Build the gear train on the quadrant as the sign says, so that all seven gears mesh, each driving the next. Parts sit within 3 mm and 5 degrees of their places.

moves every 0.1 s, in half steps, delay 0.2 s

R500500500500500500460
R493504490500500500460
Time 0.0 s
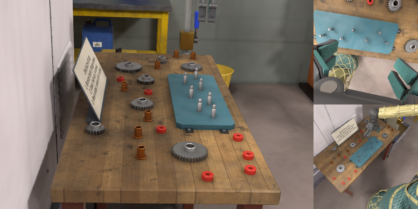C523 R540585612500600500511500599112e639507678

R483510475500500500460
R465518455500500500460
R452528437500500500462e436496451
R442536424e423500442
R438540423e421504435
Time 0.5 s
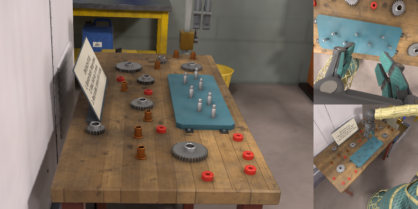C523 R533589603501600500511500599042e630506670

R438542420e423508433
R440544422e423514433
R440548422e426518433
R441550423e428524433
R441554426e431528433
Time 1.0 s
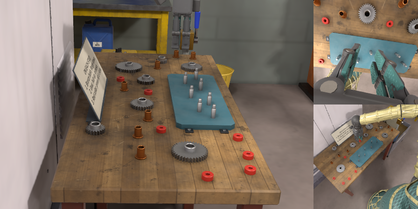C523 R516601582501600501511499599034e608509651

R444560429e433534434
R448566433e437538439
R451572438e440542441
R461576451e447542451
R471574464e459540465
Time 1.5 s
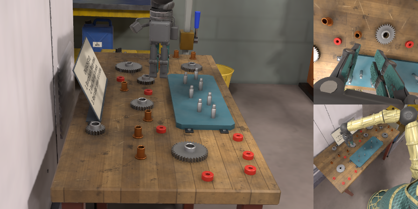C523 R501619563501600501511499599034e589519633

R483560480e470532479
R493544493
R499526499
hold
hold
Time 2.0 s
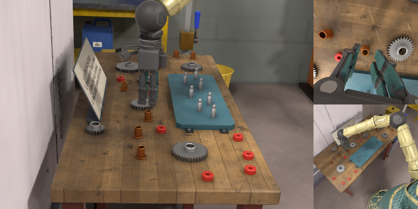C523 R497634558500600500511500599034e582526628

hold
hold
R501516499
R501534499
R501544499
R501542499e487520499
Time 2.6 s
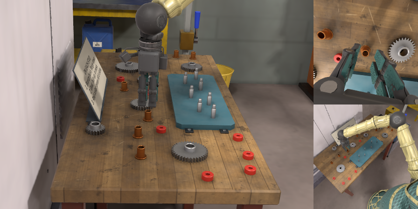C523 R497636558500600500511500599034e581527627

R501532499e489518500
R500520500e494510500
R500508500
hold
hold
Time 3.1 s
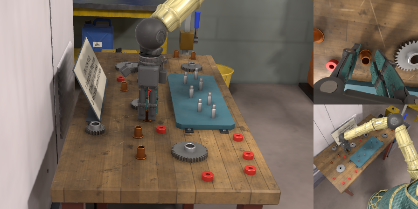C523 R497645558500600500511500599034e578531627

R500500500500500500466
hold
hold
hold
hold
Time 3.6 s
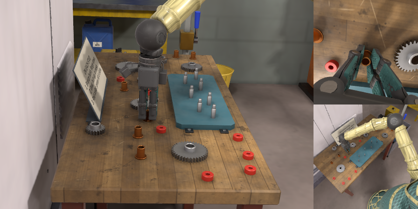C523 R497645558500600500511500599016e578531627

hold
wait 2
R500482500
R504464499
R524446498
R548438499e536454521
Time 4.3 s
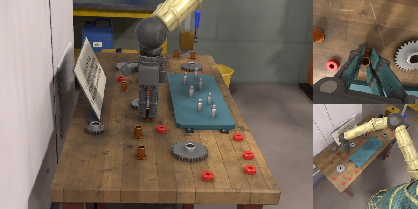C523 R497641558500600500511500599016e580529627

R572444500e544450529
R588456502e550448529
R596466499e551448528
R599472499e551452525
R598478500e550456523
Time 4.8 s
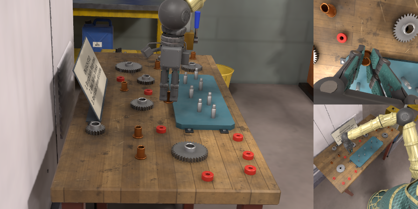C523 R517628558499600500511500599016e593514634

R598482500e550460523
R588488499e543468519
R574496499e533476512
R550508501e518488507
R527514501e504498501
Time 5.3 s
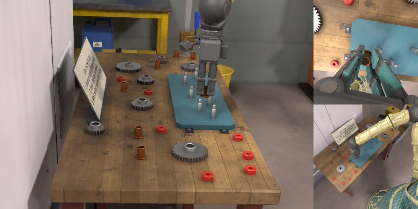C523 R541624558500600500511500599016e605504639

R511510500e497502500
Re497500500
hold
R500500500
R500502500
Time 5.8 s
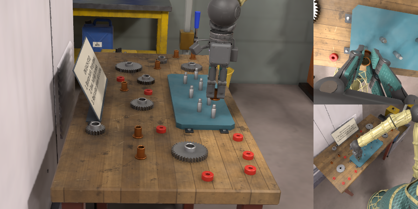C523 R545626558500600500511500599016e606503639

R500508500
R499516499
R499522499
R500524500
R503526500e489510494
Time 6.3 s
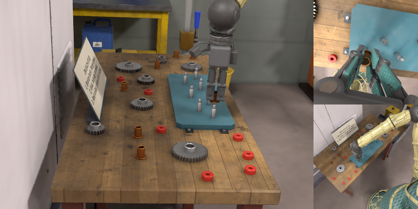C523 R545629558500600500511500599016e604504638

R501526499e486512495
R499528499e486510492
R499530499e486510492
R500528500e487510493
R500524500e489508494
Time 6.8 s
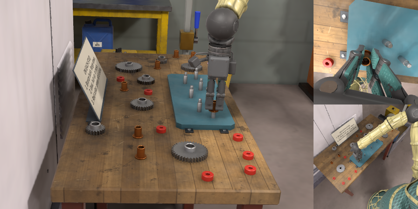C523 R545637558500600500511499599016e601507636

R500516500e491506494
R500510500501500501518e496504496
Re499502499
R501500499500500500500
hold
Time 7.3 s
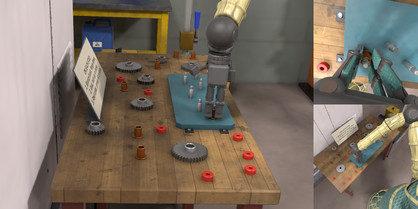C523 R545641558500600501511499599034e599508635

hold
hold
R500482500
R500462500
R500438500
R496428493e528480514
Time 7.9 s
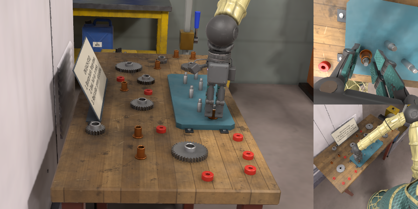C523 R545637558500600501511499599034e601507636

R480436475e508490497
R460456455e484500471
R441478437e462512447
R433496426e450524434
R431506422e447530429
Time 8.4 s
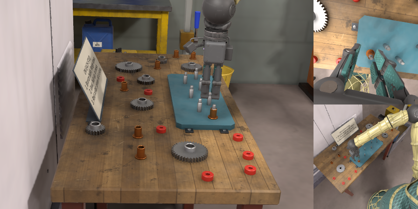C523 R537623549500600501511499599034e600505631

R431510422e447534426
R431512422e449536426
R430512423e452540426
R430512423e455544426
R428512422e457546424
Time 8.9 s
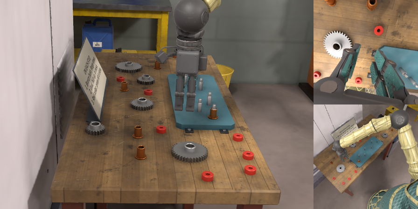C523 R517625528501600501511499599034e586515611

R431516425e459550424
R433518426e462554424
R440520436e467554431
R451522447
R466524464
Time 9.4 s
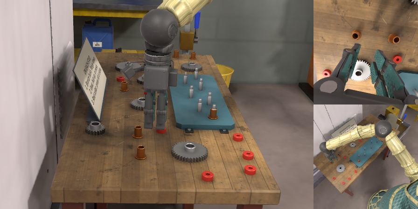C523 R499629508501600501511499599034e575529591

R480522480
R493514493
hold
hold
hold
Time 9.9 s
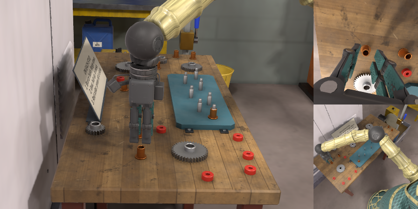C523 R493634502500600501511499599034e572535584

R500516500
R500532500
R500544500
R500542500e487524499
R500532500
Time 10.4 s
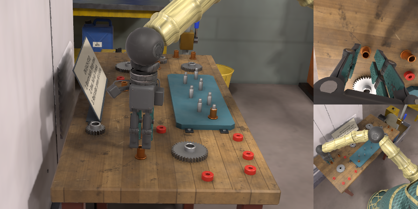C523 R493640502500600501511499599034e571537583

R500520500
R500508500
R501502499
R500500500500500500466
hold
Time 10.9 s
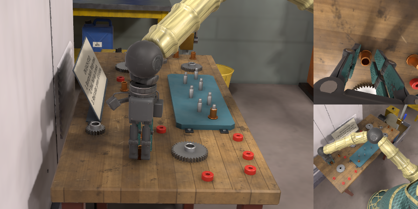C523 R493645502500600501511499599034e569540584

hold
hold
hold
hold
R501480499
R503460503
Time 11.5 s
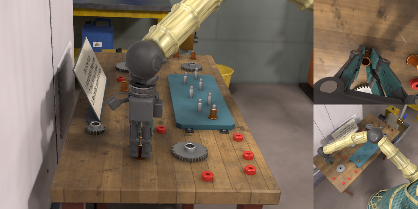C523 R493645502500600501511499599015e569540584

R516444524500502500500
R532442548
R545450572e529442576
R553466583e532446587
R556476591e537448589
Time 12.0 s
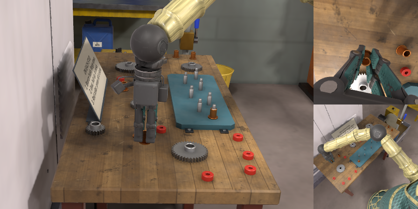C523 R498633509499600501512500599015e575528594

R558482593501502499500e539452586
R559482591e542456583
R559484591e546460581
R558484593500502497500e548464583
R558484593e551468583
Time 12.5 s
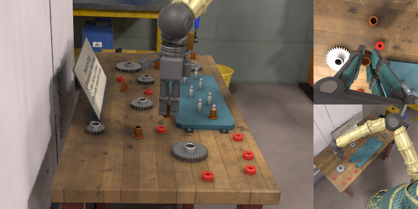C523 R514627534499600500513500599015e587515617

R556486591501502499500e552472578
R556490588e553476577
R552496581e549482570
R543502570e540490559
R529510548501502499500e525496538
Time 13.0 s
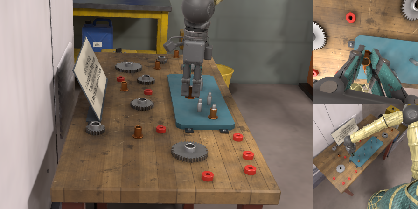C523 R530624558499600500514500599015e602507639

R517516528
R509512511
hold
hold
R501510501
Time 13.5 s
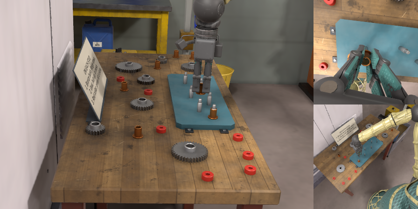C523 R536626568500600501515499599015e605507644

R503522503
R503526503
R501526501
R500526500
R500528500e486514500
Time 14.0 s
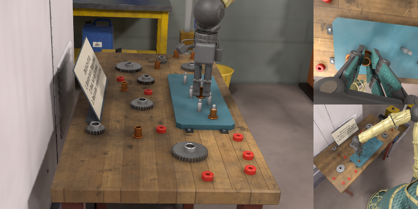C523 R536631568500600501515499599015e604508644

R500528500
R500534500
R500546500
R500554500
R499552501
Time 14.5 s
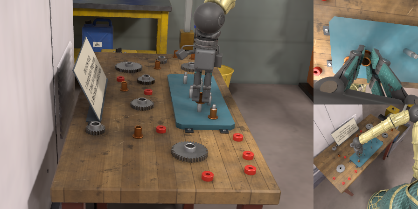C523 R536635568499600500515500599016e602509643

R499556501501500496518
hold
R499556501
hold
hold
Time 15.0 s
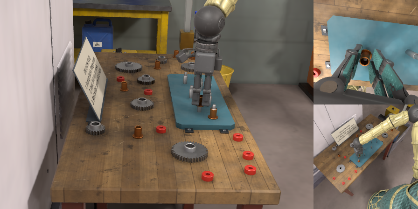C523 R536642569500600500515500599034e599512642

hold
hold
hold
hold
hold
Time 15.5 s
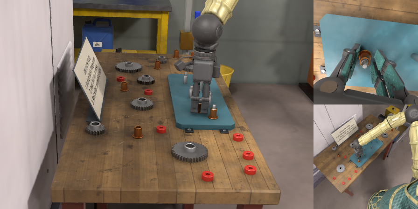C523 R536642569500600501515499599034e599512642

hold
R500496497
R500492494500500500466
hold
hold
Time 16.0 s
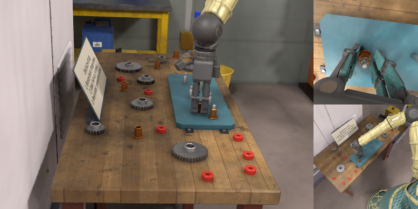C523 R536641568500600501515499599034e599512641

hold
R501498499
R500488500
R500476500
R501466499e514492511
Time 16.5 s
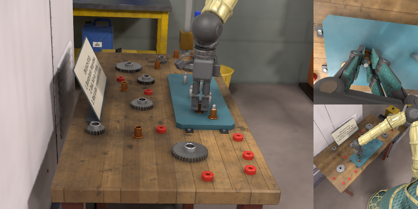C523 R536641568500600501515499599015e599511641

R501462499e516490513
R501462499e516488510
R501462499e516488507
R500468500e514490505
R499476501e511492506
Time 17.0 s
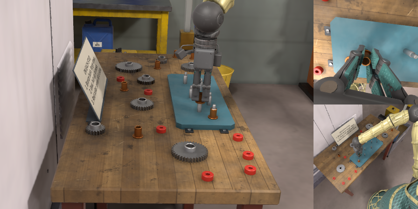C523 R536631568500600501515500599015e604508644

R500486500
hold
hold
hold
R500504500
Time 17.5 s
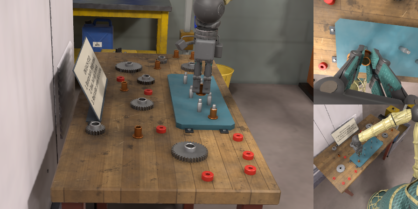C523 R536627568500600501515499599015e605507644

R500510500
R499518499
R499524499
R500526500
R500526500e487512499
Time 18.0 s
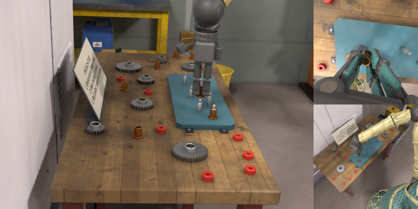C523 R535630568500600501515499599015e603508643

R501528499e487512499
R501530499e487512496
R500528500
R500524500
R500516500
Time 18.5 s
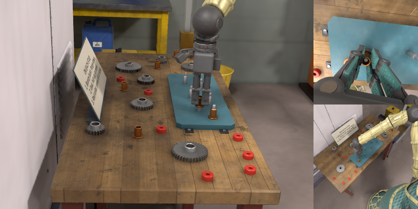C523 R536638568500600501515499599015e600511642

R500510500500500500519
hold
hold
hold
hold
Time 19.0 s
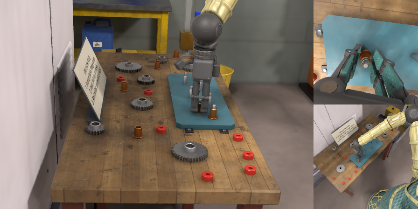C523 R536641568500600501515499599034e599512642

hold
R500484497
R501464499
R500442500e526482514
R497430497e527480515
R483436483e511486497
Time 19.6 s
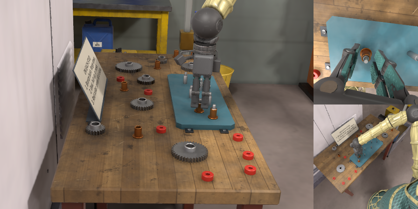C523 R536634568500600501515499599034e602509643

R464454468e491496477
R443478450e467510457
R428494439e451520441
R424506437e445530436
R426510436e445534436
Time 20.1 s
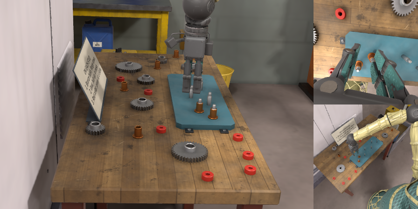C523 R524623558501600501515499599034e597510635

R426514436e447536434
R424516435e448540433
R426518436e450546434
R427520440e454546436
R437524447e461544443
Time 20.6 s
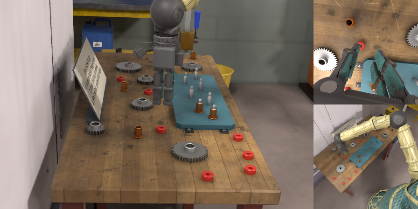C523 R503627540501600501515499599034e582521617

R450526457e468540452
R469524472e480530469
R483520486
R493512496
R497504500
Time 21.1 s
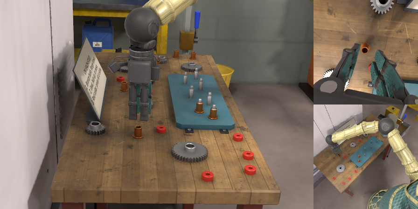C523 R491633531501600501515499599034e574531605

R500500500
hold
R500502500
R500516500
R501532499
R500542497
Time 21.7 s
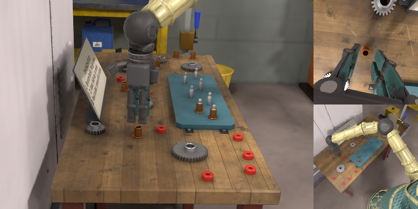C523 R491635530500600501515499599034e574532605

R499544499
R500534500
R501520501e493512504
R500508500
R500502500
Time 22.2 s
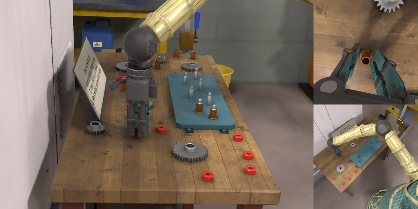C523 R491645530500600501515499599034e571536604

hold
R501500499500500500466
hold
hold
hold
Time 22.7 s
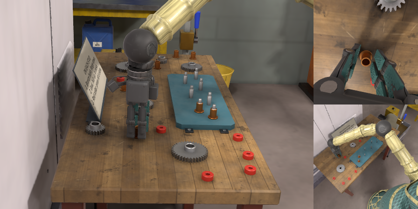C523 R491645530500600501515499599018e571536604

hold
hold
R500482500
R504462504
R520446520
R539442535e535450545
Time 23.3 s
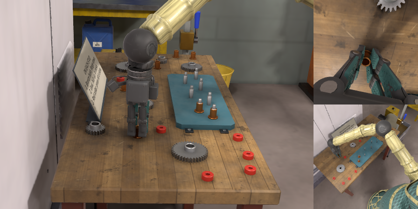C523 R490643530500600500515500599016e572534604

R554448553e542446563
R567464566e546448573
R573476571e551450574
R576480571e552456573
R576482571e555460573
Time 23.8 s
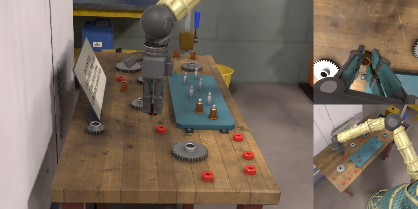C523 R504630543499600500515500599016e584519621

R575482573e558464573
R575484573e559466571
R576484571e560470570
R576486571e565474571
R573488571e563480570
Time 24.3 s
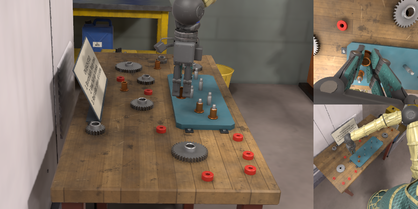C523 R525626563499600500515500599016e601509641

R566494564e556486560
R554502553e545490549
R537512536e527498532
R522514521e512502517
R509510508
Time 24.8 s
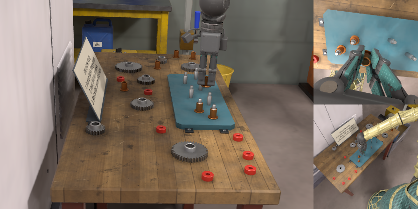C523 R542624580500600500515500599016e615506656

hold
hold
R501500499
hold
R500500500
R500504500
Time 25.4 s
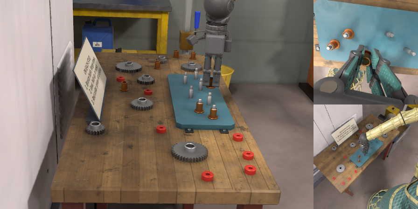C523 R545626582500600500515500599016e615506656

R500512500
R500520500
R499524499
R499526499
R501526499
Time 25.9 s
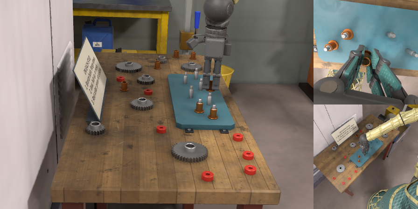C523 R544630582500600500515500599016e613507655

R501526499e487510499
R500528500e486512500
R499530499e486512497
R499528499e487510496
R500520500e490506496
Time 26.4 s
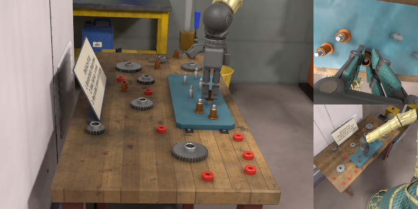C523 R544638582500600501515499599016e609510654

R500512500e494502497
R501506499501500501518e496502499
Re499500499
R499502499500500500500
R499500499
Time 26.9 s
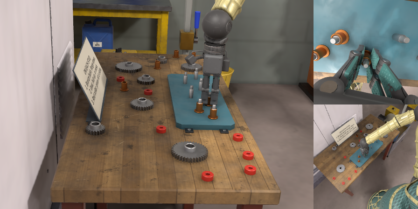C523 R544641582500600501515499599032e607510653

hold
hold
hold
R500482500
R500464500
R499444501
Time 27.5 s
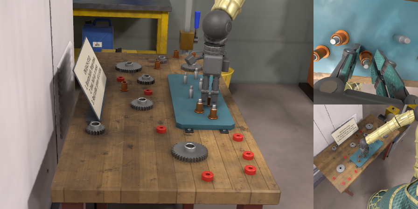C523 R544640582500600501515499599034e608510654

R489434506e529486517
R463442517e514500520
R437464531e496514516
R417484539e480526509
R410496544e472532506
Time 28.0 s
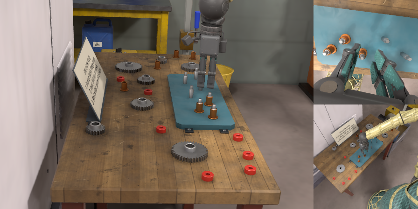C523 R537626586500600501515499599034e613509657

R409502545e466534503
R409506545e463536501
R407508544e462538496
R406508545e460538492
R407508544e459538491
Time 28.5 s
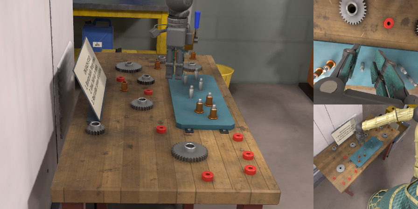C523 R512626598501600500515499599034e603519658

R410508544e459540488
R407510544e456546485
R410514544
R421518538
R435520529
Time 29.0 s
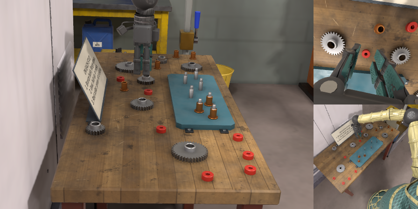C523 R486629611501600500515500599034e591531655

R456522519500500503500
R476520510
R490512504
hold
hold
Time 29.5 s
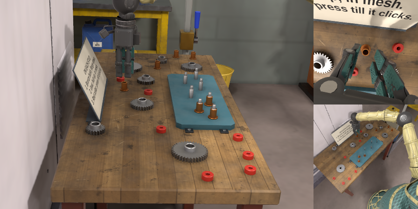C523 R476634616500600500515500599034e585538652

hold
hold
R500516497
R501534496e492518503
R500544497e490524504
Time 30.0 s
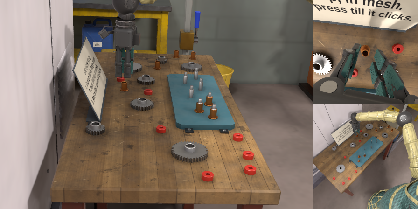C523 R476635616500600500515500599034e585538652

R500544500e490520502
R500532500e493514502
R501520499
hold
hold
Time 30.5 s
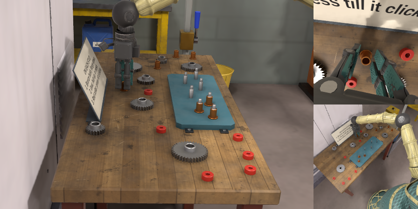C523 R476645616500600500515500599034e582543652

R500498500500500500466
hold
hold
hold
hold
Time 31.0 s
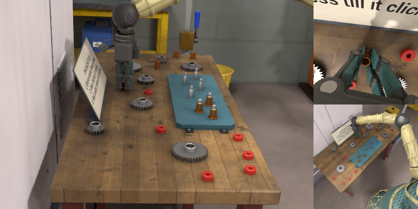C523 R476645616500600500515500599016e582543652

hold
R501484499
R506464497
R523446491
R544440484
R566448475e546448522
R583460469e550450526
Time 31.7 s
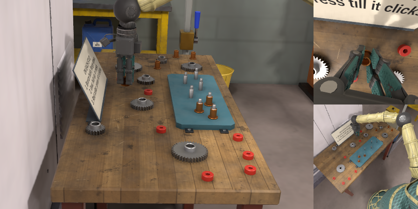C523 R479637614499600500515500599016e587535653

R591470466e551450525
R593474465e550452521
R594478463e548456519
R593480465e548458516
R594482466e547460515
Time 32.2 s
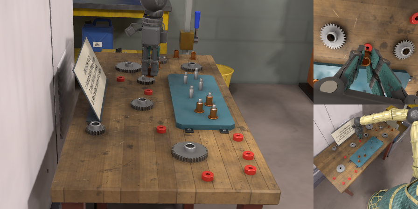C523 R502627606499600500515500599016e602522660

R591486466e544464512
R583494469e537472508
R568500474e527480507
R545508482e514490503
R527514490e503498500
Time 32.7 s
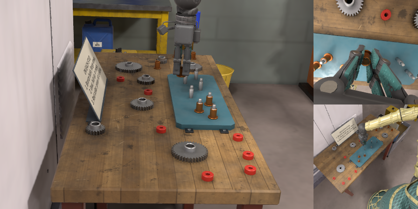C523 R526624597499600500515500599016e613512662

R511510494e500502500
Re497502500
hold
hold
R500508500
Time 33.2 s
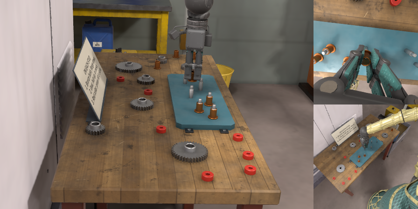C523 R531626595500600500515500599016e614512663

R500514500
R500522500
R500524500
R501526499
R501526499e487512499
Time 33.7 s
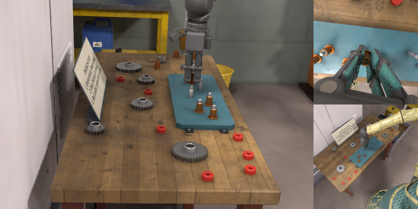C523 R531630595500600500515500599016e612513662

R500528500e487514499
R500530500e486512497
R499530499e486510497
R500524497e487508496
R501516499e493506496
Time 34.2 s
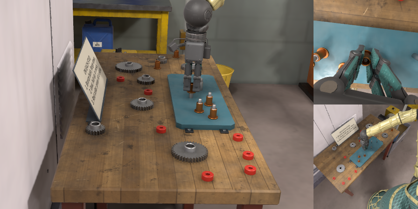C523 R531638595500600500515500599016e608516661

R500508500500500500518e496504499
R500502500e497502500
Re499500499
hold
hold
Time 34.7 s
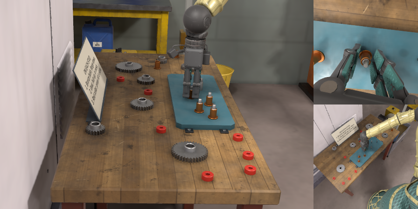C523 R531641595500600500515500599034e607517661

hold
R500482500
R500462500
R501438499e526482508
R499428504e531482511
R489436528e533490521
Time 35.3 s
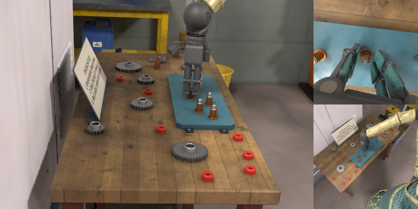C523 R531636595500600500515500599034e611514662

R482454555e529502534
R474478578e523514542
R467494594e518524542
R467504597e515528542
R467508597e512530539
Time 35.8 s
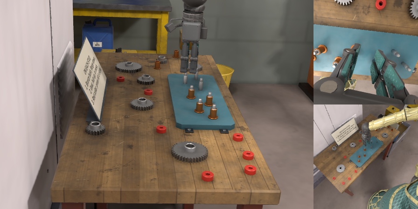C523 R527623609500600500515500599034e618516671

R467510597e510530535
R466508598e508530532
R466508598e506530531
R467510599e503530528
R467510597e502530524
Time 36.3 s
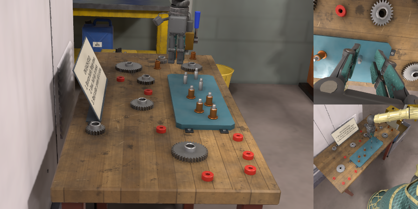C523 R518625636500600500515500599034e621524682

R467510594e499530521
R467512594e496530518
R469514592e493530516
R473520582e490530513
R477522567e490528510
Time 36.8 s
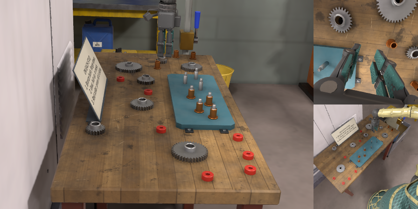C523 R509628663500600500515500599034e621533688

R484522543e490522507
R492518523
R497510509
hold
hold
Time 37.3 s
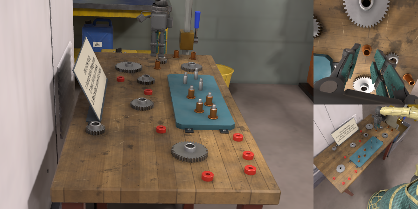C523 R504634677500600500515500599034e618539690

hold
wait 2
R500498497
hold
R500498497
hold
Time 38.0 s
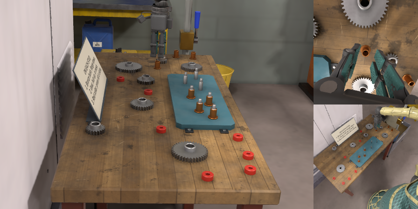C523 R504634677500600500515500599034e618538689

hold
R501514499
R501532499
R500542500
R500542500
R501532499
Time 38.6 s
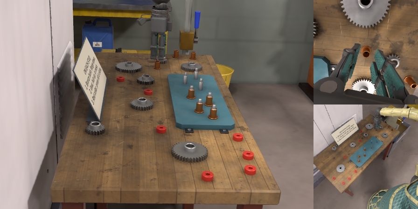C523 R504638677500600500515500599034e617540689

R500518497501500501500
R500508497e499508504
hold
hold
R501498499500500500466
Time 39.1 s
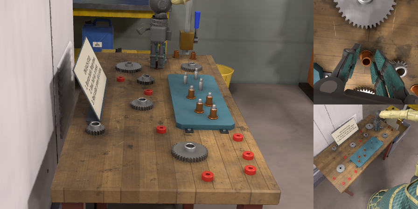C523 R504645677500600501515499599034e616542690

R501498499
hold
hold
hold
hold
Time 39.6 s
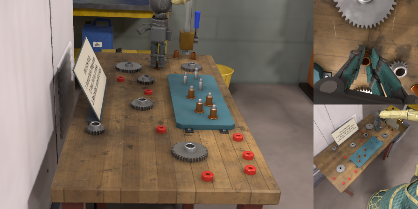C523 R504645677500600501515499599015e616542690

R501482499
R503462494
R512446476
R526440453
R539448432e528462497
R547462417e528466497
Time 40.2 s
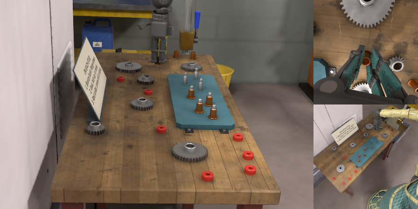C523 R506637674500600501515499599015e620536689

R550476412e524466493
R551480410e518466490
R551480410e517468488
R551482410e514468486
R550484409e510468481
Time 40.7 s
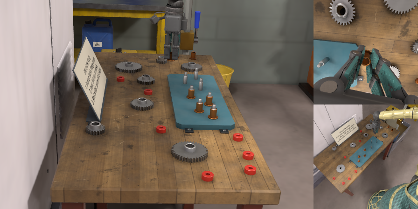C523 R519628651499600501515499599015e627526687

R551482407e508468480
R552484406e505470477
R550488412e502470475
R546496422e498476476
R537502433
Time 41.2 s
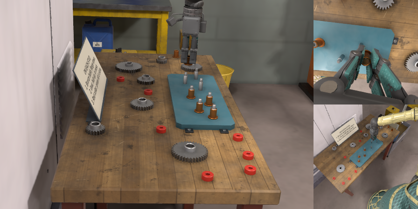C523 R533624626499600501515499599015e629517681

R526510453
R515514473
R506510489
hold
hold
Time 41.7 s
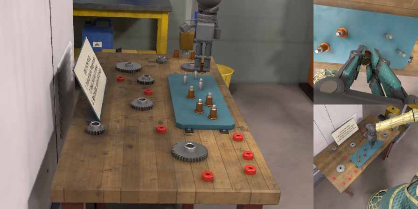C523 R541626613500600501515499599015e627513676

hold
R500508500
R500516500
R501522499
R500524497e487512502
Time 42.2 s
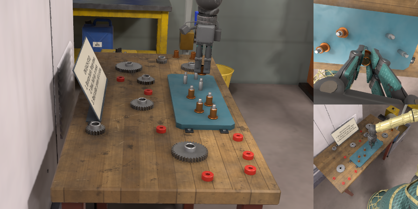C523 R541628613500600501515499599015e626514676

R500526497
R500526500
R500528500
R500528500
R500530497
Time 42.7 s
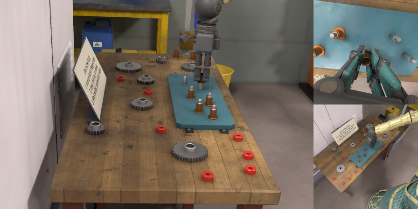C523 R541635613500600501515499599015e623516676

R500524497
R500516497
R500510497500500500519
Re497508506
hold
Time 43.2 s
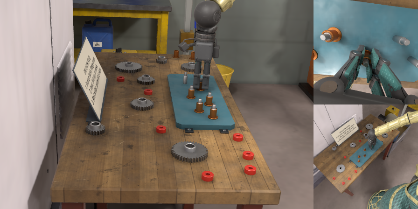C523 R541641613500600501515499599017e620518675

hold
hold
hold
R500482500
R500460500
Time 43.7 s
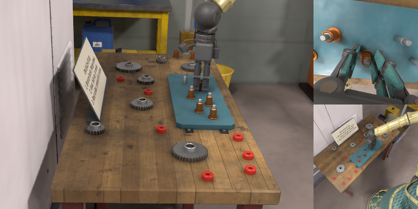C523 R541641612500600501515499599034e620519676

R501438501
R502426507e537484511
R500434531e543496528
R501456562
R500478586
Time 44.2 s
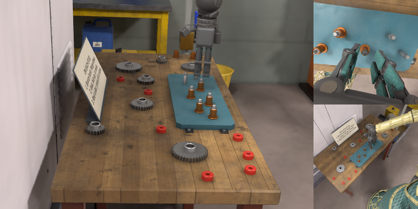C523 R541625616500600501515499599034e629515679

R500492598e547528552
R500504603e545536555
R500508606e542534549
R500508606e543532545
R501508605e539534540
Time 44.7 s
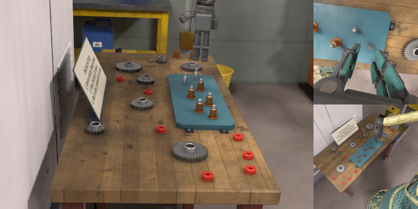C523 R541623643500600500515500599034e642522693

R500508603e537534536
R501508605e534534533
R501508605e532532531
R500508603e529532528
R499508605e526532525
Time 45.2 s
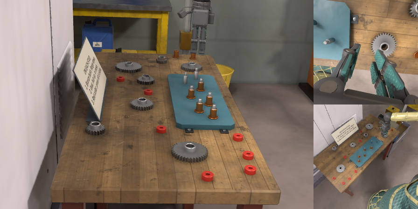C523 R542625672500600500515500599034e653532703

R500510603e522532524
R500512603e519530521
R500514600e514528517
R500516589e509526514
R500520575
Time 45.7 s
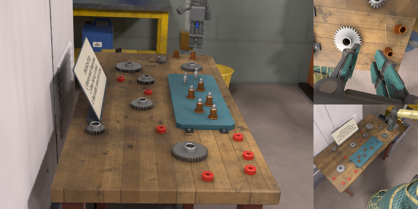C523 R542629701500600500515500599034e659542710

R499520550
R499520527
R500512508
hold
hold
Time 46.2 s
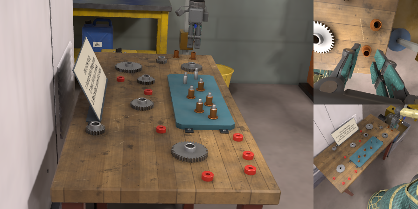C523 R542634713500600500515500599034e659545711

hold
hold
R500514500
R500530500
R501540499
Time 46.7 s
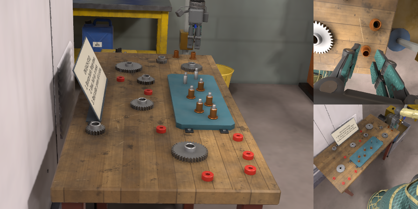C523 R542635713500600501515499599034e658546711

R501542499e494518506
R501532499
R500518497
R500506497
hold
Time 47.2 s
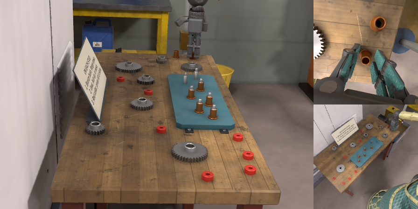C523 R542645713500600501515499599034e657549712

hold
R499498499500500500466
hold
R501498499
hold
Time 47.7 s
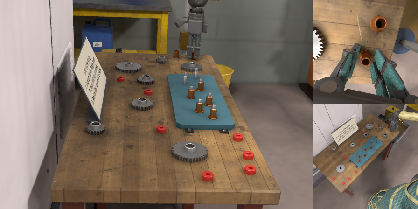C523 R542645713500600501515499599034e656549712

hold
hold
hold
hold
hold
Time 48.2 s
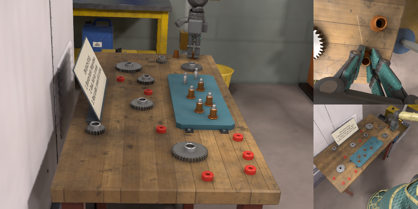C523 R542645713500600501515499599016e657549712

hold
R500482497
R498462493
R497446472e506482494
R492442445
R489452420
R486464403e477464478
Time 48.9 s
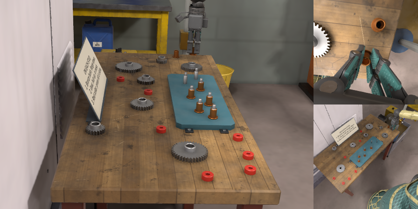C523 R542636709500600501515499599016e657544710

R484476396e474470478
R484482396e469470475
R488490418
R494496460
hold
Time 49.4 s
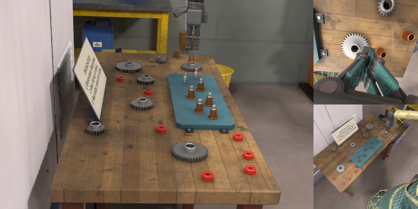C523 R537628683500600502515498599000e650534703

hold
R502500513500500500534
R503502528
R508506549
R508510566e522526521
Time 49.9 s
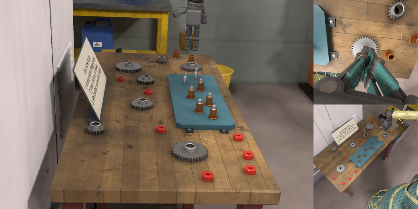C523 R537628682500600501515499599010e650535704

R508512566499500501500
R506514556
R505514538500500500500
R502514521
hold
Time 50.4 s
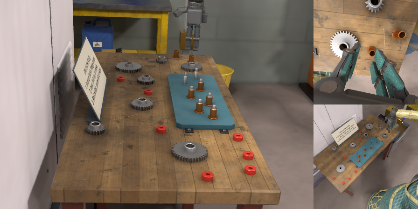C523 R539632698500600500515500599034e655541708

R500502500
hold
hold
R501514499
R503532500e494516506
R501542501e493520507
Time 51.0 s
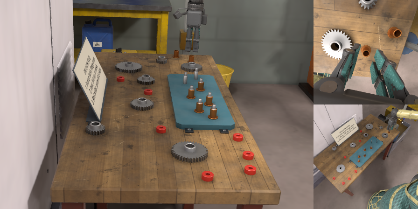C523 R539634700500600500515500599034e654542709

R500542500
R500532497
R500518497
R501506499
hold
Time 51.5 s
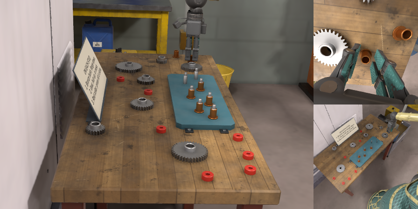C523 R539644701500600500515500599034e652545709

hold
R500498497500500500466
hold
hold
R500500500
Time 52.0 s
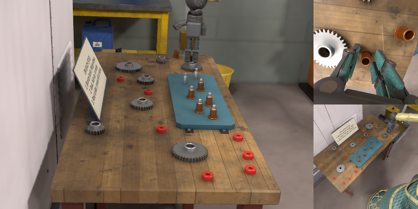C523 R540645700500600500515500599020e652545710

hold
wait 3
R501482499
R500464494
R497446472e504480493
R492440445e497472486
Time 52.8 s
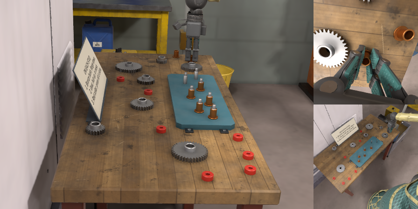C523 R540642701500600500515500599015e653544709

R488450421e484464476
R487462404e474462472
R487474398e468464469
R486478397e464466468
R486482397e461466465
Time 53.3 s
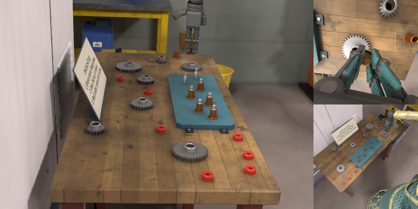C523 R537630682500600501515499599015e648534703

R486482394e458466462
R486482394e458468460
R486482397e458470457
R487484398e457470455
R487488398e456472454
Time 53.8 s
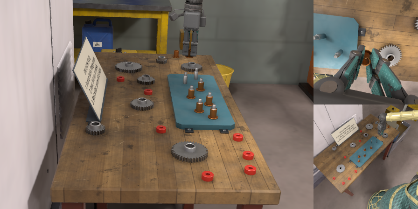C523 R533625653500600501515499599015e637524692

R486494408e456478457
R489502425e461486462
R494510449e471494475
R498514470e480502486
R500510489
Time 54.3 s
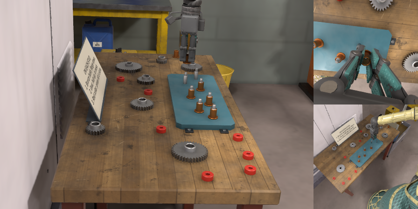C523 R529624629500600501515499599015e626519681

R500502497500500500500
hold
hold
hold
hold
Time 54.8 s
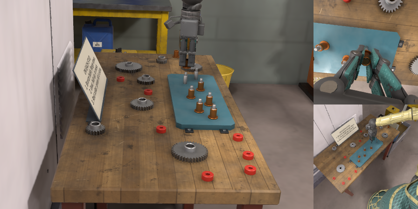C523 R529626627500600500515500599015e625519680

R499500501
hold
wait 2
R503506500
R501514501
R500520500
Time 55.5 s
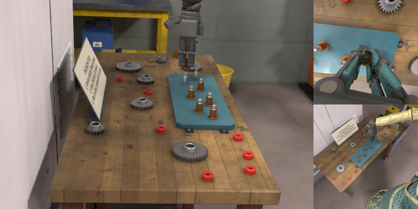C523 R529626627500600501515500599015e625519680

R499524499
R500526500
R501528499
R501528499e489514503
R500528500
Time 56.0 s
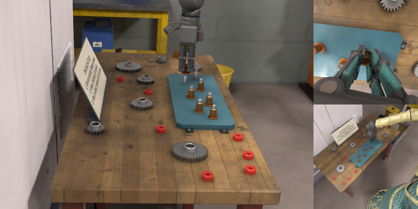C523 R529633628500600501515499599015e622521680

R500528500
R501524499
R501516499
R500508500500500500519
R500504500
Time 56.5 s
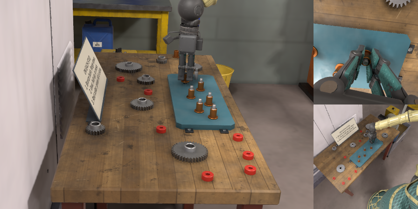C523 R529640627500600501515499599015e620523680

hold
hold
hold
hold
R501480499
R501460499e516490504
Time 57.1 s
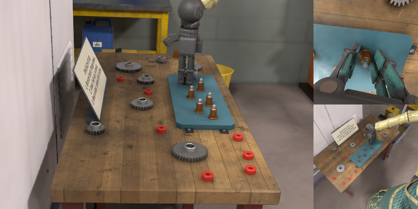C523 R529641627500600500515500599034e619524680

R500436500e524484504
R499426507e530480504
R499434533e534490517
R498454562e536504529
R494480589e534516536
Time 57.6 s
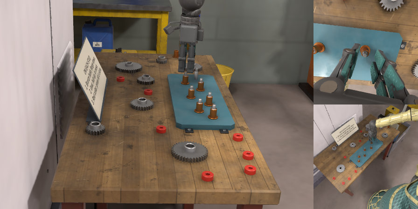C523 R529627629500600500515500599034e627520682

R493498602e532524539
R494504603e529530539
R494506603e527530538
R494508603e523530534
R493510605e522530529
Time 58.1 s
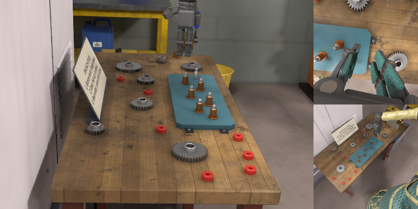C523 R527623655500600500515500599034e636527693

R494510606e520530528
R496508605e517528525
R496508605e513528524
R494510603e510530521
R494512603e506528517
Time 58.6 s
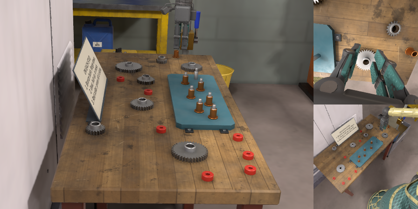C523 R526626684500600500515500599034e641535701

R494516600e502528516
R494518589e497526511
R495520574e494524509
R496520550
R498520525
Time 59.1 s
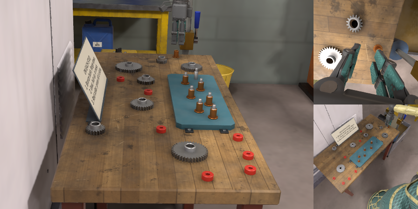C523 R525630711500600500515500599034e641543705

R500510508
hold
hold
hold
hold
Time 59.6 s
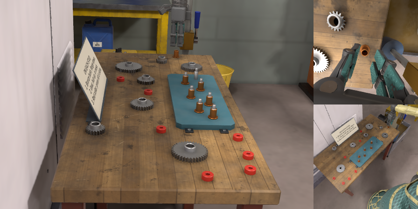C523 R525634717500600500515500599034e641545705

R499500496
hold
R500498497
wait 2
R500514497
R500532497
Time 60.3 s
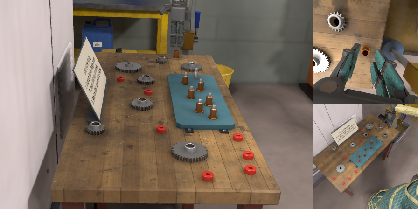C523 R524634717500600500515500599034e640545705

R501542499
R501542499
R501532499
R501518499
R500506500
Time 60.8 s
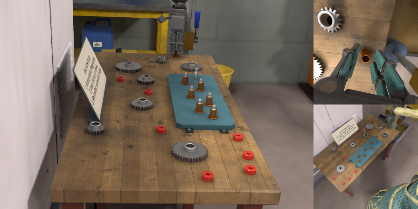C523 R525644717500600500515500599034e638547705

R500500500
hold
R500498497500500500466
hold
hold
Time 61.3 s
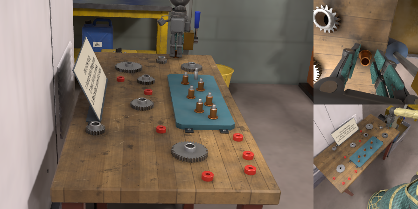C523 R525645717500600500515500599030e638548705

hold
hold
hold
R501480499e507500504
R501460493
R507444470
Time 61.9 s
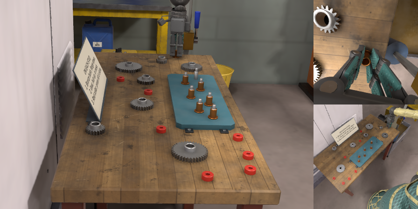C523 R525645717500600500515500599015e639548706

R510440440
R516450415e521468493
R521464398e518472493
R521474392e513472490
R520480394e507470487
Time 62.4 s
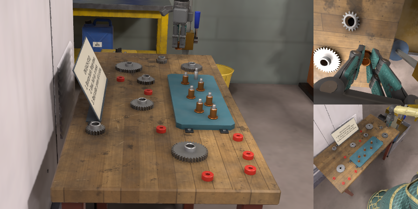C523 R527631703500600501515499599015e644540704

R521486395e503470486
R523484394e500470483
R521482392e495468479
R521482392e491468477
R521486392e488468475
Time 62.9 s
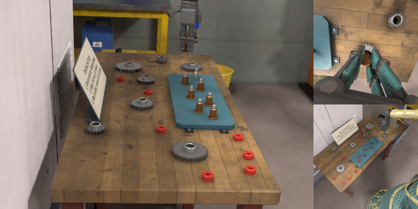C523 R533626673500600501515499599015e644531699

R520490394e485470472
R518494404e481474473
R517500419e483480478
R512508445
R505516469
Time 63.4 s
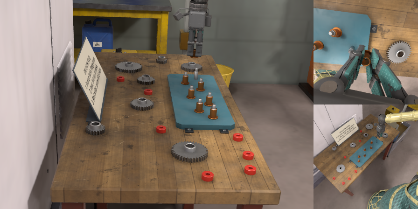C523 R538624646500600501515499599015e640522692

R503512486
hold
R500498500
hold
hold
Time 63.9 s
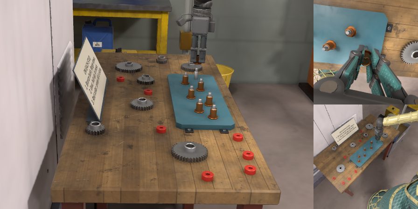C523 R539626640500600500515500599015e638522690

hold
hold
R500500500
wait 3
R499506499
R499514499
R500522500
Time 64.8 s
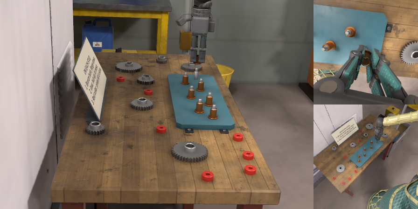C523 R539627640500600500515500599015e638522690

R501526499
R501526499e490512504
R500524500
R500528500
R501530499
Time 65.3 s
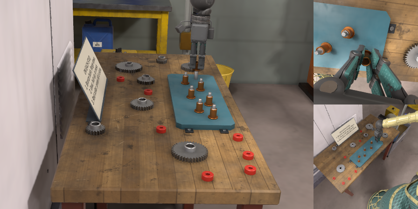C523 R539634640500600500515500599015e635524691

R501530499
R500522500
R501514499
R501510499500500500518
hold
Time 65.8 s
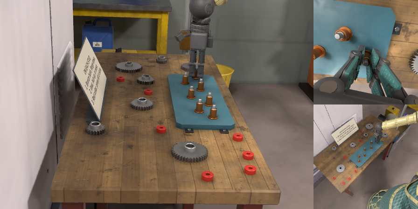C523 R539640640500600500515500599015e633526690

hold
hold
hold
hold
R499482499500500500510e507500504
R499460499e516494504
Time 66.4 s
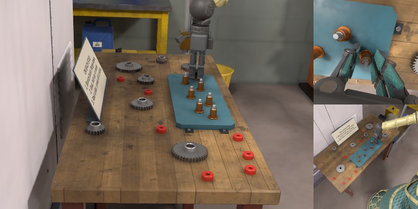C523 R539641640500600500515500599034e632526690

R500438500e524484501
R500426506e530480501
R500436531e534490511
R499458558e537506522
R498484585e536520532
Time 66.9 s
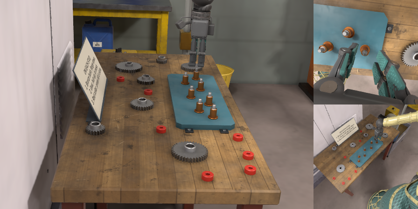C523 R539626643500600500515500599044e640523692

R497500598e533530535
R497510600e529534534
R497518600e526534531
R497524589e519532527
R500528572e512528520
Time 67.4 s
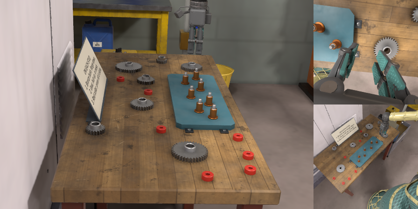C523 R538626669500600499515501599044e649531701

R498526545e504518513
R499522521e499512507
R500514506
hold
hold
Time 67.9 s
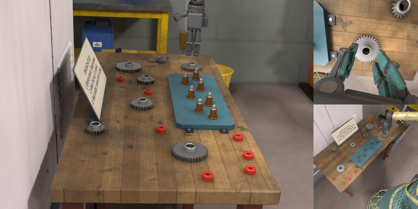C523 R538632680500600500515500599044e650536705

hold
hold
R500516500
R500532500
R500542500
R500542497
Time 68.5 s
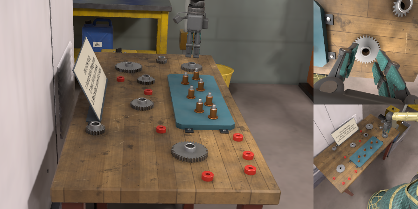C523 R538636681500600500515500599044e649537705

R501532499e493514504
R500518500e497514506
R501508499
hold
hold
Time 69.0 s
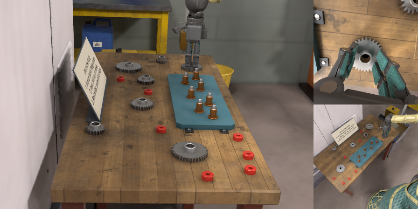C523 R538643681500600500515500599044e647540705

R500498500501500501460
R500500500500500500460
R499500499500500500460
R499498499500500500472
hold
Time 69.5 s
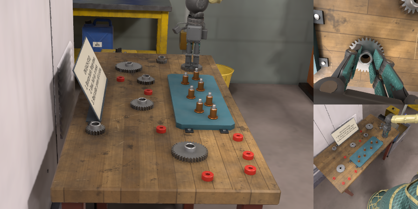C523 R538643680500600500515500599027e647540705

hold
hold
R501498499
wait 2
R500478497
R501458493
R501438470
R501428442e503466483
R502434418e493462476
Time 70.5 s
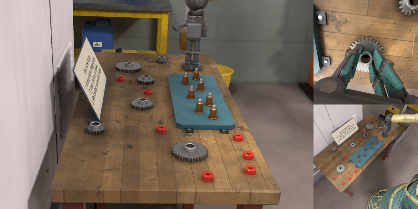C523 R539638680500600500515500599027e649536704

R503448402e484458468
R503458397e477458464
R503466397e474462464
R503478405500500500500e473468465
R503488419e473474468
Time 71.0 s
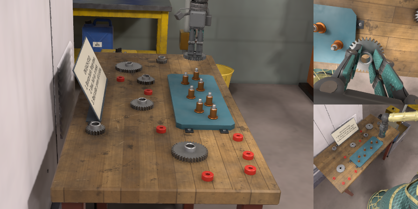C523 R539624656500600501515499599027e644525695

R502502446
R502512469
R501510487
hold
hold
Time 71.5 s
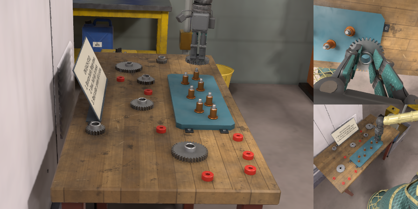C523 R539624640500600501515499599027e639521690

hold
R500504497
R500514497
R501520499
R501524499
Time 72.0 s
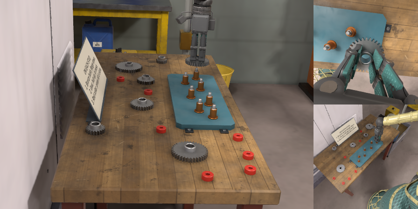C523 R539625640500600501515499599027e638522690

R501524499e490512504
R500524500
R500522500
R501520499
R501518499
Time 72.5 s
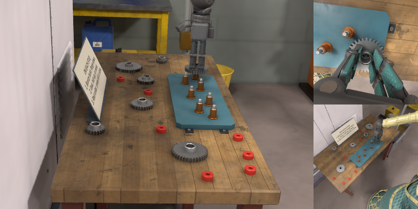C523 R539633640500600501515499599027e635524690

R501516499
R500510497
R500508497500500500517
hold
hold
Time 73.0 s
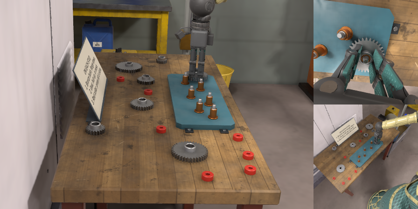C523 R539638640500600501515499599027e633525690

hold
hold
hold
R501480499e510498504
R501460499e516492504
R498440493500498500500e518484498
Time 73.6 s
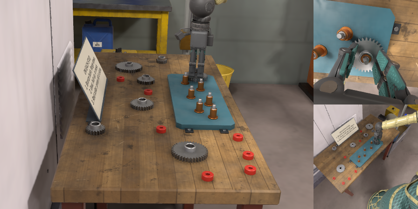C523 R539638640500600501515499599044e634525690

R493430482500496500500e513478490
R482444452500494500500e485474472
R469462423500492500500e457472453
R460484403501490499500e436478440
R456496399500490500500e428484436
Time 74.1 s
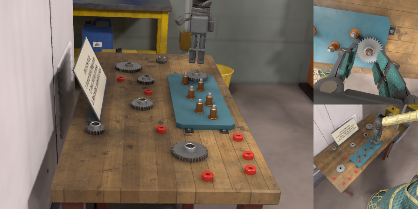C523 R536623633500600500511500599044e632519685

R453504402500490500500e428490433
R452504403500490500500e428496433
R449506403499492501500e430500432
R448506405499492501500e433504432
R445504407499490501500e431510430
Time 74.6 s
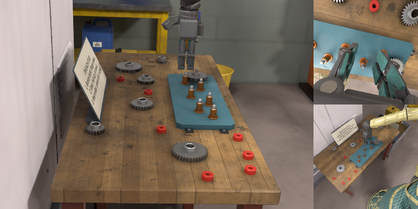C523 R523622606501600501502499600044e612516666

R439504407499490501500e433514429
R437506410499492501500e435518429
R435506412499492501500e438522426
R432504415499490501500e441526426
R431504416499490501500e441532423
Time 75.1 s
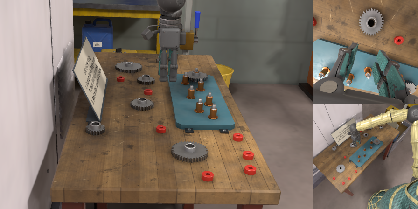C523 R507624580501600501493499600044e593520645

R428506419500492503500e444536423
R425506422500492503500e445540422
R423506425500490500500e447546417
R420506425499490501500e448552416
R417510428500492503500e451558413
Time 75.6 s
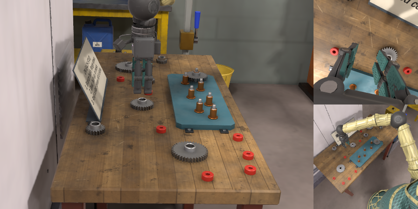C523 R487625558501600501485499599044e577531623

R418512432500492503500e455564409
R426516442500490503500e462564416
R436520451500492503500e469562425
R454520470500494503500
R476520485500496503500
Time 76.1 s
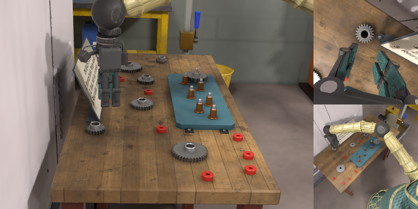C523 R466629539501600501476500597044e565549599

R489510497
hold
hold
R500500500
hold
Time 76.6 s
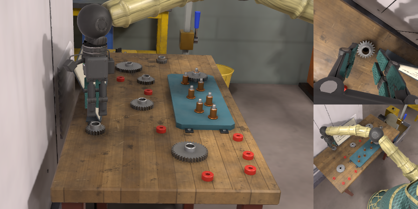C523 R461632536500600501473499596044e564553596

hold
hold
R501500501
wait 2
R500500500
hold
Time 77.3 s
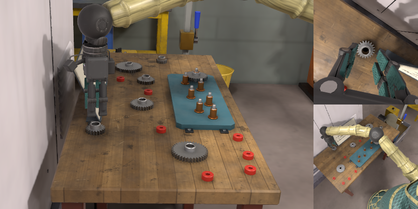C523 R461632536500600501473499596044e564553596

R500510500
R499524499
R499538499
R499544499
R500538500
R500526500
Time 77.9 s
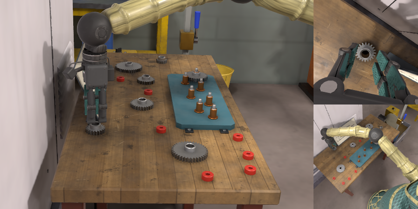C523 R461640536500600501473499596044e563556595

R501514499
hold
hold
R499498501500500500460
R500498500500500500460
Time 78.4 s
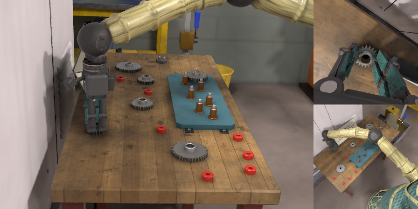C523 R461644536500600501473499596044e562557595

R500500500500500500460
R500500500500500500473
hold
hold
R500482500e501496504
R501462501e504486504
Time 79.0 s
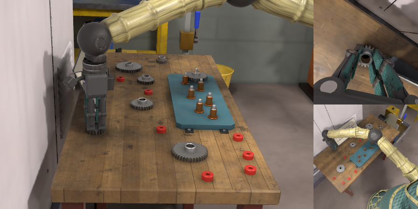C523 R461644536500600500473500596027e562558595

R504438504500498500500e509472506
R511428511e514460514
R526434534500498500500e520446545
R545450560500496500500
R555468578
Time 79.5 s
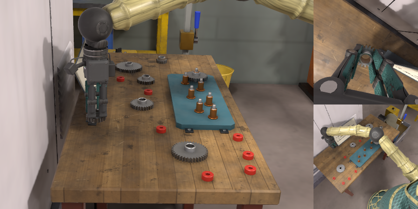C523 R463631538499600501472499596027e565549600

R561482584500496497500
R563490584500496497500e540456597
R563492584501496499500e542464597
R563492587
R562492585500496497500
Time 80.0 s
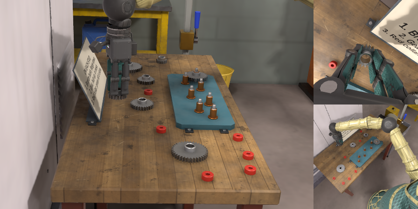C523 R478625559499600501469499595027e577534626

R562492585
R562494585500496500500e552478587
R562492585500496500500e555484587
R562492585500496497500e558486581
R562494585e559488577
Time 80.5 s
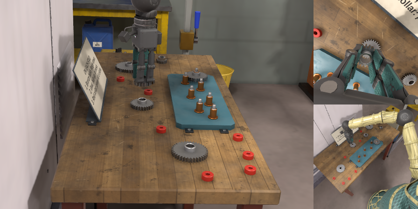C523 R495623582499600501466499594027e591526650

R562494583501498499500e560492576
R561492584501496499500
R562494585501496499500
R562498585500496500500e570504574
R559500583500496500500e569512573
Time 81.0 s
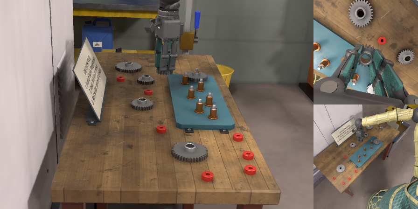C523 R513621606500600501462499593027e610524671

R553504574500496497500e560514561
R546510562e550514549
R530514541501498499500
R517516522
R506510508
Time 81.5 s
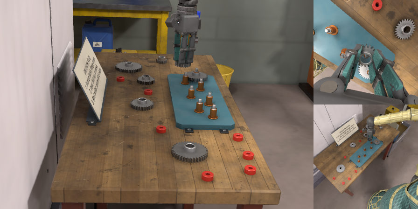C523 R527622625500600500460500591027e625527686

hold
hold
hold
hold
hold
hold
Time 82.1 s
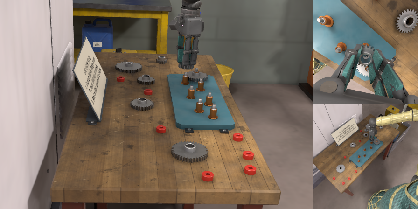C523 R528625628500600501459499591027e625528687

R501496496
hold
R501498499
hold
R500500500
R500506497500498500500
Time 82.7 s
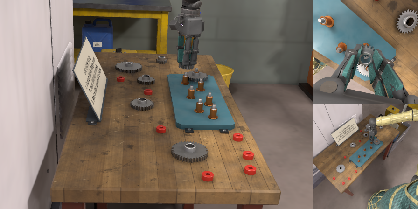C523 R529624627500600501459499591027e625528687

R500514497
R501522499500498500500
R500526500
R500528500
R500526500e490514504
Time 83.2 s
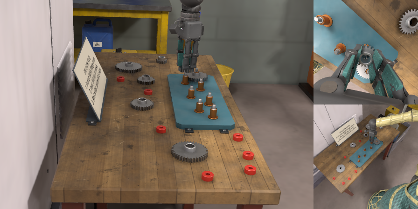C523 R528629627500600501458500591027e624529687

R501524499
R501522499
R500520500
R499518499
R499512499
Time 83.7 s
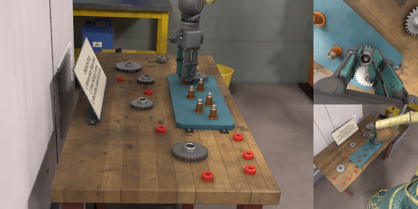C523 R529636627500600501458500591027e622532687

R501508499500500500517
R501502499
hold
hold
hold
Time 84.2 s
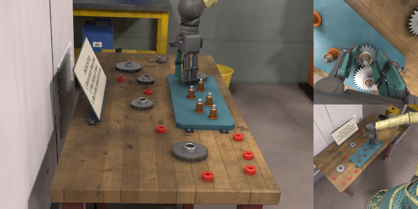C523 R528639627500600501458500591044e621532687

hold
R501482499
R500462500
R493446504e516488504
R483440514e513492504
R459454536e501498499
R437470553e486508495
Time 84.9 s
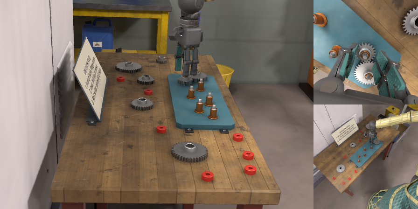C523 R527630628500600500458500591044e624530687

R426488562e473518493
R422500566e466524492
R420506568e462526488
R422506566e459526485
R422508566e457530484
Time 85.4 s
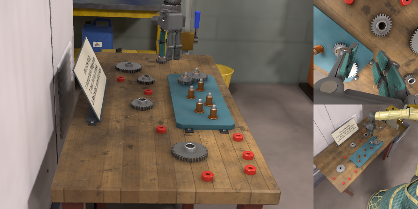C523 R509624644501600500458500591044e616535685

R422508566e454532481
R420510568e452534475
R423514565e450538474
R433518557
R445520547
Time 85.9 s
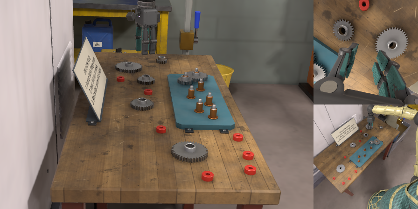C523 R488627663501600500458501591044e602544679

R462520530
R478520517
R492512506
hold
hold
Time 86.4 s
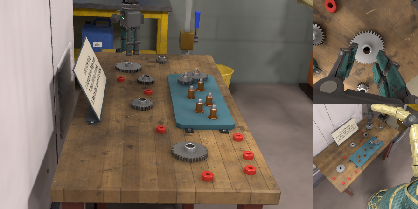C523 R477632673501600500458500591044e595551675

hold
hold
R499516499
R500532497
R500544497
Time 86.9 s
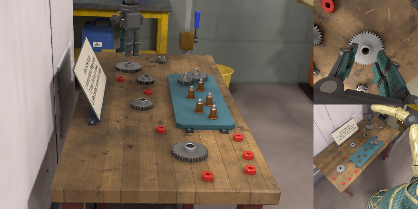C523 R477632673500600501458500591044e595551675

R500542500e499522507
R501532499
R501520499
hold
R500500497
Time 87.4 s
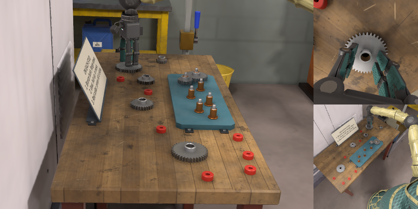C523 R477643673501600501458500591044e593556676

R500498497500500500460
R501498499500500500460
R500498500500500500460
R500498500500500500470
hold
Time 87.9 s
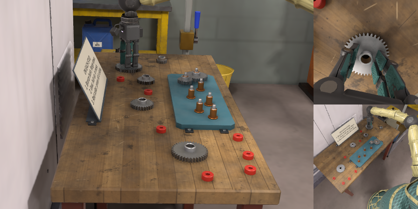C523 R477643672500600501458500591027e593556676

hold
R500480497
R504460496
R521440478
R542430460
R560438444e551448525
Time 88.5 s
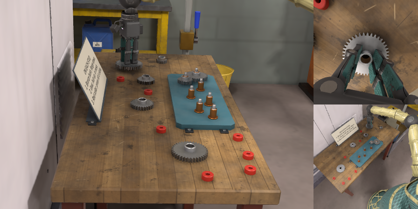C523 R478638671501600500458500591027e596552676

R573458434500502500500e556454529
R577474430e553458526
R578476428
R578476425
R581478425
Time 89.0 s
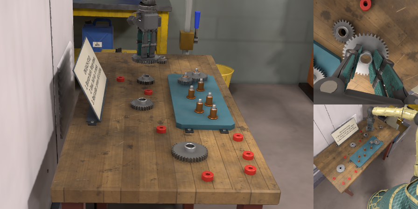C523 R497628654500600501459499591027e610539683

R580480427e540472514
R578480428499502499500
R578480428
R580480427
R578482425e528476502
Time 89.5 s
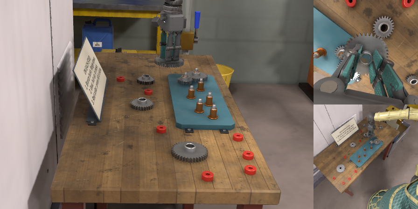C523 R518624634500600501459499591027e621529685

R577486430
R570492437
R559498445
R542506460e504492496
R522510477e497502500
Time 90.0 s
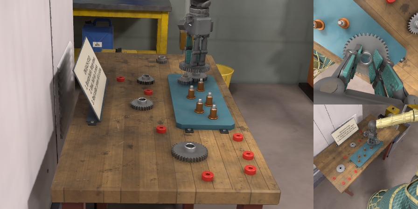C523 R538622616500600501459499591027e627522684

R508506491
R503498497500502500500
hold
hold
R501504499
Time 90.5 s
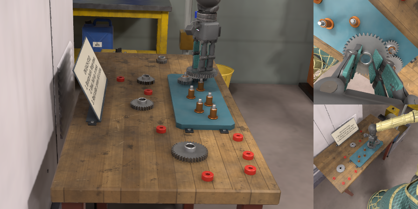C523 R541624613500600501460500592027e627522684

R501514499
R501518499
R501520499
R501522499
R501522499e490512502
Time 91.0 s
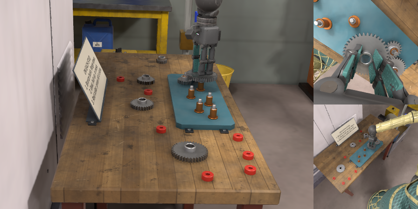C523 R541629613500600501460500592027e625523684

R501520499
R500520500
R500518500
R501514499
R501508499
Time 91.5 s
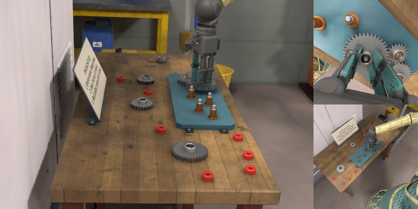C523 R541637613500600501460500592027e622526684

R500506497500500500517
R500502497
hold
hold
hold
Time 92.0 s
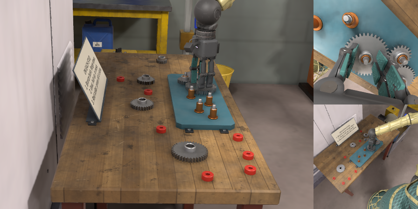C523 R541638613500600501460500592044e621526684

hold
R500484500
R500466500e514494505
R496448501e518490504
R485442507e516486501
R459452522e501494499
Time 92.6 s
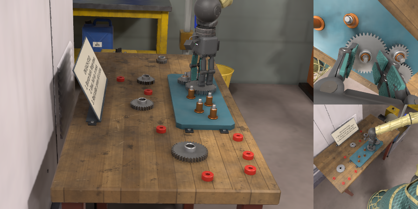C523 R541634613500600500460500592044e624525684

R433470535e484506493
R417488542e469516489
R413500544e463520486
R413504544e459522485
R412508545e457526484
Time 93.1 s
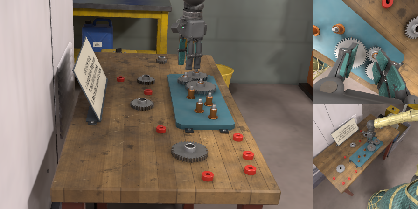C523 R525624621501600500460500592044e619527682

R412512545e454526481
R416514544e454528481
R428516536e459528482
R441522529e467526485
R462524519
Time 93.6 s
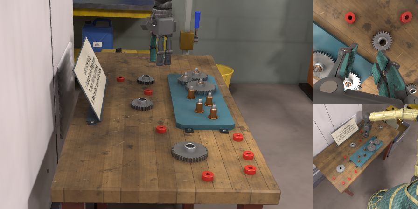C523 R501627634501600500460500592044e607535677

R479520510
R493512504
hold
hold
hold
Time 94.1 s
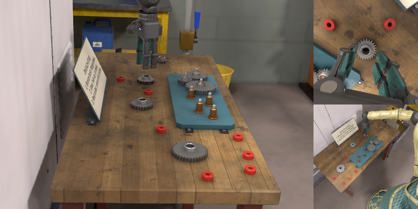C523 R494632638501600501460500592044e602538676

R500516497
R500532497
R500542500
R500542500e492522506
R501532499
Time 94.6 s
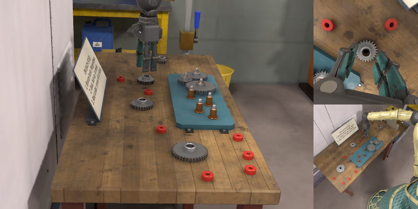C523 R494637638500600501460499592044e601540675

R501520499
R501508499
hold
R500498500500500500460
R500500500500500500460
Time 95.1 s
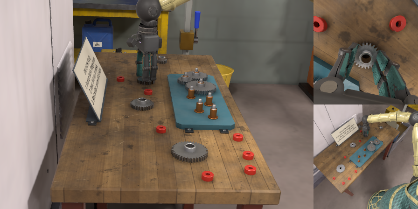C523 R494643638500600501460499592044e600543676

R501500499500500500460
R501500499500500500472
hold
hold
R500484497
R501466496
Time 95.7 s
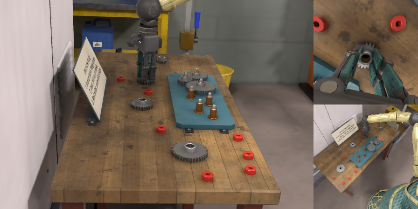C523 R494643638500600501460499592027e600543676

R514446483
R529436467
R545442448e528462502
R557456436500498500500e528466502
R563468430e527464498
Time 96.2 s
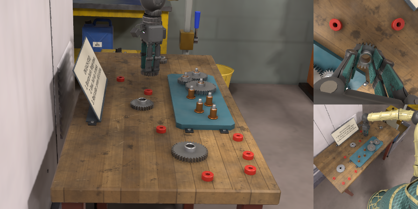C523 R500631631500600501460499592027e605535676

R564474428e523466494
R565476427e520466491
R565478427e518468490
R565480427e514470488
R564484428
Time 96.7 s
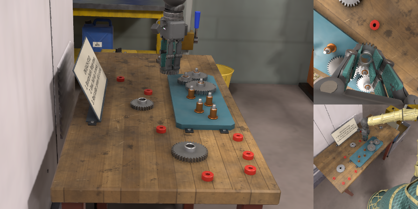C523 R517624611499600501459499591027e612525674

R554490436
R546498447
R531508466499498499500
R517512480
R507510490
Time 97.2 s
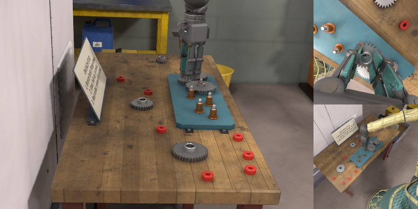C523 R531623596500600501459499591027e614518670

hold
hold
hold
R500504500e499508504
R500512500500498500500e494510503
R500520500e492508500
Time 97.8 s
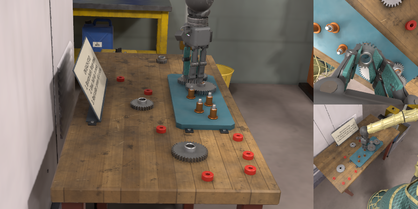C523 R532625595500600500459500591027e613519670

R500524500e490508499
R500526500e490510499
R500526500e490510499
R500524500e490508499
R501522499e490508499
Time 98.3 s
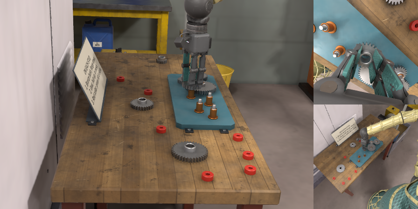C523 R531631595500600500458500591027e610522670

R501520499e491508497
R501518499e493508499
R500512500
R500508500500500500517
hold
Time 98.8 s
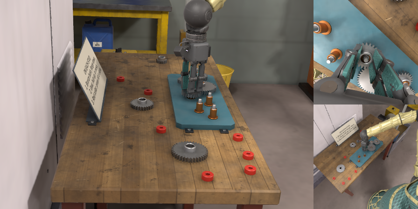C523 R531638595500600500458500591027e608524670

R501500499
hold
hold
hold
R500482500
R501464499
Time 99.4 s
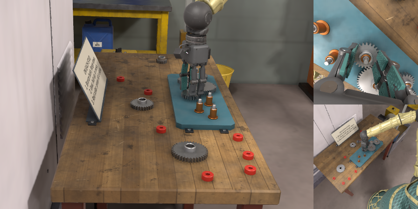C523 R532638595500600500458500591044e608524669

R501444496e518482501
R498434487e517478497
R497444460e501476476
R495462431e481478454
R493482410e465482438
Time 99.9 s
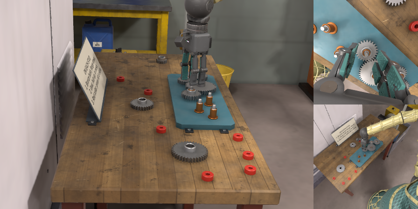C523 R531626593500600500458500591044e611519668

R493494401e457486430
R493504398e454490427
R494508400e455494426
R494508397e458496423
R493506398e461498423
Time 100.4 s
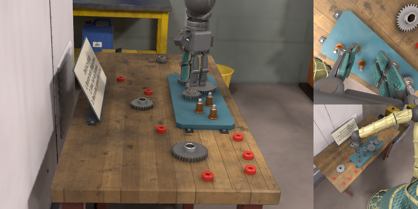C523 R529623568500600501458499591044e600515648

R494506400e462502424
R493506398e465504421
R493508398e466506420
R494510400e468508421
R493512401e469512420
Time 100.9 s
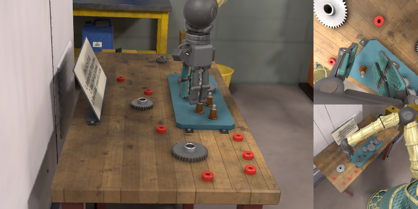C523 R527625539500600501458499591044e589515626

R493514404e473514421
R495518414e476516430
R495518431e481516442
R498520453e485514461
R498520476e491512480
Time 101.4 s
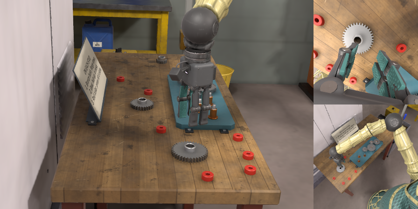C523 R525629514500600501458499591044e581519605

R500510492e496506493
R501502499
hold
hold
hold
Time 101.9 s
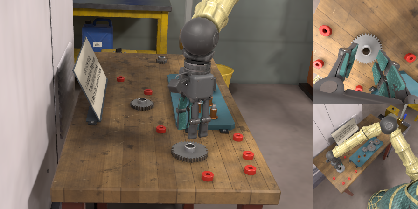C523 R525632509500600500458500591044e580521602

hold
R500500500
R499500501
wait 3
R500516500
R500534500
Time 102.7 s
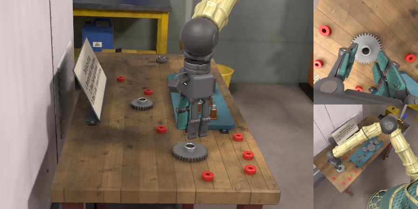C523 R525632509500600500458500591044e580521602

R500544500
R500544500e487520496
R501534501e487518499
R500520503
R500508500
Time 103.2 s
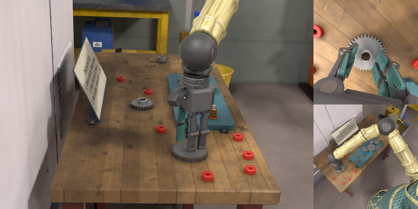C523 R525642509500600500458500591044e577525601

hold
hold
R500500500500500500460
R500500500500500500460
R500500500500500500460
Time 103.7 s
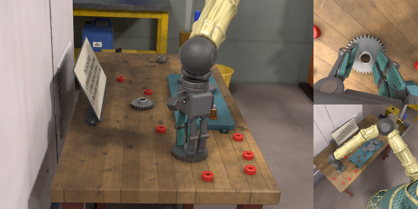C523 R525644509500600500458500591044e577526600

R500498500500500500469
hold
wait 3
R500482500
R501462504
R507442524
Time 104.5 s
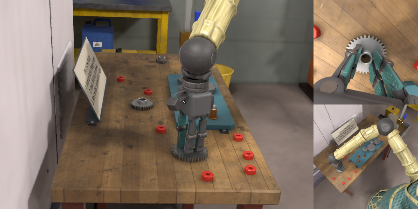C523 R525643510500600501458500591027e577525600

R515432551e530462558
R521444576500502500500e535466579
R524462593e539470586
R528474600e539474589
R528476600e542476589
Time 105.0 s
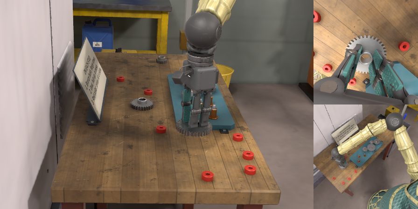C523 R529630525500600500458500591027e586517616

R528478600e545480586
R527480601e548484586
R528480600500502500500e549488587
R528480600e554492588
R527482601e555496584
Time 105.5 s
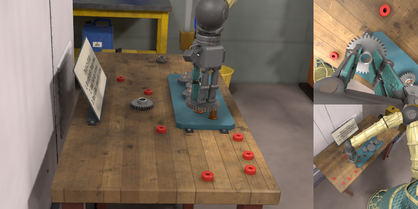C523 R537624553500600500459500591027e598512641

R528486600e556500580
R524490590e550504571
R519498575e540508559
R515506551501502499500e525508538
R509512528
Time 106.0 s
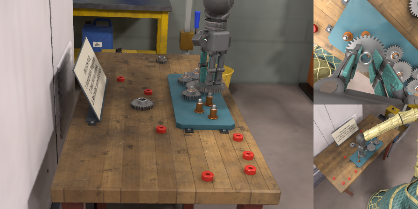C523 R543622578500600500459500591027e613512662

R503508511
hold
hold
hold
hold
hold
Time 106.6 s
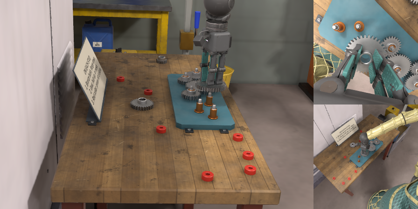C523 R545624582500600500460500592027e614513665

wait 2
R500504497
R501512496500498500500
R501520499
R503522500
R501524499
R500522500e489510497
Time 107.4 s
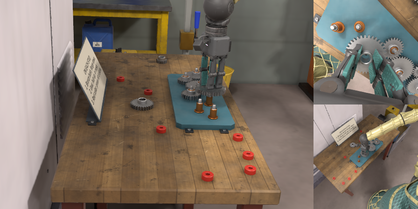C523 R545629581500600500459500591027e612514664

R500522500e489512500
R501520499e490510499
R501518499
R501514499
R501510499
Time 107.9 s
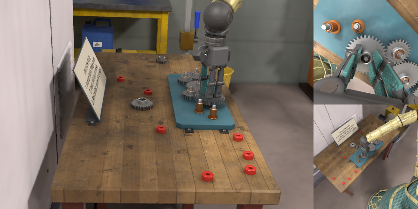C523 R545636582500600500459500591027e609517663

R501508499500500500517
R500504500
hold
hold
hold
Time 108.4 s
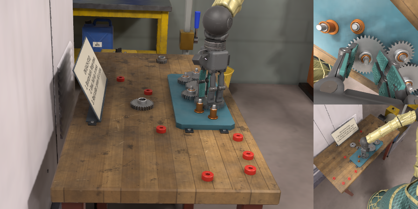C523 R545638582500600500459500591044e608517663

R501500499
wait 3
R500480500
R500458500
R499440504e528484514
R495432517e534488522
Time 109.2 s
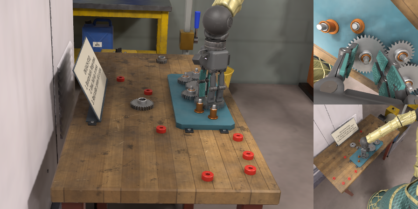C523 R545636582500600500459500591044e610516663

R484444548e539498538
R476464580e539512552
R469486598500500500500e535524556
R466498601e530528555
R467504602e526530551
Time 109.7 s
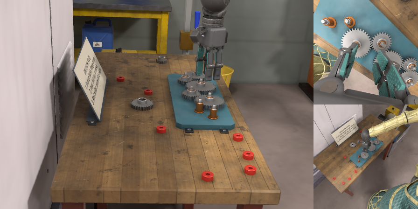C523 R541622594500600500459500591044e620517674

R467506602e525530546
R466506604e523532542
R466506604e522530538
R466506604e520528534
R466506604e516528529
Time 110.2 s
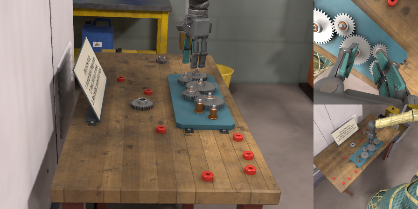C523 R532623623500600499459501591044e627526687

R466506601e513528527
R467506602e510528524
R467506602e507528521
R466504604e504528518
R465504602e500524514
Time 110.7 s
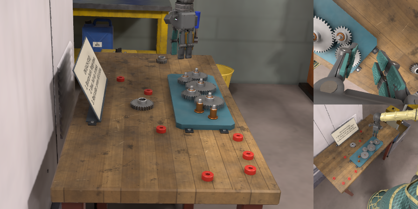C523 R523625652500600499459501591044e631534695

R465506602e496524513
R466508601e493526510
R467512599e487528507
R470514591
R474518575
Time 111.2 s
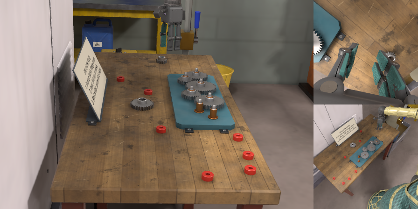C523 R514627681500600499459501591044e629542698

R482520550
R490520527
R496510510
hold
hold
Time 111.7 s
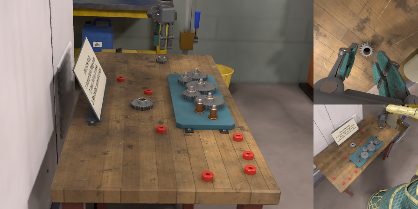C523 R509632697500600500459500591044e626546699

hold
R500500497
hold
R500500497
hold
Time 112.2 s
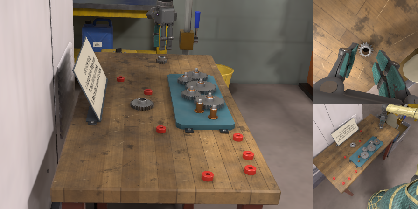C523 R509632697500600500459500591044e626546699

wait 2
R500514497
R500532497
R500542500e494520506
R500542500e496522507
R501532499
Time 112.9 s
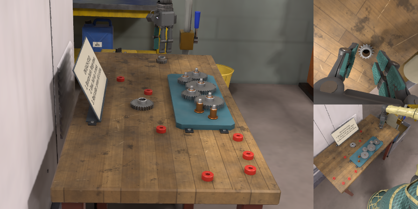C523 R509637696500600500459500591044e625548699

R501518499
R501506499
hold
R500498500500500500460
R500498500500500500460
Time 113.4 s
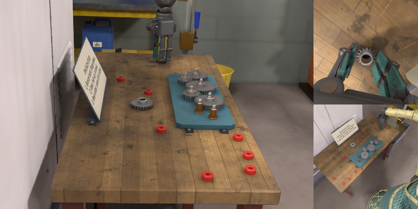C523 R509643696500600500459500591044e624550700

R500498497500500500460
R500498497500500500472
hold
hold
hold
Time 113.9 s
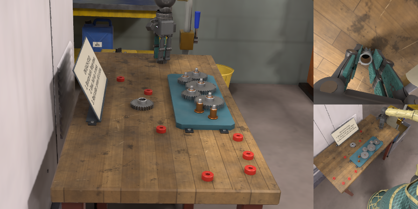C523 R509643696500600500459500591027e624550699

hold
hold
R501498499
hold
R501496501
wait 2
R500498497
R500496497
R500480497501498501500
R503462494501496501500
R507448473500496500500
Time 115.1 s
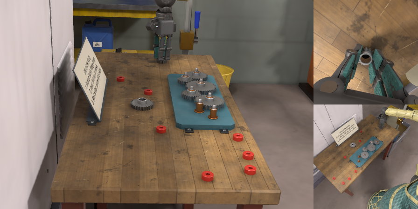C523 R509643697500600500459500591027e625550699

R512444448500494500500
R517454422501494499500e511474494
R520468405500494497500
R521480398499494499500
R521486395499494499500
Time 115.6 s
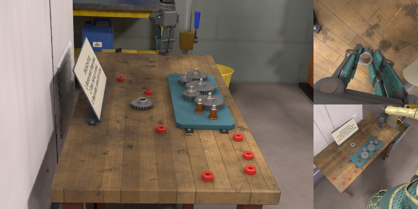C523 R512631684500600501455499589027e628542698

R523488396500494500500e497478486
R523488396500494500500e494482486
R523488396497494500500
R521490395497494500500
R523490396499494499500e484474473
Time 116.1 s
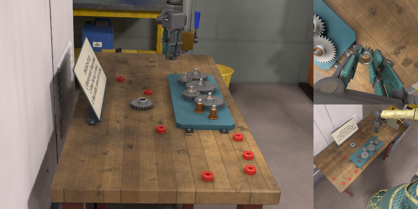C523 R517627656500600501449499586027e627535693

R523488396500494500500e480476472
R523488399500494500500e480476469
R523488399499494499500e478474465
R521488398499494499500e475476462
R523488396500494500500e474474461
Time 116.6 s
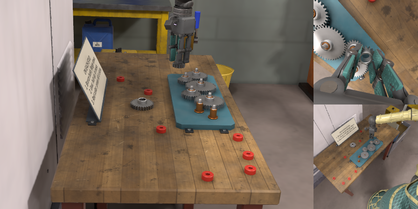C523 R524625628500600501445499583027e621527684

R523490396499494501500e473474457
R523490399497494500500e472476454
R521488398499494499500e470478451
R521490398500494500500e470478448
R521492398500494500500e470478445
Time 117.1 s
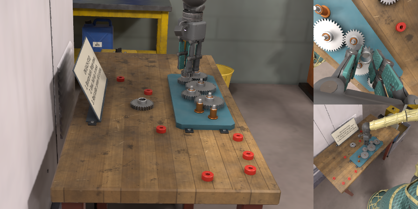C523 R529622599500600501440499580027e613520671

R521496401499494499500e468480444
R520500411497494500500e471484447
R516508426499494501500e475492456
R511512452
R505516474499498499500
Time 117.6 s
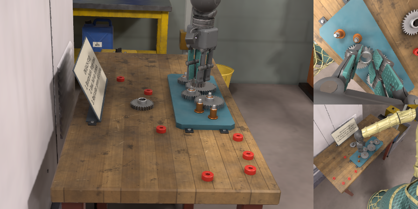C523 R535622573500600501435499576027e605515656

R503510489
hold
R500498500
hold
hold
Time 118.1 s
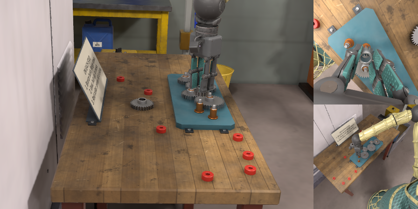C523 R536624568500600500434500575027e603516654

hold
hold
R500500500
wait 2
R500498500
hold
R500502500
R500506500500504500500
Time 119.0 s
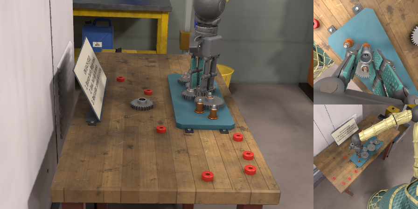C523 R536624568500600500434500575027e603516654

R500512500500506500500
R501520499
R501526499
R500528500
R500526500e487512499
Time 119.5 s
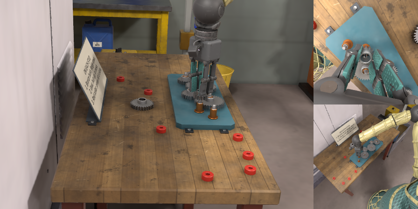C523 R536629568500600500436500577027e601517653

R501524499e487512499
R501524499e489510497
R501520499e491508497
R500516500e494506497
R500510500e496504499
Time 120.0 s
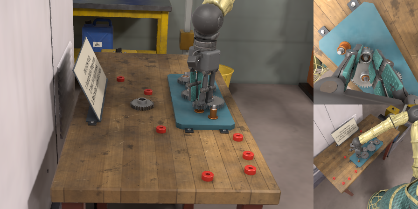C523 R536636568500600500436500577027e598519653

R500506500500500500517e497502500
Re499500499
hold
hold
hold
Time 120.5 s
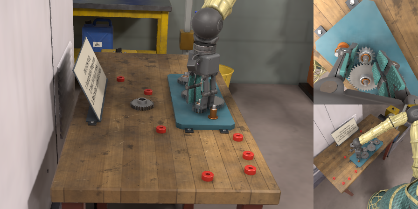C523 R536638568500600500436500577044e598520652

hold
R501486499
R499470499500502500500
R497452500500508500500e518482504
R490444504500516500500e520480503
R466452512500526500500e513484496
R442468519500532500500e497496489
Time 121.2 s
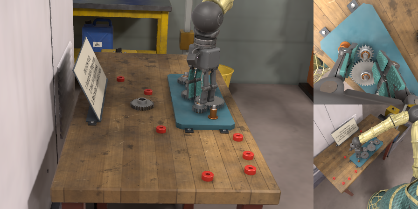C523 R535630568500600500440500580044e601516653

R424486524500532500500e484506485
R416498527500534500500e474514481
R414506528501534501500e470520476
R414510528501532501500e469522475
R414514528501534501500e466524475
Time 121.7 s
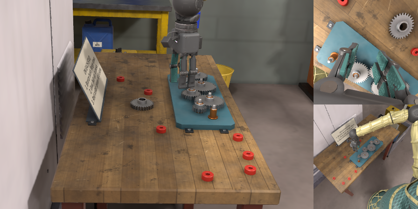C523 R517624574500600500466500594044e597518649

R418516527501534501500
R432520521500532500500
R448522516500532503500
R468522510500524503500
R483520506501514501500
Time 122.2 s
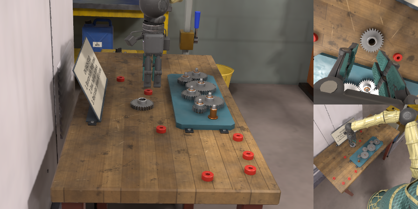C523 R496629582501600500498500600044e588525642

R493512502501508501500
hold
R501498499
hold
R500502500
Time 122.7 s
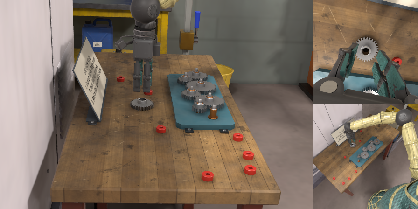C523 R492632583500600501508499600044e586526640

R500516500e494512506
R500532500
R500544500
R501544499
R501532499
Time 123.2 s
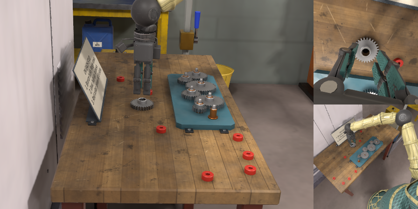C523 R492637583500600501508499600044e585529640

R500520500
hold
hold
R501498499500500500460
R501500499500500500460
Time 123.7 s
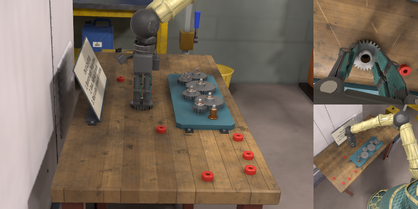C523 R492643583500600501508499600044e583530639

R500500500500500500460
R500500500500500500472
hold
hold
R500484500500504500500
R503466497500510500500e511484503
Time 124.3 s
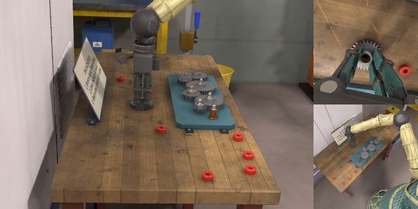C523 R492643583500600501508499600027e583530639

R522446488500516500500e523466503
R544436481500518500500e534450500
R563442469500518500500e542440497
R579456462500520500500e545440494
R587468459500520500500e545442491
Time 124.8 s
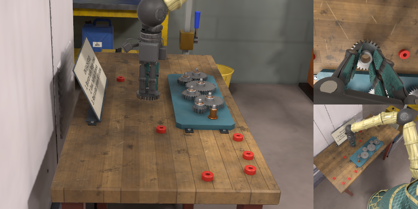C523 R501631579499600501522499598027e590520639

R590472456499520499500e544444487
R590476456499520499500e542446482
R591478458501520499500e544448481
R591480458500520497500
R589482458499518499500
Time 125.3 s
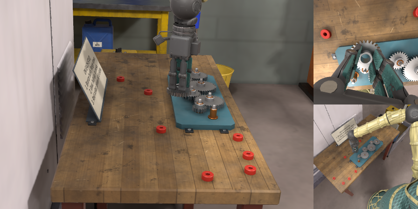C523 R525624568499600501540499591027e603504635

R579490462500518500500e536460474
R566498469500518500500
R542506480499514499500
R524512490500510497500
R510508496
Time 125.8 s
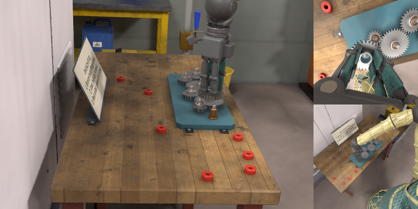C523 R544623559499600501555500584027e612494628

R503502497
hold
hold
R501504499
R500512497500498500500
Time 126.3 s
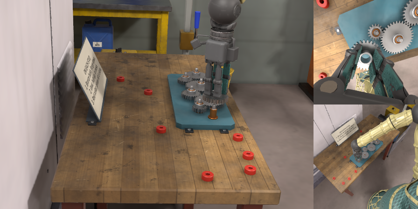C523 R545624558500600501557499582027e612494627

R500520497
R500524500
R500526500
R501524499e486512497
R501524499
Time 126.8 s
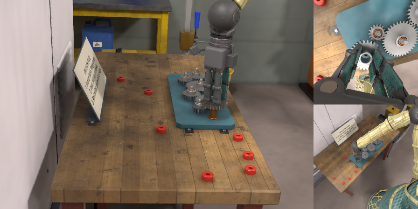C523 R545630558500600501556499583027e608496625

R500522500
R500520500
R500516500
R500512500
R501510499499500501517
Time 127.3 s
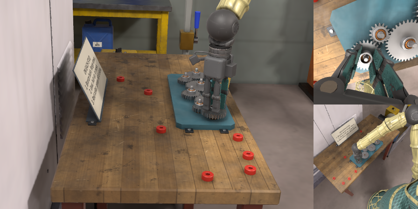C523 R545637558500600501556499583027e605498623

R501504499
hold
hold
hold
hold
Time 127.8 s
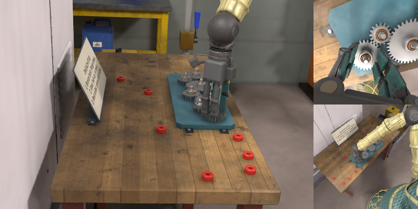C523 R545638558500600500556500583044e605498623

R500484500
R501468499500502500497
R506454491500508500500e523482505
R512448479500518500500e528474491
R525462454501526499500e526468459
R540484433501532499500e520470430
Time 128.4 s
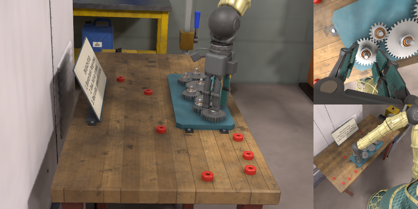C523 R546631556499600500560500580041e610494623

R543502422500534500500e516474415
R544514423500536500500e513478409
R539522434500534500500e509486414
R532526447500532500500e506492425
R518526467500524500500
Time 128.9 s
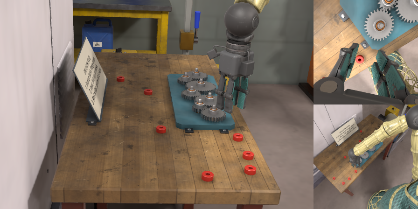C523 R556629538500600501582500558041e614487600

R508522486497516500500
R504514496497508500500
hold
hold
hold
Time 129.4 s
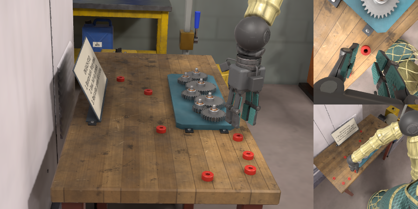C523 R560635532500600501590500543041e614487591

R497516500
R497532500
R497542500
R499542501
R501532501
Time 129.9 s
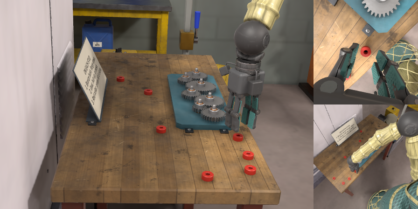C523 R559639532500600501590500543041e611490589

R500520500e487510493
R500508500
R500502500
hold
R500500500500500500460
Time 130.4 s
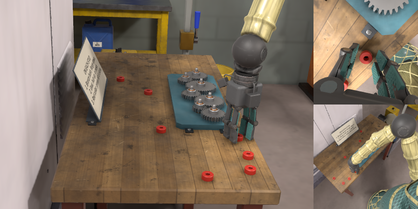C523 R559646532500600501590500543041e608492586

R500500500
hold
hold
hold
hold
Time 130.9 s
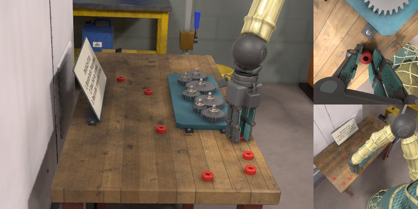C523 R559646532500600500590500543025e608492586

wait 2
R500482500
R500464500
R500442503
R496428510e535474545
R482430533e528480563
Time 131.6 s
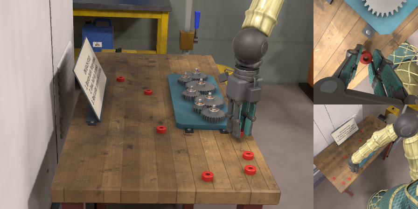C523 R559638532499600500590500543025e612489590

R465442558e518490570
R456460574e509498573
R453474580e504504568
R459488574e498508554
R467500560e493510538
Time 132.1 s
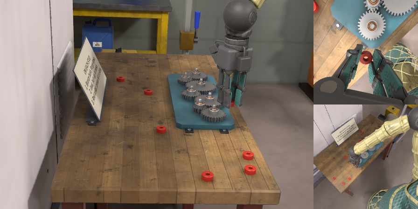C523 R550624548500600500590500543025e617486609

R476512539e490510519
R488518519e489508503
R496512507e493504499
R500504500
hold
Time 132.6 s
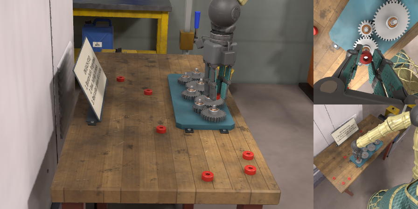C523 R545627558500600500590500543025e614489615

hold
R500508500
R500516500
R501520499
R501520499
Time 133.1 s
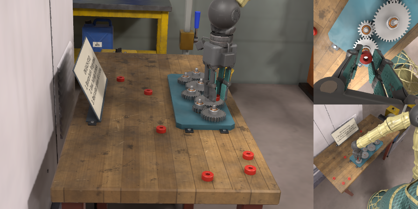C523 R545629558500600501590500543025e613489614

R501520499
R500520500
R500522500
R500522500e486512497
R500518500e487510499
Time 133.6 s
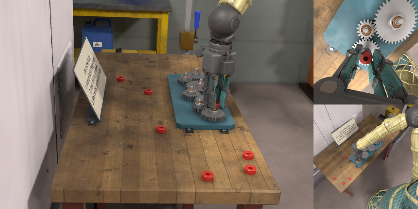C523 R545634558500600501590500543025e611491612

R501524499e486510495
R501528499
R500532500
hold
hold
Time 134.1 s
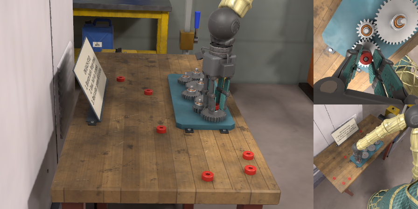C523 R545635558499600501590500544025e610491611

hold
R500514500
R500506500
R500500500
R500496500
hold
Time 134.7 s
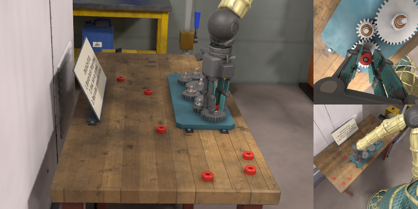C523 R545636558499600501590500544024e610491611

hold
R501494499500500500517
hold
hold
R500500500
R499492501
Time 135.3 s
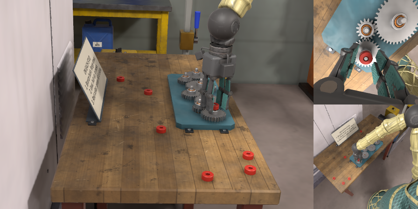C523 R545635558499600501590500544042e610491611

R500476500
R503458491500498500500e519490515
R507448476500492500500
R511456452500486500500
R517476422500482500500
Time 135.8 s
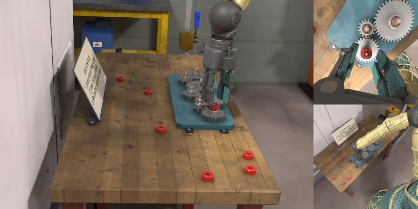C523 R545627556499600501589500546042e614489614

R523494402501480499500e485504452
R521504398501480499500e478510448
R521510401499480499500e478512442
R524512401497478500500e478512439
R523512399499478501500e478514439
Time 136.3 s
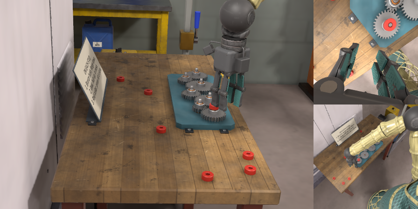C523 R551625531500600501579499561042e611489600

R521514401500480500500e478518439
R523516402499480499500e479522438
R521516401497480500500e481522437
R521518409499480501500e479524441
R517524422500478500500e478526448
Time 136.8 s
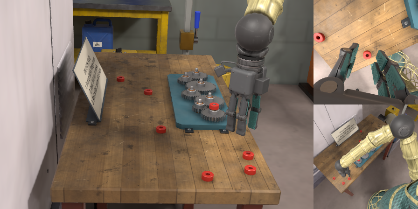C523 R557629503500600501565499576042e606494582

R512526442499482499500
R508524466497488500500
R504516484499494501500
hold
hold
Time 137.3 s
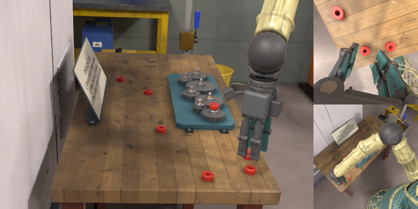C523 R560635489499600501554500584042e602499571

hold
R501516501
R500534500
R500544500
R500544500e480522489
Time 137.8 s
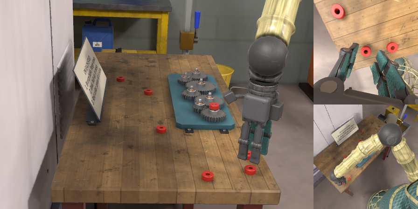C523 R560638489499600501554500584042e601501569

R501534501e482518493
R499520501e493510493
R500508500e499504496
Re499502499
hold
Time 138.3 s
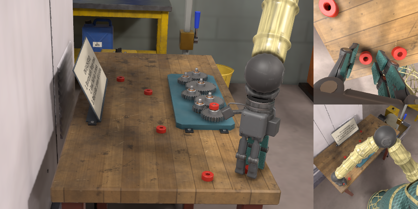C523 R559646489499600501554500584042e597505567

R500500500499500499460
R500500500499500499460
R500500500500500500460
hold
hold
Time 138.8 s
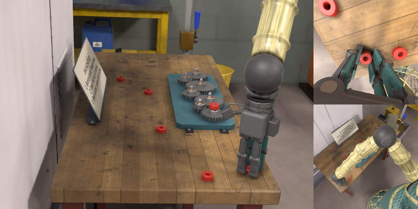C523 R559646489500600500554500584025e597505568

hold
hold
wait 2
R500484500
R499464504
R495450523
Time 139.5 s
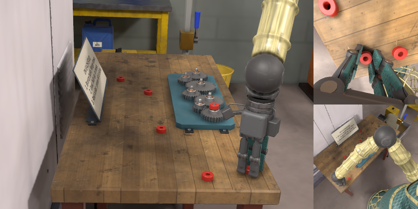C523 R559645489500600500554500584025e598504568

R486444545
R477452570
R471466587e505482581
R470476594e503488583
R472484595e504492579
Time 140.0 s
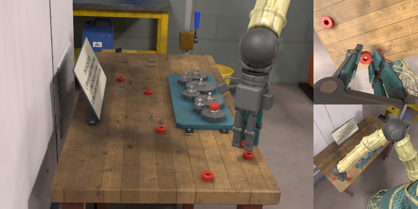C523 R555632504499600500554500584025e601497584

R470484594e507494576
R470484594e510496576
R469484595e511498575
R472486595e512500573
R472486595e512500573
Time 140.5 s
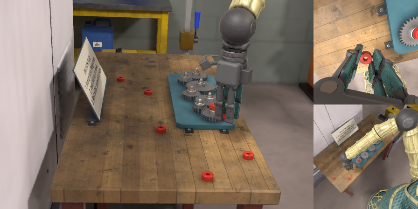C523 R547628530500600500554500584025e604496607

R470486594e514502572
R470488594e514506569
R470492594e514510566
R473496582e512510556
R480502567e508510544
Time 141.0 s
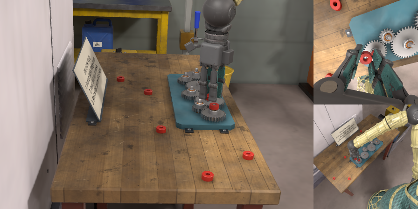C523 R539625557500600500554500584025e608497628

R486510545e500508525
R492514526e496508510
R496510510
hold
R501500499
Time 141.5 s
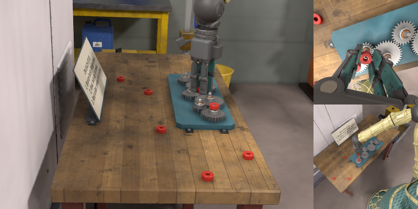C523 R535627568500600500554500584025e608500635

hold
hold
hold
R500508500
R500516500
R500522500
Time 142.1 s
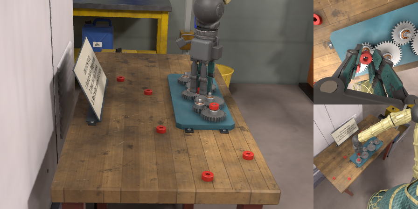C523 R536627568500600500554500584025e608500634

R500522497
R500520497
R500518500
R500520500e489510500
R500522500e489512500
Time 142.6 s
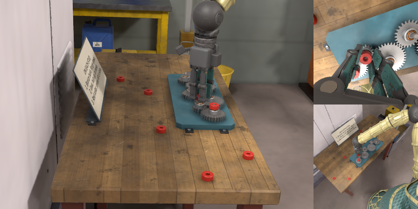C523 R536633568500600501554500584025e605501633

R500520500e489508497
R500526500e487510493
R500530500e486510492
R500534500e486512492
Re484512493
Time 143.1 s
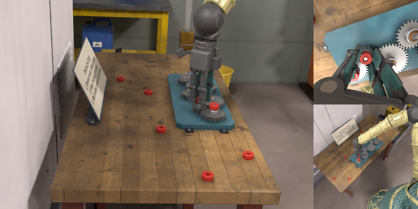C523 R536635568499600500554500584025e604502633

hold
hold
hold
R500514500
R500504500
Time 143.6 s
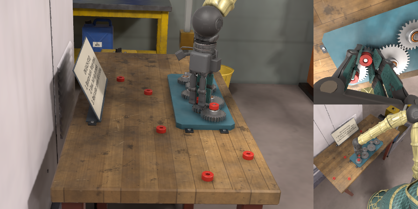C523 R535636568500600501554500584024e603503632

R500500500
R500496500
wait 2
R500496500500500500518
hold
R501496499
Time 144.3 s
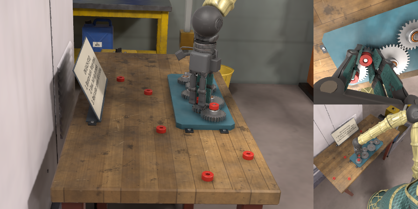C523 R535636568500600501554500584024e604502632

hold
R500492500
R500476500
R500454497e520488511
R501436493e527484512
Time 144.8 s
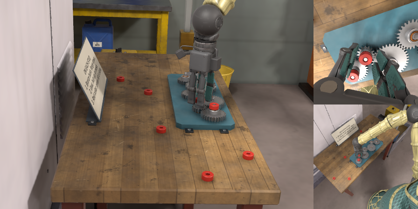C523 R535634568500600501554500584042e605501633

R501440473e520482494
R501458442e501486465
R497478414e484492442
R496496401e472500428
R497508400e469504423
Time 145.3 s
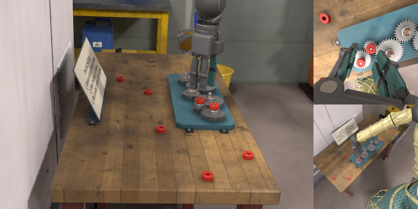C523 R535620559500600501554500584042e608497627

R499514395e469508420
R499514395e471512421
R497514397e472514423
R497514400e473516424
R499514398e476518424
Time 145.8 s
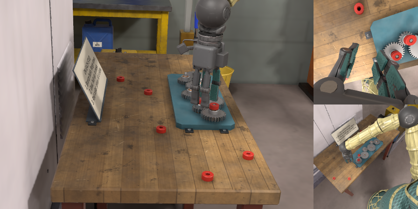C523 R534623531500600501554499584042e599500605

R499514398e479520421
R499514398e481522422
R497516400e481526422
R497518400e482528421
R499522407e485530427
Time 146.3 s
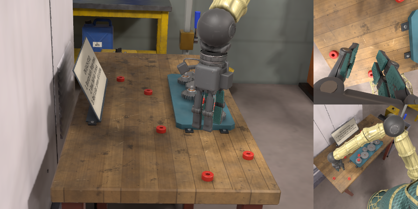C523 R533627503500600501554499584042e593506583

R499524421e488530438
R499526443
R500524466
R500516483
hold
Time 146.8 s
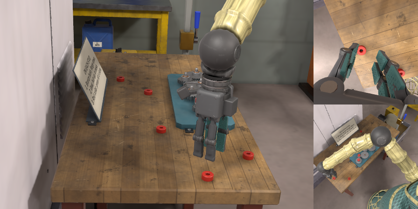C523 R533633482500600501554499584042e589513567

hold
hold
hold
R501518501
R500534503
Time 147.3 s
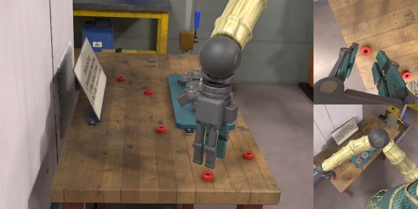C523 R533635480500600501554500584042e589514566

R500544500
R500542500e486520495
R501532501
R500520500
R500510500
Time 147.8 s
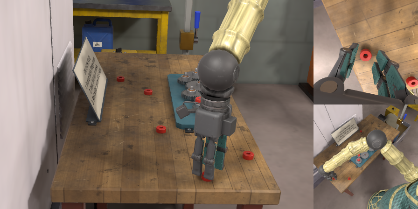C523 R533644480500600501553500585042e586518564

hold
hold
R501498501500500500460
R500498500500500500460
R500498500500500500460
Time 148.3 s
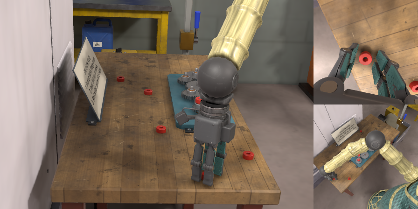C523 R533646481500600501553500585042e586519564

R500500500500500500469
hold
hold
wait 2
R500482500
R501462504
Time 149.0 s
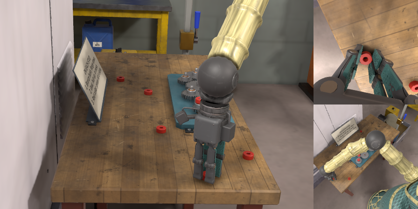C523 R533646481500600501553500585024e586519564

R505446530
R506444556e518460559
R508454583e517458578
R510470599e520460583
R511480603e520466583
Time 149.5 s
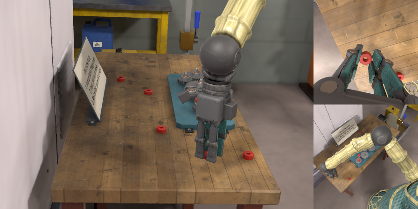C523 R534634492499600500553500585024e591509576

R511486606e520470583
R511488606e522472583
R511488606e525476583
R511486606e528478583
R511486606e529480582
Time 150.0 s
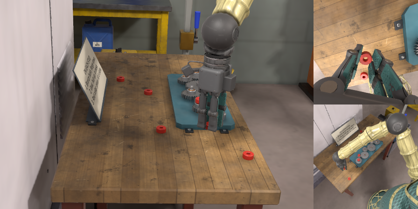C523 R537629521499600500554500584024e597501599

R510486607e532482582
R510488607e534486583
R511486606e536490583
R511488606e539492580
R511490606e539496580
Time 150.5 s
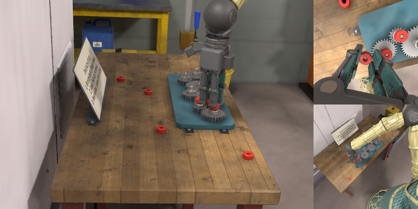C523 R541626551500600500554500584024e607496623

R510492605e541498579
R508498595e535502567
R507504579e528504555
R504512554
R502516530
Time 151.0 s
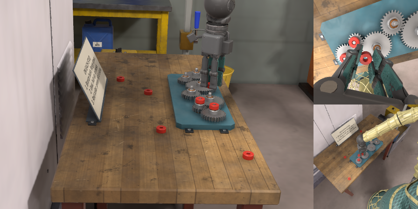C523 R544625578500600500554500584024e617497643

R502512510
R501504501
hold
hold
R499506499
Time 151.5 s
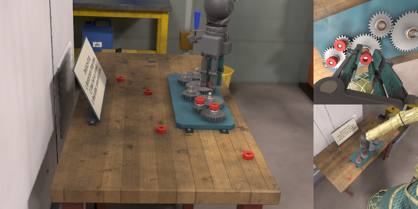C523 R544627582500600501554500584024e617497645

R497514500
R499520501
R500522500
R501522499
R500520500
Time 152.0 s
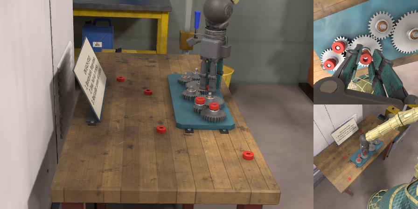C523 R544631582500600501554499584024e615498644

R500518500e489510503
R500518500
R500520500
R500526500
R500528500
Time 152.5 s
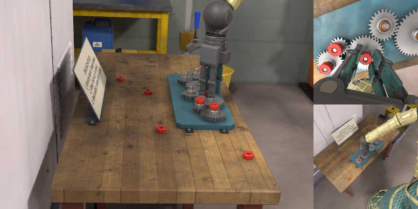C523 R544634582500600500554500584024e613500644

R500532500
hold
hold
hold
R499520501
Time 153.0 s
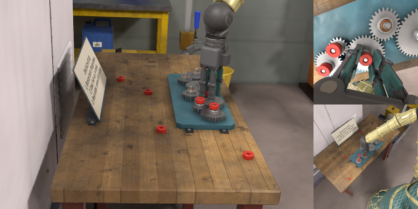C523 R544636582500600501554500584025e612500643

hold
R499512501
R499504501
R499500501
R499496501
hold
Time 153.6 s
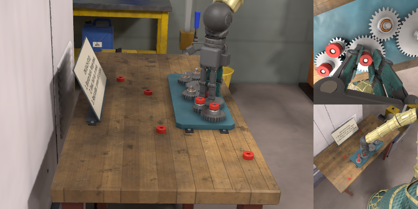C523 R544636582500600500554500584024e613500643

hold
R499494501500500500518
hold
hold
hold
R500492497
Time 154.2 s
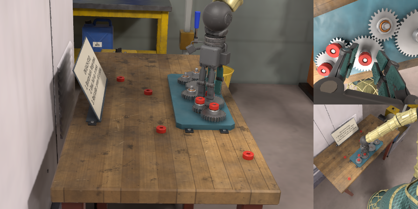C523 R544635582500600500554500584042e613500644

R501476499
R500454497e523490511
R501436493e530486512
R507440473e524480495
R515458442e508478469
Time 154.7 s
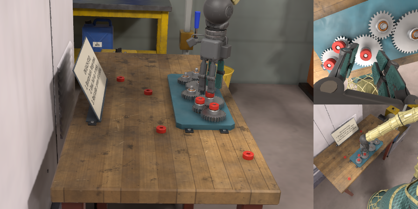C523 R544626581500600500554500584042e618497645

R520482416e492480445
R523500405e482486432
R524510401e475490425
R525514399e473492424
R525516399e475494423
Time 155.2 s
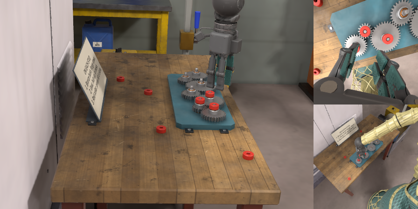C523 R549621560500600501554500584042e616492630

R524516401e478498423
R524516401e479500421
R524516401e481502420
R525518399e481504420
R524520401e482508418
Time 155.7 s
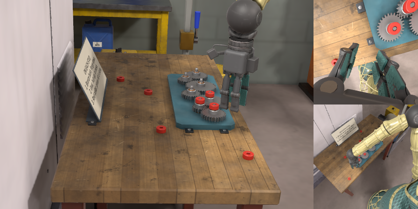C523 R556626532500600501554499584042e610491607

R521522412e485510424
R519524423e485512432
R515526442e487514448
R509526465
R504518484
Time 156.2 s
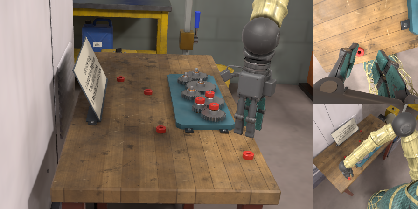C523 R561632509500600501554499584042e605494587

hold
hold
hold
hold
R500518500
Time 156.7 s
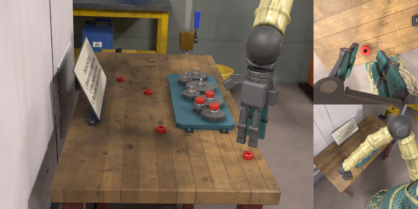C523 R562635507500600500554500584042e604495585

R500534500
R499542499
R499542499e480518480
R500534500e483516486
R501522501
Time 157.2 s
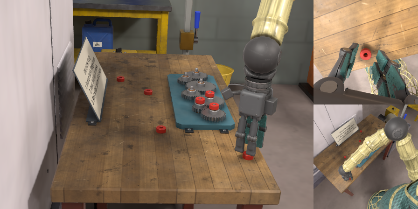C523 R561643507500600500554500584042e601498580

hold
hold
R500500500500500500460
R500500500500500500460
R500500500500500500461
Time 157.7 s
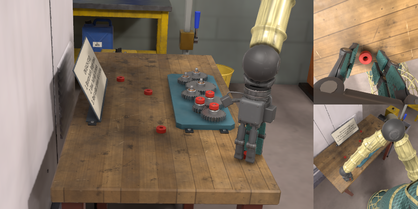C523 R562646507500600500554500584039e600499579

hold
hold
hold
R500482500
R499464504
R493450521
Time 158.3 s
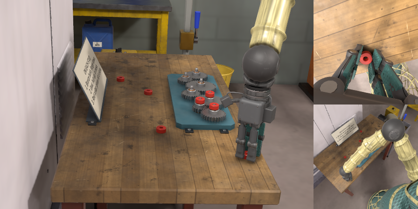C523 R561645507500600500554500584024e601499580

R485446544e516480561
R475456568e511486578
R470468585e510492582
R467478591e508496581
R466484592e508498578
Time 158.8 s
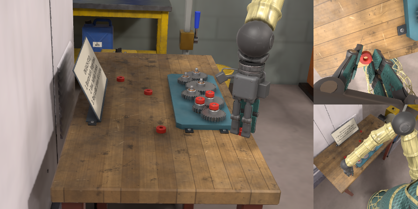C523 R557633521500600500554500584024e605494597

R467488594e509500573
R467488594e512502573
R467486594e514504572
R467486594e514506572
R467486594e515508571
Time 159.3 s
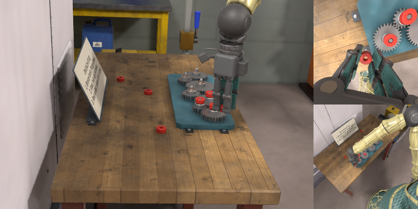C523 R548629548500600499554500584024e608494619

R467488594e517510569
R467488594e516512566
R466488592e518514562
R465490594e516516561
R467492591e515518556
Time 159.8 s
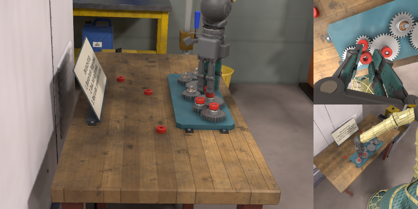C523 R539625574500600499554500584024e613498639

R470498580e511516547
R477506567e506516537
R485512544e500512523
R490514524e496510510
R494508509e496504501
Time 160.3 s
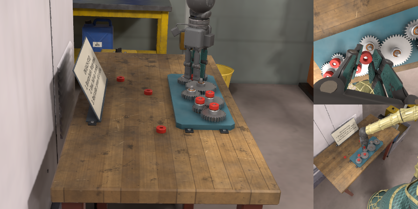C523 R532626594500600500554500584024e615503652

Re499500499
hold
R501500499
hold
hold
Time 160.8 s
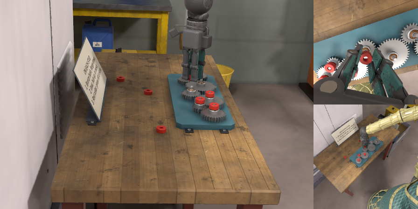C523 R531627595500600500554500584024e615503652

R501508499
R501516499
R500520500
R499520499
R501522499
R501522499e490510499
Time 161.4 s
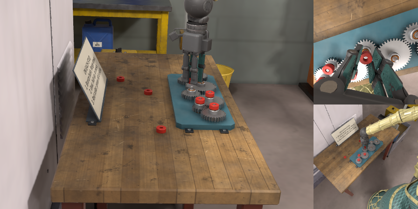C523 R531630595500600500554500584024e613504651

R500520500e489510500
R500518500e490508499
R500520500e489508497
R500526500e489510497
R500530500e487510496
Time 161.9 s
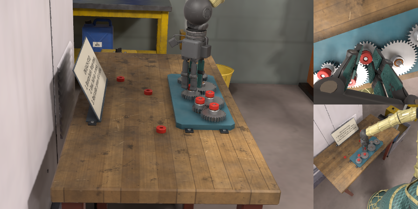C523 R531634595500600500554500584024e611506651

R500534500e486512497
Re486512497
hold
hold
R500518500
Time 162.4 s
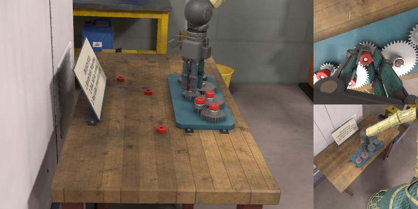C523 R531635595499600500554500584024e611506650

R500506500
R500500500
R500496500
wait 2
R500496500500500500518
hold
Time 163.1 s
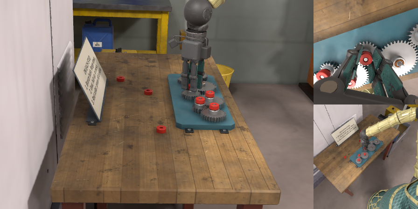C523 R531635595500600500554500584024e611505650

hold
hold
R501492499e503502506
R501476499e510496507
R500456497500498500500e518488507
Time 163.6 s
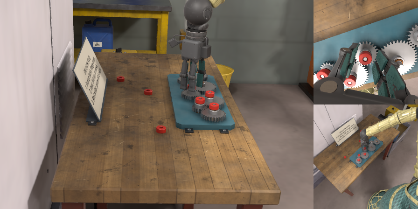C523 R531635595500600500554500584042e612505651

R499440496500496500500e524484507
R491442480500494500500e513486496
R481458454501490499500e490494473
R471484430501490499500e464502454
R461502414500490500500e450510443
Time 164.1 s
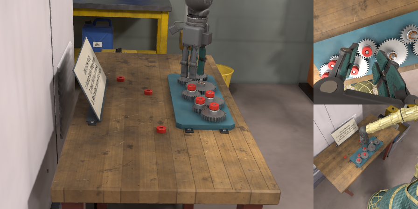C523 R530621592500600500551500586042e614502650

R461510409500490500500e444514437
R462518410500490500500e444520434
R461522409499488501500e445522436
R461522409499488501500e447526434
R462522410499490501500e450528434
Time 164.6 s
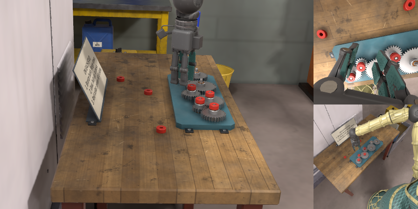C523 R519623569500600501542499591042e599506632

R463526411499490501500e451532436
R466528420499490501500e454534441
R471530433499490501500e461534448
R478528454499492501500e470528462
R488524472499494501500e480520478
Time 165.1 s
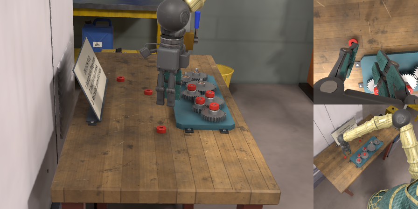C523 R509630545500600501532499595042e586515615

R493516487e490512490
R499508496e496506499
Re499500501
hold
hold
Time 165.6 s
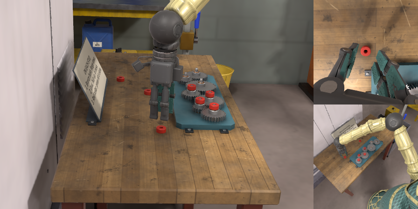C523 R506635539500600500529500596042e583518612

R500518500
R500534500
R500544500
R500542500e486520495
R503532500e489518497
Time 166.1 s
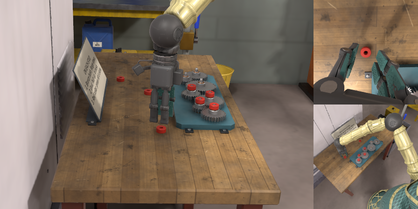C523 R506640540500600500529500596042e581520611

R500520500e493510499
R500508500e496504499
Re499502499
hold
R500500500500498500460
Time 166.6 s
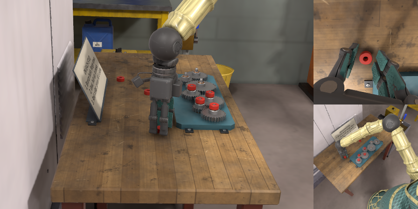C523 R507646540500600500529500596042e580523610

R500500500500498500460
R500500500501500501460
hold
hold
hold
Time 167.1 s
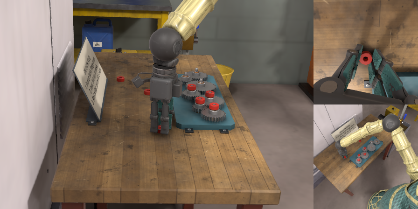C523 R507646540499600501528500596024e580523610

R500480500
R503458506
R515444528e525470535
R528442555e536464557
R536454580e545462572
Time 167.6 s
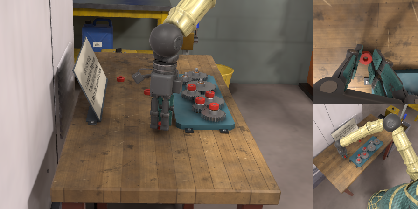C523 R507640541499600501528500596024e583518613

R542468591500500497500e549468579
R545478597e551472580
R545482600e555476581
R547482601e558480581
R547484601e559484580
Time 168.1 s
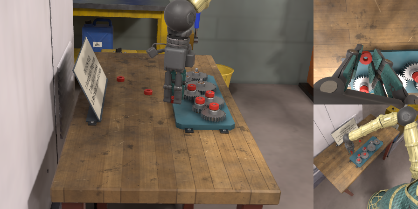C523 R518630564499600500528500596024e598509635

R545484600e560486578
R545484600e563490578
R547486601e566494578
R545490600e567498574
R541496590e562502566
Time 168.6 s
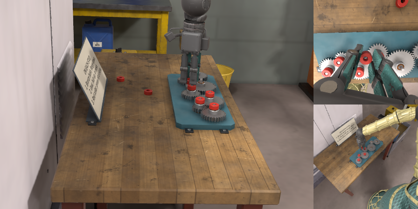C523 R531626592500600500528500596024e615506657

R536502577e550506554
R525510555e532506536
R512514531
R504512513
hold
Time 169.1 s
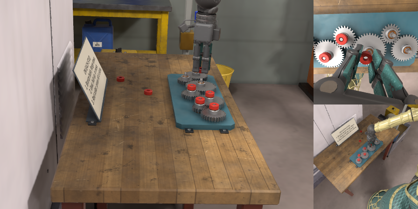C523 R540626612500600500528500596024e627508670

hold
hold
R500508500
R500516500
R501520499
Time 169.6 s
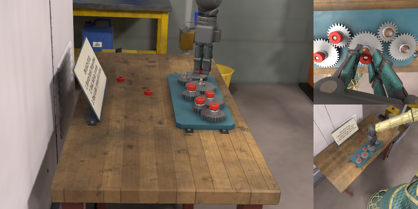C523 R541627613500600500528499596024e627508670

R501520499
R501520499
R499520499
R500522500e489510503
R500522500
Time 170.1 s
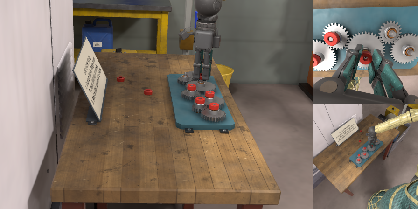C523 R541632613500600500528500596024e624509669

R500518500
R500524500
R500530500500500500500
R501532501
R501532501
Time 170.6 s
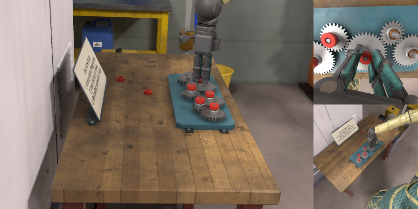C523 R541635613499600501528499596024e623510669

hold
hold
R500516500
R500504500
R500498500
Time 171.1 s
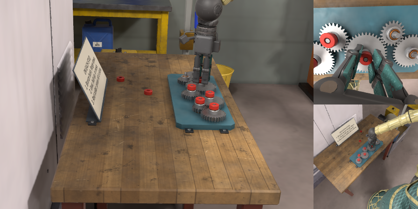C523 R541635613499600501528500596024e623510669

R500494500
hold
hold
R500494500500500500518
hold
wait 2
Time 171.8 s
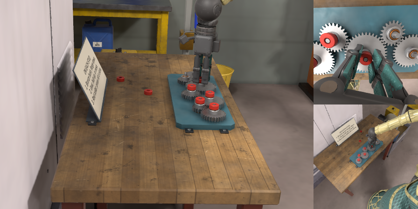C523 R541635613499600501528500596028e624509669

R500492500e503504506
R500474500e511498508
R496456499e517492503
R487444496e516488498
R465452493e496494490
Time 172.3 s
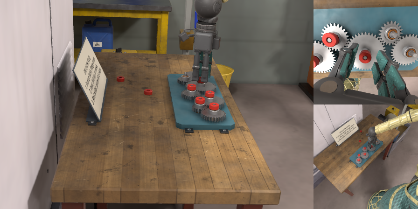C523 R540631613499600500528500596042e626509670

R432474492e461508476
R408500491e437522467
R399516491e426530464
R398522490e423536461
R401526490e423540461
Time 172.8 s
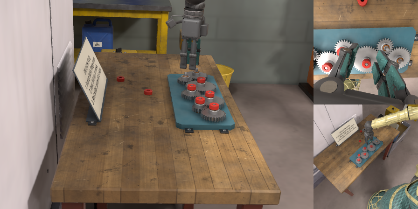C523 R524623612500600500528500596042e615512664

R407530490e432542464
R421534493e439540468
R443532495e456534477
R467528496e472524486
R487522499
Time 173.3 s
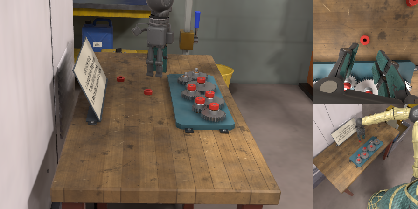C523 R500631610501600500528499596042e597523655

hold
R500502500
hold
hold
R500516497
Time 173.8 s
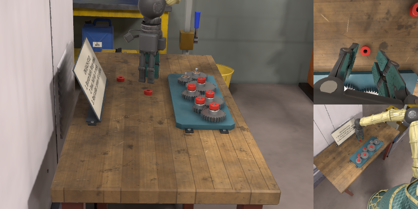C523 R496635610500600501528500596042e596524654

R500532497
R500544500
R500542500
R500532500
R500520500
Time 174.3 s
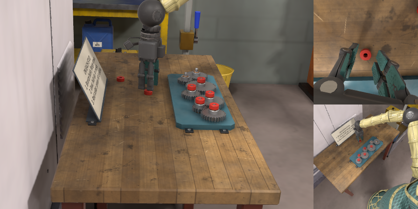C523 R496643609500600501528500596042e593527653

hold
hold
R501498499500500500460
R501500499500500500460
R500500500500500500460
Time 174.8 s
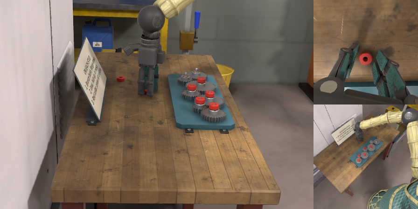C523 R496646609500600501528500596041e592528653

hold
hold
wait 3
R501482499e506496506
R503464500e514488508
R520444511e531472517
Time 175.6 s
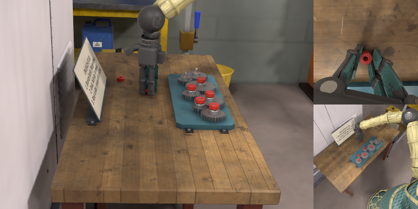C523 R496646609500600500528500596024e592528654

R541436521e550462529
R563438533e564458543
R576450543e573462551
R580462547e577468553
R583470547e577474553
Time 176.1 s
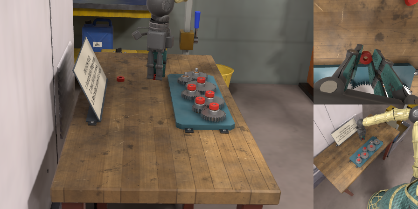C523 R507631615499600500528500596024e607518663

R576480543e569480547
R564492534e556488537
R543506522
R524514512
R509510506
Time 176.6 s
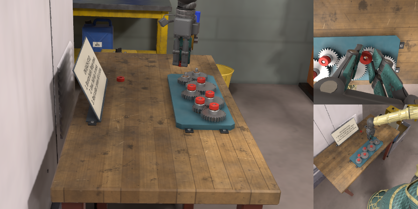C523 R527625626499600500528500596024e624514674

R503504503
hold
R500500497
hold
R499508499
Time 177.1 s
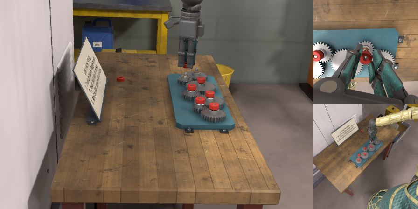C523 R529627628500600500528500596024e625514675

R500514500
R500520500
R501522499
R501520499
R500518500e493510504
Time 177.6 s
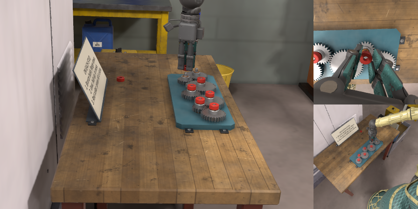C523 R528630628500600500528500596024e623515675

R500522500e490512504
R500522500
R500520500
R500526500
R501530501
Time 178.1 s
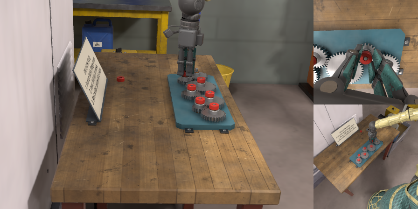C523 R529634627499600501528500596024e621516675

R501534501
hold
hold
hold
R500516500
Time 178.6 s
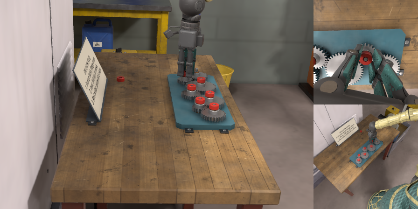C523 R529635627499600501528500596024e621516675

R500506500
R500500500
R500496500
hold
R500494500
hold
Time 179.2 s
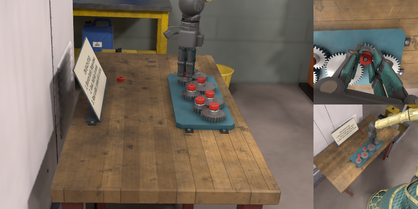C523 R529635627499600500528500596024e621516674

hold
R500494500500500500518
hold
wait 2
R500492500e503504506
R500476500e509498506
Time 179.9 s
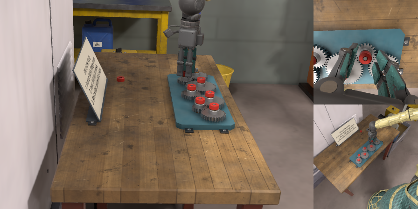C523 R529634628499600500528500596042e622516674

R490462502e507494498
R469456503e497496492
R442466508e476506485
R418484515e452518478
R404498515e439530474
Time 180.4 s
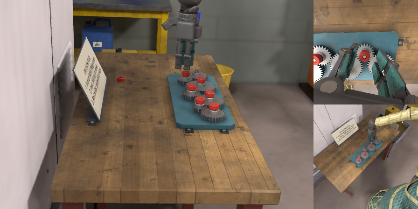C523 R524626628499600500528500596042e621516674

R403508517e435536473
R400510517e432540470
R401512518e432544467
R403516517e433548466
R405518517e433552463
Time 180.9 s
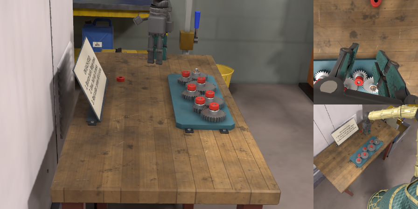C523 R497626633500600500528500596042e603526666

R413520515e439550463
R424522512e446550467
R445524511
R468524508
R486516503
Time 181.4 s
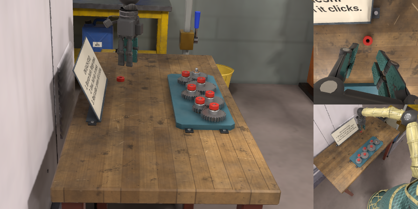C523 R474632638500600500528500596042e587540657

R496506499
hold
hold
hold
R500516500
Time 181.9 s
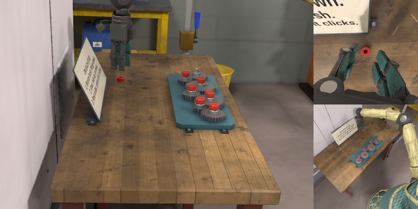C523 R471635638499600500528500596042e585541656

R500532497
R500544497
R501542499
R503534500
R500520500
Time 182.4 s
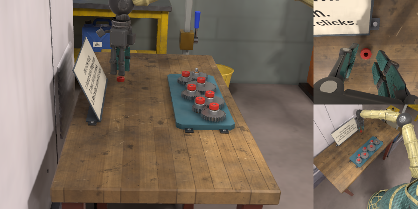C523 R471642638499600500528500596042e584545655

hold
hold
R501498499500500500460
R501500499500500500460
R500500500500500500461
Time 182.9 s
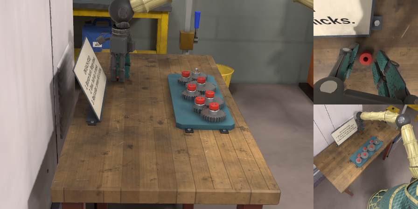C523 R471646638499600500528500596042e583546655

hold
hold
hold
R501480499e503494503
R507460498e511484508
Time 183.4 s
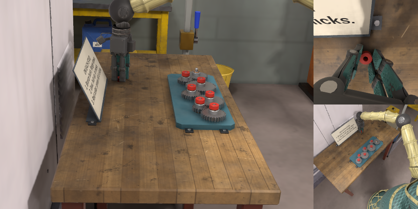C523 R471646638499600500528500596024e583546655

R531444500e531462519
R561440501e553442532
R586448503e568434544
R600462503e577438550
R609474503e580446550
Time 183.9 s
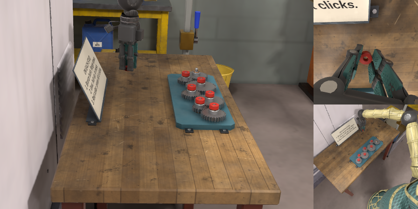C523 R483633639499600501528500596025e594534662

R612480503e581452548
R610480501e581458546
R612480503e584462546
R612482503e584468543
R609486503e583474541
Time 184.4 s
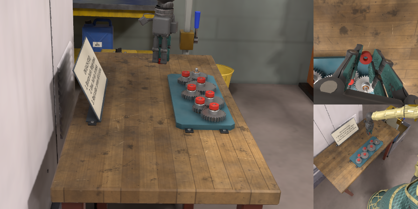C523 R513627639498600501528500596024e618520676

R600492503e575482537
R586500503e563488530
R559510502e540496519
R534514500e519502510
R514512500
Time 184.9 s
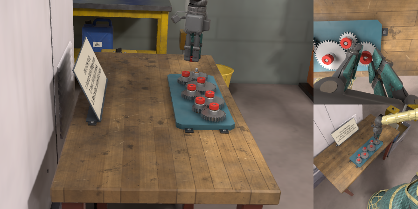C523 R537625640499600500528500596024e637515685

hold
R501498499
hold
hold
R500500500
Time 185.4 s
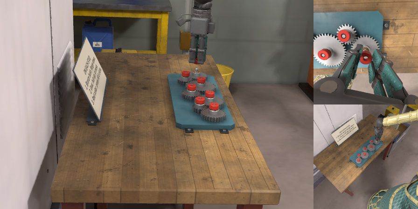C523 R539627640500600500528500596024e638516685

R500504500
R499510499
R500516497
R501520499
R500522500
R500522500
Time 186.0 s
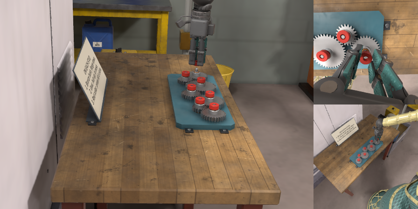C523 R539630640500600500528500596024e636516685

R500520500
R500520500e490510504
R500518500e490510504
R500522500e490508502
R500528500e490510502
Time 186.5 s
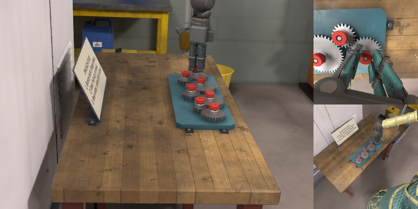C523 R539634640499600501528500596024e634518685

R500532500e490512502
R500532500
hold
hold
hold
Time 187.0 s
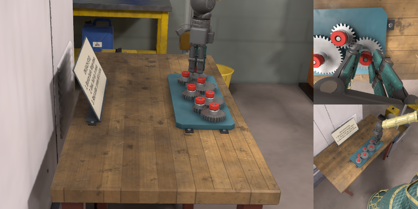C523 R539636640499600501528500596025e633518685

R500514500
R500506500
R500500500
R500496500
hold
hold
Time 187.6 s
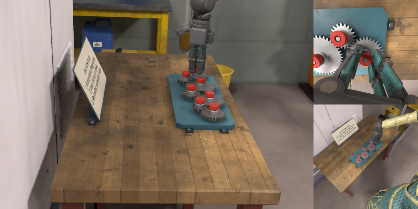C523 R539636640499600500528500596024e634518685

R500496500500500500518
hold
hold
hold
R500492497
R500478497
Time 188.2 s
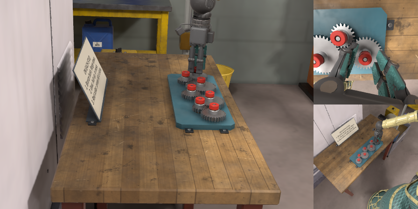C523 R539635640499600500528500596042e634518685

R499456499500500500540e516490501
R497432500500500500540e524486501
R489420500501500499540e520482494
R475418498501500499540e507480487
R463430495500500500532
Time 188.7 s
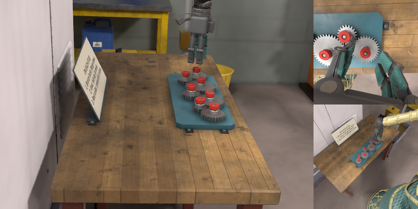C523 R538621640500600500528500596080e639515684

R455448495
R458464498
R469480498
R480488497
hold
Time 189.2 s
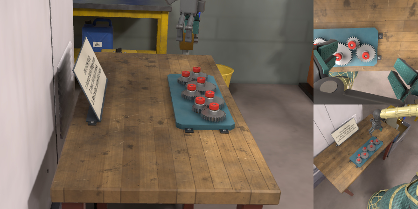C523 R527608640500600500528500596112e635511679

hold
hold
hold
hold
hold
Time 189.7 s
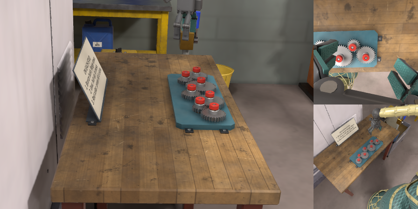C523 R526608640500600500528500596112e634511679

hold
hold
hold
hold
hold
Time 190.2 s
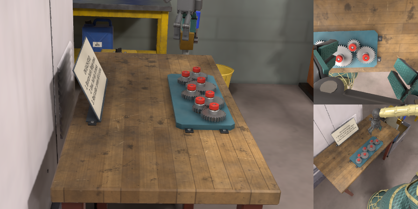C523 R526608639500600500528500596112e634511679

done
